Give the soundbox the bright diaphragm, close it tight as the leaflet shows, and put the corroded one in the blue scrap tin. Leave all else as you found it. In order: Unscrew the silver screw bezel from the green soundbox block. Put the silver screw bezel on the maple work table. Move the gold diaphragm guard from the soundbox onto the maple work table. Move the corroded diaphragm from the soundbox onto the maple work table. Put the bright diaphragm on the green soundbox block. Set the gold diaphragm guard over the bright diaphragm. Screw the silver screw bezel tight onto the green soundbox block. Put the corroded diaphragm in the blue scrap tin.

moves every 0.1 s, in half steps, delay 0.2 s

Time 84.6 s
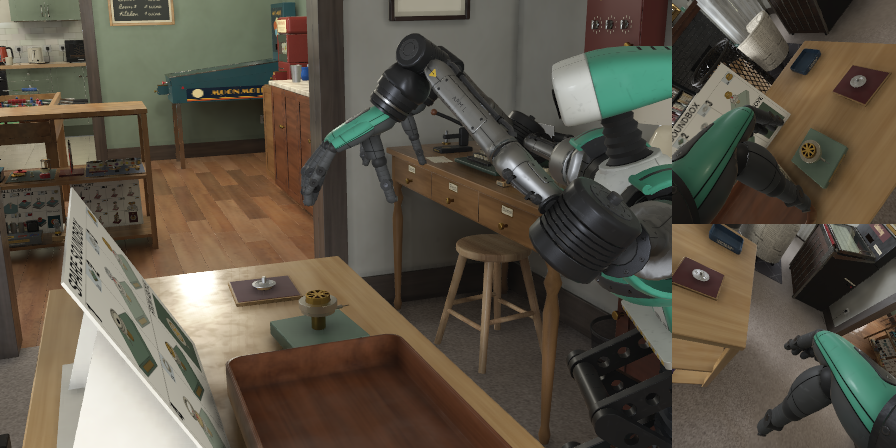C515 R529570634500600499401500511096t515488623i521606624m504606625r487607622l472604602e606566682 L506560515499600500599501490096t515512623i521394624m504394625r487393622l472396602e572559454

hold
Rm500498500
Ri498500500m500481499r500489501l500498501
Ri496500500m500456485r500458494l502476507
Ri495500500m502446462r502437467l506446496
Rm502461457r503451448l507440468
Ri498500500m502484470l505463455
Rl501490466
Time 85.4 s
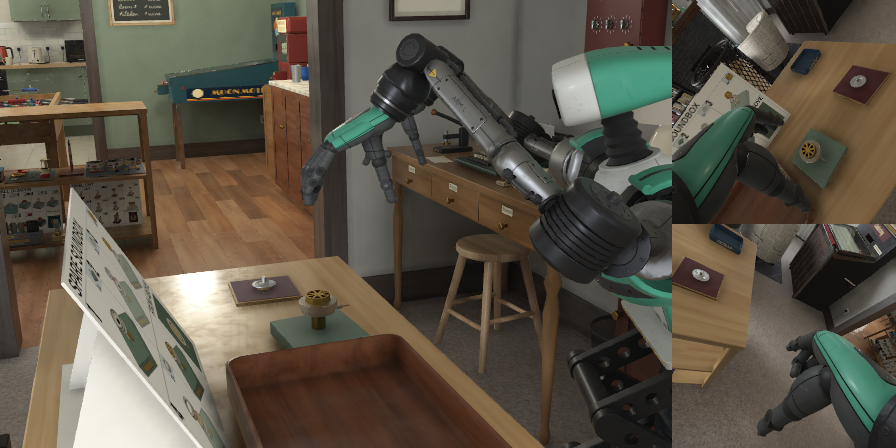C515 R529570634500600500401500511073t515488623i516604624m505548590r489542589l477548596e606566682 L506560515499600500599501490096t515512623i521394624m504394625r487393622l472396602e572559454

Rm500499494
Rm500500496r500500498l500502495
R503492500m500500497r500501496l501501497 L503492500
R504476501r500501496e498490496 L504476501e493500510
R506460499500500503500r500500498l500500499e499476494 L506458499500500503500e491492516
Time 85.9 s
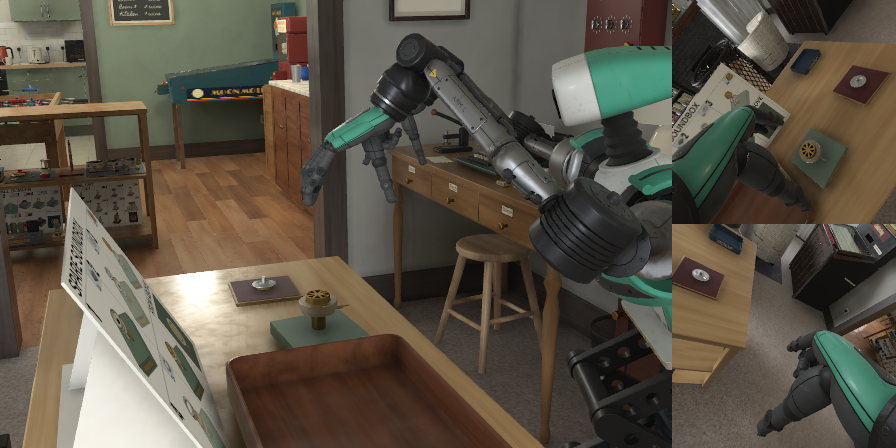C515 R529570634500600500401500511072t515488623i515606624m506544575r490540569l479539561e606566682 L506560515499600500599501490096t515512623i521394624m504394625r487393622l472396602e572559455

R506448499r500500499e499466492 L506446499e494480518
R504446498e495464489 L506448499e495476521
R500450500e501458491 L500454500e500470517
R497460500e507458493 L497462500e503468512
R498466499e509462494 L500464500e505470511
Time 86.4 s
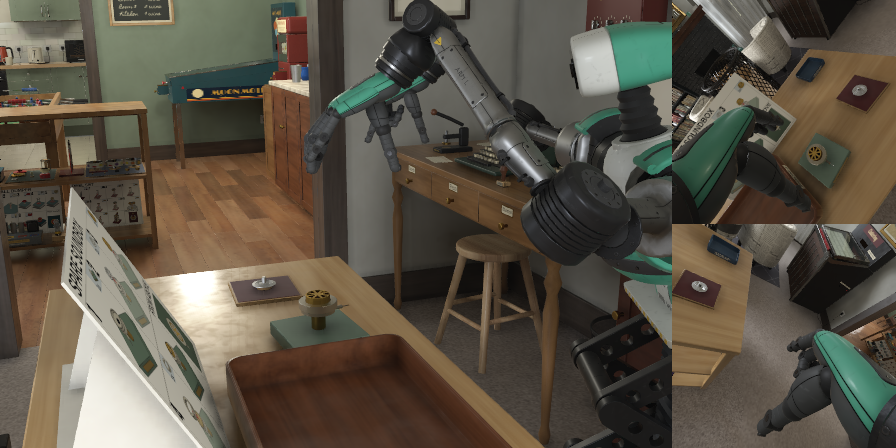C515 R530556634499600500401499511072t515488623i515606624m506544574r490540566l479539560e605557679 L507546515498600500599502490096t515512623i521394624m504394625r487393622l472396602e570553459

R500464500e509460494 L500462500e505470511
R500462500e506462495 L499464502e503472512
R498468499e505468494 L499470502e502478514
R497470500e506466495 L497470500e504476515
R497474500498500499500e511464495 L496476499498500499500e505478514
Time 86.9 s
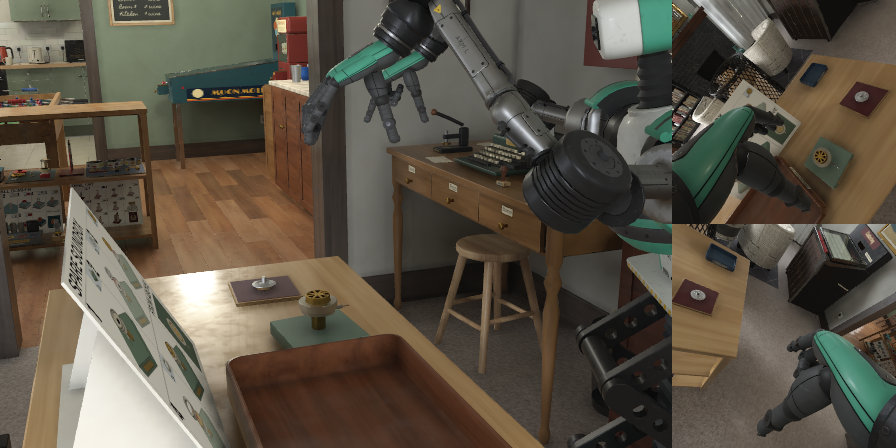C515 R530546634499600500401499511072t515488623i515606624m506544574r490540566l479539560e607546677 L507536515498600500599502490096t515512623i521394624m504394625r487393622l472396602e571545463

R498490499e507478497 L497490500e499494514
R497500500e501496498 L497502500e496508512
hold
R497498500 L499498502500500500500
hold
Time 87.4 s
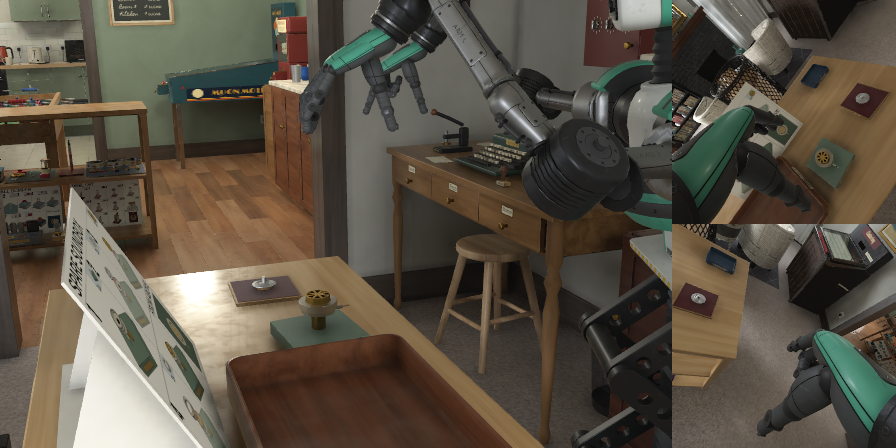C515 R529544634500600499401500511072t515488623i515606624m506544574r490540566l479539560e608542677 L506534515499600500599501490096t515512623i521394624m504394625r487393622l472396602e571544466

hold
B500499502
B502495510
B504489520
B506483530
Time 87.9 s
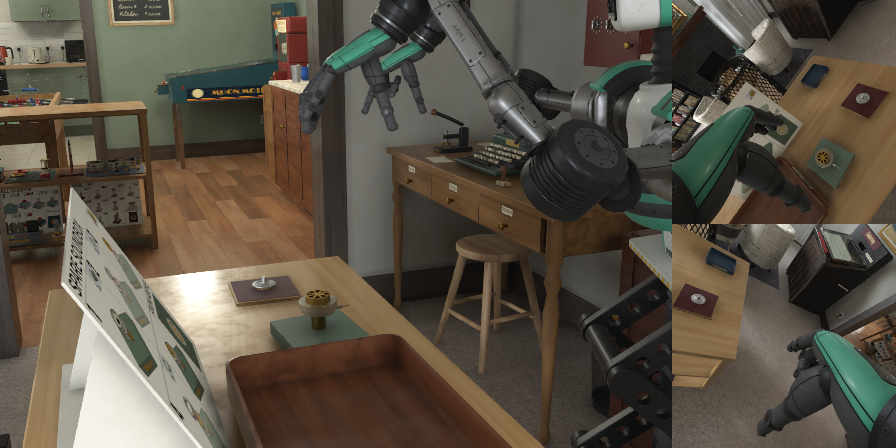C515 R528543633500600499400500510072t515488623i515606624m506544574r490540566l479539560e606542677 L506534514499600500600501491096t515512623i521394624m504394625r487393622l472396602e572544466

L499498504 B509478540
B511474549
B513470557
B515466565
B516463571
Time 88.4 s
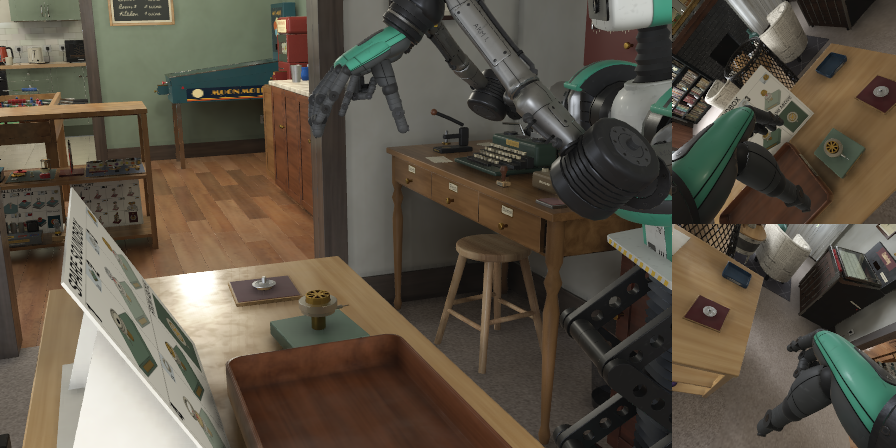C515 R513543625500600499400500493072t515488623i515606624m506544574r490540566l479539560e583542680 L511534504499600499600501507096t515512623i521394624m504394625r487393622l472396602e583544466

B517461574
B518459577
B519458579
L498500499 B519459579
B518460577
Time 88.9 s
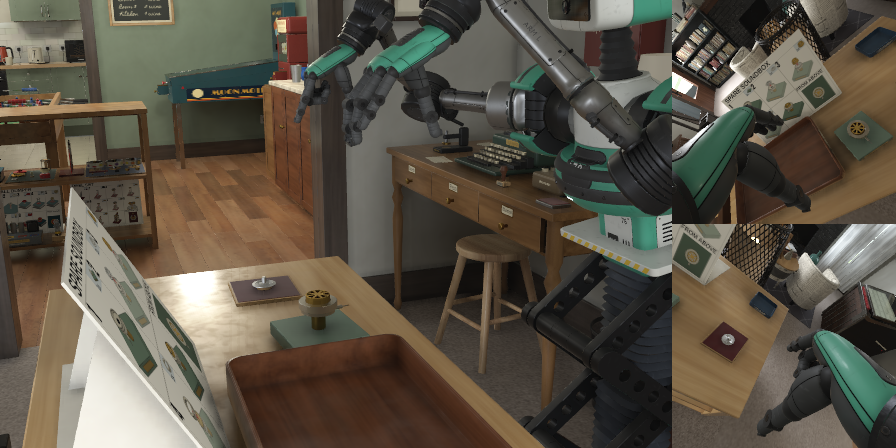C515 R491543604500600499406500465072t515488623i515606624m506544574r490540566l479539560e542542677 L523533487499600499594501535096t515512623i521394624m504394625r487393622l472396602e603544472

B517461574
B516463569
B514467563
B513470556
B511474548
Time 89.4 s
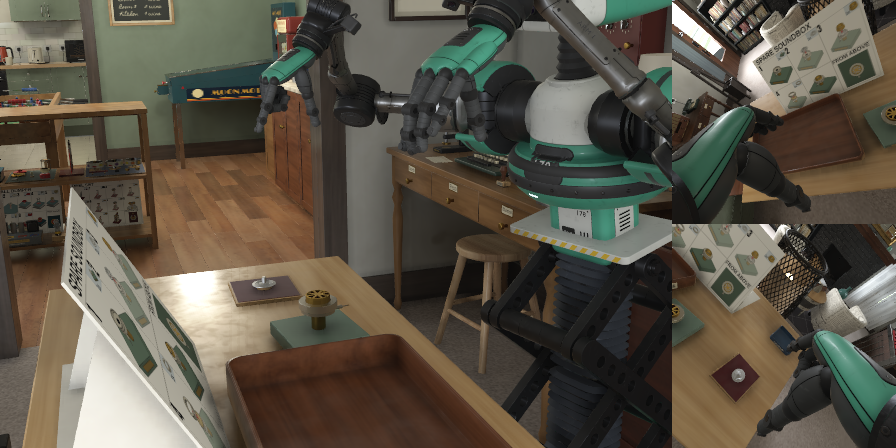C515 R475544579501600499419500441072t515488623i515606624m506544574r490540566l479539560e505542663 L538533475500600499581501559096t515512623i521394624m504394625r487393622l472396602e619544482

B508479539
B506485529
B504490519
B502496509
hold
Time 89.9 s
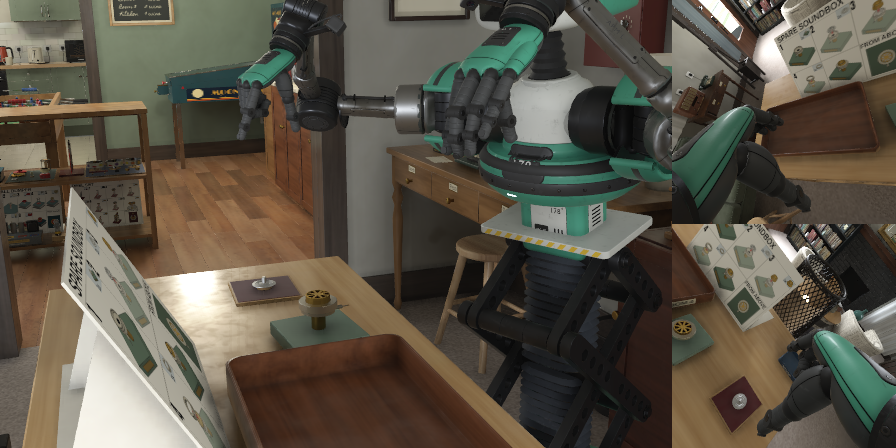C515 R470544565501600500428500431072t515488623i515606624m506544574r490540566l479539560e489542653 L546533471500600499572501570096t515512623i521394624m504394625r487393622l472396602e626544488

hold
hold
hold
R507516480t500502501i500498501
R516534457500502500500t500507502i500493502
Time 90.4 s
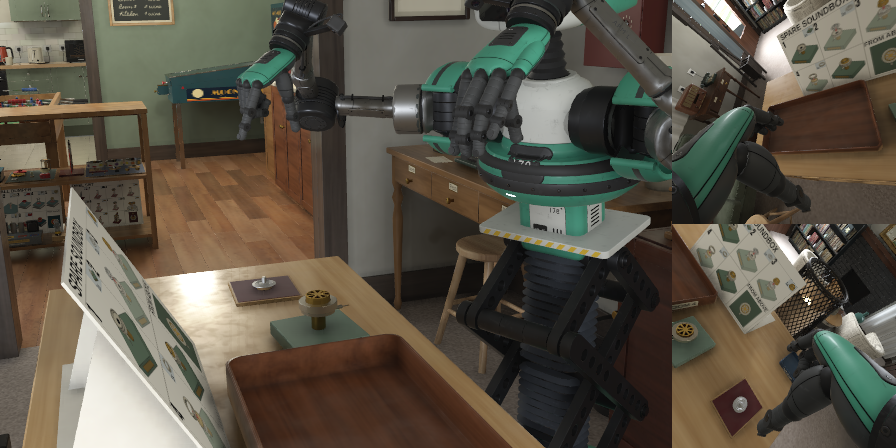C515 R471543564501600499428500431072t515488623i515606624m506544574r490540566l479539560e488542652 L547534470500600499572501570096t515512623i521394624m504394625r487393622l472396602e626544488

R526548437500504500500t500512501i500488501
R530556425500504500500t500513500i500489500
R530562421500504500500t500509500i500492499
R530562421i499498499
R532562422499504502500i499497500
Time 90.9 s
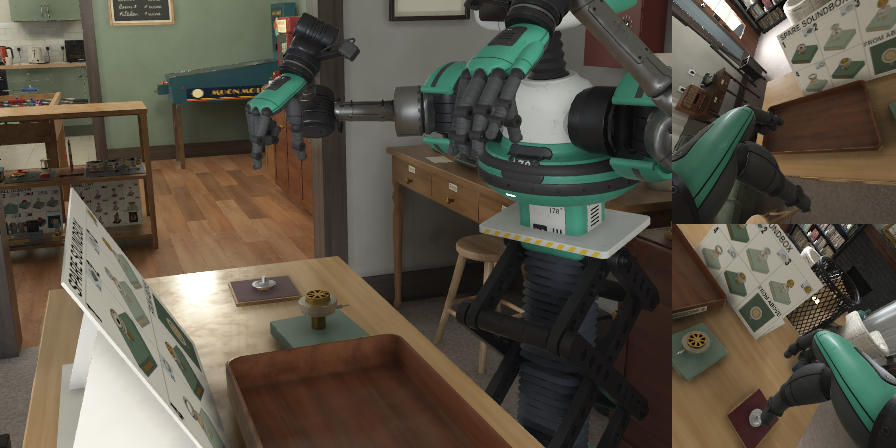C515 R477557548501600500426501433050t515502626i515590625m506544574r490540566l479539560e487546640 L547534470500600499572501570096t515512623i521394624m504394625r487393622l472396602e626544488

R532562422499504502500t500501498i500498500
R532562422499504502500t500502500i501490500m500500499r500500499l500500499
R531562424500504500500t500500499i500499500m501500500r499500500l501500500
R531560424500504500500t500501500i500502500m500500501r499500500
R528556427499504502500m500500501r500500501
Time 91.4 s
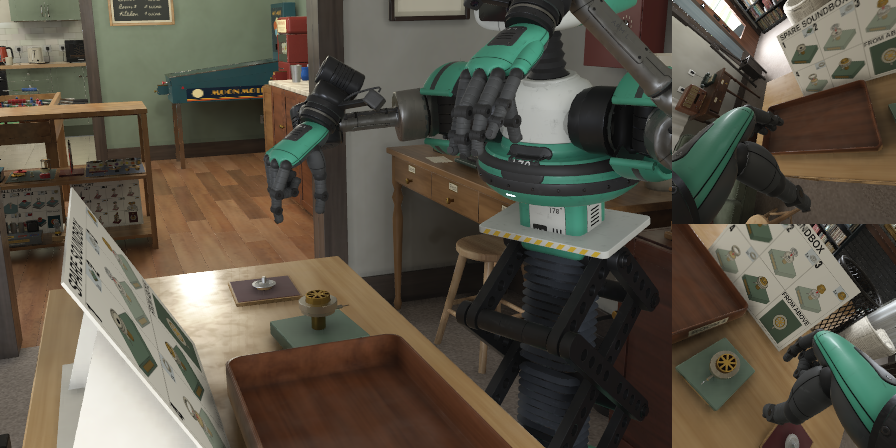C515 R486574526501600500424501435043t515505625i515583625m506544574r490540566l479539559e490551622 L547534470500600499572501570096t515512623i521394624m504394625r487393622l472396602e626544488

R522544442
R515530462
R507514483
R501504496r500500499
hold
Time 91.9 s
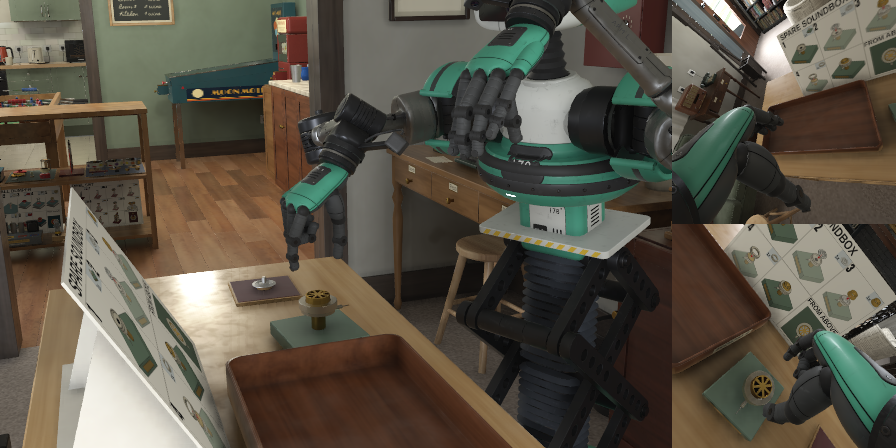C515 R491585513500600500423500437045t515506625i515587625m506544575r490540567l479539560e494554610 L547534470500600499572501570096t515512623i521394624m504394625r487393622l472396602e626544488

hold
R502498501500502500500
hold
R500508503
R500528503
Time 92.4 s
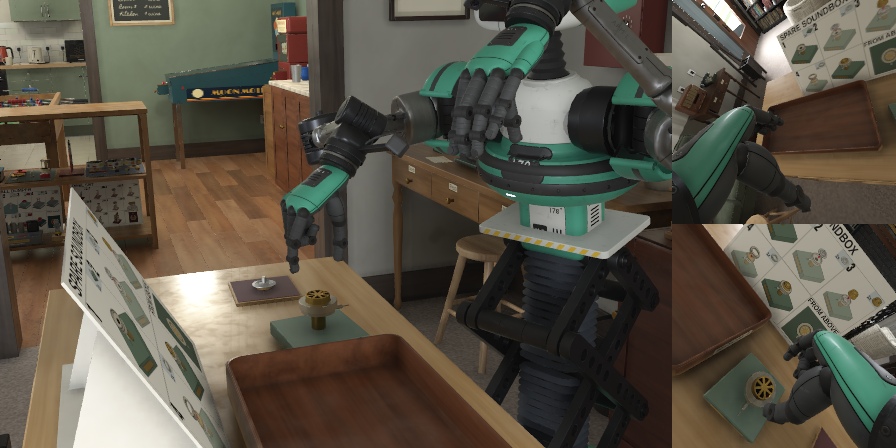C515 R491585513500600500422500437045t515506625i515587625m506544575r490540566l479539560e495554610 L547534470500600499572501570096t515512623i521394624m504394625r487393622l472396602e626544488

R499544504
R498552506
R499548504
R499538502
R500530500
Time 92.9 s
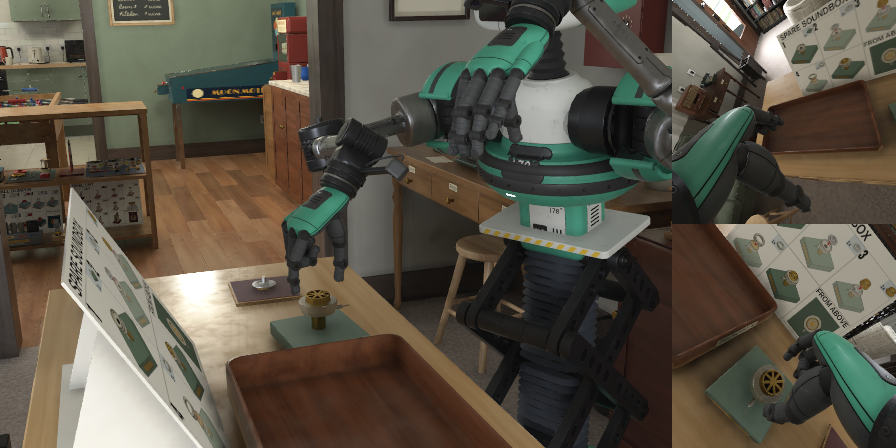C515 R491596514500600500422500437045t515506625i515587625m506544575r490540566l479539560e494559612 L547534470500600499572501570096t515512623i521394624m504394625r487393622l472396602e626544488

R502524501
R502516501
hold
hold
hold
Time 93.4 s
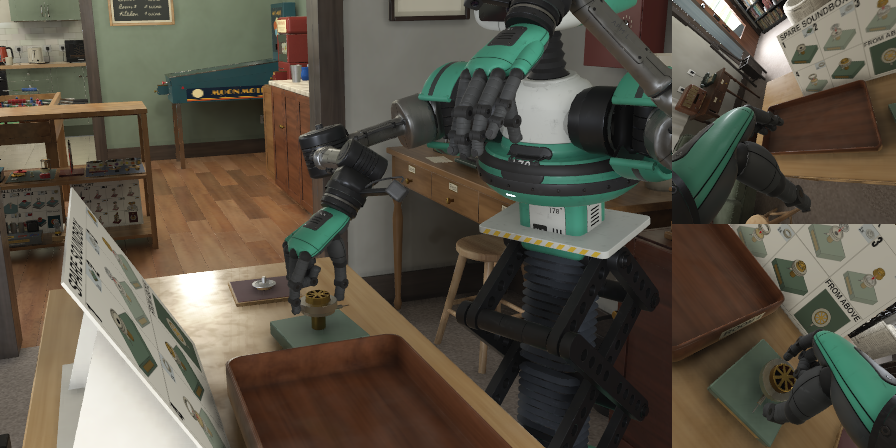C515 R491602514500600500422500437045t515506625i515587625m506544575r490540566l479539560e495561613 L547534470500600499572501570096t515512623i521394624m504394625r487393622l472396602e626544488

hold
hold
R500498500
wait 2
R500498500t500502500i500497500
Rt500507500i500494500
Rt500510500
Rt500503500i500495500
Rt500498500i500499500
Rt501511499i501487499m500500498r500500499l500500499
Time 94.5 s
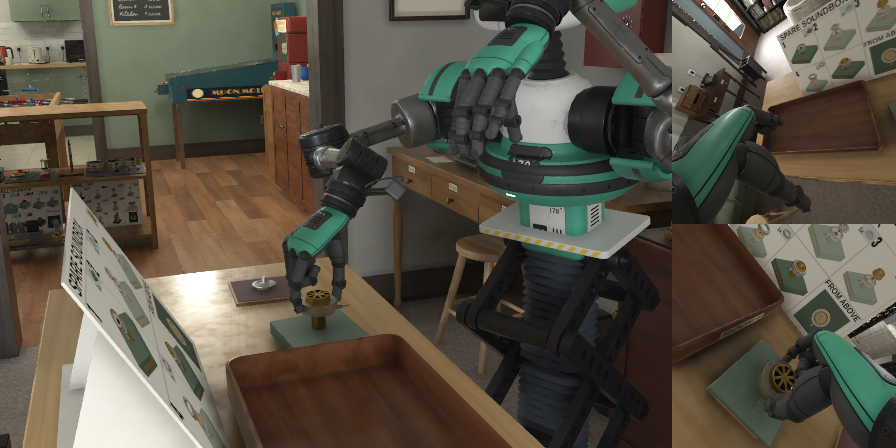C515 R491602514500600500422500437037t515511625i515581625m506544575r490540566l479539560e495561613 L547534470500600499572501570096t515512623i521394624m504394625r487393622l472396602e626544488

Rt501525496i502475496m500500497r500500497l500500497
Rt503534492i504467491m500500497
R502498501500496500500t502533492m500500497r500500497l501500497
R502498501500476500500t502531493i504469492m500500497r500500497e495508516
R501498498500454500500t500526495i502474494m500500497r500500497l501501498
R503500500500436500500t498523496i502476496m500500497r500500497l500500498
R503500500498426499500t496520497i502479497m500500497r500500497l500500498
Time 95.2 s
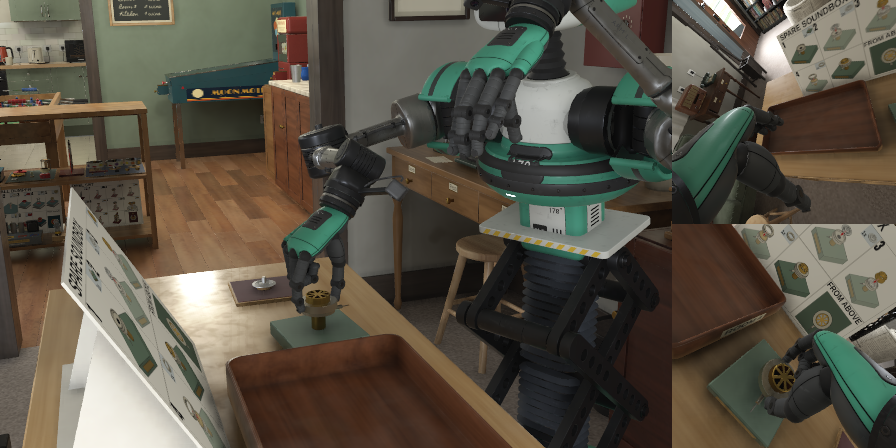C515 R491602514500600500430500429033t518513625i515579625m506544570r490540561l479539556e494562616 L547534470500600499572501570096t515512623i521394624m504394625r487393622l472396602e626544488

R503500500498424499500t495516497i503482497m500500497l500500498
R502500501500428500500t495508499i502490499m500500497r500501497l500501498
R500498500500454500500t499510499i502488499m500500497l500501498
Rt501515499i502483498m500501498
Rt502522497i503478496r499502500l500501499
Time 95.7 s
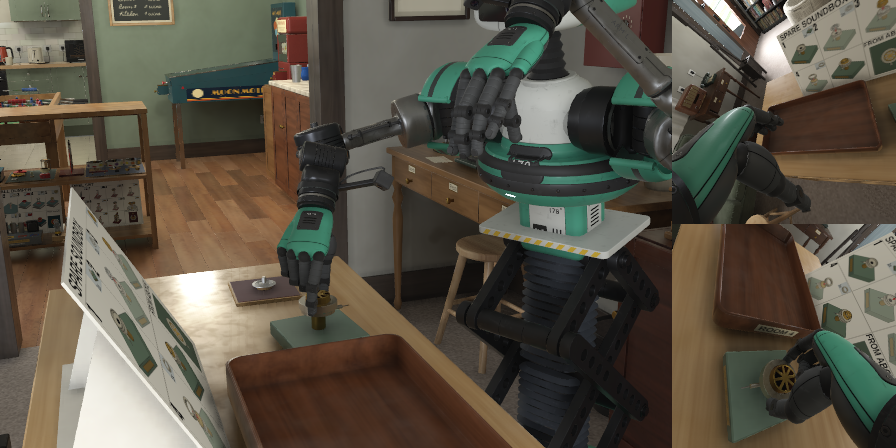C515 R491602514500600500486500401034t513513624i515580625m506544565r490540557l479540552e492561621 L547534470500600499572501570096t515512623i521394624m504394625r487393622l472396602e626544488

Rt502524496i503478495m500501499r499502500
hold
Rt502522496i502479496r500501499
R497500498t501511499i501489499
R488500489t500499500i499500500r500499500
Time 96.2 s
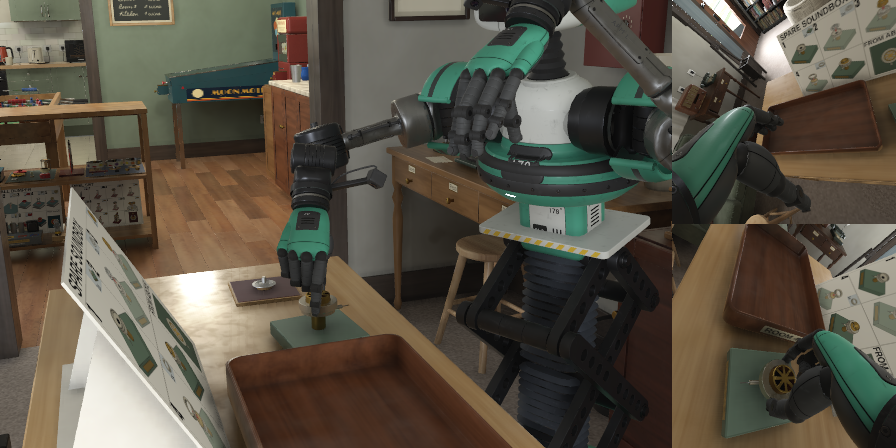C515 R491602514500600500489500401034t514513624i516579625m506545563r490542557l478541551e492561621 L547534470500600499572501570096t515512623i521394624m504394625r487393622l472396602e626544488

R480500480i500501500
R474502474t499501500i500504500e503480475
R478502469500498500500t499503500i500504500e497432473
R482500467i500504500e498390469
R484498474499504502500t504507501i500504500m500499505r500500502l500499503e504400471
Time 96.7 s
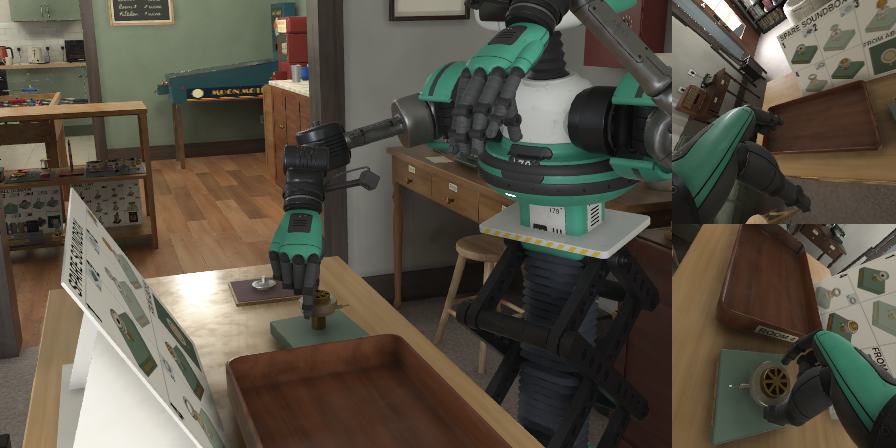C515 R487602510500600501489501401046t512501624i516580625m506545563r490541556l478541551e492554616 L547533471500600499572501570096t515512623i521394624m504394625r487393622l472396602e626544488

R491498486t508509501m500499506r500499506e505448486
Rt509510501i499502500m500500506l501498506
Rt510511501m500500506l500500504
Rt511511501m500499505r500500502l500500503
Rt511511501m500499504r500500502l500500502
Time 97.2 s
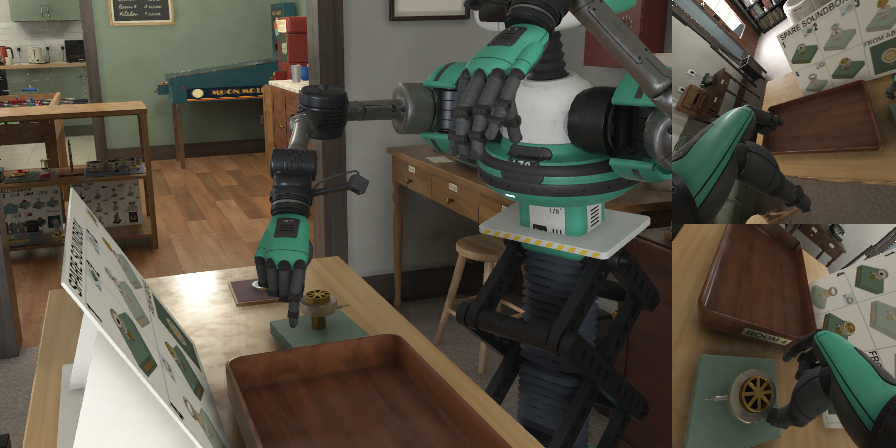C515 R483602506500600501489501401046t509503624i515585625m506544569r490540562l479539556e493541613 L547534470500600499572501570096t515512623i521394624m504394625r487393622l472396602e626544488

Rt512510500r500500502
Rt512509500r500500502
R508498496t513508500r500500502l501500501
Rt514507500
Rt514506500
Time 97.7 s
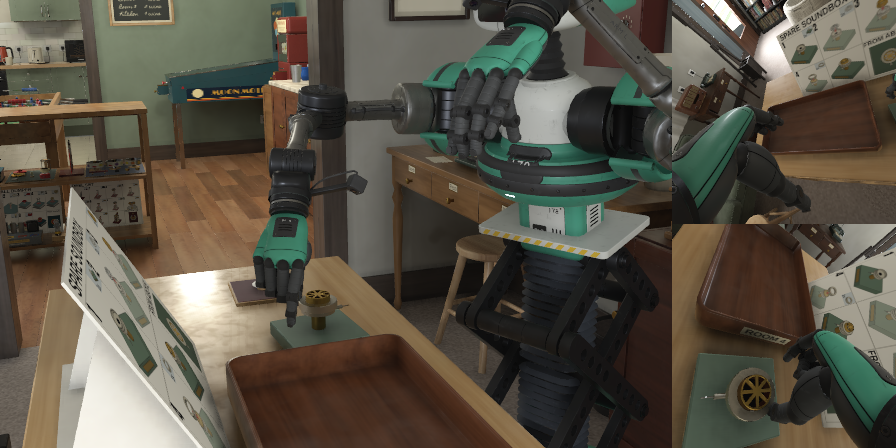C515 R483602506500600501489500401039t511510624i515585625m506543574r490540565l478540559e493541613 L546534470500600499572501570096t515512623i521394624m504394625r487393622l472396602e626544488

R511498478498512499500t514505500
R510498455498524499500t515505500
R522498452498532499500
R535498461497534500500t515501500
R543500485499534502500t510494501
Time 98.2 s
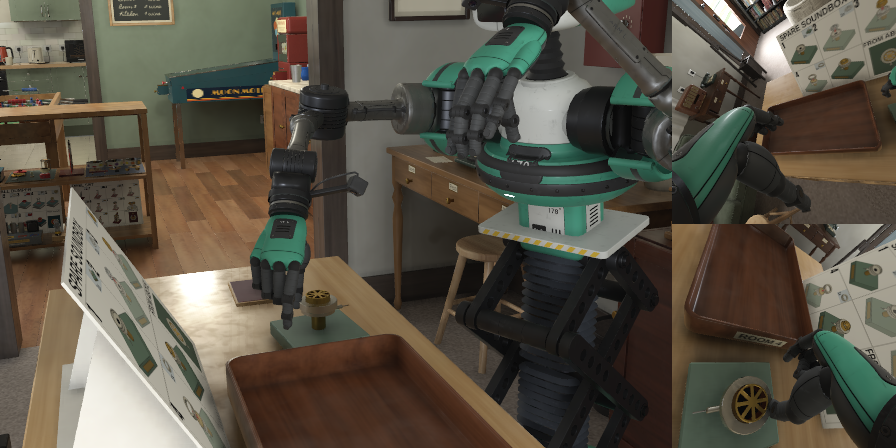C515 R482602501500600500478500402033t513516624i515585625m506543574r490540566l479540559e496540606 L546534470500600499572501570096t515512623i521394624m504394625r487393622l472396602e626544488

R541498508500536500500t501492501
R529498528500534500500t491494500
R515500543499530502500t489496500
R500500552500522500500
R484500550t493497500
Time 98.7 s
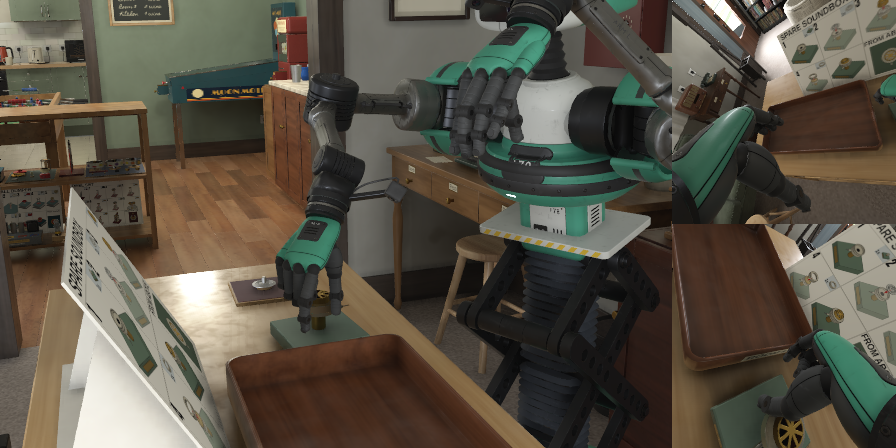C515 R492601501500600499450499414038t522511625i515585625m506543574r490540566l479540559e496534607 L547533470500600499572501570096t515512623i521394624m504394625r487393622l472396602e626544488

R462500539t491498499
R446500523t489502499
R442500498t488508500
R447498471t490513500
R471498452t499515500
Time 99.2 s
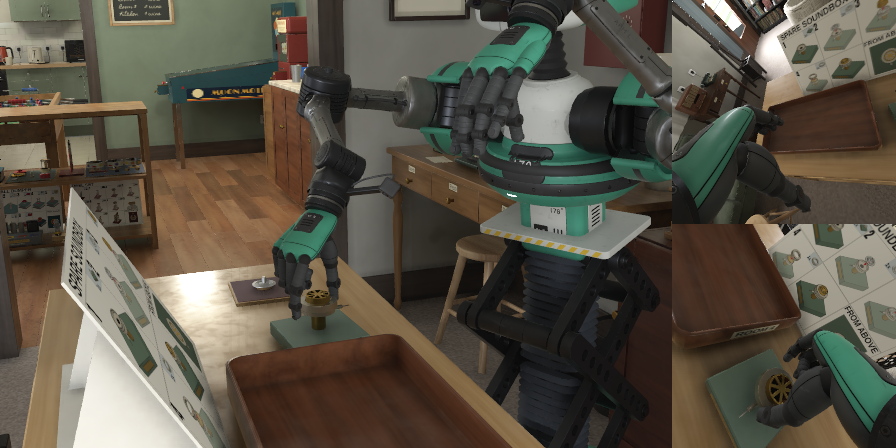C515 R486602512500600500443500418052t515497624i515585625m506543574r490540566l479540559e493534614 L547533471500600499572501570096t515512623i521394624m504394625r487393622l472396602e626544488

R494498444t505514501
R519498450t507510501
R538498461t507504501e521496464
R549500481t507499501
R552500500t507494501
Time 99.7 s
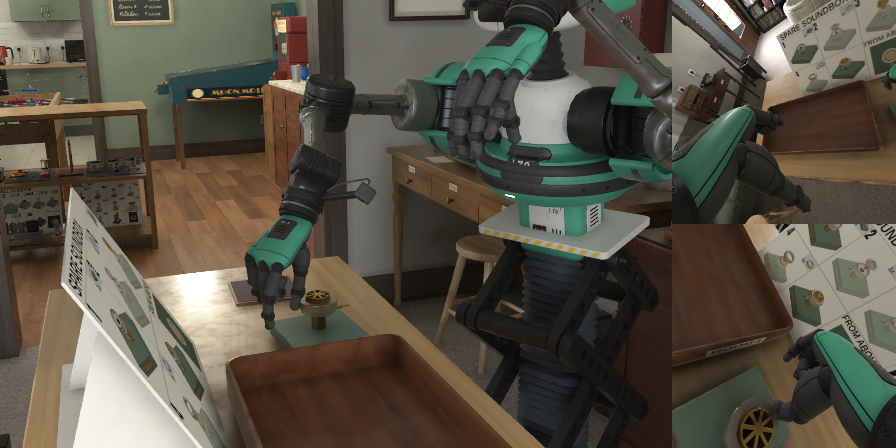C515 R482601500500600500444500417031t507518623i515585625m506543574r490540566l479540559e498536603 L547534470500600499572501570096t515512623i521394624m504394625r487393622l472396602e626544488

R544502525t508490501
R529502541t506488501
R508502550t501487500
R485500551t497489500
R463500537t494492499
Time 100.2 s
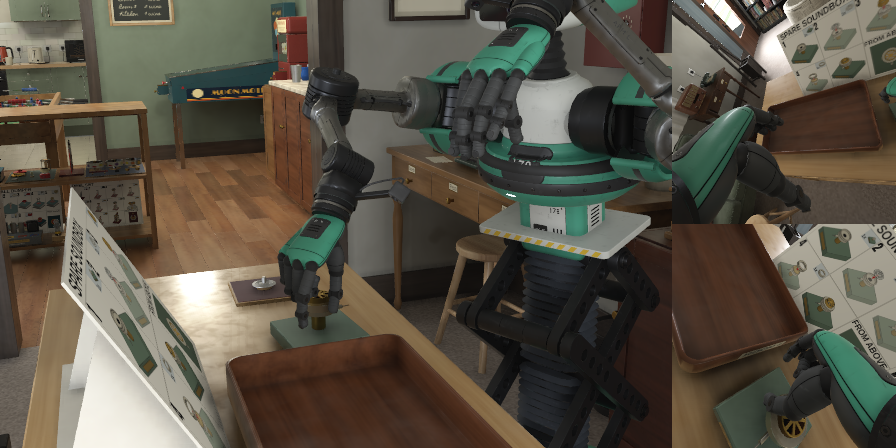C515 R493601504500600499444499417036t522513625i515585625m506543574r490540566l479540559e496533608 L547534470500600499572501570096t515512623i521394624m504394625r487393622l472396602e626544488

R449500520
R446500496t492505500
R448498472t491510500
R466498451t495516500
R492500440t503515500
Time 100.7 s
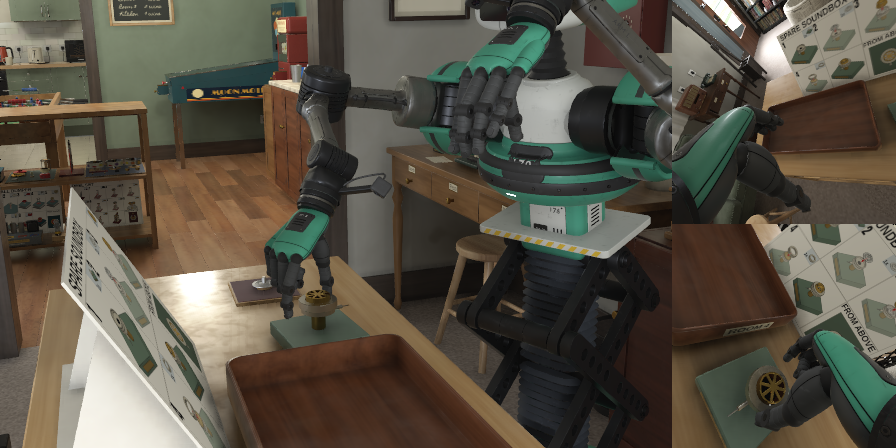C515 R483601511500600500444500417054t512495623i515585625m506543574r490540566l479540559e494534613 L547533471500600499572501570096t515512623i521394624m504394625r487393622l472396602e626544489

R520498445t509511501
R542496459
R554498480t510500501
R552500503t508495501
R541502525t506492501
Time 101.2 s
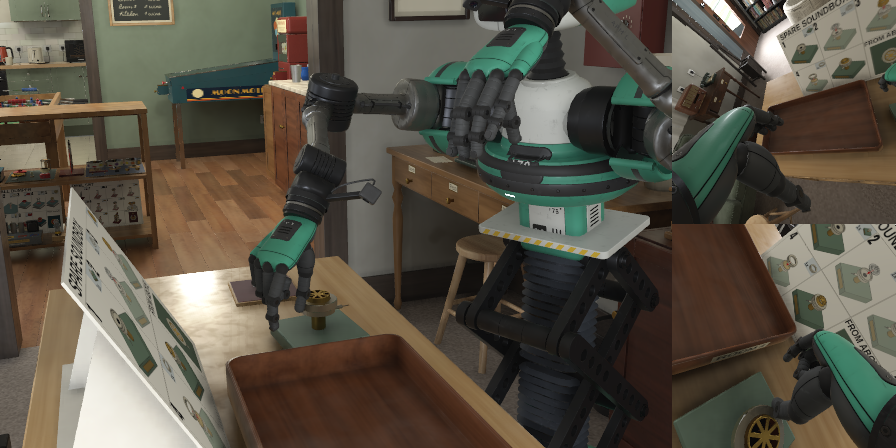C515 R485601498500600500444500417031t511518623i515585625m506543574r490540566l479540559e498535602 L547534470500600499572501570096t515512623i521394624m504394625r487393622l472396602e626544488

R528502540t503490501e486480532
R508502547t499489501
R485500548t496490500
R463500537t493493500
R448500521
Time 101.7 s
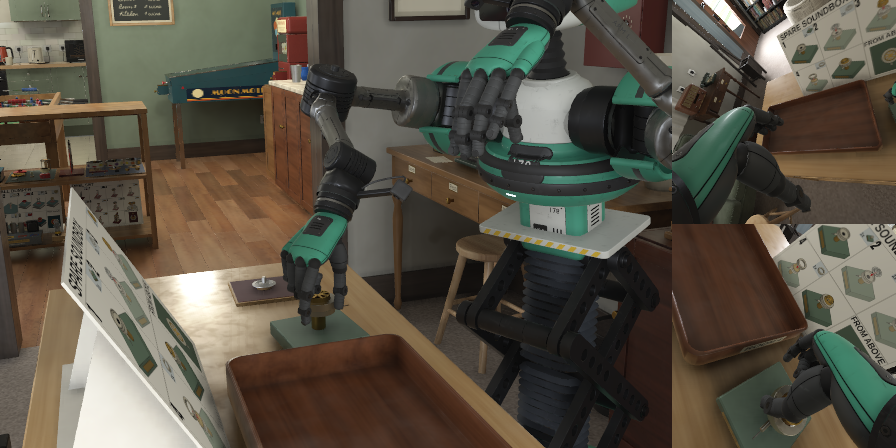C515 R492601507500600499444499417041t524508625i515585625m506543574r490540566l479540559e495532611 L547533470500600499572501570096t515512623i521394624m504394625r487393622l472396602e626544488

R445500497t491505500
R450498474t492512500
R471498452t499515500
R495498442t505513501
R522496446t509509501
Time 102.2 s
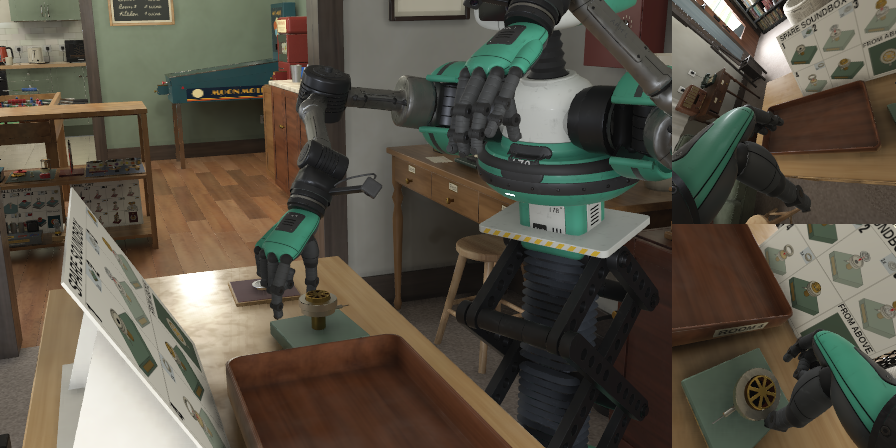C515 R480601508500600500444500417047t507502623i515585625m506543574r490540566l479540559e495534610 L546533471500600499572501570096t515512623i521394624m504394625r487393622l472396602e626544488

R542498459t509503501
R550500482t508497501
R549500504t506494501
R538500525t504492500
R527500542t501492500
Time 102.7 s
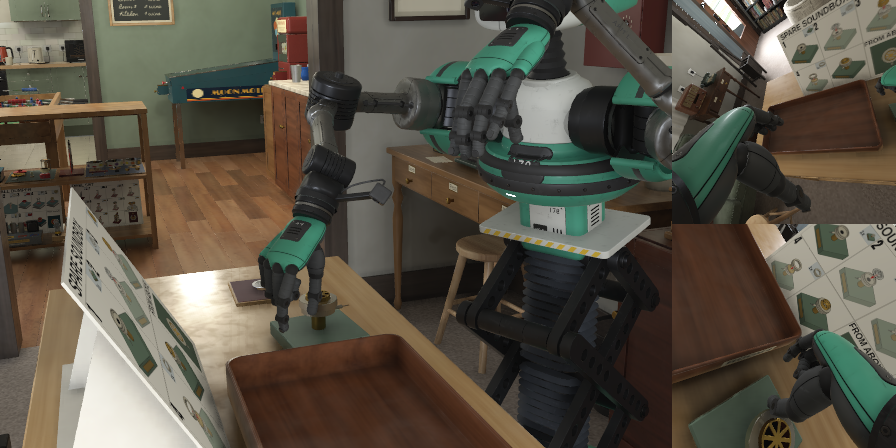C515 R488601498500600499444500417033t517516624i515585625m506543574r490540566l479540559e499534603 L547534470500600499572501570096t515512623i521394624m504394625r487393622l472396602e626544488

R506500546t497493500
R486498547
R485498541t494499500
R498500533t493503500
R506500519t494505500
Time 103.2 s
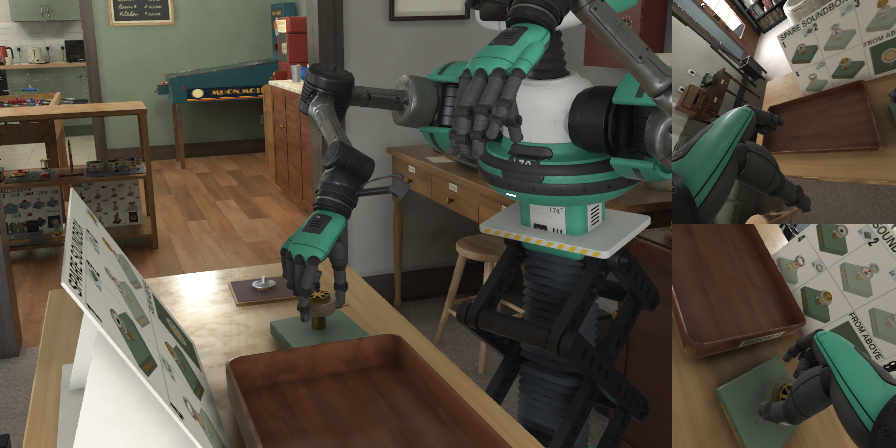C515 R491601509500600499444499417047t521503624i515585625m506543574r490540566l479540559e494532613 L547533470500600499572501570096t515512623i521394624m504394625r487393622l472396602e626544488

Rt498503500
Rt500502500
Rt501501500
Ri500499500
R499500502t501505500i500495500
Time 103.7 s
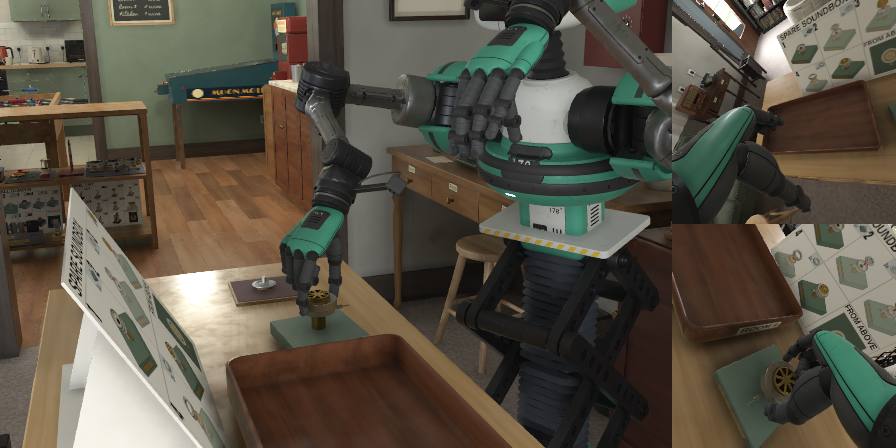C515 R492601513500600499444499417041t514508624i515585625m506543574r490540566l479540559e493531615 L547534470500600499572501570096t515512623i521394624m504394625r487393622l472396602e626544488

R496500505
Rt500505500i500495500
Rt500503500
Rt500511499i501489499m500500498r500500498l500500499
R499498502t501520498i502480497m500500497r500500497l500500497
R499496502500488500500t501523497i502478496m500500497r500500497e499494504
R500494500500474500500t501525496i502476495m500500497r500500497l501500498
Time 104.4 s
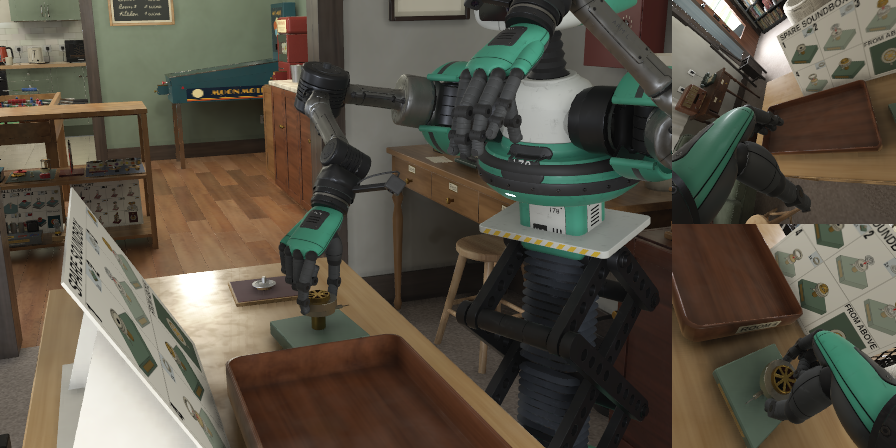C515 R491601513500600499444500417034t515512624i515580625m506543573r490540565l479540559e493531616 L547534470500600499572501570096t515512623i521394624m504394625r487393622l472396602e626544488

R500490500500476500500m500500497r500500497l501501498
R499486502m500500497r500500497l501501498
R499486502m500500497r500500497l500500498
R500486500t499523496i503477496m500500497r500501497l500500498
R500488500
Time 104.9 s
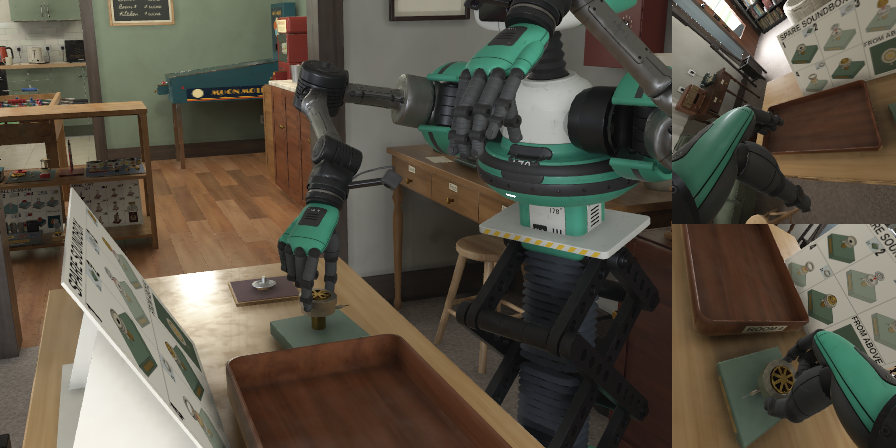C515 R491599514500600500456500410033t516513625i514579625m506543568r490540560l479540555e492530618 L547533470500600499572501570096t515512623i521394624m504394625r487393622l472396602e626544488

R500488500t500522496i503478496m500500497r500501498l500501498
R502488501
R502486501
Rt502522497m500501499r499501499l500501499
R500496500
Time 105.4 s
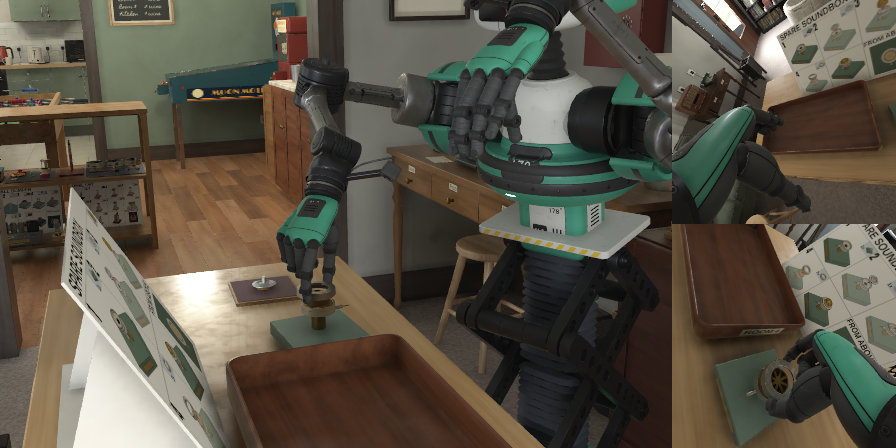C515 R491596513500600499456500410033t514513624i515579625m506544564r490541557l478541552e492529618 L547534470500600499572501570096t515512623i521394624m504394625r487393622l472396602e626544488

Rm500501499r500501499
Rt502521496i502479496r500501499
Rt501521497
R497492508500504500500
R490484517500510500500t501520497
R477484535500518500500
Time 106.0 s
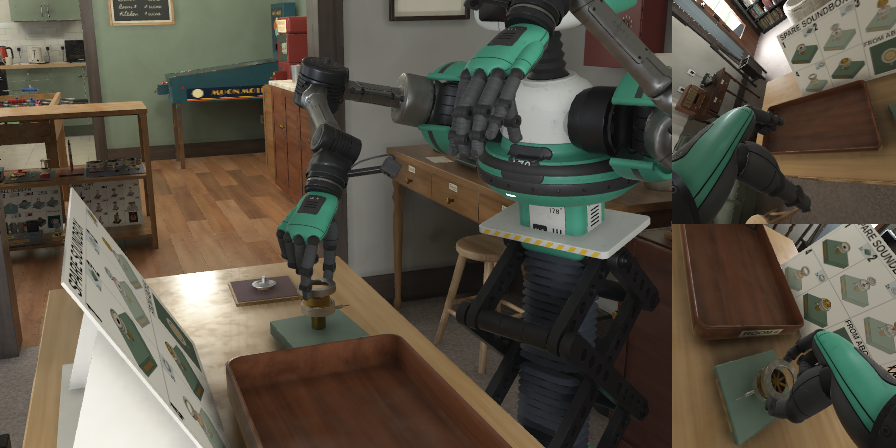C515 R491595514500600499455500411034t515513624i515579625m506545563r490543556l478542551e492529619 L547534470500600499572501570096t515512623i521394624m504394625r487393622l472396602e626544488

R467492553502526501500
R464500560502530501500
R463506557500532500500i502480497
R464520556500526500500
R466538554502518501500e494508535
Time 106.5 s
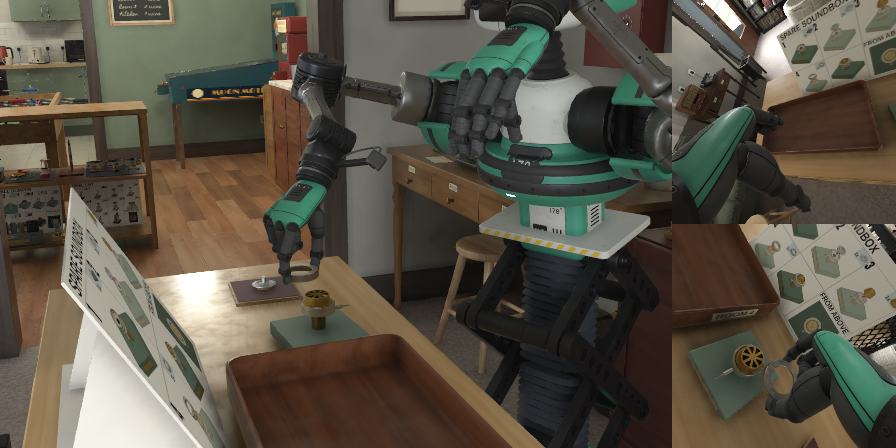C515 R482594527500600499435499424034t515513624i515579625m506545563r490543556l478542551e490527629 L547533470500600499572501570096t515512623i521394624m504394625r487393622l472396602e626544488

R470558548502510501500
R475570538
R480568530
R488554521
R493542513t501519497
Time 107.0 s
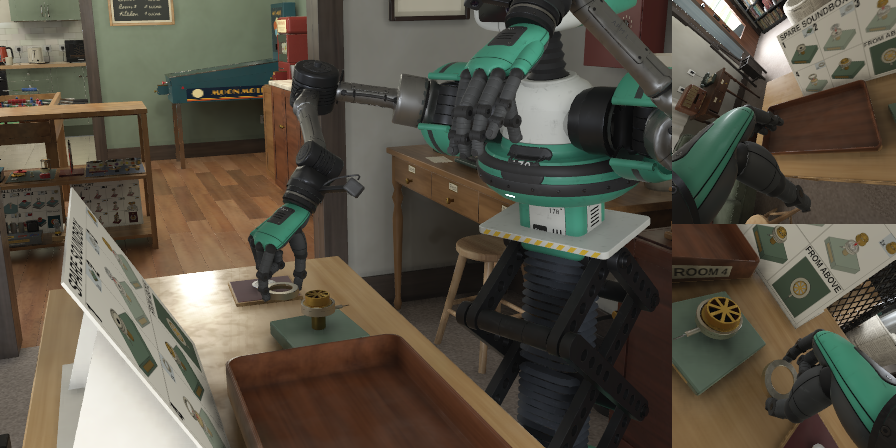C515 R475609539499600500429500430034t515513624i515579625m506545563r490543556l478542551e488533637 L547534470500600499572501570096t515512623i521394624m504394625r487393622l472396602e626544488

R499532504
R500518500
hold
hold
hold
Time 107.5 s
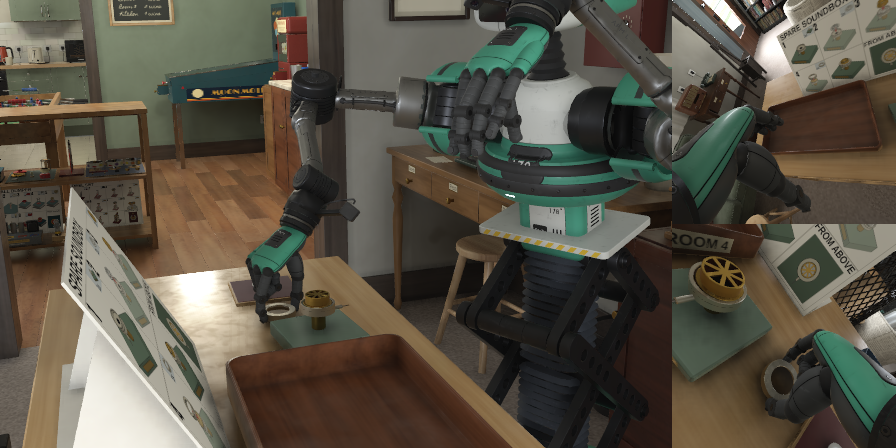C515 R474616540499600500429500430034t515512624i515579625m506545563r490543556l478542551e488536637 L547533470500600499572501570096t515512623i521394624m504394625r487393622l472396602e626544488

Rt501513499i501487499
Rt500503500i500497500
Rt500499500i500501500
Rt500498500i500501500
Rt500498500i500501500
R502502501t500497500i500502500
Rt500495500i500504500m500499503r500499502l500499501
Ri501504500m500499507r500497503l501498505
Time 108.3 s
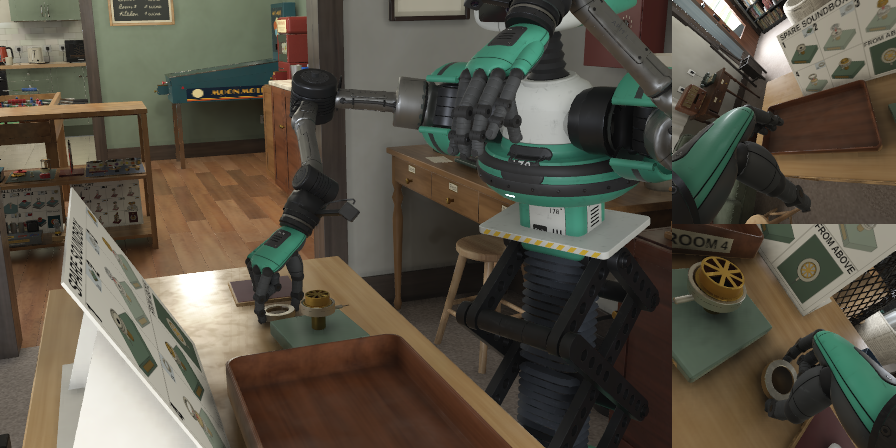C515 R474616540499600500429500430037t515511624i514582626m506545563r490543556l478542551e488536637 L547534470500600499572501570096t515512623i521394624m504394625r487393622l472396602e626544488

Rt500495500m500498507r500498506l500499503
Rt500496500i500501500m500500506r500499504l501499505
R502496501m500500505l500499504
R502478501r500500502
R502456497t501500500m500500502r500500504l500499503
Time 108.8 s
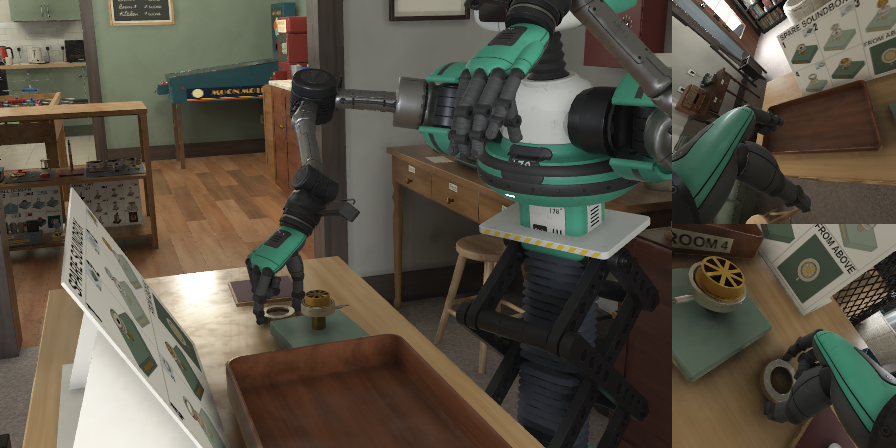C515 R474616540500600500429500430042t515507624i515586626m506543571r490540562l478540556e488536637 L547534470500600499572501570096t515512623i521394624m504394625r487393622l472396602e626544488

R509440487t501509500i501493500m500501500r500500503l501500501e505468496
R516430477t500503500i500499500m500500501r500500503l501500501e507464487
R522422466r500500501
R528426458501502498500
R537438443500506500500
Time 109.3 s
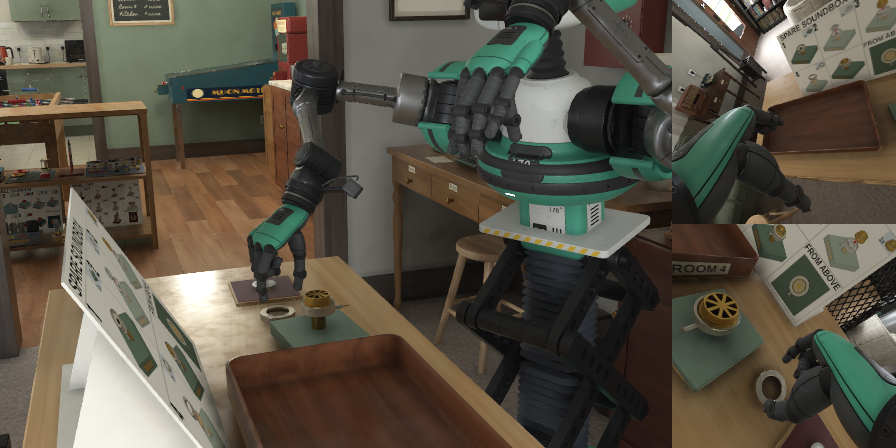C515 R476602537499600500429499430038t516510624i515583626m506543574r490540566l479539559e489529635 L547533470500600499572501570096t515512623i521394624m504394625r487393622l472396602e626544488

R545460431500508500500
R548480426500508500500
R545494431500508500500
R533500447500508500500
R522500466
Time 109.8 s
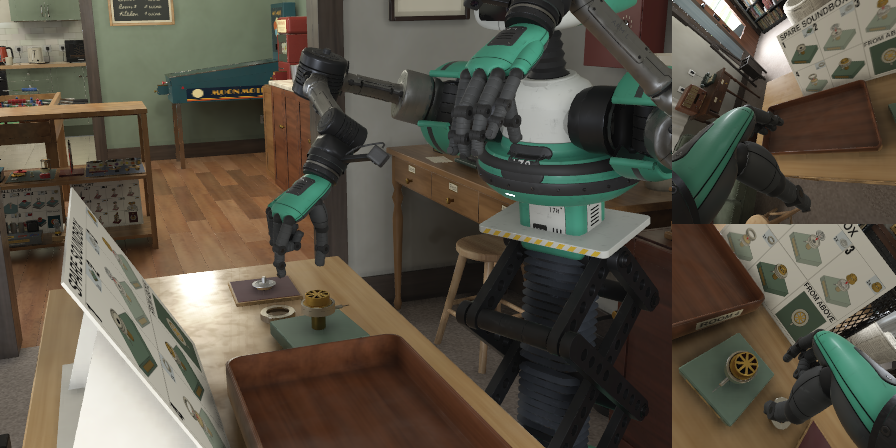C515 R487590520500600500425500434040t515509624i515585626m506543574r490540566l479539560e494525617 L547534470500600499572501570096t515512623i521394624m504394625r487393622l472396602e626544488

R511500485
hold
hold
hold
R500504500t500503500i500497500
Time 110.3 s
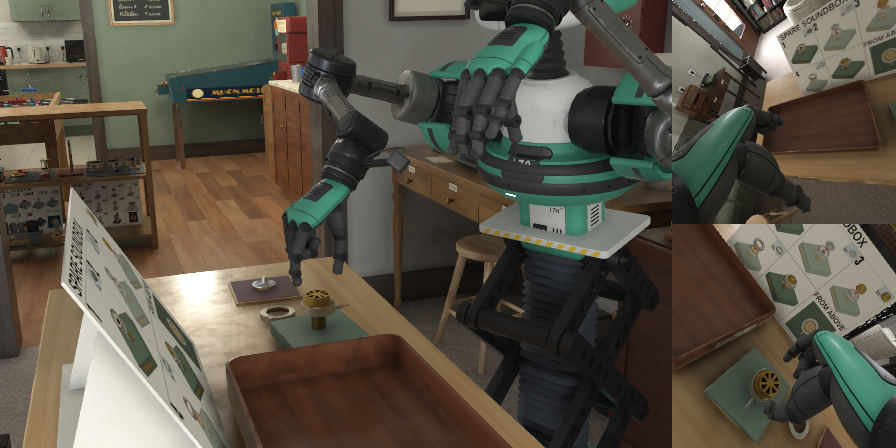C515 R491590514500600500423500437040t515509624i515585626m506543574r490540566l479539560e496525612 L547533470500600499572501570096t515512623i521394624m504394625r487393622l472396602e626544488

R499510502t500504500i500496500
R499514502t500504500i500496500
R499514502t500504500i500495500
R500514500500502500500t500504500
R500514500t499500500i500498500
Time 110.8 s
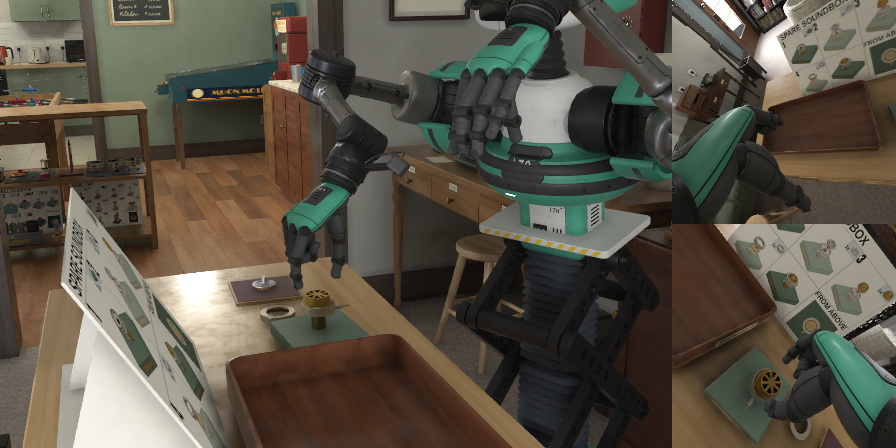C515 R491593514500600500423500436034t515512624i515581626m506543574r490540566l479539560e496526612 L547534470500600499572501570096t515512623i521394624m504394625r487393622l472396602e626544488

R500516500t500506499i501493499m500500499r500500499l500500499e501500498
R500516500t500501500i500499500m500501500r500501500l500499500
R500514500t500501500i500501500r500500501l501500500
R500516503r500500501l500500501
R500510503
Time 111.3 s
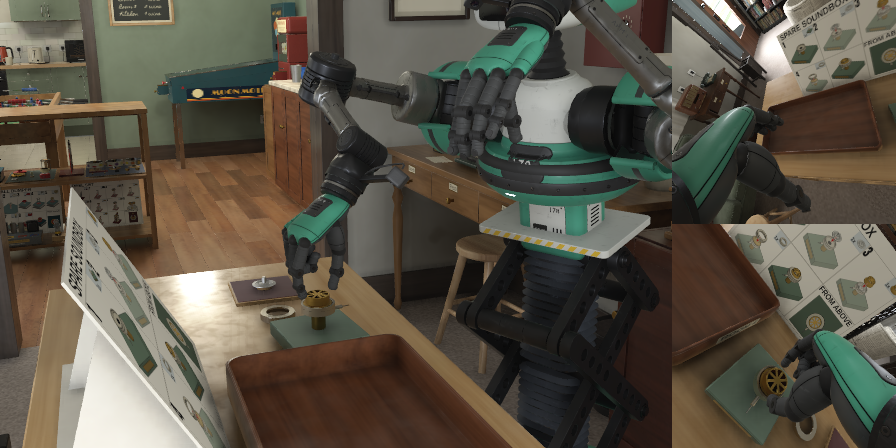C515 R491597514500600500422500437027t515517624i515575625m506544574r490540566l479539559e496527611 L547533470500600499572501570096t515512623i521394624m504394625r487393622l472396602e626544488

R500502500
hold
hold
Rt500503500i500497500
Rt500505500i500495500
Rt500505500i500495500
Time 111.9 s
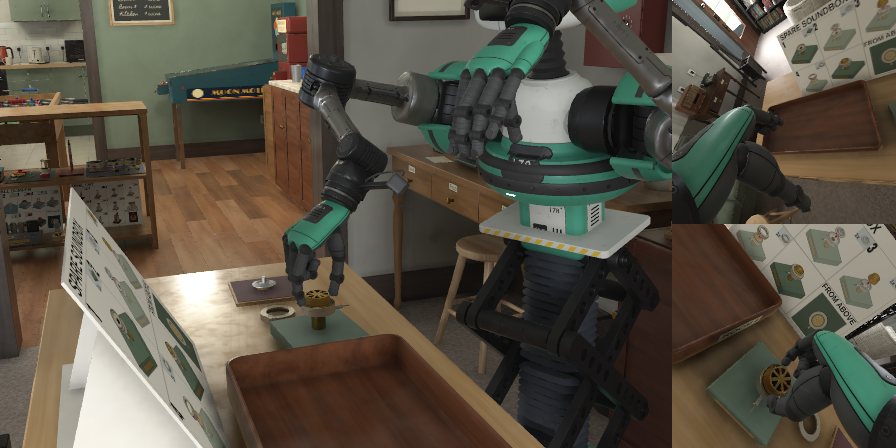C515 R491599514500600500422500437028t515517624i515577625m506544574r490540566l478539560e496528610 L547534470500600499572501570096t515512623i521394624m504394625r487393622l472396602e626544488

Rt500504500i500495500
Rt500504500i500495500
Rt500504500
Rt500503499i500496499r500500499l501500499
Rt501508498i501491498m500500497r500500497l501500498
Rt501513497i502486496l501500497
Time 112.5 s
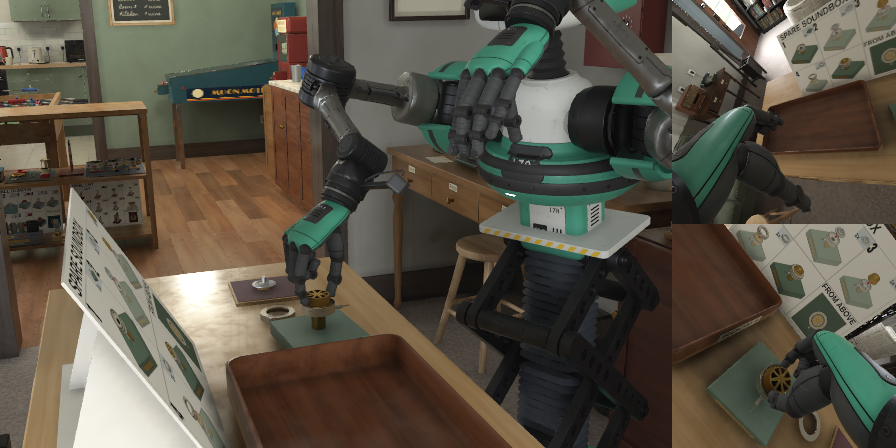C515 R491599514500600500422500437020t515522624i515571626m506544574r490540566l479539560e496528610 L547534470500600499572501570096t515512623i521394624m504394625r487393622l472396602e626544488

Rt501514497m500500497r500500497
R500496500t501514497i502486497m500500497r500500497l501500497
R500480503t501515497i501487497m500500497r500500497
R501464508m500500497r500500497l500500498
R502468531500496500500m500500497r500500497l500500498
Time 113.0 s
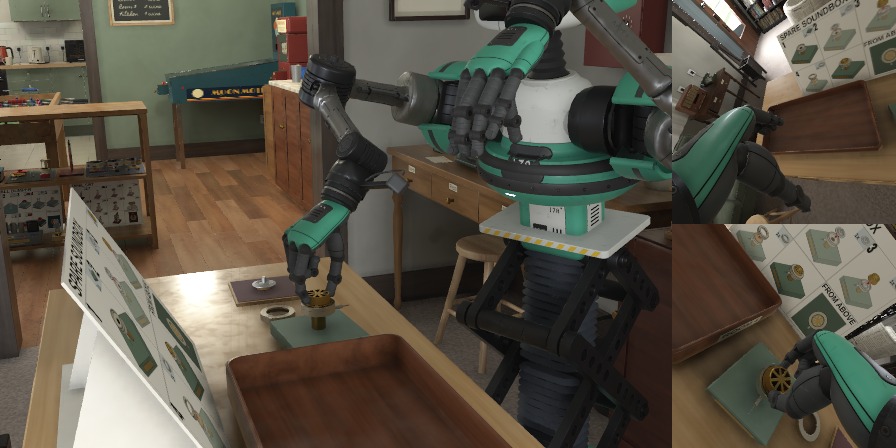C515 R491597514500600500422500437019t515523624i516569625m506544569r490540561l479539556e496527611 L547534470500600499572501570096t515512623i521394624m504394625r487393622l472396602e626544488

R503482557500492500500
R501494580500492500500m500500497r500501498l500501498
R503504591500492500500
R501520590500492500500m500500497r500501498l500501498
R502540583501494498500
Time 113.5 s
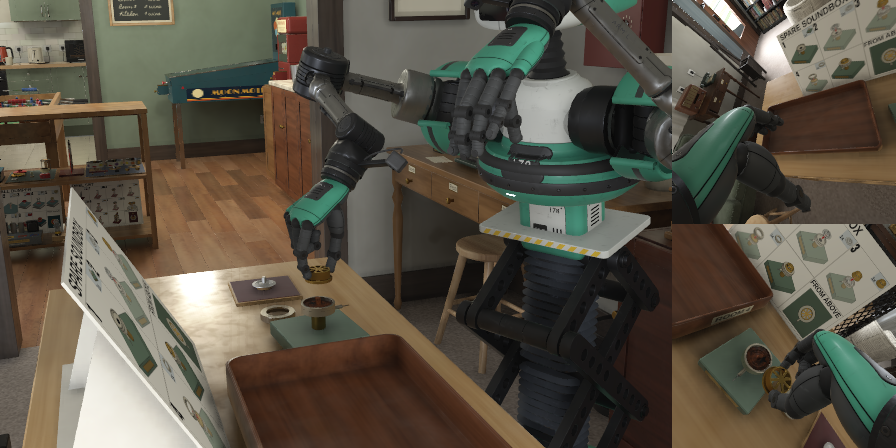C515 R491593530499600499426499433019t515523624i515569625m506544565r491541558l479540553e491524628 L547534470500600499572501570096t515512623i521394624m504394625r487393622l472396602e626544488

R502560568501496498500
R504570552m500501499r499501499l500501499e494528535
R503564537e497518518
R501550523e496520512
R501536513r500502500l500501500e498516503
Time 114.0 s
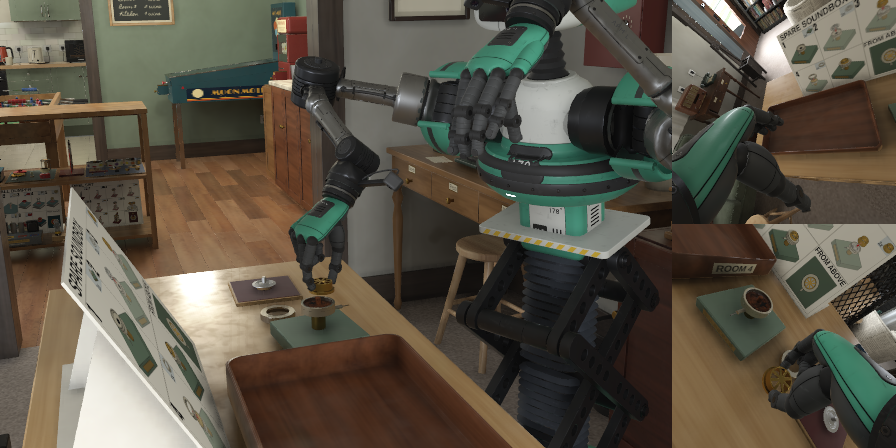C515 R492608547500600500428500430019t515523624i515569625m506545563r490542556l478541551e489531642 L547534470500600499572501570096t515512623i521394624m504394625r487393622l472396602e626544488

R501530508
R499514502
hold
hold
hold
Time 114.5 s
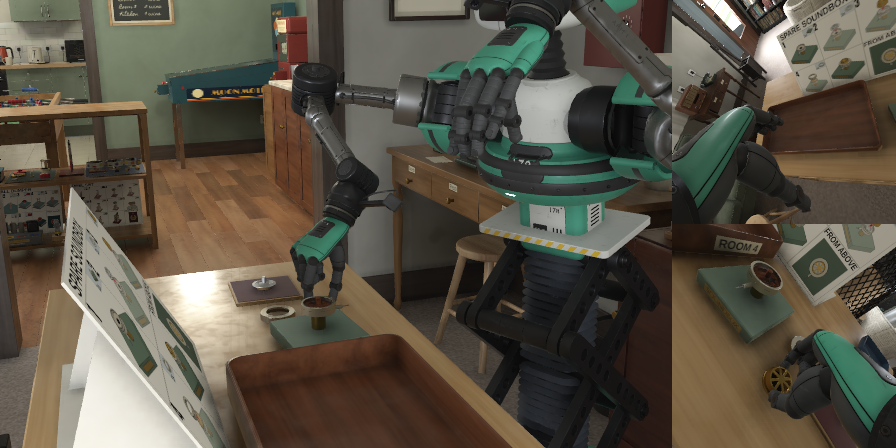C515 R492615549500600500428500430019t515523624i515569625m506545562r490543556l478542551e488533642 L547534470500600499572501570096t515512623i521394624m504394625r487393622l472396602e626544488

hold
Rt500507499i501493499
Rt499500500i500499500
Rt500499500i500501500
Rt500499500i500501500
R502500501t500498500i500502500
Rt500497500i500503500
Rt500497500i500503500
Rm500499503r500498502l500499502
Ri500502500m500498507r500499503
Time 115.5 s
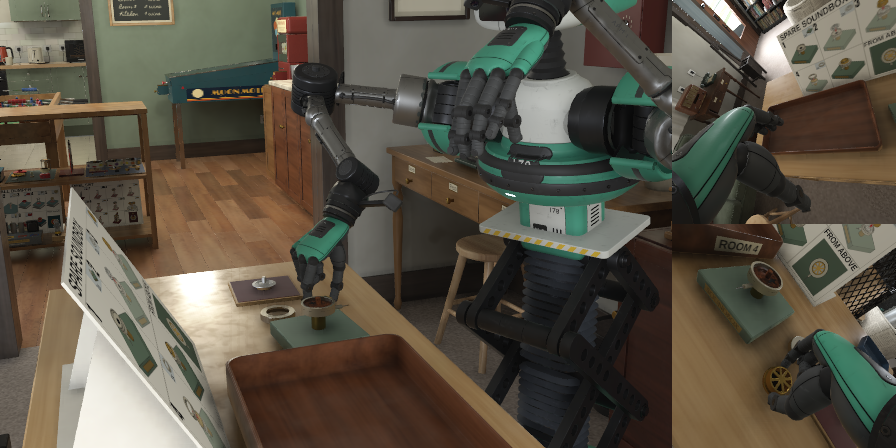C515 R492615549500600500428500430026t514519624i515574625m506545562r490543556l478542551e488533642 L547534470500600499572501570096t515512623i521394624m504394625r487393622l472396602e626544488

Rt501500500m500498507r500498507l501498505
R500488500m500500507l501499503
R500470497m500500505r500500504l501498503
R500452490r500500502l501498503
R501440478r500500502
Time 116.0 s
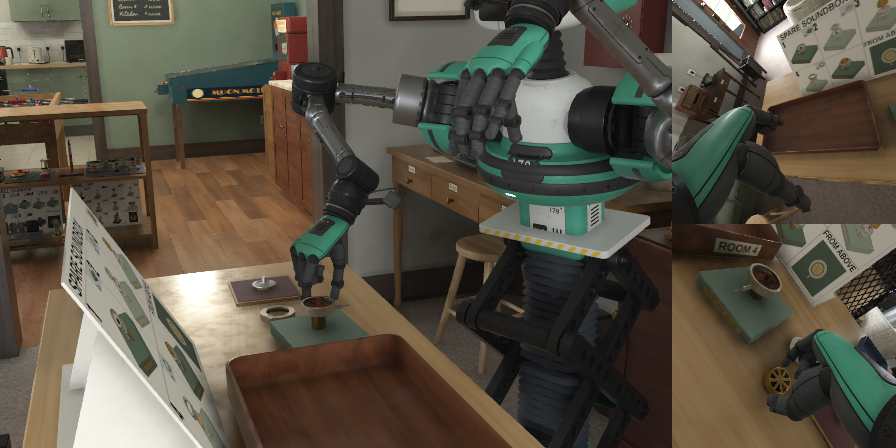C515 R492612548500600500428500430027t515518624i515576625m506543572r490541563l479540556e489532643 L547534470500600499572501570096t515512623i521394624m504394625r487393622l472396602e626544488

R501432461l500500502
R499432447r500499501
R498442432500502500500l500501501
R498460417500506500500e514474419
R497478412500510500500
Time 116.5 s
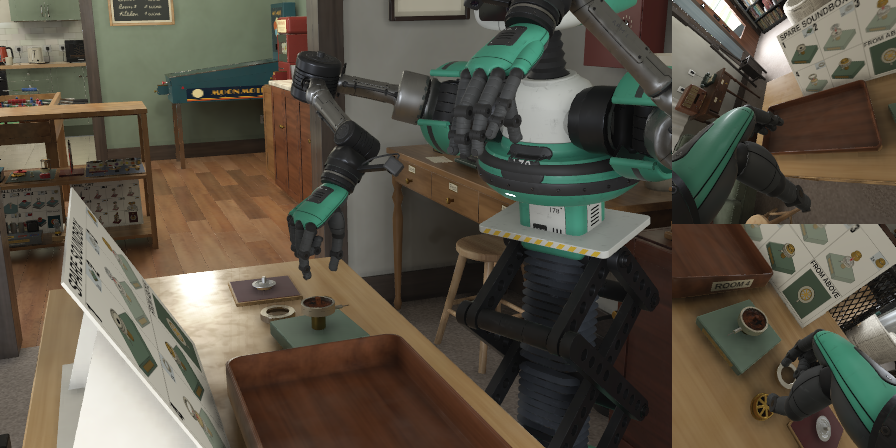C515 R492595537500600500428500431026t515518624i515576625m506543574r490540566l479539559e490526635 L547533470500600499572501570096t515512623i521394624m504394625r487393622l472396602e626544488

R497492412500510500500
R498498424500508500500
R498500444
R499500467497504500500
hold
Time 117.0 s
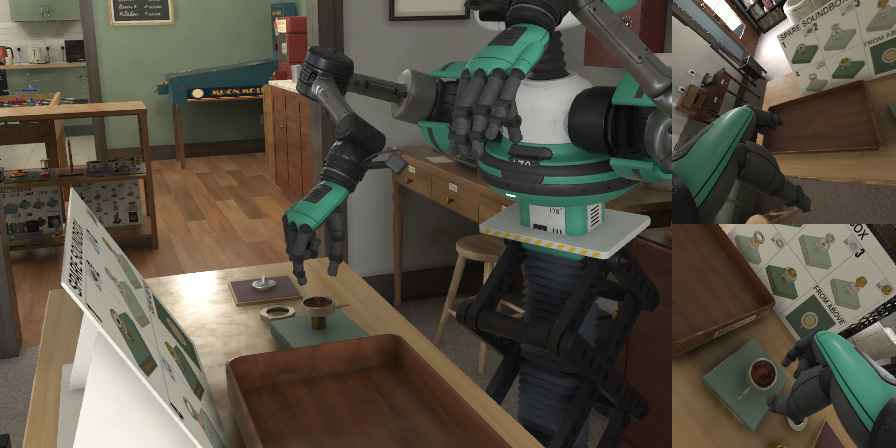C515 R491592515500600501423501436026t515518624i515576625m506543574r490540566l479539559e496524613 L547534470500600499572501570096t515512623i521394624m504394625r487393622l472396602e626544488

R500498500499500502500
hold
hold
R500504500t500506500i501494500
R500508500t500511500i501488500
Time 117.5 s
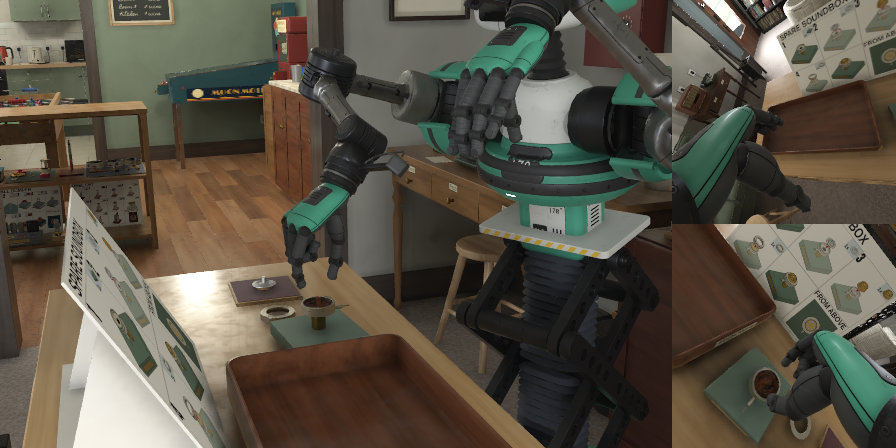C515 R491592514500600500422500437026t515518624i515576625m506543574r490540566l479539559e496525612 L547533470500600499572501570096t515512623i521394624m504394625r487393622l472396602e626544488

R500510500t500512500i501488500
R500510500t500501500i500498500
R502508501t500506498i500493498m500500499r500500499l500500499
R502508501t500503500i500497500m500500501r500500501l500500501
R500508500t500503499i500497499r500501500l501500500
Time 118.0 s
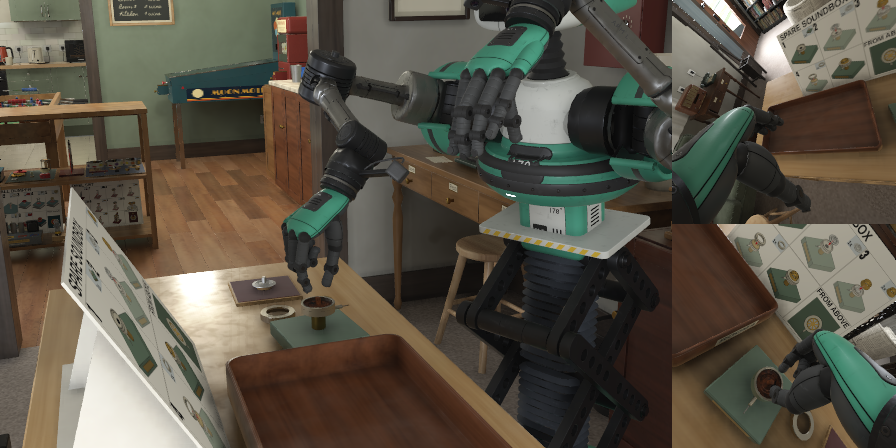C515 R491595514500600500422500437010t515528624i516564625m507543573r490540565l479539559e496526611 L547534470500600499572501570096t515512623i521394624m504394625r487393622l472396602e626544488

R500510500t501506499i501493498m500501498r500501498l500500498
R500510500t500499500i500501500m500501500r499500500l501500500
R500508500t500502500i500498500l500500501
R500508500t500506499i501494499m500500498r500500498l500501498
R502510501t499498501i499502501m500500501r500500501l500500501
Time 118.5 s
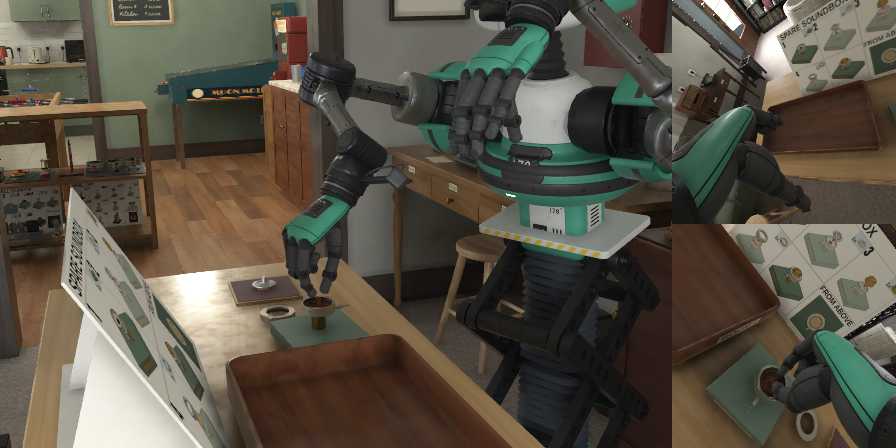C515 R491597514500600500423500437004t516533623i516560624m507544574r490540566l479539559e496527611 L547534470500600499572501570096t515512623i521394624m504394625r487393622l472396602e626544488

R502514501t500503500i500498500m499500500r501500500l501500500
R500514500t500496501i499505501m500500502r500500502l500500501
R500510500m500500501l500500501
Ri499504501
Rt500497501
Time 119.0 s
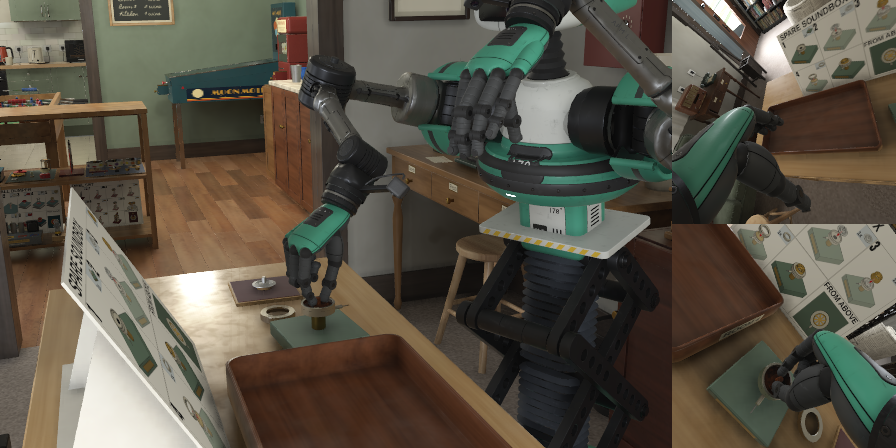C515 R491600514500600500422500437002t515535624i516559625m506544574r490540566l479539559e496528610 L547533470500600499572501570096t515512623i521394624m504394625r487393622l472396602e626544488

Ri499503501
R499502502i499504501
R499500502
R497498500
R497496500
hold
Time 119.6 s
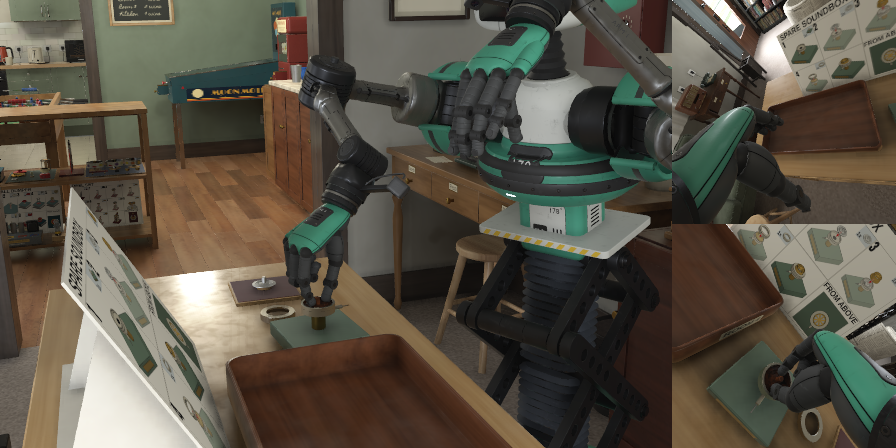C515 R491600514500600500423500437006t515532624i515561625m506544574r490540566l479539560e496528610 L547534470500600499572501570096t515512623i521394624m504394625r487393622l472396602e626544488

Ri500499500
hold
Rt500504500i501496500
Rt500506500i501494500
Ri501494500
R502500501t500505500i501494500
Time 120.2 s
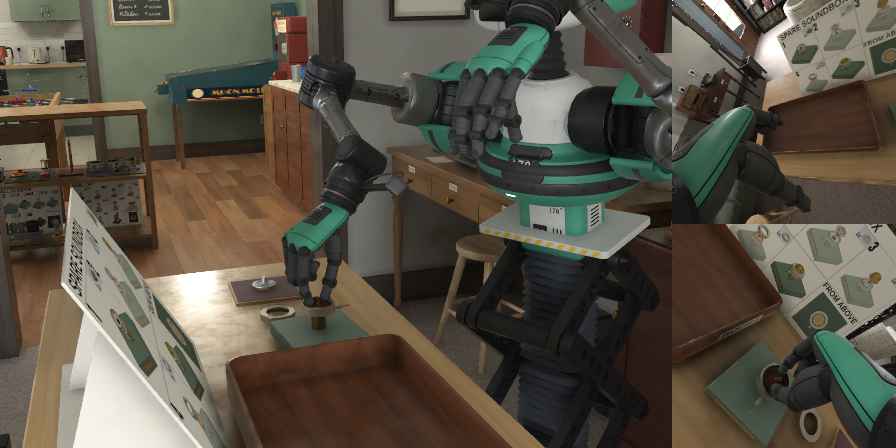C515 R491600514500600500422500437004t515533625i516560626m506544574r490540566l479539560e496528611 L547533470500600499572501570096t515512623i521394624m504394625r487393622l472396602e626544488

Rt500500499i501495500
Rt500504498i500494498m500500499r500500499l500500499
R500496500t501507498i501493497m500500497r500500497l501500497
R499478502t501509498i501493497
R491460506m500500497r500500497l501500497
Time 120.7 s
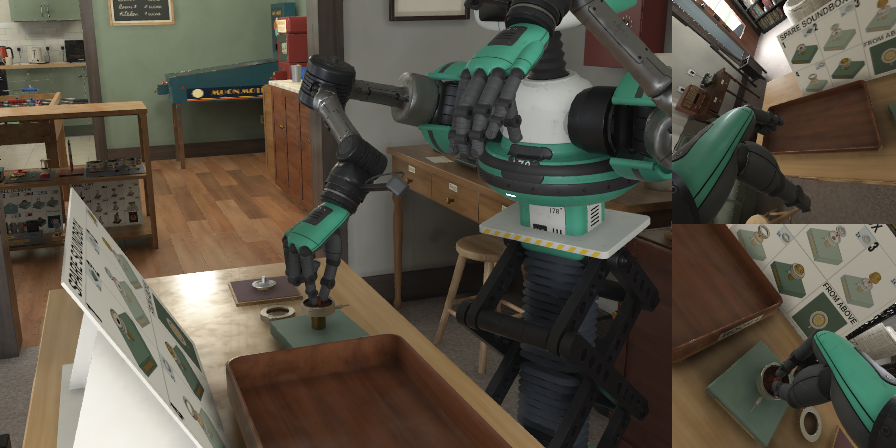C515 R491600514500600500422500437000t515536624i516555626m506544574r490540566l478539559e496528611 L547534470500600499572501570096t515512623i521394624m504394625r487393622l472396602e626544488

R466466520500498500500m500500497r500500497
R437480536500494500500m500500497r500500497l500500498
R418490544500492500500
R413500545500490500500m500500497r500501498l500501498
R415518545500492500500e486514547
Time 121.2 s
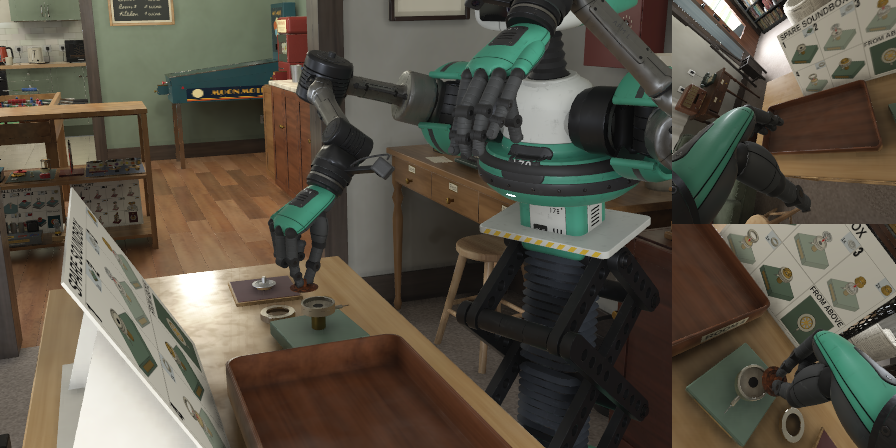C515 R481593519499600500424500435000t515537624i516555626m506544569r490540561l479539555e492527620 L547534470500600499572501570096t515512623i521394624m504394625r487393622l472396602e626544488

R421538541498494499500e489518536
R435558535e490528527
R447574528
R461566519
R475554514
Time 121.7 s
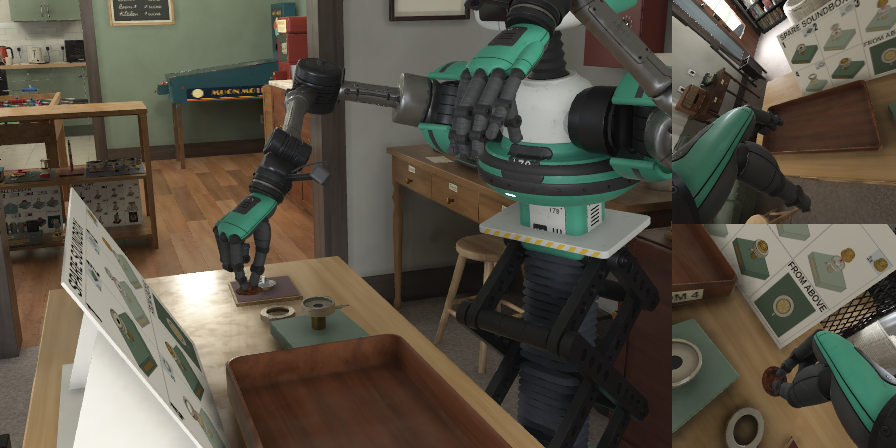C515 R460603530500600500428500430000t515537624i516555626m506544566r490541559l479540554e489533629 L547534470500600499572501570096t515512623i521394624m504394625r487393622l472396602e626544488

R487540508
R495530504
R499516502
hold
hold
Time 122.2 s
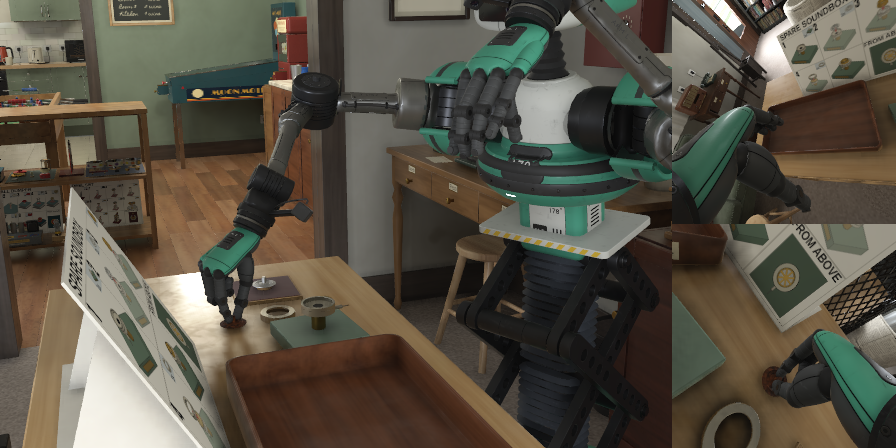C515 R455615533500600500428500431000t515537624i516555626m506544566r490541559l479540554e489538628 L547533470500600499572501570096t515512623i521394624m504394625r487393622l472396602e626544488

hold
Rt500503499i500496499
Rt501500500i500499500
Rt500499500i500501500
Rt500498500i500501500
Rt500498500i500502500
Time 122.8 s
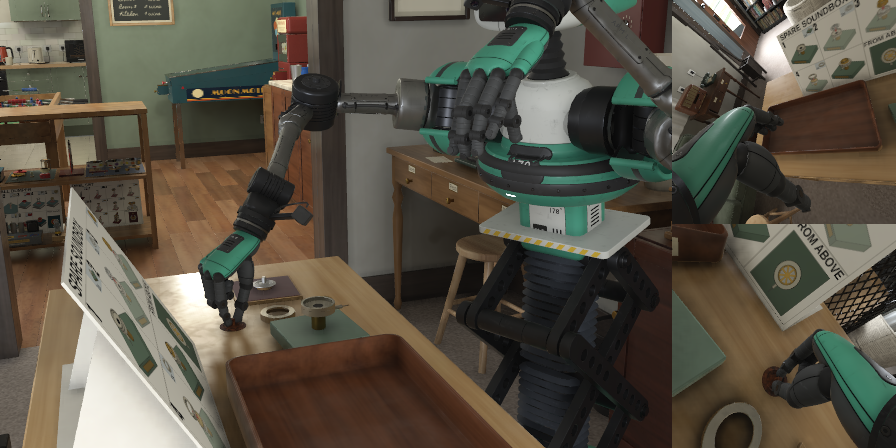C515 R455615533500600499428500431000t515536625i516557626m506544566r490541559l479540554e489538628 L547534470500600499572501570096t515512623i521394624m504394625r487393622l472396602e626544488

Rt500497500i500503500
Rt500495500i499506500m500500502r500500502l500500502
Rt500497500m500499505r500499504l500500503
Ri499503500m500500505r500499504l500500503
Ri500501499m500500505r500500504
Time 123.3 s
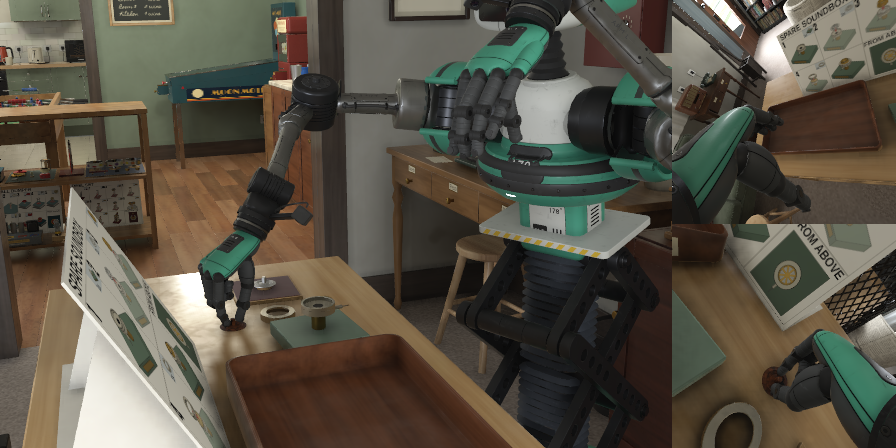C515 R455615533500600499428500431007t515531625i515562626m507544569r490540561l478540555e489538628 L547534470500600499572501570096t515512623i521394624m504394625r487393622l472396602e626544488

Rm500500502r500500502l500500502
Rm500500502r500500502
R500488500
R502470501
R503452512l501499501
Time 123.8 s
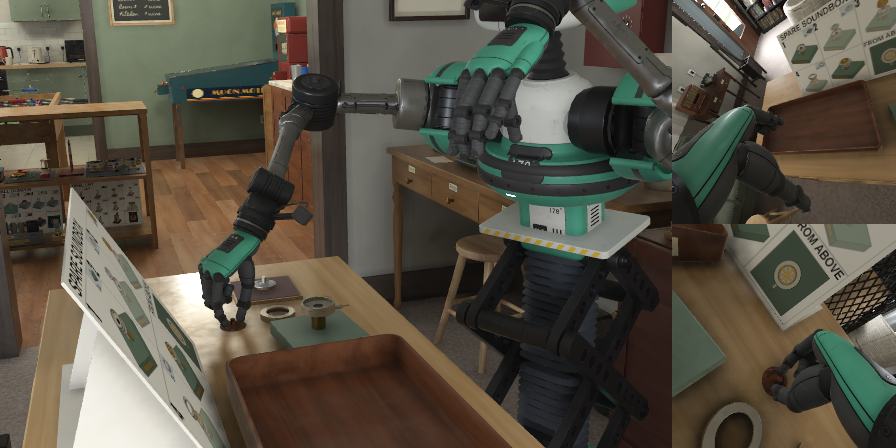C515 R455615532500600499428500431007t515531625i516563625m507544574r490540566l478540558e489538629 L547534470500600499572501570096t515512623i521394624m504394625r487393622l472396602e626544488

R506444529
R511448550
R516466576503504500500
R517482592503506500500
R519494596501506498500e511500594
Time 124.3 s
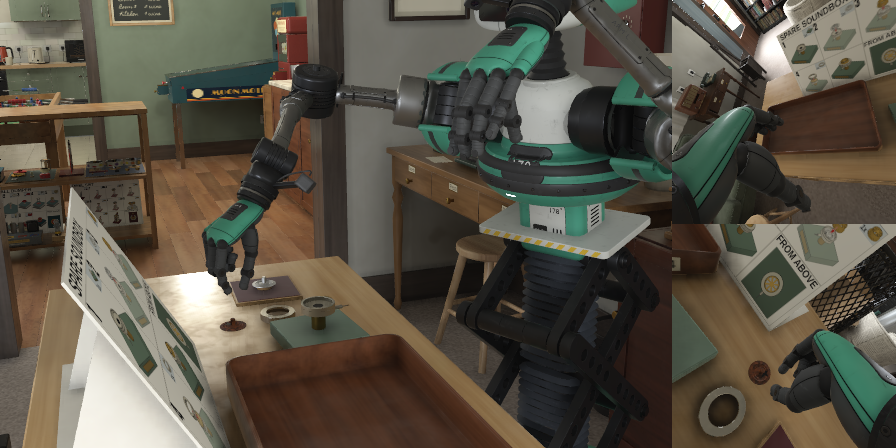C515 R458602543500600500427499432008t515531625i515563625m507544574r490540566l479539559e488533642 L547534470500600499572501570096t515512623i521394624m504394625r487393622l472396602e626544488

R519500596501506498500e516508591
R520502591501508498500e521514590
R516500576
R512500558503504500500
R509504536
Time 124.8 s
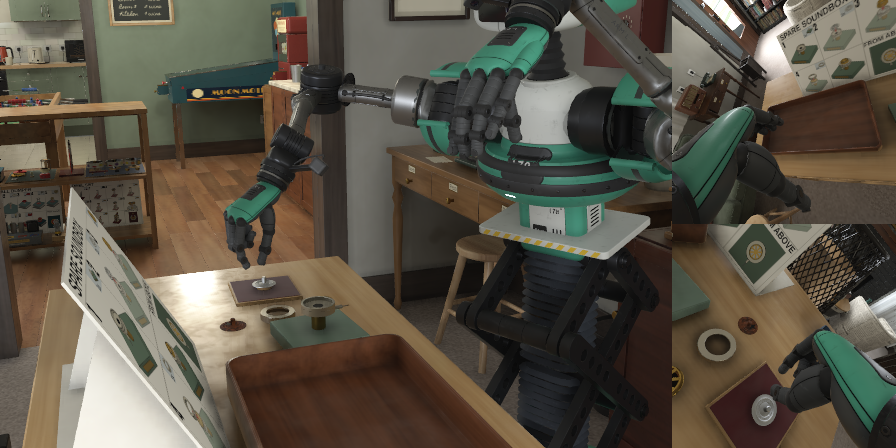C515 R462601567500600499423499436008t515531625i515563625m507544574r490540566l479539559e493535666 L547533470500600499572501570096t515512623i521394624m504394625r487393622l472396602e626543488

R502502514
R499500502500500500500
hold
hold
R507516500
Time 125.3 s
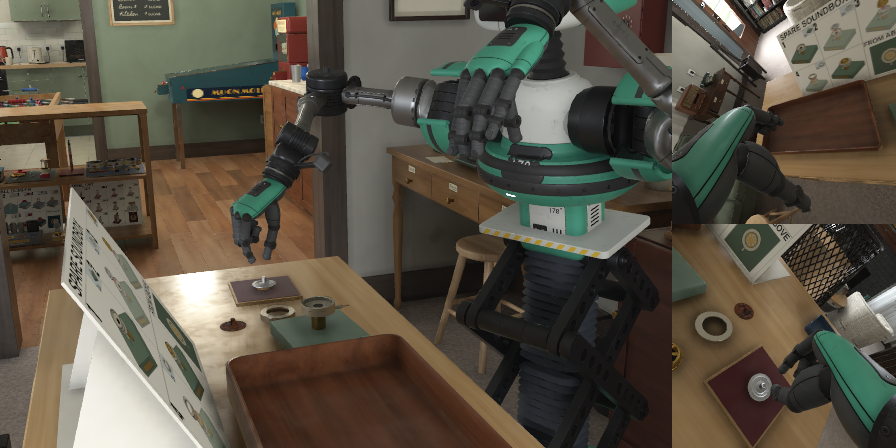C515 R463601572500600500423500437008t515531625i515563625m507544574r490540566l479539559e494537670 L547534470500600499572501570096t515512623i521394624m504394625r487393622l472396602e626544488

R511530498
R508534499
R504530501
R502526501
R500520500
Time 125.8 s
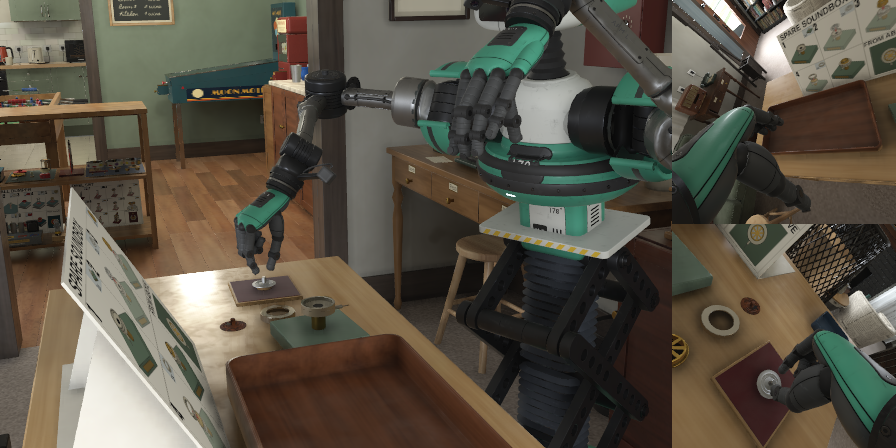C515 R465608572500600500423500437008t515531625i515563625m507544574r490540566l479539559e494538669 L547534470500600499572501570096t515512623i521394624m504394625r487393622l472396602e626544488

R500512500
hold
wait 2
Rt500506500i500496501
hold
Rt500506500i501494500
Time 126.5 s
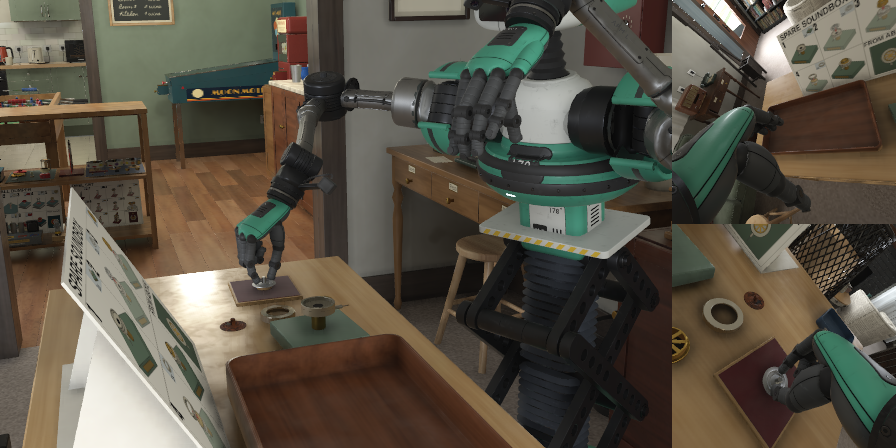C515 R465611572500600500423500437007t515531625i515563625m507544574r490540566l479539559e493539669 L547533470500600499572501570096t515512623i521394624m504394625r487393622l472396602e626544488

Rt500506499i501492499
Rt500505500i501493500
Rt500503499i500496499
Rt501507497i501493497m500500498r500501498l500500498
Ri501494497m500500497r500500497
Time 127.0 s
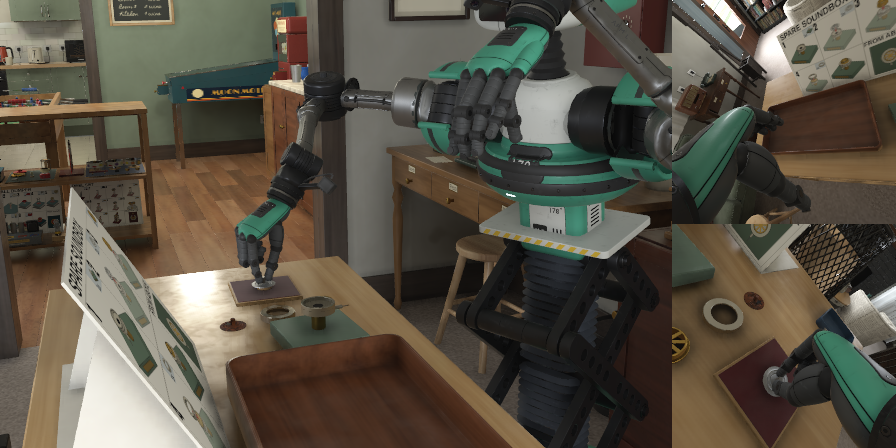C515 R465611571500600500423500437000t515537625i516556627m507544574r490540566l479539559e493539669 L547534470500600499572501570096t515512623i521394624m504394625r487393622l472396602e626544488

R501488498t501509498i502492498m500500497r500500497l500500497
R504468495m500500497r500500497
R509446484m500500497r500500497l500500498
R515430469e492472480
R524430450t500506498i500492497m500500498r499501498l500501499e488462459
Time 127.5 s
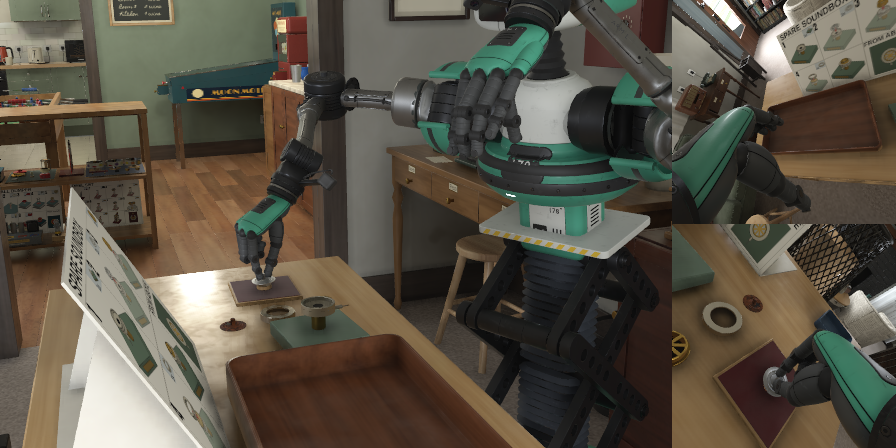C515 R465607571500600500422500437000t515538625i517556627m507544570r490540562l479539556e494538669 L547534470500600499572501570096t515512623i521394624m504394625r487393622l472396602e626544488

R529442432t501506498
R536462420i500493498r500501500
R540484415
R540494411
R541498409e497480402
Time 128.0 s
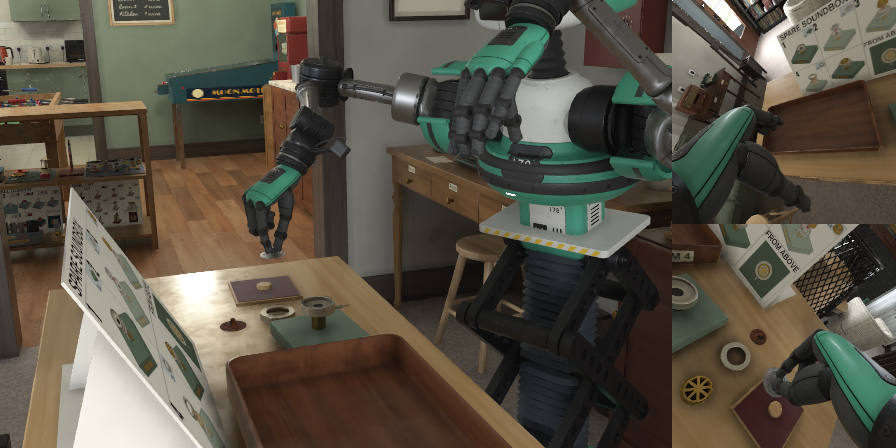C515 R473592554500600500423500437000t515538625i516556626m507544567r490541560l478540555e490529651 L547534470500600499572501570096t515512623i521394624m504394625r487393622l472396602e626544488

R541500409e505478402
R541498409
R542498412
R541500413
R533500427
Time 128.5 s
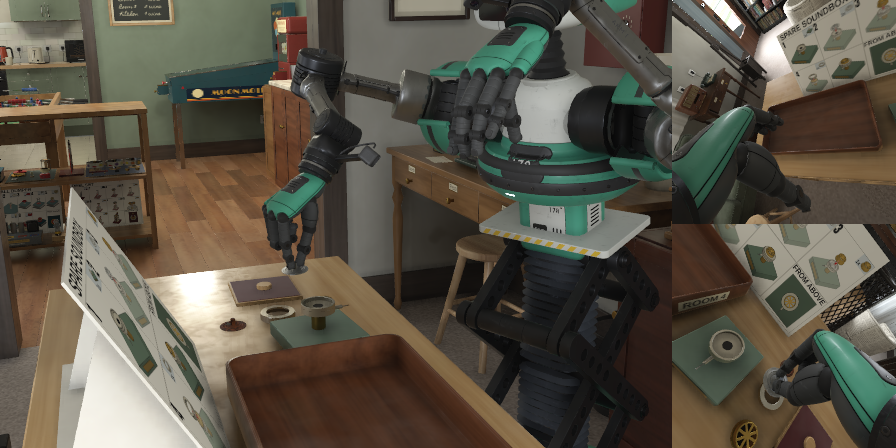C515 R484592529500600501423500437000t515538625i516556626m507544567r490541560l478540555e492525624 L547533470500600499572501570096t515512623i521394624m504394625r487393622l472396602e626543488

R524498446t501508498i501492497
R515498469i501491497r500500499
Rl500500499
R500500500498500499500t501507498i501494498
Rl501500500
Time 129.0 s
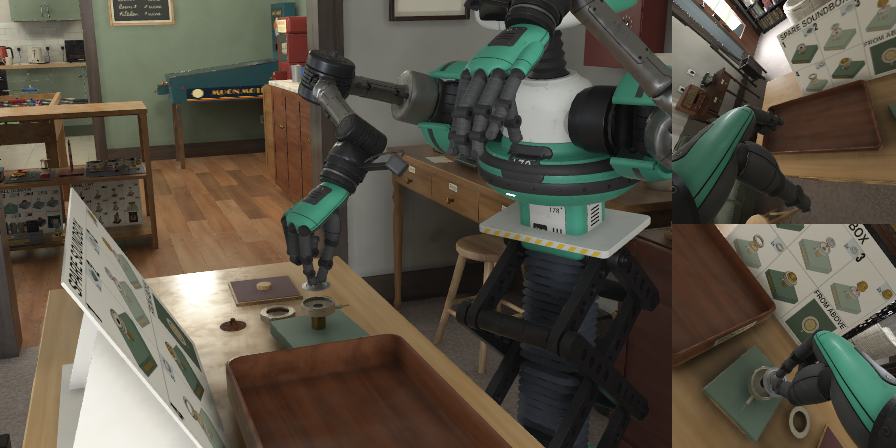C515 R491592514500600501423500437000t515538625i516556626m507544567r490541560l478540554e496526612 L547534470500600499572501570096t515512623i521394624m504394625r487393622l472396602e626543488

Rr500500501
R500504500502500497500i501493498m500500501
R500512497508500489500
R500518497512500484500
R498520496513500485500
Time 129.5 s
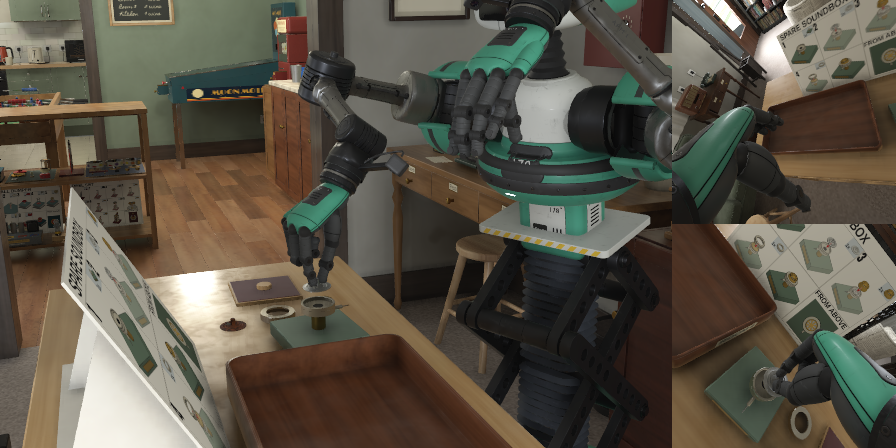C515 R491593514502600502423503437000t515538625i516556626m507544568r490541560l479540554e496527611 L547533470500600499572501570096t515512623i521394624m504394625r487393622l472396602e626543488

R498518499510500490500
R500514500504500495500
R500510500
hold
R497502498
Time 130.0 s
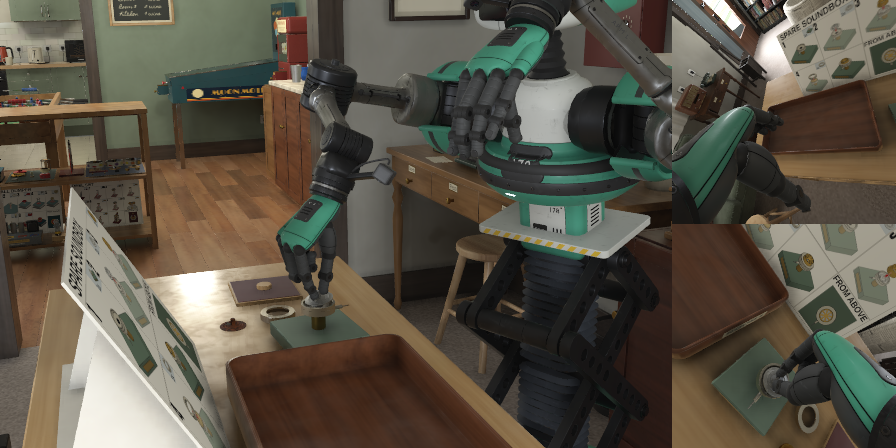C515 R491598513512599510423516438000t515538625i516556626m507544568r490541560l479540554e497530608 L547534470500600499572501570096t515512623i521394624m504394625r487393622l472396602e626543488

R495502496
R497502498
R498500499498500503500
R499502502494500508500
R502504504491500513500
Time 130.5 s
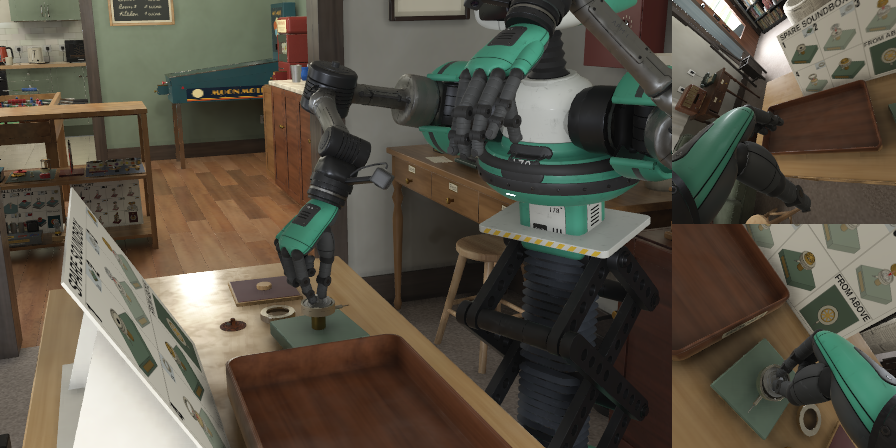C515 R490598513512599509423515438000t515538625i516556626m507544568r490541560l479540554e497530607 L547534470500600499572501570096t515512623i521394624m504394625r487393622l472396602e626543488

R504506505491500513500
R505506504489500512500
R505504504490500510500
hold
hold
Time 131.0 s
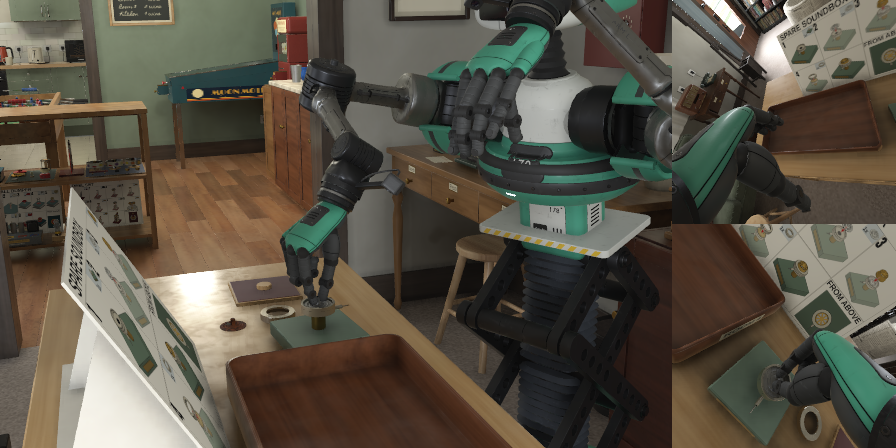C515 R491600513501600501422501437000t515537625i516555626m507544568r490541560l479540554e495529611 L547534470500600499572501570096t515512623i521394624m504394625r487393622l472396602e626544488

hold
Rt501504499i500497499
Rt501500500i500501500
Rt500499500
Rt500498500i500501500
Rt500498500i500502500
Rt500497500i500503500
Rt500495499i499506499m500500502r500500502l500500502
Rt500497499i499506499
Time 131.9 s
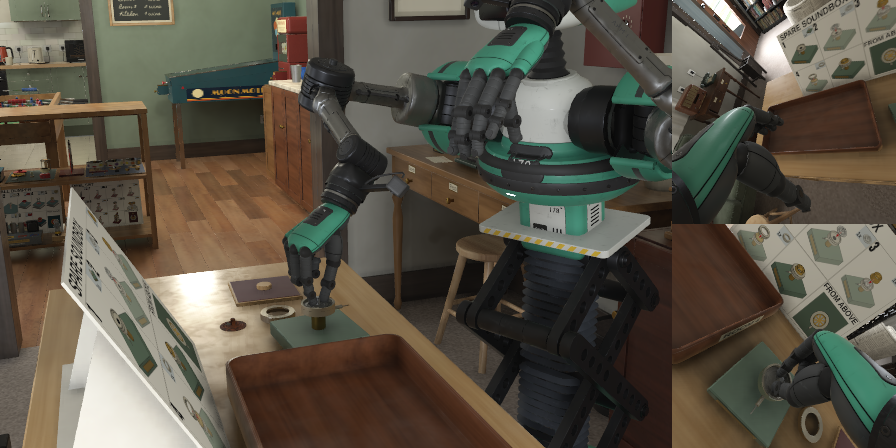C515 R491600513500600500422500437001t515535625i516557626m507544568r490541560l479540554e495529611 L547534470500600499572501570096t515512623i521394624m504394625r487393622l472396602e626543488

Ri499504499m500500502r499500503l500500503
Rt500501500i500501500m500500502
R500494500t500501500i500499500m499500502r500500502
R500488500m499500502r500500502l500499501
R500486500m500500502
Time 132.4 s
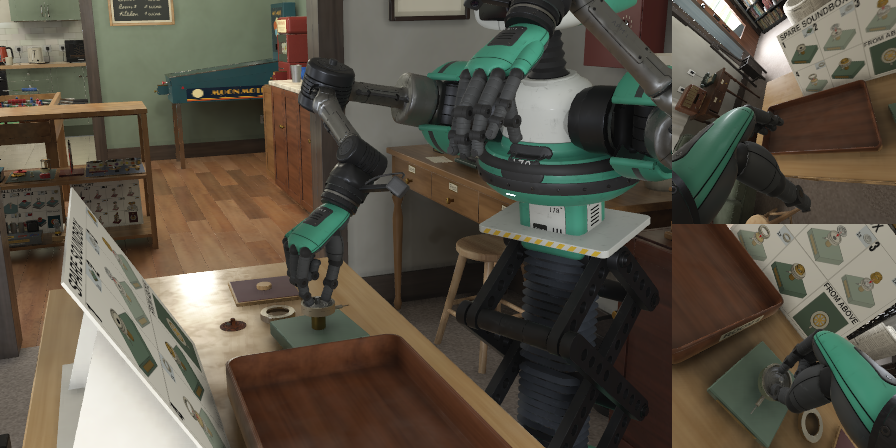C515 R491600513500600500422500437007t515532624i515563625m507544571r490541564l479540558e495529611 L547534470500600499572501570096t515512623i521394624m504394625r487393622l472396602e626543488

Rm500500502r500499501l500499501
Rl500500501
hold
hold
R501486513t500493500i500506500
R500472530500498500500t500488500i500512500
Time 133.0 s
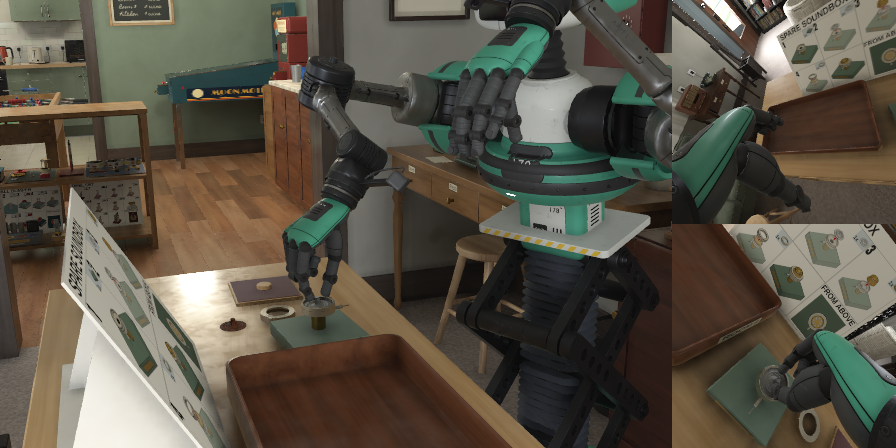C515 R491598513500600500422500437006t515532624i515562625m506544574r490540566l478539559e495528611 L547534470500600499572501570096t515512623i521394624m504394625r487393622l472396602e626543488

R502478558500494500500t500486500i499514500e485478558
R502492586500492500500t500490500
R503500598500492500500i500504500
R502508600503492500500
R503528591503494500500
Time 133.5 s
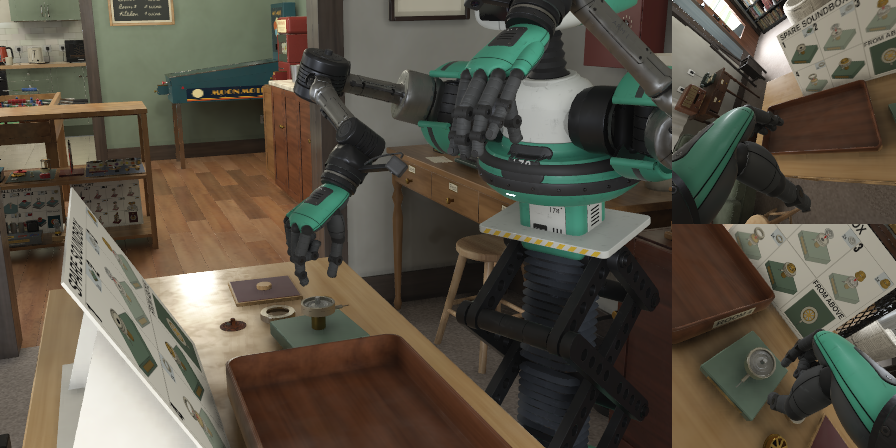C515 R491594528500600499425499434028t515518624i515577625m506544574r490540566l478539559e491525629 L547534470500600499572501570096t515512623i521394624m504394625r487393622l472396602e626544488

R504544577501496498500
R503546554
R500538530
R501522513
hold
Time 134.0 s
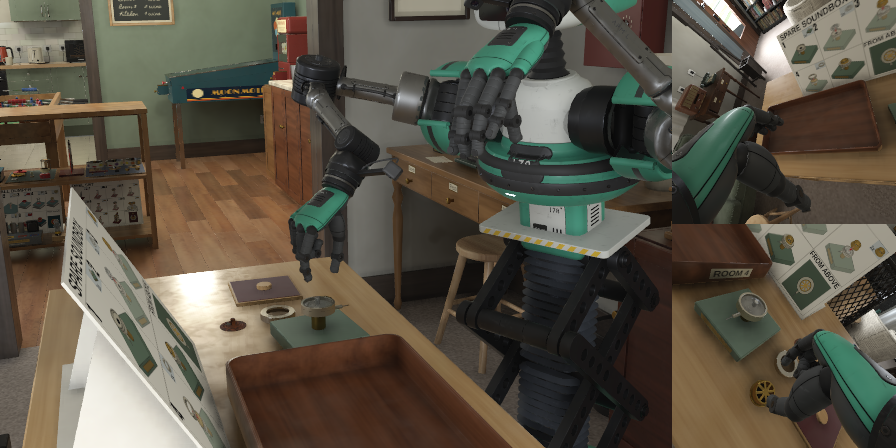C515 R492603548500600499428500431029t515516624i515577625m506544574r490540566l478539559e489530645 L547533470500600499572501570096t515512623i521394624m504394625r487393622l472396602e626544488

hold
hold
R500516500
R500532500
R499536502
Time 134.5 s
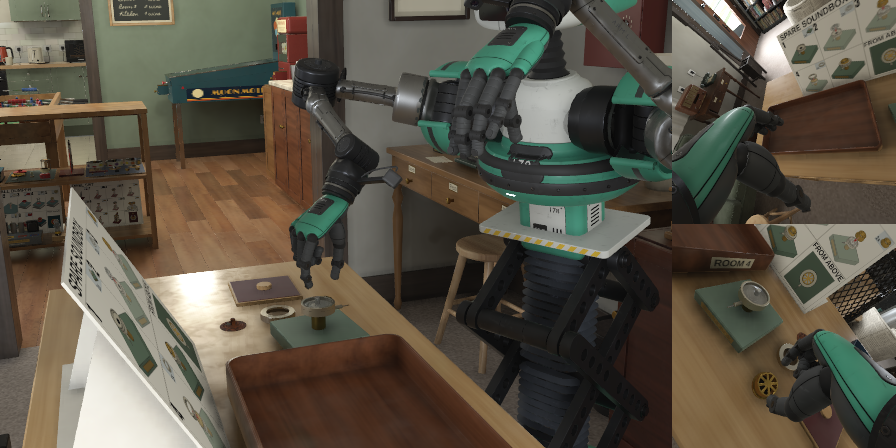C515 R492606549500600500428500431029t515516624i515577625m506544574r490540566l478539559e489531645 L547533470500600499572501570096t515512623i521394624m504394625r487393622l472396602e626543488

R499530502
R502524501
R502518501e499502494
R500510500e500498493
hold
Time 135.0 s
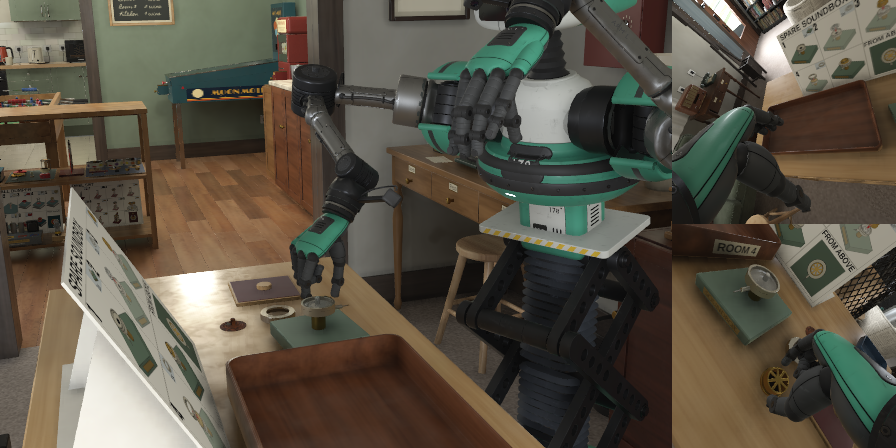C515 R492614549500600500428500431029t515516624i515577625m506544574r490540566l478539559e488534643 L547534470500600499572501570096t515512623i521394624m504394625r487393622l472396602e626544488

R500500500
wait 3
Rt500507500i500496500
hold
Ri500496500
Rt500504500i500496500
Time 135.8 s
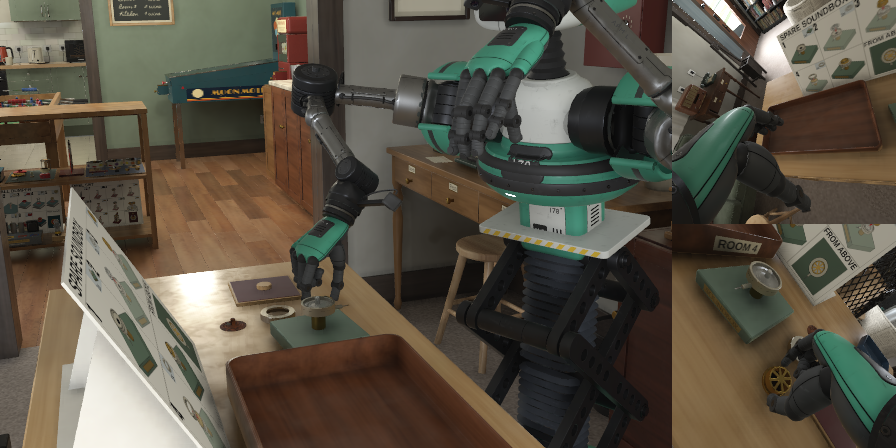C515 R492614549500600500428500431023t515521624i515574625m506544574r490540566l478539559e488534643 L547534470500600499572501570096t515512623i521394624m504394625r487393622l472396602e626544488

Rt500503500i500496500
Rt500501500i500499500
Rt500507499i500494499m500500499r500500499l501500499
Rt501512497i501489498m500500497r500500497l501500497
R501488498t501514496i501487497
R500470493t501515497i501485497m500500497r500500497l501500497
R500448483t501514497i502485497m500500497r500500497
R500432470m500500497l500500498
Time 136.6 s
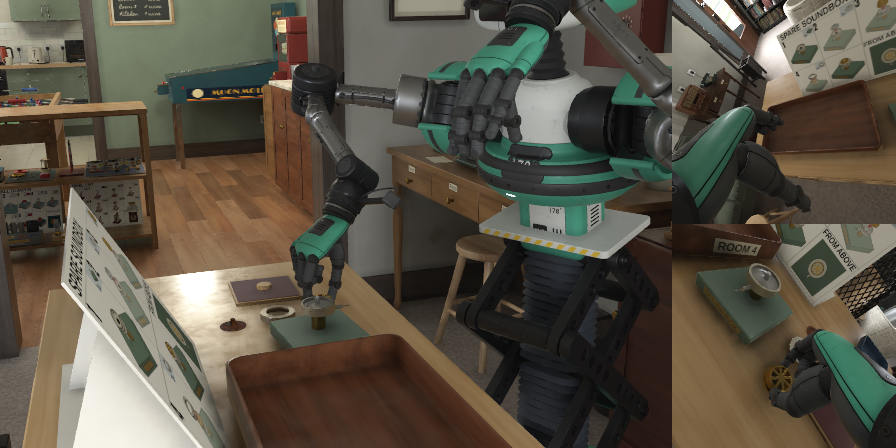C515 R492612548500600500428500431017t515525624i515572625m506544571r490540563l479539556e488533643 L547534470500600499572501570096t515512623i521394624m504394625r487393622l472396602e626544488

R499426457m500500497r500500497l500500498
R500428446
R499442433500502500500m500500497r500501497l500501498
R499464420500506500500e514478423
R498482414500508500500m500500497l500501498e517486411
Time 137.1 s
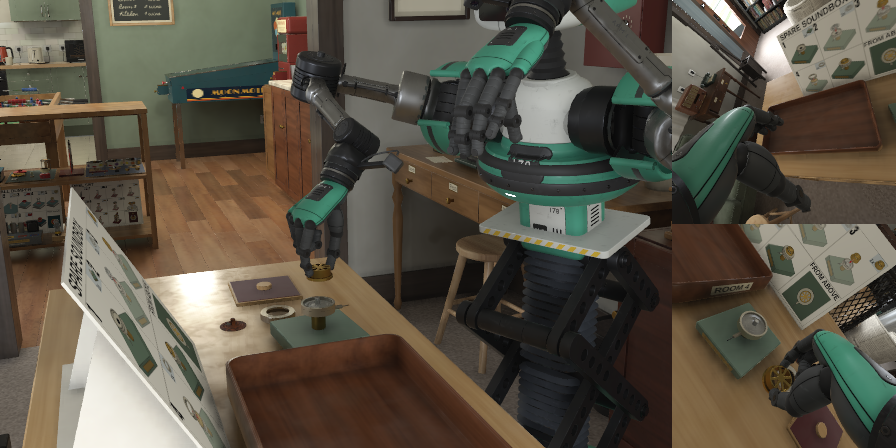C515 R492594535500600500427500431018t515525624i516571625m506544566r490540559l479540553e490526634 L547533470500600499572501570096t515512623i521394624m504394625r487393622l472396602e626544488

R500492416499508502500
R500498428499508502500m500501498r500501499l500501499
R499500450
R498498472499504502500
R498500489r499502499
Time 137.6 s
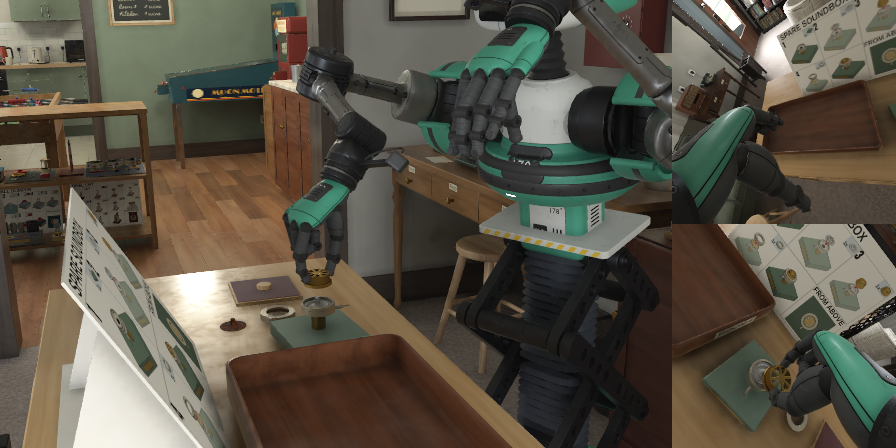C515 R491591515500600501423501436018t515525624i516571625m506545563r490541557l478541551e495525613 L547534470500600499572501570096t515512623i521394624m504394625r487393622l472396602e626544488

hold
hold
hold
R500508500505500494500
R501516498509500487500
R501518498511500485500
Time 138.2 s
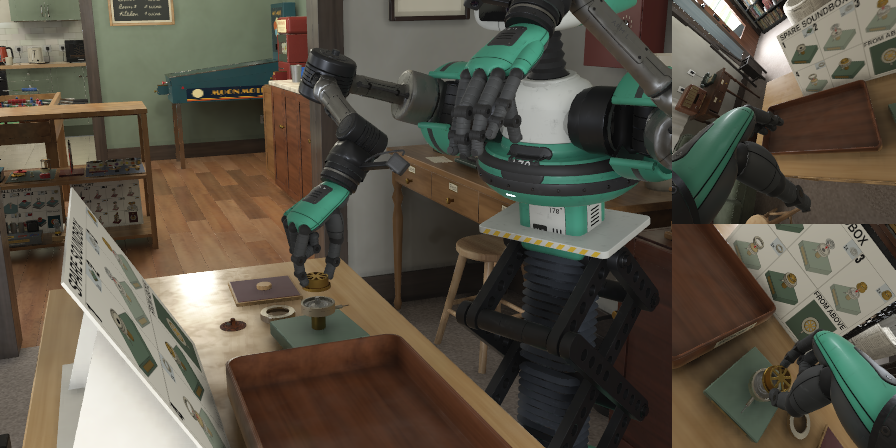C515 R491592514500600501422501437018t515525624i516571625m506545563r490543556l478542551e496525611 L547533470500600499572501570096t515512623i521394624m504394625r487393622l472396602e626544488

R498516499509500487500
R500514500506500492500
R500512500
R500508500
R498504499
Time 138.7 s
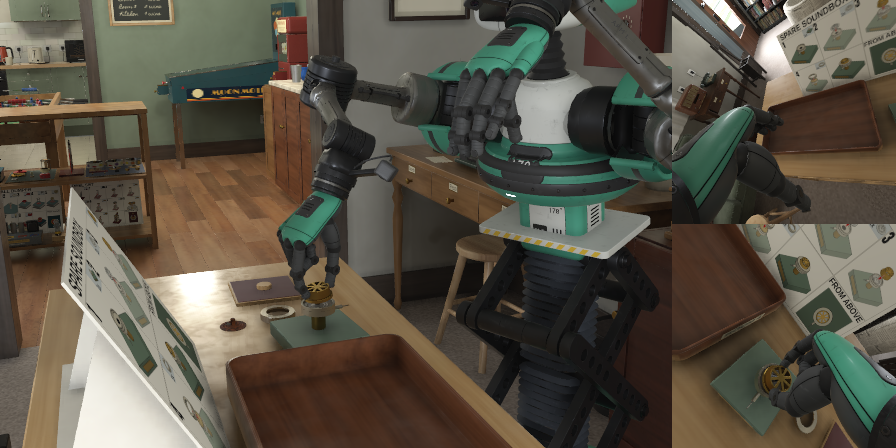C515 R491596514511599509423514438018t515525624i516571625m506545563r490543556l478542551e497528608 L547534470500600499572501570096t515512623i521394624m504394625r487393622l472396602e626544488

R498502499499500502500
R498502499498500503500
R500502500494500508500
R503504502491500513500
R504504505489500515500
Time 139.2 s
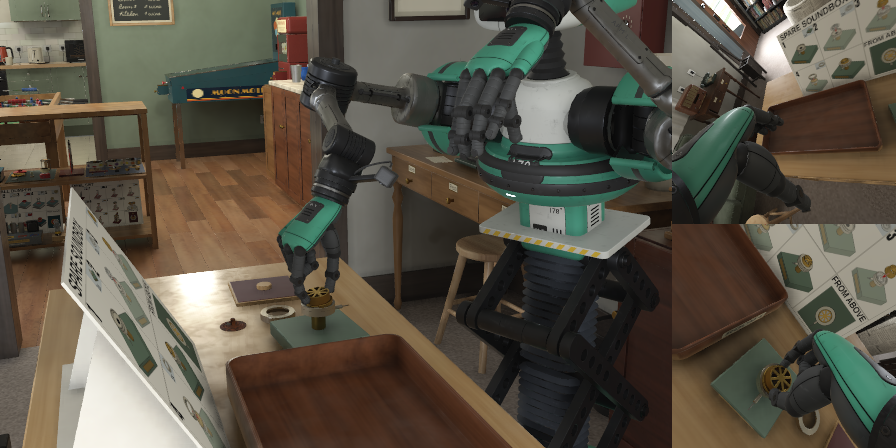C515 R491598513509599507423512437018t515525624i516571625m506545563r490543556l478542551e496529609 L547534470500600499572501570096t515512623i521394624m504394625r487393622l472396602e626544488

R504504505490500510500
R503502502494500505500
hold
hold
hold
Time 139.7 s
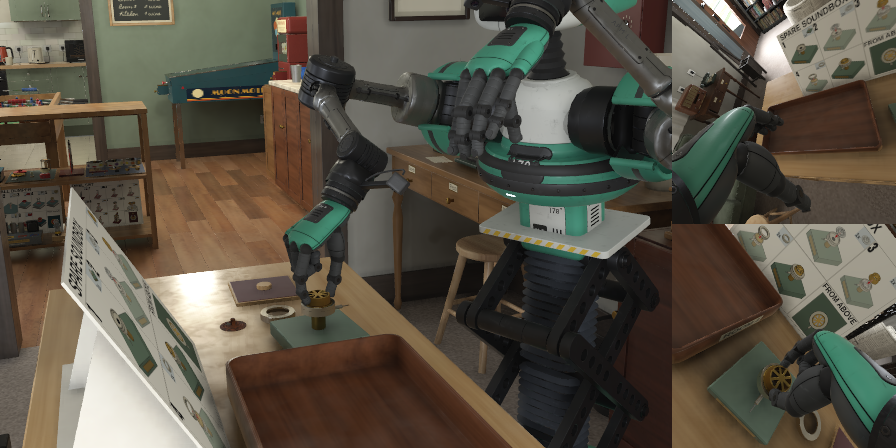C515 R492599514500600500422500437018t515525624i516571625m506545563r490543556l478542551e496528611 L547534470500600499572501570096t515512623i521394624m504394625r487393622l472396602e626544488

hold
Rt501509498i500491498
Rt500501500i500499500
Rt500499500i500501500
Rt500499500i501501500
Rt500498500i500502500
Rt500498500i500502500
Rt500492500i500507500m500499503r500499502l500499502
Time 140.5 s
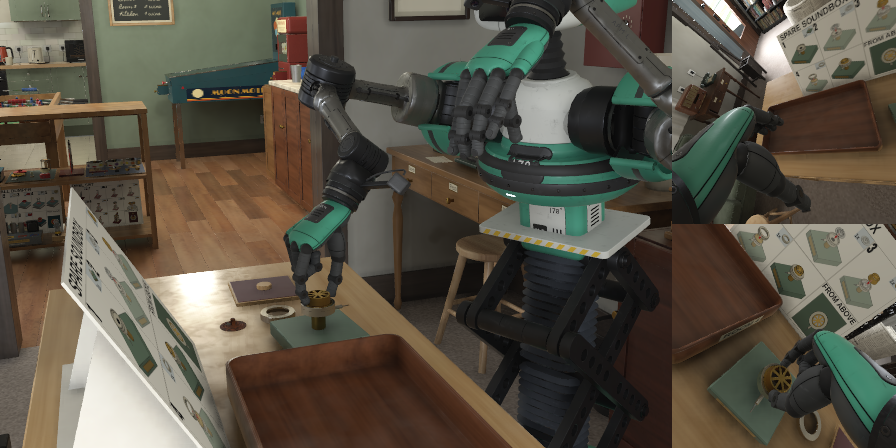C515 R492599514500600500422500437022t515523625i516573625m506545563r490543556l478542551e496528611 L547534470500600499572501570096t515512623i521394624m504394625r487393622l472396602e626544488

Rt500487500i500512500m500499506r500499504l500499503
Rt501486500i500513500m500500506r501497505l501497504
Ri500507500m500500506r500499506l501499505
Rt500495500m500500506
Rr500501503l500500503
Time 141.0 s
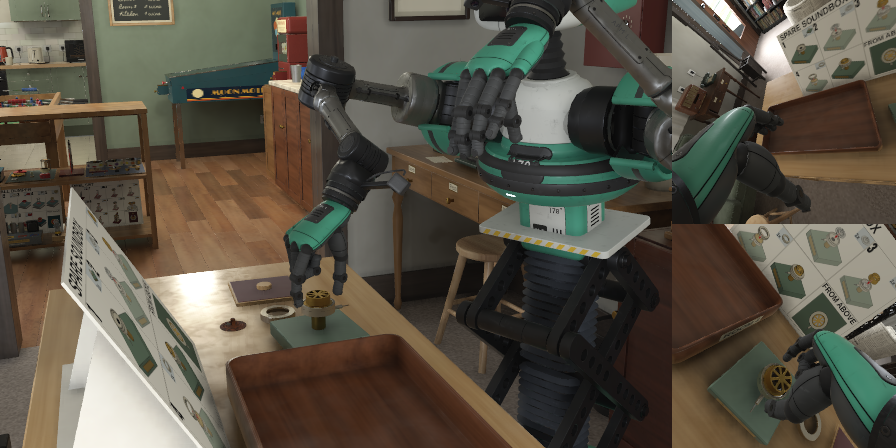C515 R492599514500600500422500437043t515508625i515587626m506544570r490540562l479539556e496528611 L547534470500600499572501570096t515512623i521394624m504394625r487393622l472396602e626544488

R498494503r500500502
R493480513500498500500l500500502
R484472528500496500500r500499501
R468480551500494500500
R454494570500490500500r500500501e479494576
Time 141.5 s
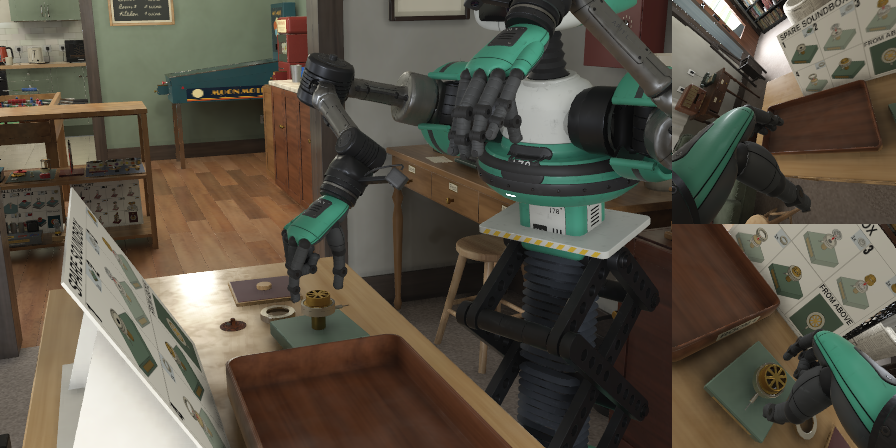C515 R490595517500600500423500436045t515505625i515587626m506544574r490540565l478539560e494526615 L547534470500600499572501570096t515512623i521394624m504394625r487393622l472396602e626544488

R448504578500490500500
R450518575501492498500
R457540565
R466550550500498500500
R479546532
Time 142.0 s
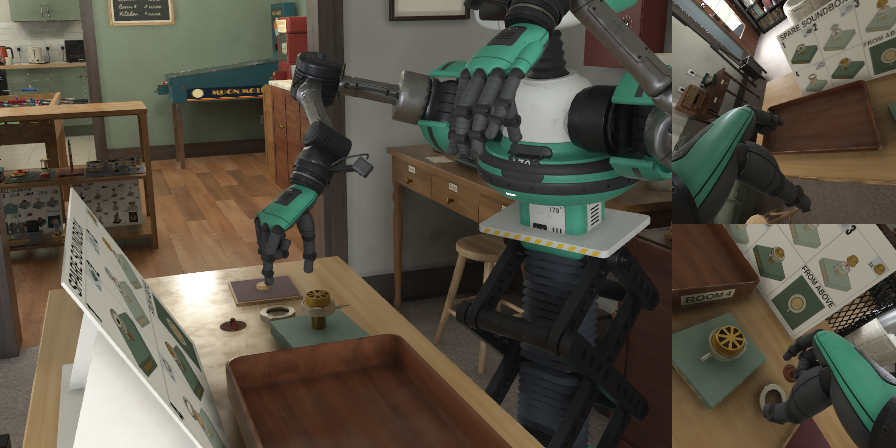C515 R477599536500600500428500431045t515505625i515587626m506544574r490540566l478539560e489528635 L547533470500600499572501570096t515512623i521394624m504394625r487393622l472396602e626544489

R490532517
R497514508
hold
hold
R497516500
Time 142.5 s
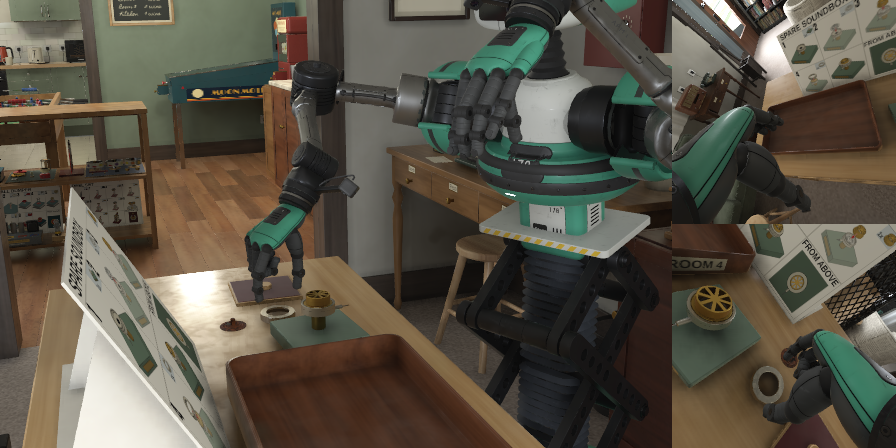C515 R474606541500600500428500430045t515505625i515587626m506544574r490540566l478539560e489532639 L547533470500600499572501570096t515512623i521394624m504394625r487393622l472396602e626543488

R497532500
R499536502
R497530500
R500524500
R503518500
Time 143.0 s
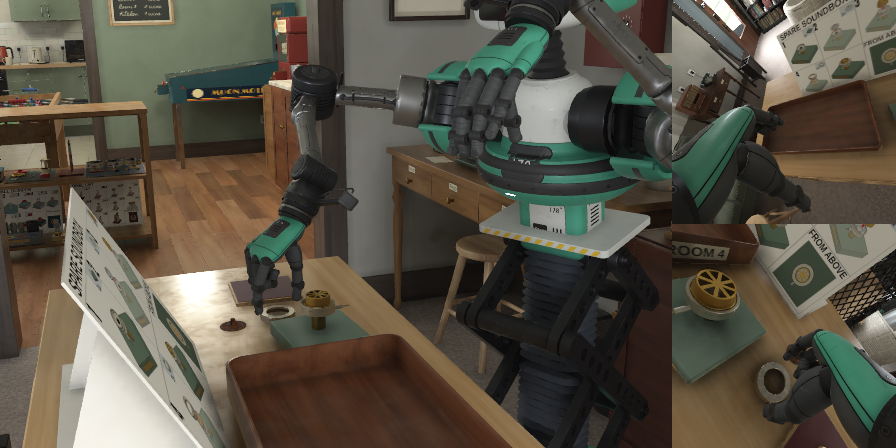C515 R473613541500600500428500430045t515505625i515587626m506544574r490540566l478539560e488535638 L547534470500600499572501570096t515512623i521394624m504394625r487393622l472396602e626543488

R501510498
hold
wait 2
Rt500504500i499495500
Rt500509500i499490500
Rt500510500i500495500
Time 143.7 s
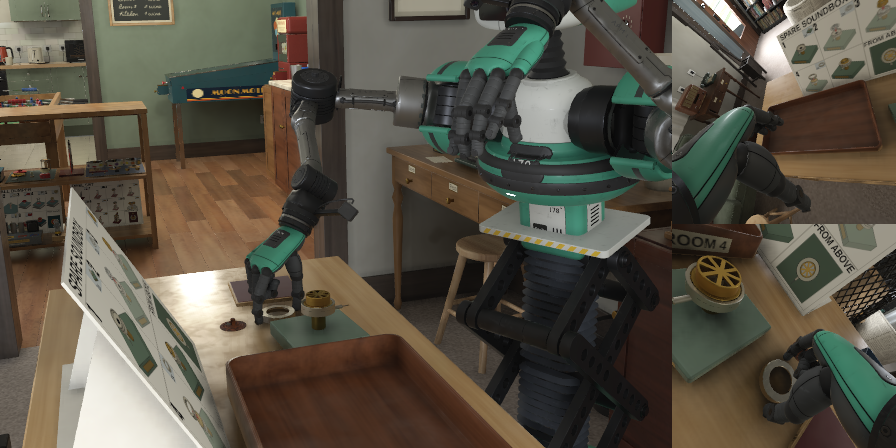C515 R474616540500600500428500430045t515505625i515587626m506544574r490540566l478539560e488536637 L547534470500600499572501570096t515512623i521394624m504394625r487393622l472396602e626543488

Rt500502500i500496500
Rt501501500i501495500
Rt501510499i501485498m500500498r500500497l501500498
Rt501520497i502478496m500500497
Rt501523497i502479496m500500497r500500497l501500497
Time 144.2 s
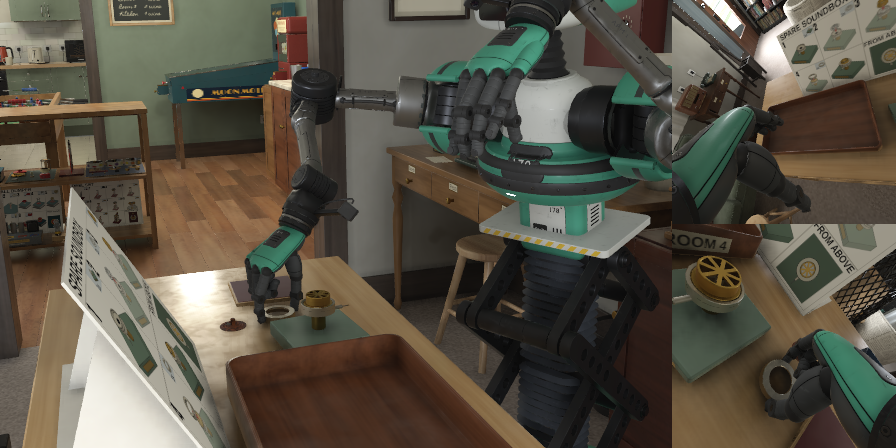C515 R473616540500600500428500430036t515511625i515580626m506544574r490540566l478539560e488536637 L547534470500600499572501570096t515512623i521394624m504394625r487393622l472396602e626543488

R503488500t502525495i503477495m500500497r500500497
R506466495i503476495m500500497r500500497l501500498e503478500
R512440484t501525496m500500497r500500497l500500498
R517422473t501523496i502477495m500500497r500500497l500500498
R524418463500498500500t501522497i502479496m500500497l500500498
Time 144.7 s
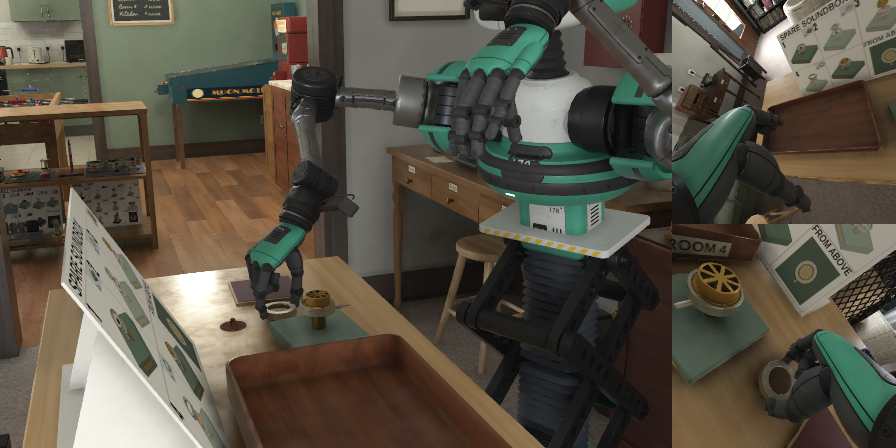C515 R474611540500600500428500430034t515512624i515578625m506544569r490540561l479539556e489532637 L547534470500600499572501570096t515512623i521394624m504394625r487393622l472396602e626544488

R530428455500494500500t501520497i502481496m500500497r500501497l500501498
R536448447503484500500t501518498i502482497m500500497l500501498
R540470442503474500500t501517498i501483497m500501498l500501498
R538486441500468500500m500501498r500501499
R538494441498466499500t501518498l500501499
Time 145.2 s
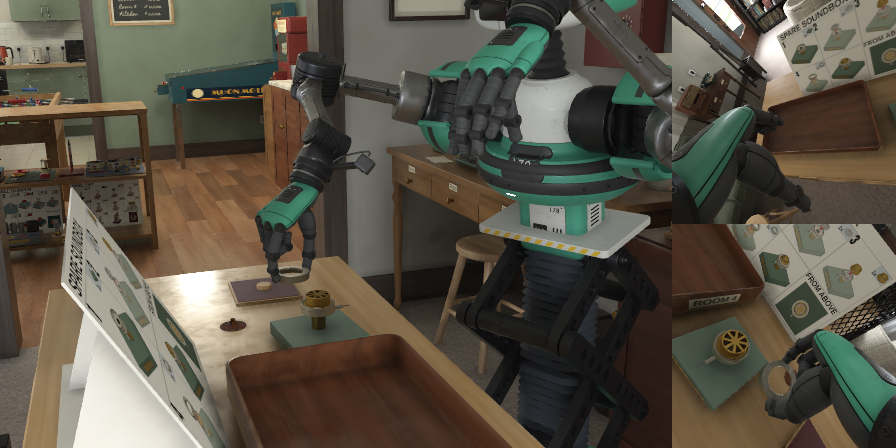C515 R482593528500600501435500424034t515512624i516578625m506544564r490541557l478541552e491526628 L547533470500600499572501570096t515512623i521394624m504394625r487393622l472396602e626543488

R535498449498472499500r499501499
R525500462497480500500r499501499e508500469
R516500477499488502500
R506498492500494500500
hold
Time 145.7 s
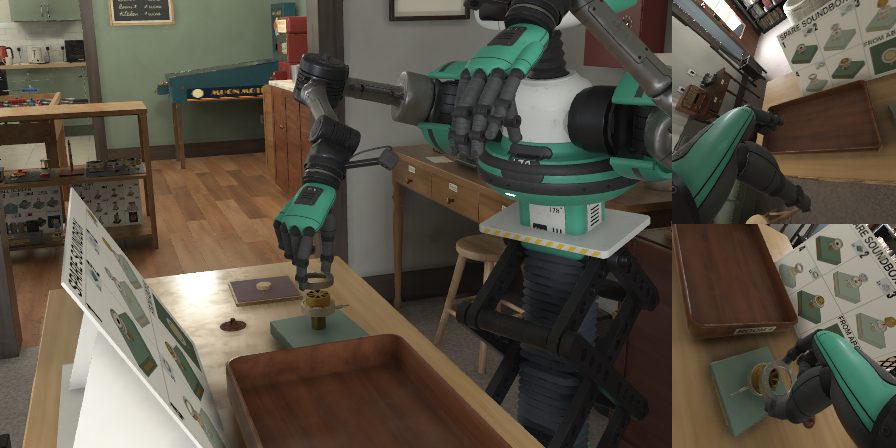C515 R491593514500600500455500411035t515512624i515578625m506545562r490542556l478542551e493527619 L547534470500600499572501570096t515512623i521394624m504394625r487393622l472396602e626543489

hold
hold
R504506501497500508500
R507514500494500515500
R507516500491500519500
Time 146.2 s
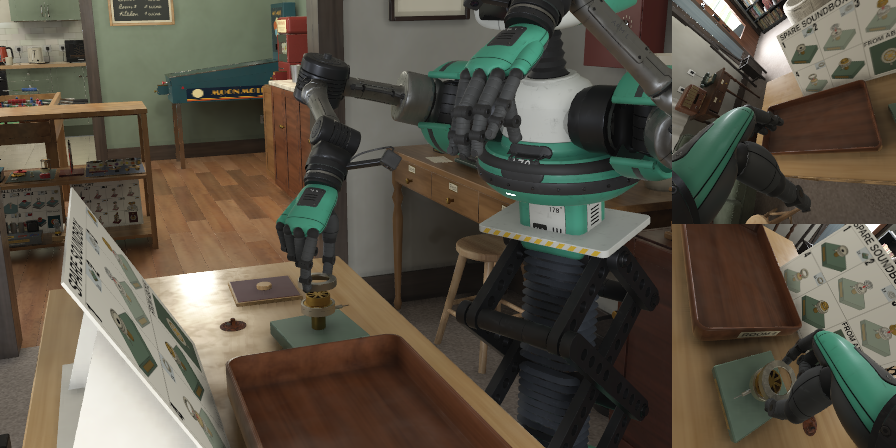C515 R491593514499600500457500410035t515512624i515578625m506545562r490542556l478542551e493527619 L547534470500600499572501570096t515512623i521394624m504394625r487393622l472396602e626543489

R506514499494500515500
R503514500496500509500
R502512501
R500508500
hold
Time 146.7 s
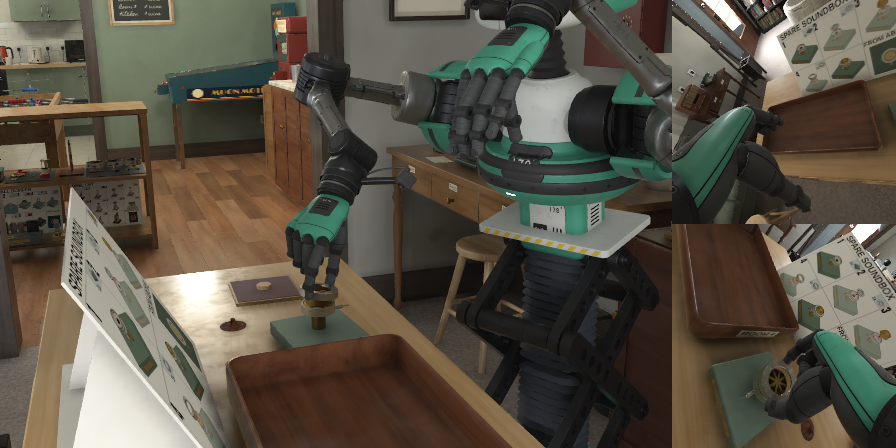C515 R492597513487599495458489410035t515512624i515578625m506545562r490542556l478542551e493528618 L547534470500600499572501570096t515512623i521394624m504394625r487393622l472396602e626543488

R496500499
R494500498
R494500498501502498500
R496500499502506497500
R496500499503508492500
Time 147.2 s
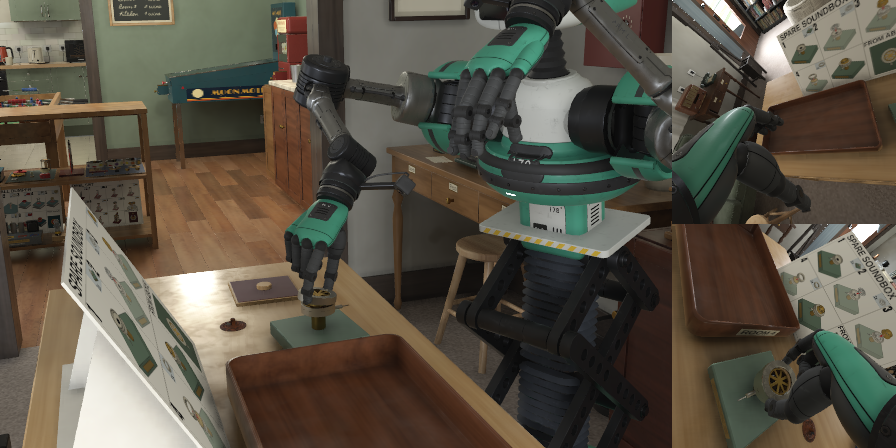C515 R491598513487599495457490410035t515511624i515578625m506545562r490542556l478542551e493528618 L547534470500600499572501570096t515512623i521394624m504394625r487393622l472396602e626543489

R497502498504508488500t500520497i502483497r500501500
R497502498505508484500t500521497i502482497
R497502498506508482500
R496504499506510482500
R496504499507510483500t501520497
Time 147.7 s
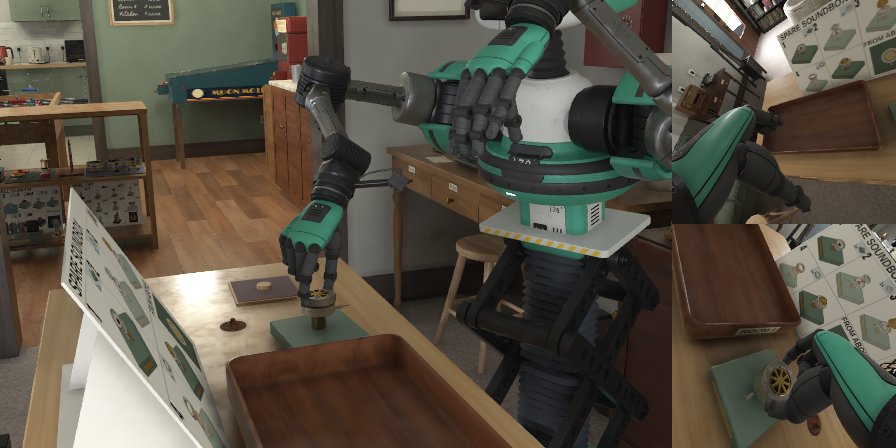C515 R491599513498600499450498413035t515511624i515577625m506545562r490543556l478542551e493529616 L547533470500600499572501570096t515512623i521394624m504394625r487393622l472396602e626543489

R500502500505512489500
R504500501502516497500
R506500502502520501500
R505500504500524503500
R505502504500528507500
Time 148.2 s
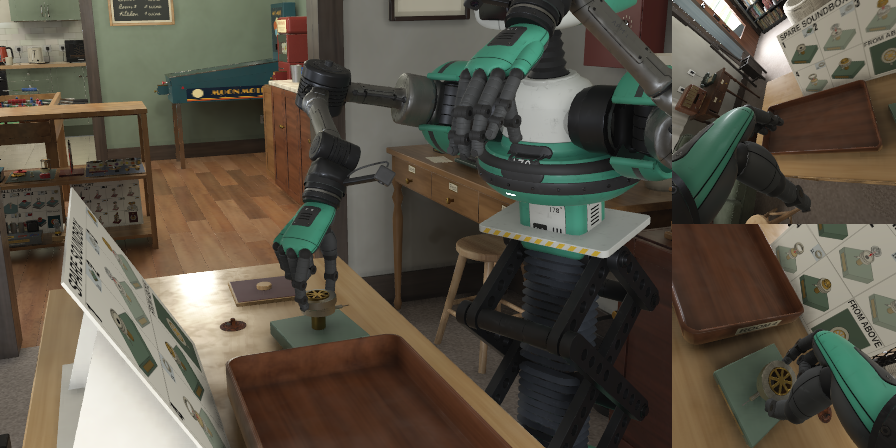C515 R491599513508600503440507420035t515512624i515578625m506545562r490543556l478542551e494529614 L547534470500600499572501570096t515512623i521394624m504394625r487393622l472396602e626543488

R504502501497530510500
R502504501497534510500e514486478
R500504500499532509500t502518498i502482497
R500500500499520504500
hold
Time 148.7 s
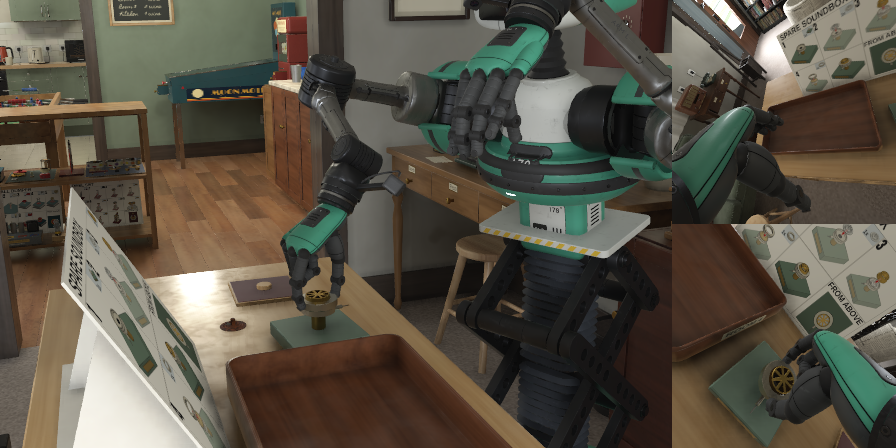C515 R491600513501600500420501440034t514512624i515578625m506545562r490543556l478542551e497527608 L547534470500600499572501570096t515512623i521394624m504394625r487393622l472396602e626543489

hold
hold
hold
R496502492t501510499i501490499
R491504481t499500500i500499500
R491504469499498502500t500501500i500502500
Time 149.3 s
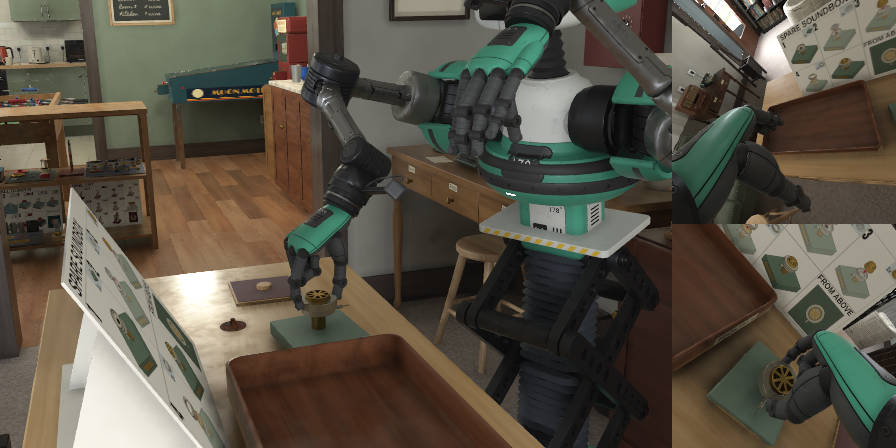C515 R491600513500600500417501445035t514512624i515578625m506545562r490543556l478542551e498527607 L547533470500600499572501570096t515512623i521394624m504394625r487393622l472396602e626543489

R491502459499496502500t502503500i500505500
R482504457499494502500t502505500i500505500
R471502462499494502500t500506500i500504500
R462500475t497505500i500505500m500499504r500498503l501498502
R458500487500496500500t494506500m500499506r500497504l501498503
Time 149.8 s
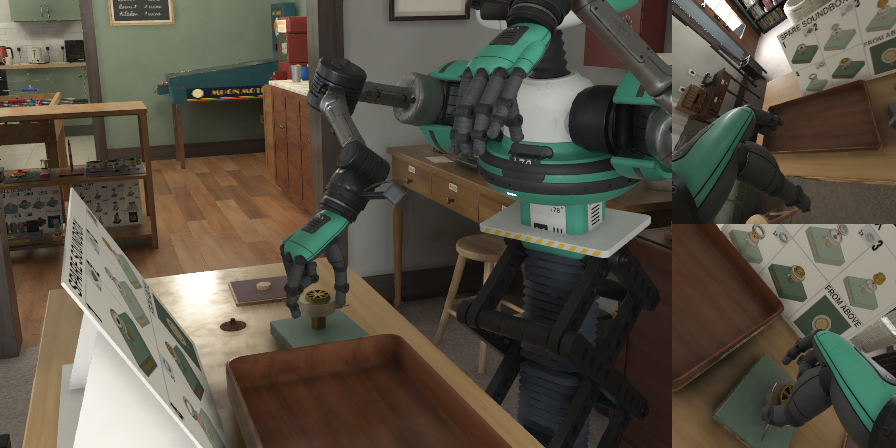C515 R489601504500600500419500442046t518502624i515581625m506545562r490543556l478542551e501530600 L547534470500600499572501570096t515512623i521394624m504394625r487393622l472396602e626543488

R456500503500494500500t493506501m500500506r500498506l500498505
R459500515499492502500m500500506l500499504
R467502528t489501500m500500505
R479504536500494500500t489496499m500499504r500500502l501500502
R492504541500492500500t490492499r500500502
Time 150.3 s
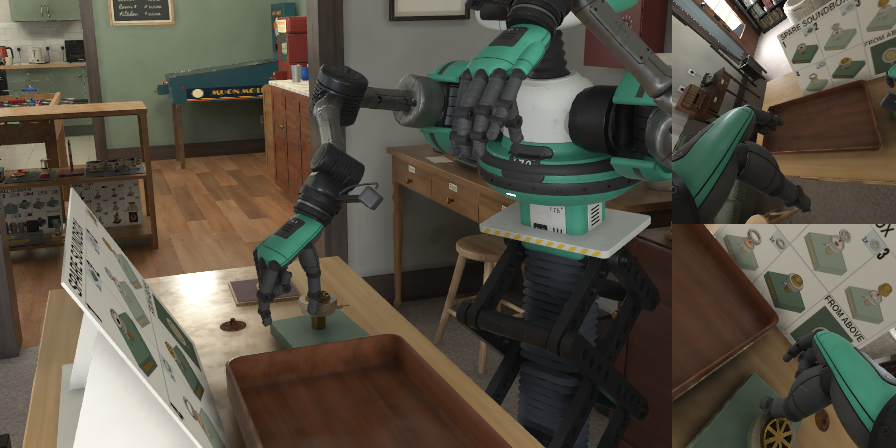C515 R479601502500600500421500439034t520515625i515585625m506544571r490540562l478539557e500532602 L547534470500600499572501570096t515512623i521394624m504394625r487393622l472396602e626543488

R507502542500492500500t493489499r500500502l501500502
R520502534500494500500t497487500m500500501r500500502
R531500525500494500500t502489500l500500501
R537500514500494500500t505491500
R540500502500494500500t507494500
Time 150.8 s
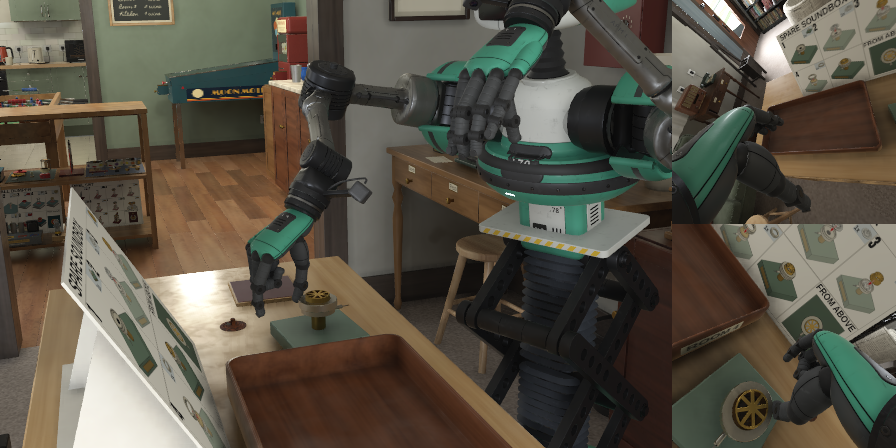C515 R479601512500600500424500435040t506509624i515585625m506543574r490540565l479539559e495530611 L547534470500600499572501570096t515512623i521394624m504394625r487393622l472396602e626543489

R540500489500496500500t509497501
R538498478500496500500t510500501
R528498468500496500500t511504501
R514500461500496500500t510507501
R501500458500496500500t506510501
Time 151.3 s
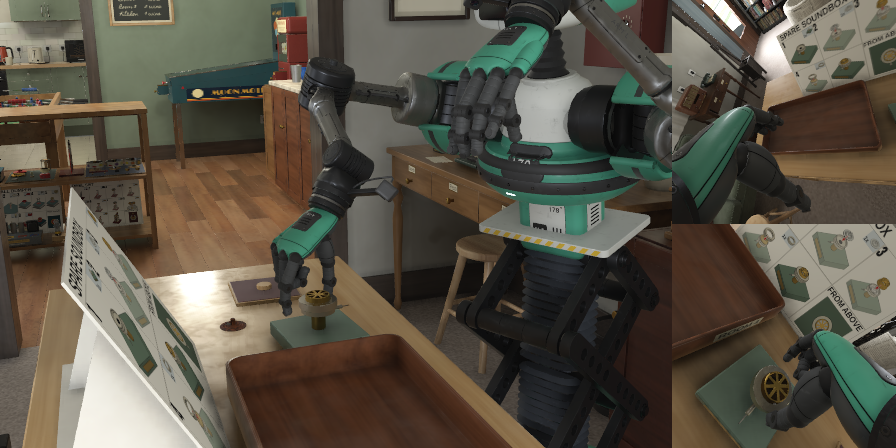C515 R489601511500600500428500431051t512498623i515585625m506543574r490540566l479539559e496529608 L547533471500600499572501570096t515512623i521394624m504394625r487393622l472396602e626543489

R488500462500496500500t502511501
R476500468500494500500t500511501
R468498476t497510500
R463498490500496500500
R460500503500494500500t494504500
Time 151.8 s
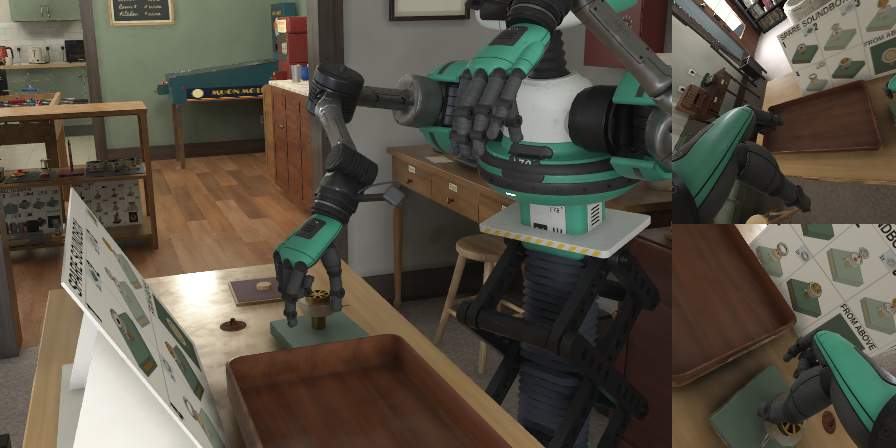C515 R488601500500600500431500428042t523507625i515585625m506543574r490540566l479539559e500533601 L547534470500600499572501570096t515512623i521394624m504394625r487393622l472396602e626543488

R463500517499494502500t492501500
R469500529499494502500t491497500
R481502536500494500500t490493500
R495504541500494500500t491489500e482490539
R511504540500494500500t494485500e484488535
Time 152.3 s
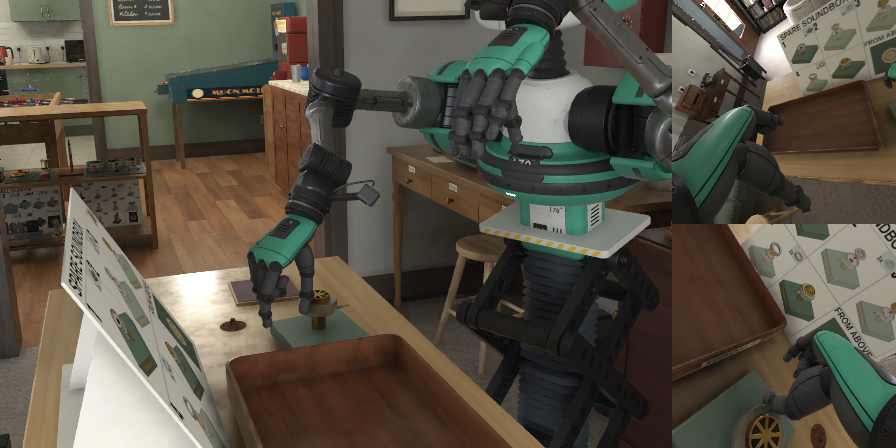C515 R479601503500600500434500425030t518519624i515585625m506543574r490540566l479539559e497533606 L547534470500600499572501570096t515512623i521394624m504394625r487393622l472396602e626543488

R523502534500494500500t498484500e488486533
R532500524500494500500t502486500
R541500512t506490500
R543498499500496500500t508494500
R541498488500494500500t510499500
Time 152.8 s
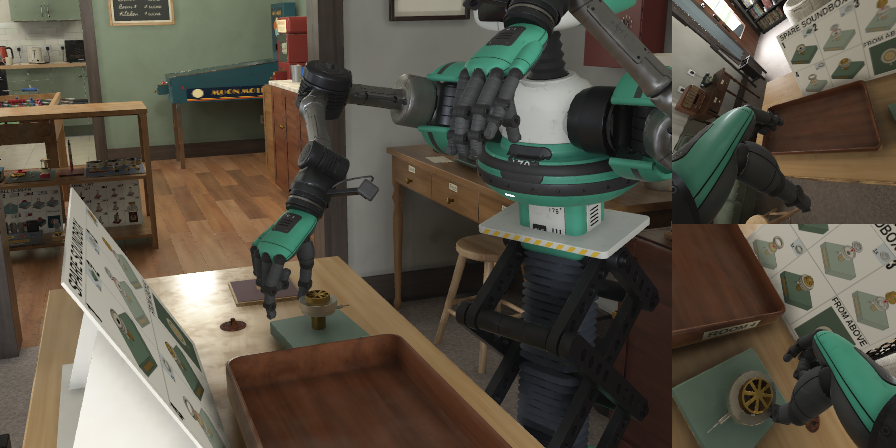C515 R482602512499600500438499422046t506503623i515585625m506543574r490540566l479539559e494530613 L547533470500600499572501570096t515512623i521394624m504394625r487393622l472396602e626544488

R535498476501494498500t510503501
R526498467501496498500t509506501
R512498459500496500500t506509501
R501500458500496500500t502510500
R487500463498496499500t500511500
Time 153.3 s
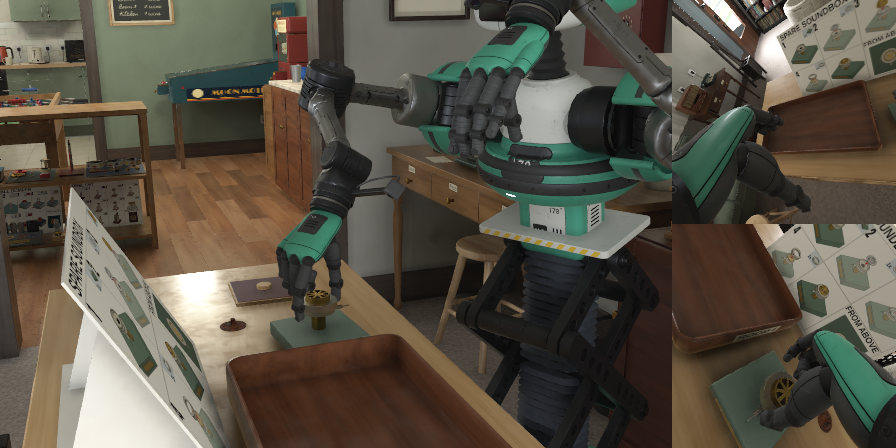C515 R492601507500600500442500419051t518498624i515585625m506543574r490540566l479539559e497531607 L547533470500600499572501570096t515512623i521394624m504394625r487393622l472396602e626544488

R474500471497494500500t497511500
R466498483499494502500
R462500495500494500500t494506500
R461500506t493502500
R464500519499494502500t493498501
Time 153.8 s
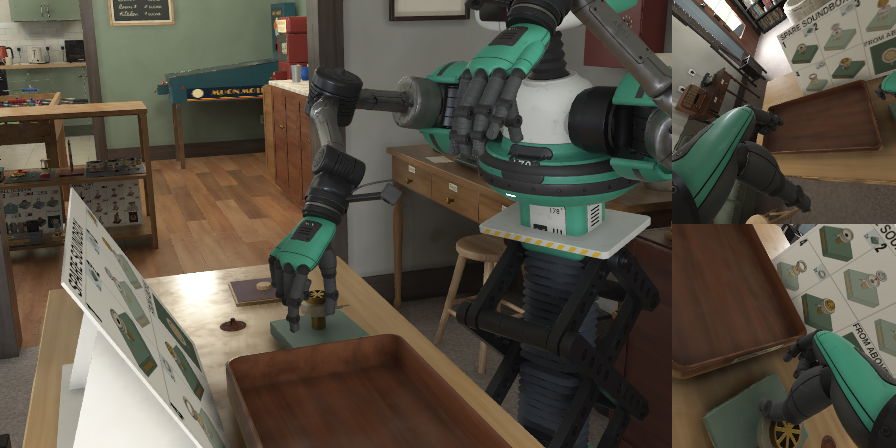C515 R487601498500600500446500416037t523512624i515585625m506543574r490540566l479539559e499534602 L547534470500600499572501570096t515512623i521394624m504394625r487393622l472396602e626544488

R472502532500494500500t493494501
R485502538500494500500t492490500
R499504542500494500500t494486500
R515504541500494500500t498483500
R528502533500494500500t502484500
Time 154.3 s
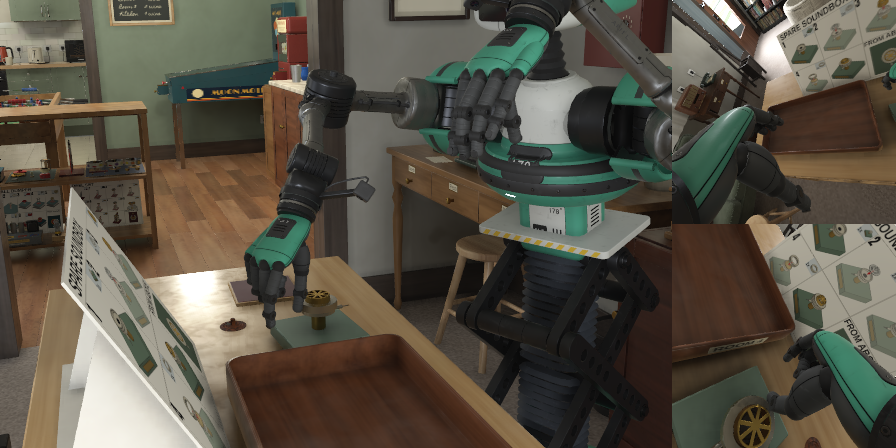C515 R479601504500600500449500414031t512519624i515585625m506543574r490540566l479539559e495534610 L547534470500600499572501570096t515512623i521394624m504394625r487393622l472396602e626544488

R537500524500494500500t506486500
R542500511501496498500t508492500
R544500497501496498500t509498501
R541500485500496500500t509502501
R538500478500496500500t508505501
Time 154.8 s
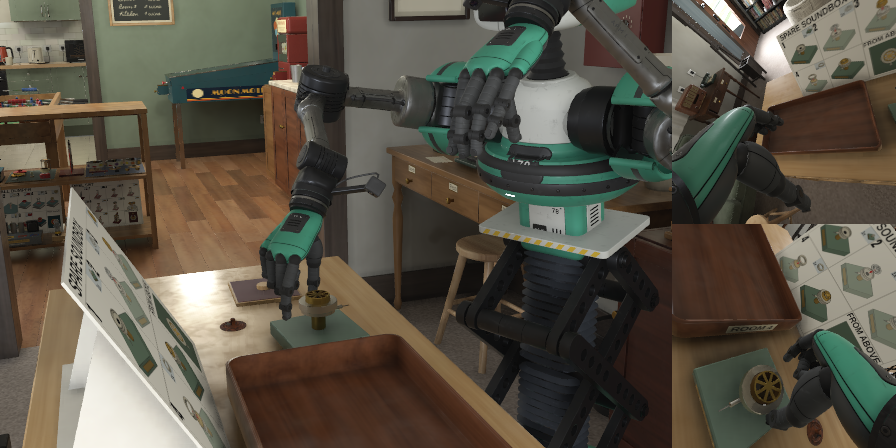C515 R487602511500600500454500411051t510498623i515585625m506543574r490540566l479539559e493532615 L547533470500600499572501570096t515512623i521394624m504394625r487393622l472396602e626544488

R534500490t505509501
R529498508t502510501
R501498526t499507500e494490523
R475500534t497504500e490492535
R475500524
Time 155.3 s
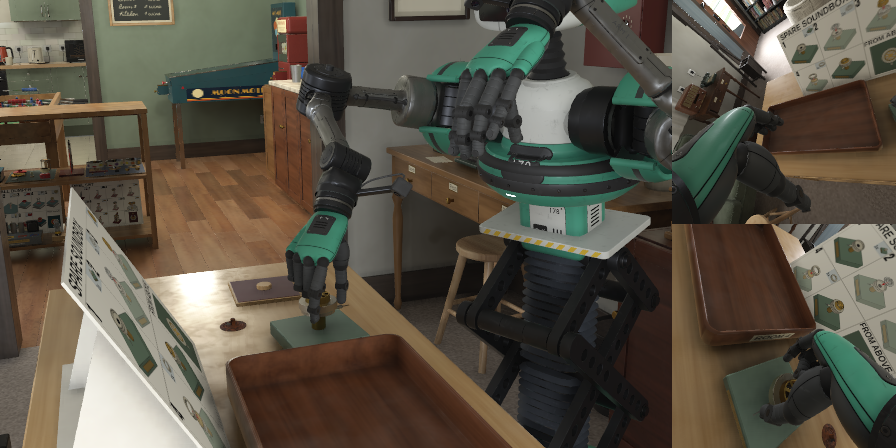C515 R495602510500600500456500410044t518505625i515585625m506543574r490540566l479539559e493531614 L547534470500600499572501570096t515512623i521394624m504394625r487393622l472396602e626544488

hold
hold
hold
Rt499502500i500497500
Rt499504500i500495500
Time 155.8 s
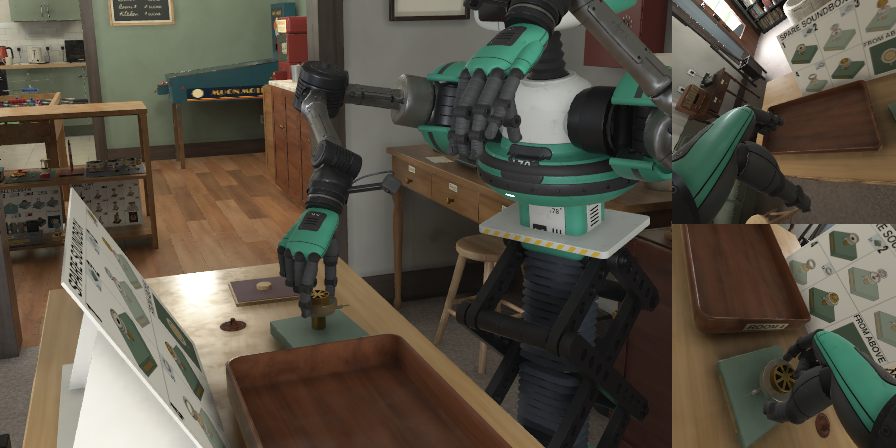C515 R491602513500600500456500410041t515508624i515585625m506543574r490540566l479539559e492531617 L547534470500600499572501570096t515512623i521394624m504394625r487393622l472396602e626544488

Rt500504500i500495500
Rt500504500i500495500
Rt500499500i500499500
Rt501512499i501488499m500500498r500500499l500500499
Rt502525496i503475495m500500497r500500497l501500498
Rt503535492i504466491m500500497l501500497
R499498502500502500500t503533492i504468491m500500497r500500497
R500498500500514500500t502527495i503473494m500500497r500500497l501501497
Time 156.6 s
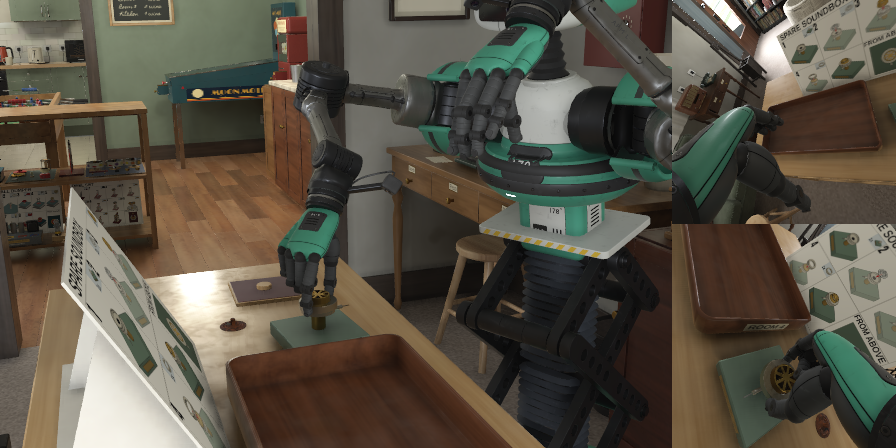C515 R491602513500600500456500410033t515513624i515579625m506543572r490540564l479539558e492531617 L547534470500600499572501570096t515512623i521394624m504394625r487393622l472396602e626544488

R500498500499528502500t502525496i503474495m500500497
R500498500499534502500t503523496i502477495m500500497r500500497l500500498
R499498502500534500500t504519497i501480496m500500497l500500498
R499498502500534500500t504517498i500483497m500500497r500501497l500500498
R500498500500536500500t505516498m500500497l500501498
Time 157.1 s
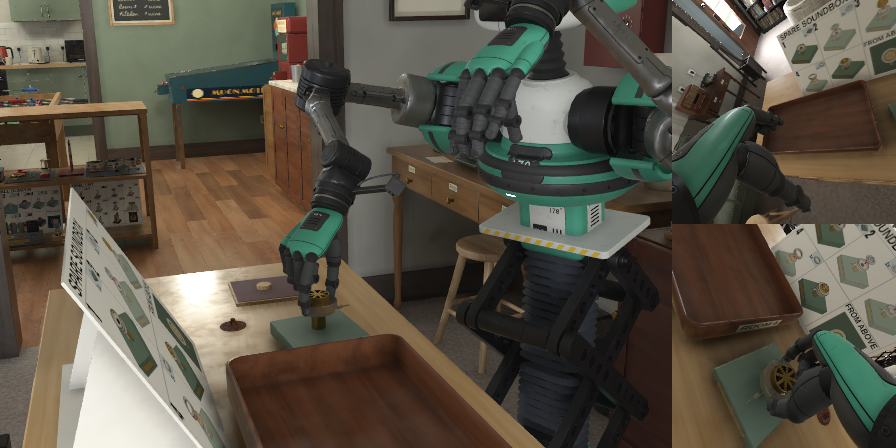C515 R491602513500600500439500421033t513513624i516579625m506543567r490540560l479539554e494530614 L547534470500600499572501570096t515512623i521394624m504394625r487393622l472396602e626544488

R502498501500536500500r500501498
R500498503500534500500t506519498i500482497m500501498r500501499l500501499
R502498501502526501500t507520497i500480496l500501499
R502498501502518501500t507521497i500479496m500501499r499501499
R500498503500512500500t508521497r499501499
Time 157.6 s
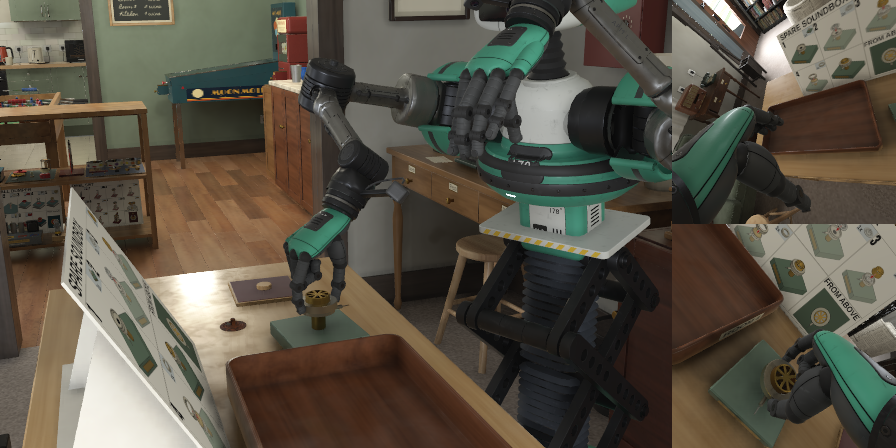C515 R491602513500600500418500443034t512513624i516579625m506544563r490542557l478541552e496529608 L547534470500600499572501570096t515512623i521394624m504394625r487393622l472396602e626544488

R500498503500512500500r500501499l500501500
R502498501500498500500t509521497
hold
hold
hold
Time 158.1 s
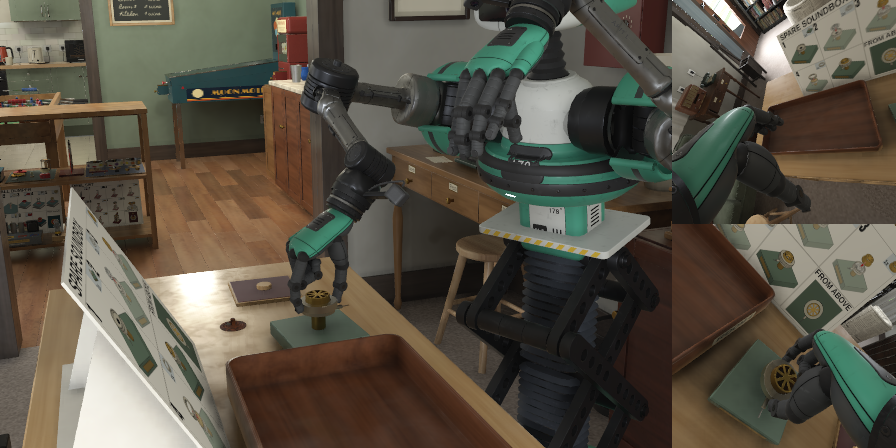C515 R491602513500600500415500447034t512513624i516579625m506545563r490543556l478542551e497529608 L547534470500600499572501570096t515512623i521394624m504394625r487393622l472396602e626544488

hold
Rt507515498i500485498
Rt502504500i500496500
Rt500499500i500501500
Rt500499500i500501500
Rt501498500i500501500
Rt501497500i500501500
Rt501496500i500504500m500499502r500499502l500499501
Rt501497500m500499506r500499504l501498503
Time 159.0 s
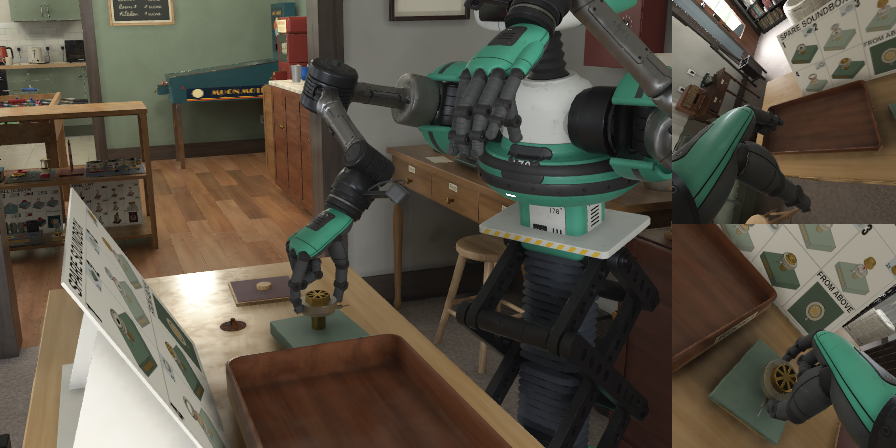C515 R491602513500600500415500447038t512511624i516582626m506545563r490543556l478542551e497529608 L547534470500600499572501570096t515512623i521394624m504394625r487393622l472396602e626544488

Rt502499500m500498507l501498506
Rm500499507r500499506l500499504
R500496500i499500500m500500505
R500480500m500501504r500499505l500500502
R500468500r500500502
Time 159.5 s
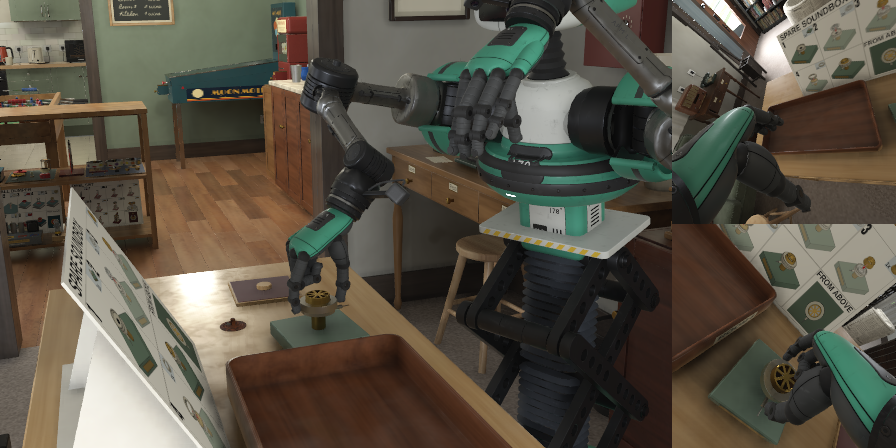C515 R491602513500600500415500447041t514508624i516586626m506543571r490541562l478540556e497529608 L547534470500600499572501570096t515512623i521394624m504394625r487393622l472396602e626544488

R502478501r500500502
Rl501500501
R500498500
Rl500500501
R499496502t500503500i500497500l500499501
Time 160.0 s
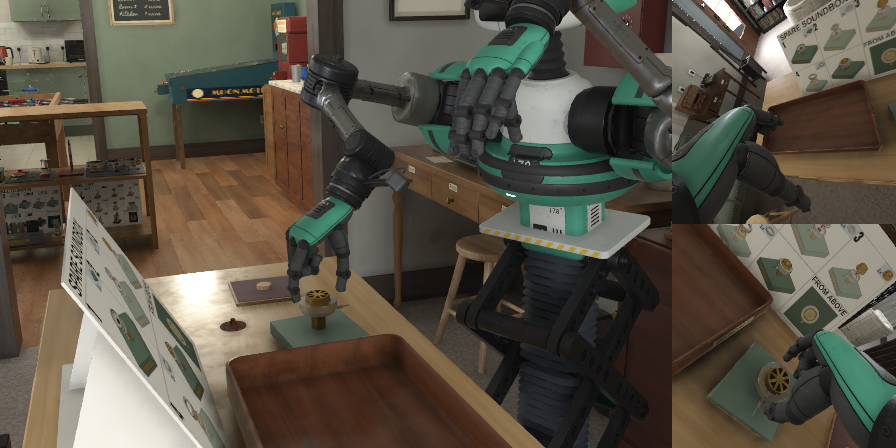C515 R492597513500600500415500447042t515508624i515586626m506543574r490540566l479540558e497528608 L547533470500600499572501570096t515512623i521394624m504394625r487393622l472396602e626544488

R491484506500498500500t500509500i500492500
R478474514500496500500t500512500i500489500
R454480526500490500500t500511500i500488500
R431494537500486500500t500509500i500487500
R419500543500484500500t500509500i500488500
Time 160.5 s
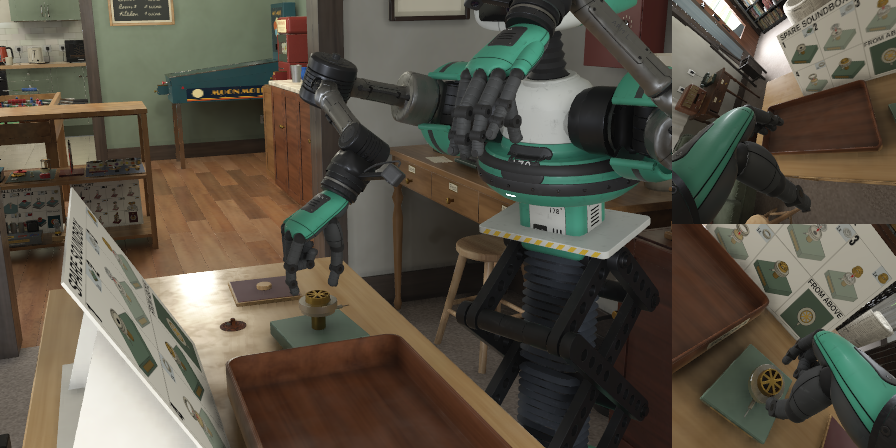C515 R488594515500600500416500445027t515517624i515576626m506543574r490540566l479539559e495526613 L547534470500600499572501570096t515512623i521394624m504394625r487393622l472396602e626544488

R418502544500484500500t500509500i500494500
R418508544500482500500t501502500i501494499
R423518541500484500500t502513496i503484495m500500498r500500498l500501498
R433534535500490500500t500502500i500499500m500500501r499500500l501500500
R447548528t500507498i500495498m500500499r500500499l501500500
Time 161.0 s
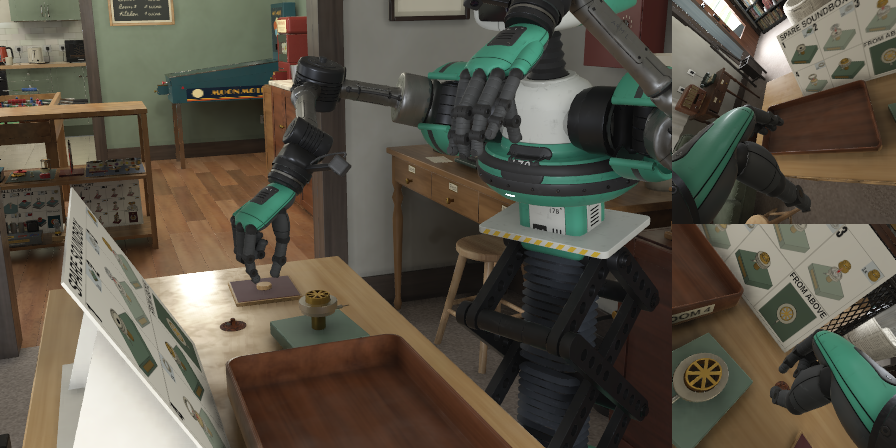C515 R466595527500600500426500433009t515528624i516562625m506543574r490540566l479539559e490531628 L547534470500600499572501570096t515512623i521394624m504394625r487393622l472396602e626544488

R463544520t499496502i498508502m500500501r500500501l500500501
R479532512e499508502
R492516504
Rt500499500
hold
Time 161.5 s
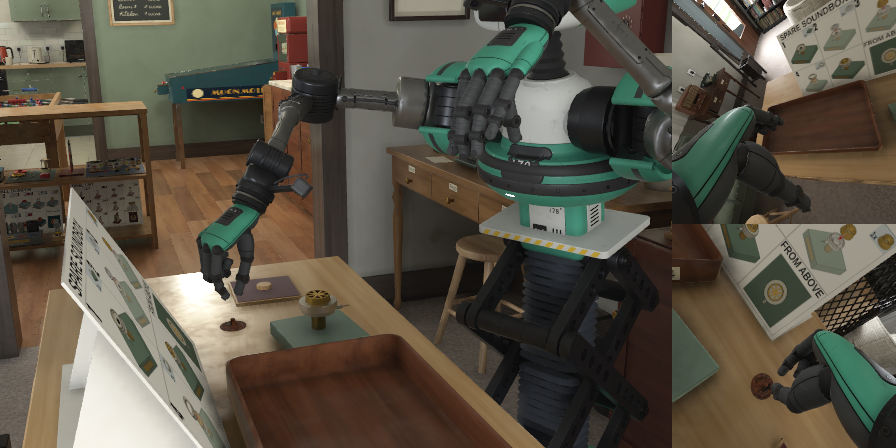C515 R455605533500600500428500430007t515531624i515562625m506544574r490540566l479539559e489535630 L547533470500600499572501570096t515512623i521394624m504394625r487393622l472396602e626543488

hold
R502516501
R503532500
R503536500
R501528498
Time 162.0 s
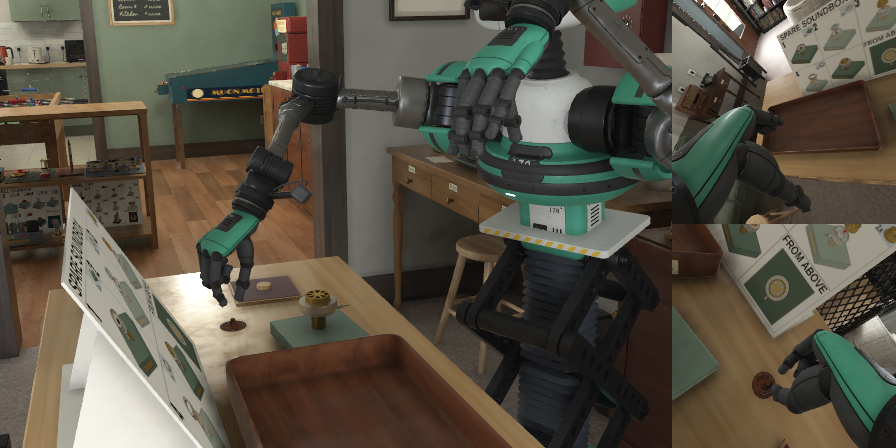C515 R455609533500600500428500431007t515531624i515562625m506544574r490540566l478539559e489536630 L547534470500600499572501570096t515512623i521394624m504394625r487393622l472396602e626544488

R502524501
R500518500
R500510500
hold
hold
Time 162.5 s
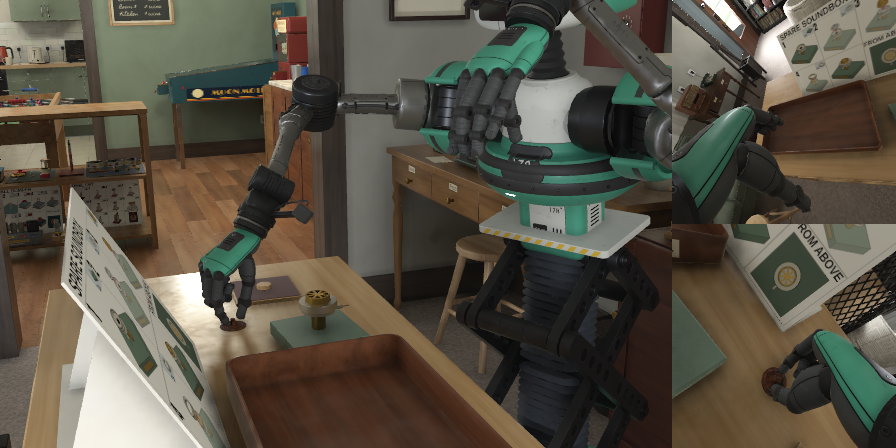C515 R455615532500600500428500431007t515531624i515562625m506544574r490540566l478539559e489539628 L547534470500600499572501570096t515512623i521394624m504394625r487393622l472396602e626544488

hold
Rt500505500i500496500
hold
Ri500495500
Rt500504500i500495500
Rt500504500i501495500
Rt500504500
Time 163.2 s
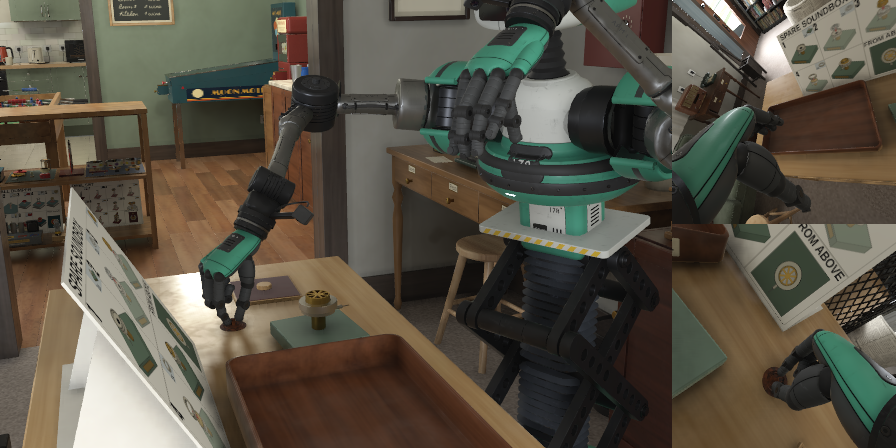C515 R455615532500600500428500431000t515535624i516558626m506544574r490540566l478539559e489539628 L547534470500600499572501570096t515512623i521394624m504394625r487393622l472396602e626544488

Rt501503499i501496499m500500499r500500499
Rt501505498i501494498m500500497r500500497l500500498
R499490502l501500497
R499470502t500507498i501493498m500500497r500500497
R488452506m500500497r500500497l501501498
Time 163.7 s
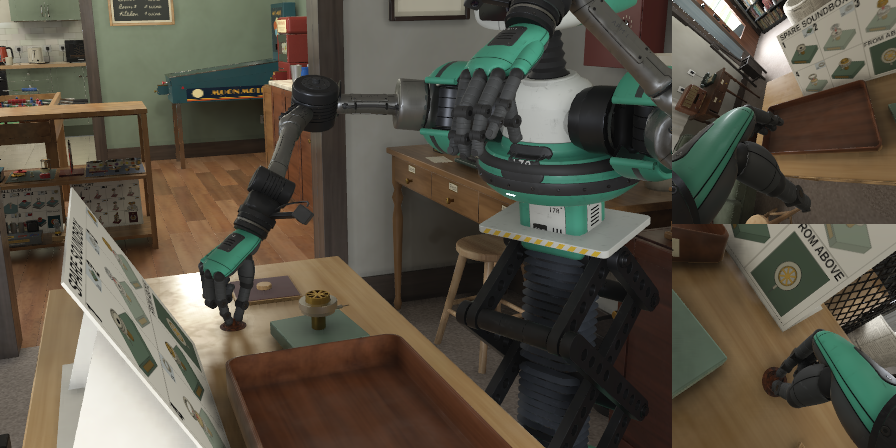C515 R455615532500600500428500431000t515536624i516555626m506544572r490540564l478539558e489538629 L547534470500600499572501570096t515512623i521394624m504394625r487393622l472396602e626544488

R468442516
R447452528499502502500m500500497r500501498l500500498
R429470537496508505500t501505499i500495498l500500498
R418488542494512508500t502505499l500500499
R411496544493514510500
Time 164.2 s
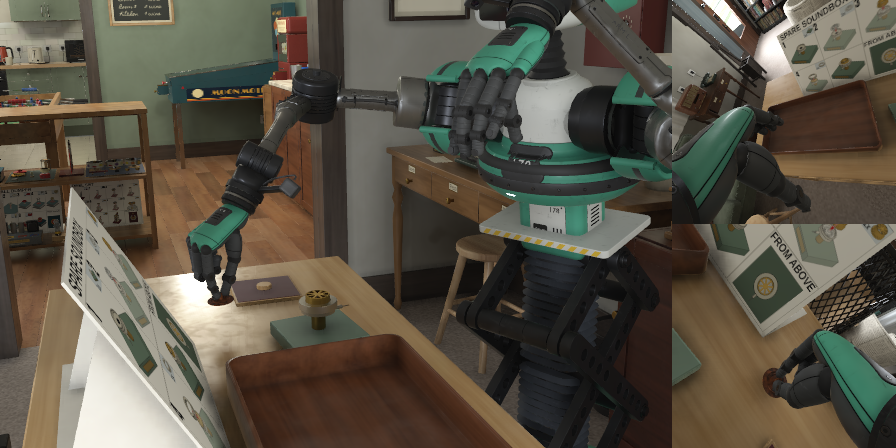C515 R447603537499600499427499432000t514537624i516555626m506544568r490541561l479540555e488535634 L547533470500600499572501570096t515512623i521394624m504394625r487393622l472396602e626544488

R413500545494514508500m500500501e499504514
R413498545494512508500
R414498544493512510500
R414500544493514510500
R415500542494514508500
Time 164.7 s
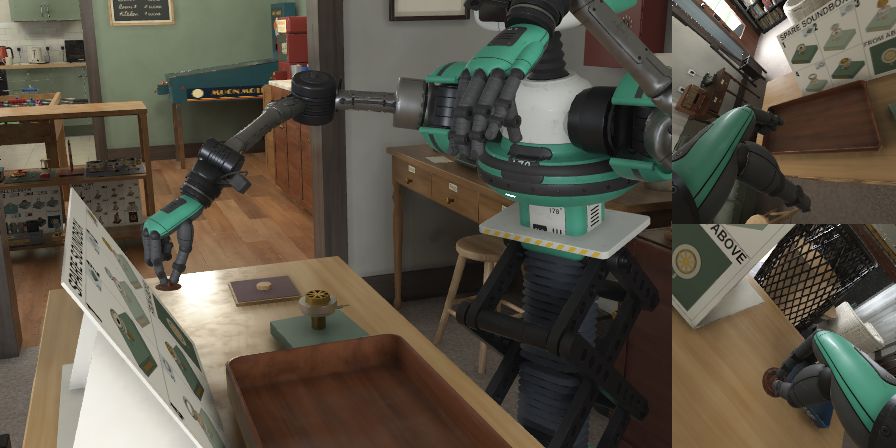C515 R422602549491599494420489441000t515537625i516555626m506544568r490541560l479540554e488538638 L547534470500600499572501570096t515512623i521394624m504394625r487393622l472396602e626544488

R419500540494512508500
R431500534494510508500
R450498525495508506500t501507498i501494498m500500499
R469498515i501493498
R488498506i501494498
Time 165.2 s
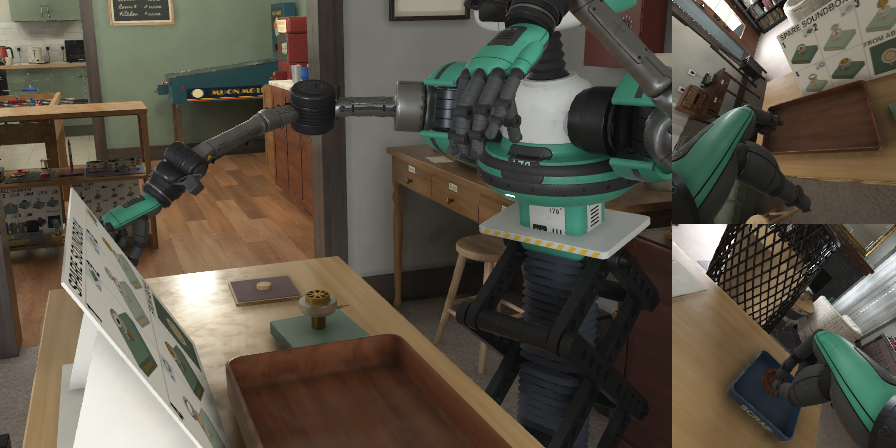C515 R401602559483598490415481451000t515537625i516555626m506544568r490541560l479540554e488542635 L547534470500600499572501570096t515512623i521394624m504394625r487393622l472396602e626544488

Rt502506499i501495499
hold
R500500500
R500510500t501505498i501494498m500500501
R500526500
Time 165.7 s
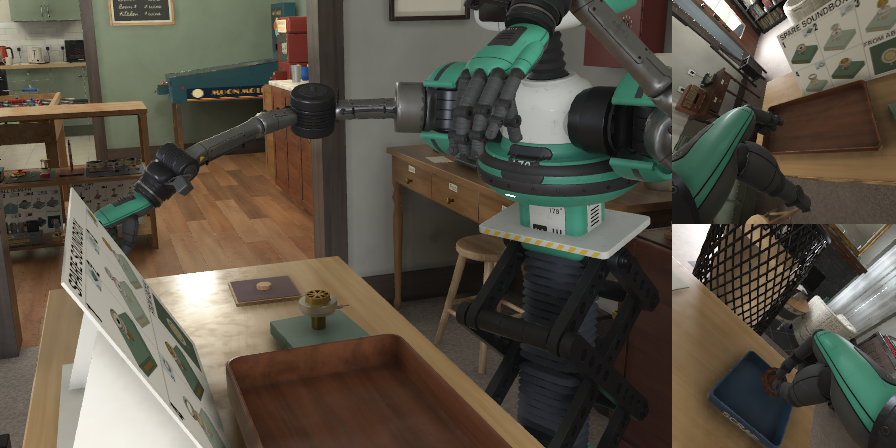C515 R398602560482598490415479452000t515537625i516556626m506544567r490541560l479540554e488543634 L547534470500600499572501570096t515512623i521394624m504394625r487393622l472396602e626544488

R500536500
R500538500
R500532500
R502524501
R503514500
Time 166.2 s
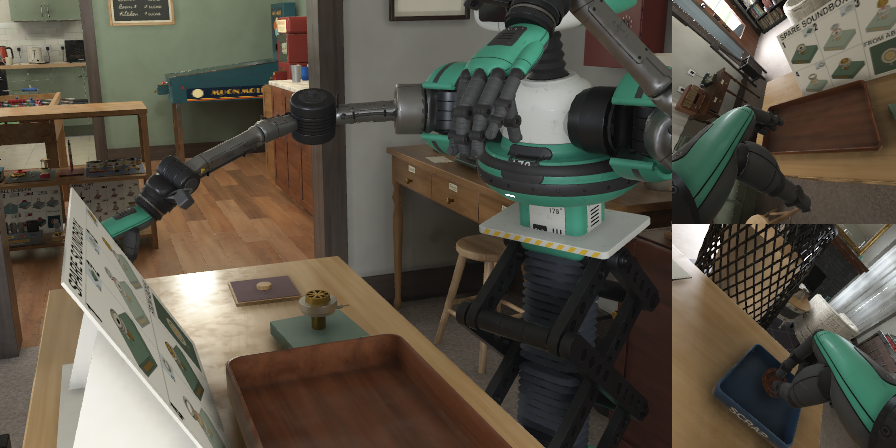C515 R398610560482598490415479452000t515537624i517555626m506544568r490541560l479540554e488547632 L547534470500600499572501570096t515512623i521394624m504394625r487393622l472396602e626544488

hold
R500500500
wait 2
R500500500
R500502500
R500504500
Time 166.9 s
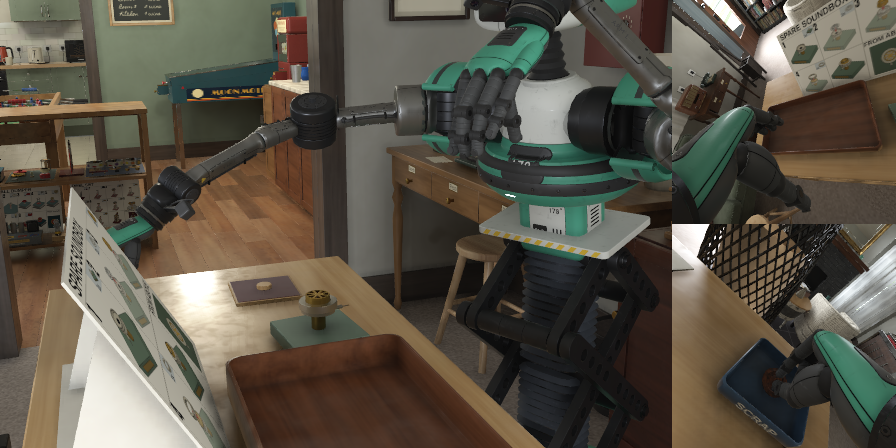C515 R398613560482598490415479452000t515537624i517555626m506544568r490541560l479540554e488548631 L547534470500600499572501570096t515512623i521394624m504394625r487393622l472396602e626544488

R500506500
R500506500
R500504503
R500500500
R500498500
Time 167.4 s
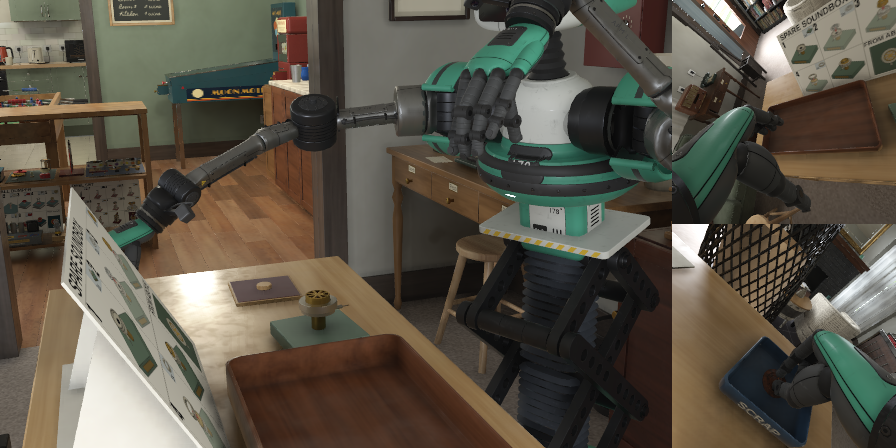C515 R398614560482598490415479452000t515538624i516556626m506544568r490541560l479540554e488549631 L547533470500600499572501570096t515512623i521394624m504394625r487393622l472396602e626544488

hold
hold
hold
hold
Rt501504499i500495498
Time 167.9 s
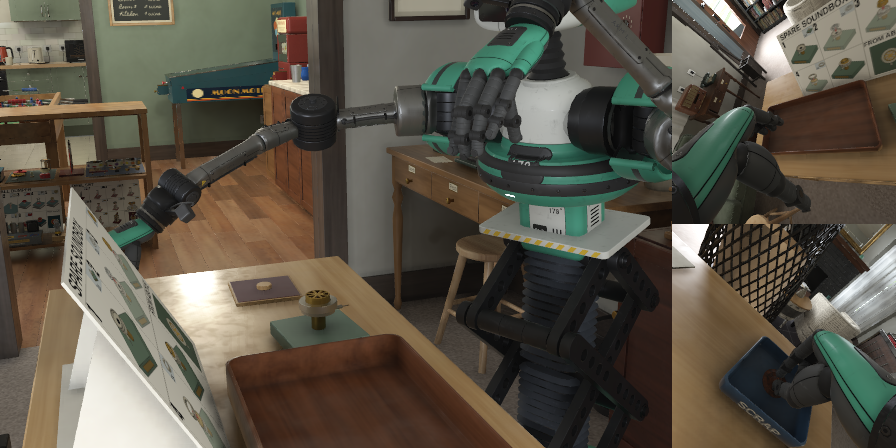C515 R398614560482598490415479452000t515538624i516556626m506544568r490541560l479540554e488549631 L547534470500600499572501570096t515512623i521394624m504394625r487393622l472396602e626544488

R499500502t501502500i500498500
Rt500499500i500501500
Rt500499500
Rt500498500i500501500
Rt500497500i500502500
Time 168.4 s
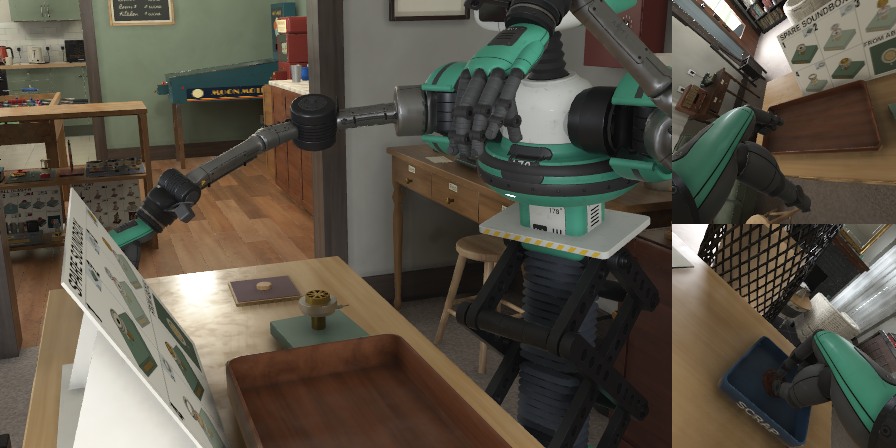C515 R398614560482598490415479452000t515536624i516557626m506544568r490541560l479540554e488549631 L547534470500600499572501570096t515512623i521394624m504394625r487393622l472396602e626544488

Rt500495500i500505500
Rt500494500i499505499m500500502r500500502l500500502
Rt500494500i499503499m500499503r500500503
Rt500494500m500499504r499500503
Rm500500502l500500502
R500492500m500500502r500500502
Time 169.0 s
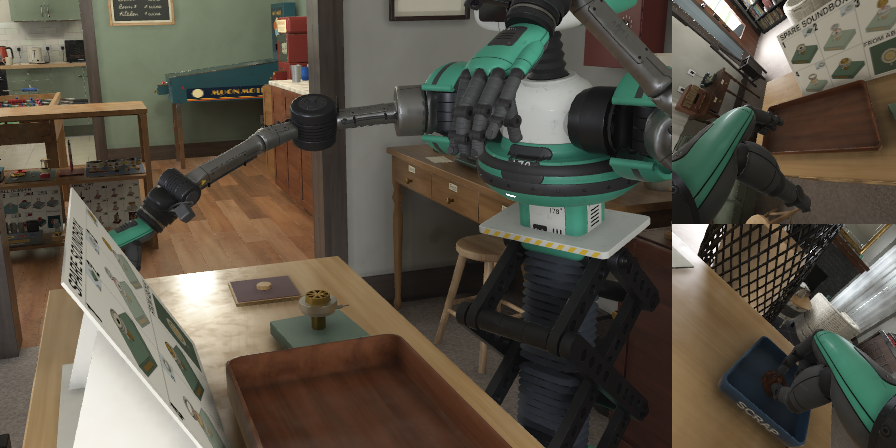C515 R398614560482598490415479452006t515531624i515562625m507543571r490541562l478540556e488549631 L547533470500600499572501570096t515512623i521394624m504394625r487393622l472396602e626544488

R500480500t500498501m500501502r500500502l500500502
R500462500t500502501
R502452501t500504500r500499501
R502462501r500499501l501499501
R502484501
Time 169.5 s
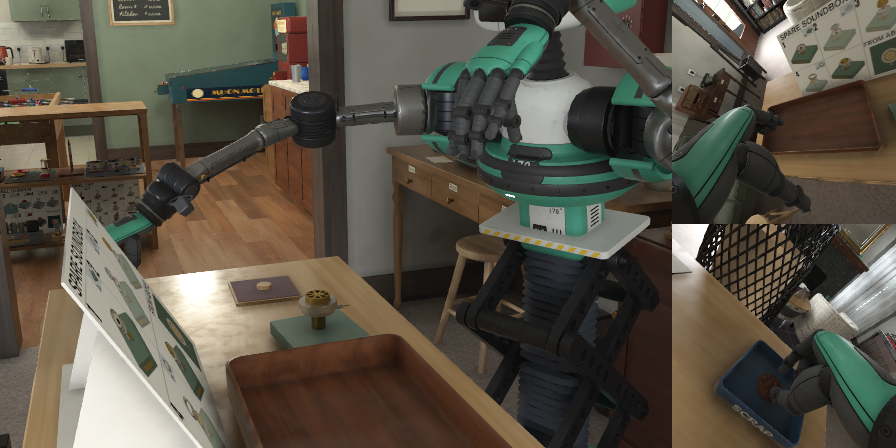C515 R398608560482598490415479452009t515529625i515562625m507544574r490541565l478540558e488545633 L547534470500600499572501570096t515512623i521394624m504394625r487393622l472396602e626544488

Rt500501500
hold
R500498500t500498500i500502500
R506482502t500492500i500508500
R511460505t500486500i500513500
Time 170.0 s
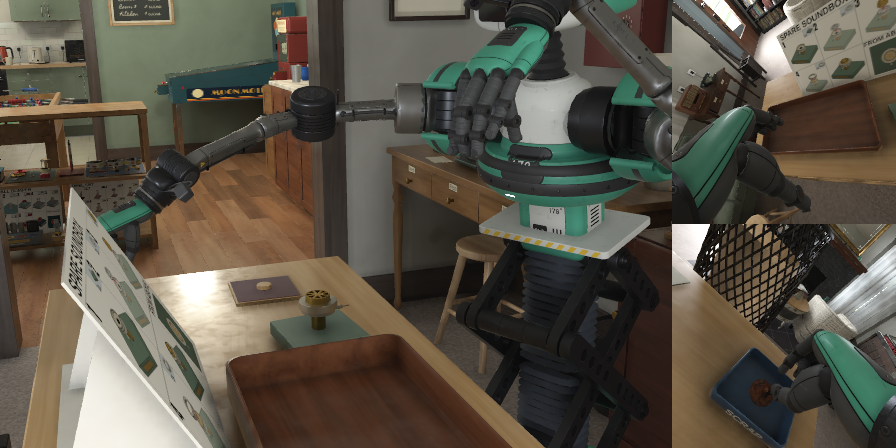C515 R398605560482598490415479452007t515531624i515562625m507544574r490540566l479539559e488544633 L547534470500600499572501570096t515512623i521394624m504394625r487393622l472396602e626544488

R531444515t500486500i500514500
R553440526t500490500
R566442535
R572444537500500500500
R570448536
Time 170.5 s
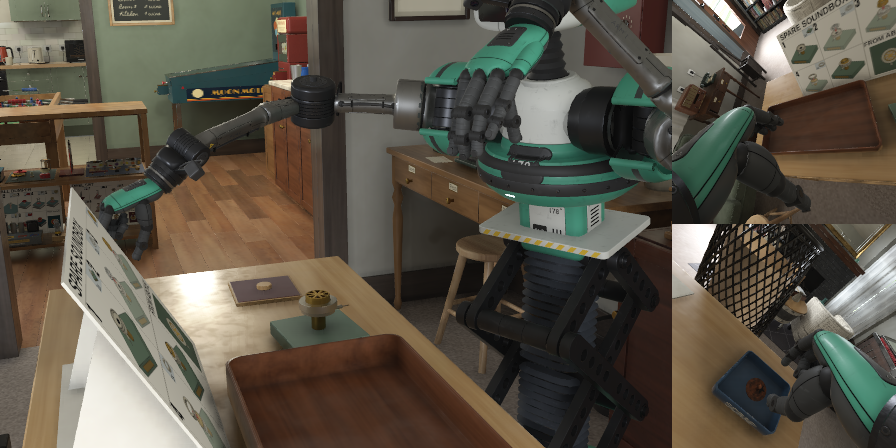C515 R406593564481598490415479452031t515515624i515578625m507544574r490540566l479539559e488537649 L547534470500600499572501570096t515512623i521394624m504394625r487393622l472396602e626544488

R567450534
R554460527
R539472518
R520486510
R508496503
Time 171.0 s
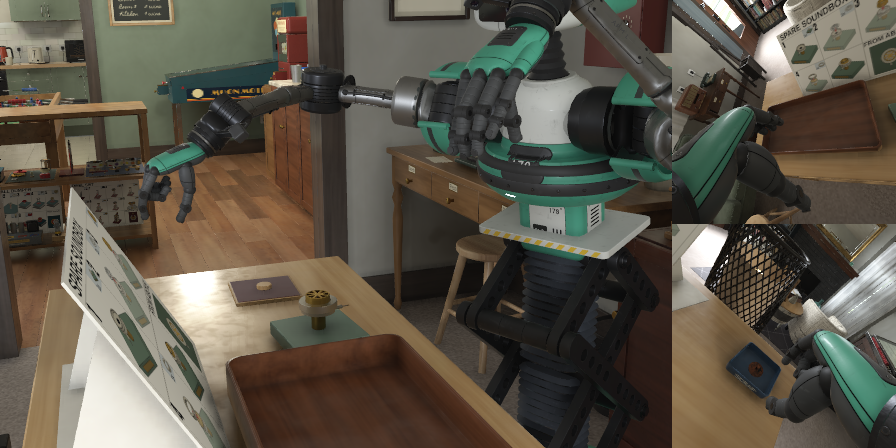C515 R423580573481598489415478453032t515514624i515579625m507544574r490540566l479539559e493535666 L547533470500600499572501570096t515512623i521394624m504394625r487393622l472396602e626544488

hold
hold
R500498500
hold
hold
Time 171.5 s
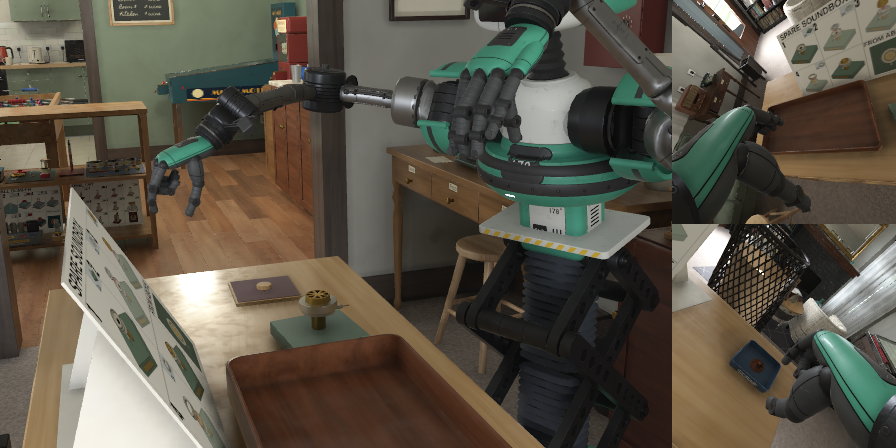C515 R425579573482598490415479452032t515514624i515579625m507544574r490540566l479539559e493535666 L547534470500600499572501570096t515512623i521394624m504394625r487393622l472396602e626544488

hold
hold
hold
hold
hold
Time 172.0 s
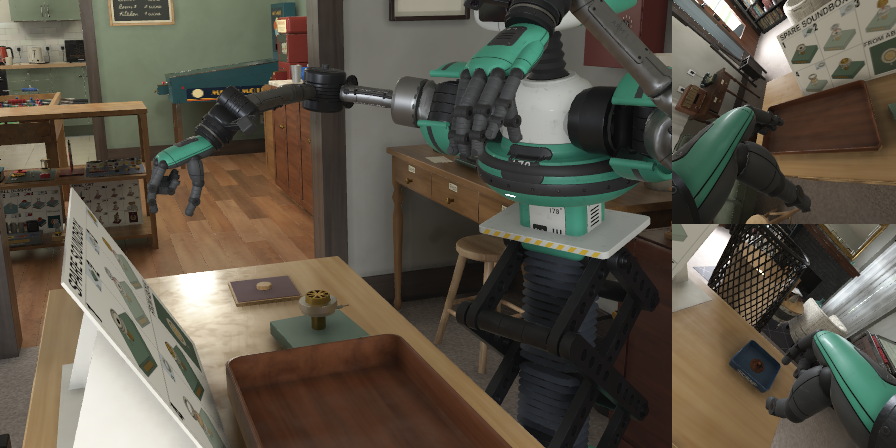C515 R425579573482598490415479452032t515514624i515579625m507544574r490540566l479539559e493535666 L547534470500600499572501570096t515512623i521394624m504394625r487393622l472396602e626544488

done
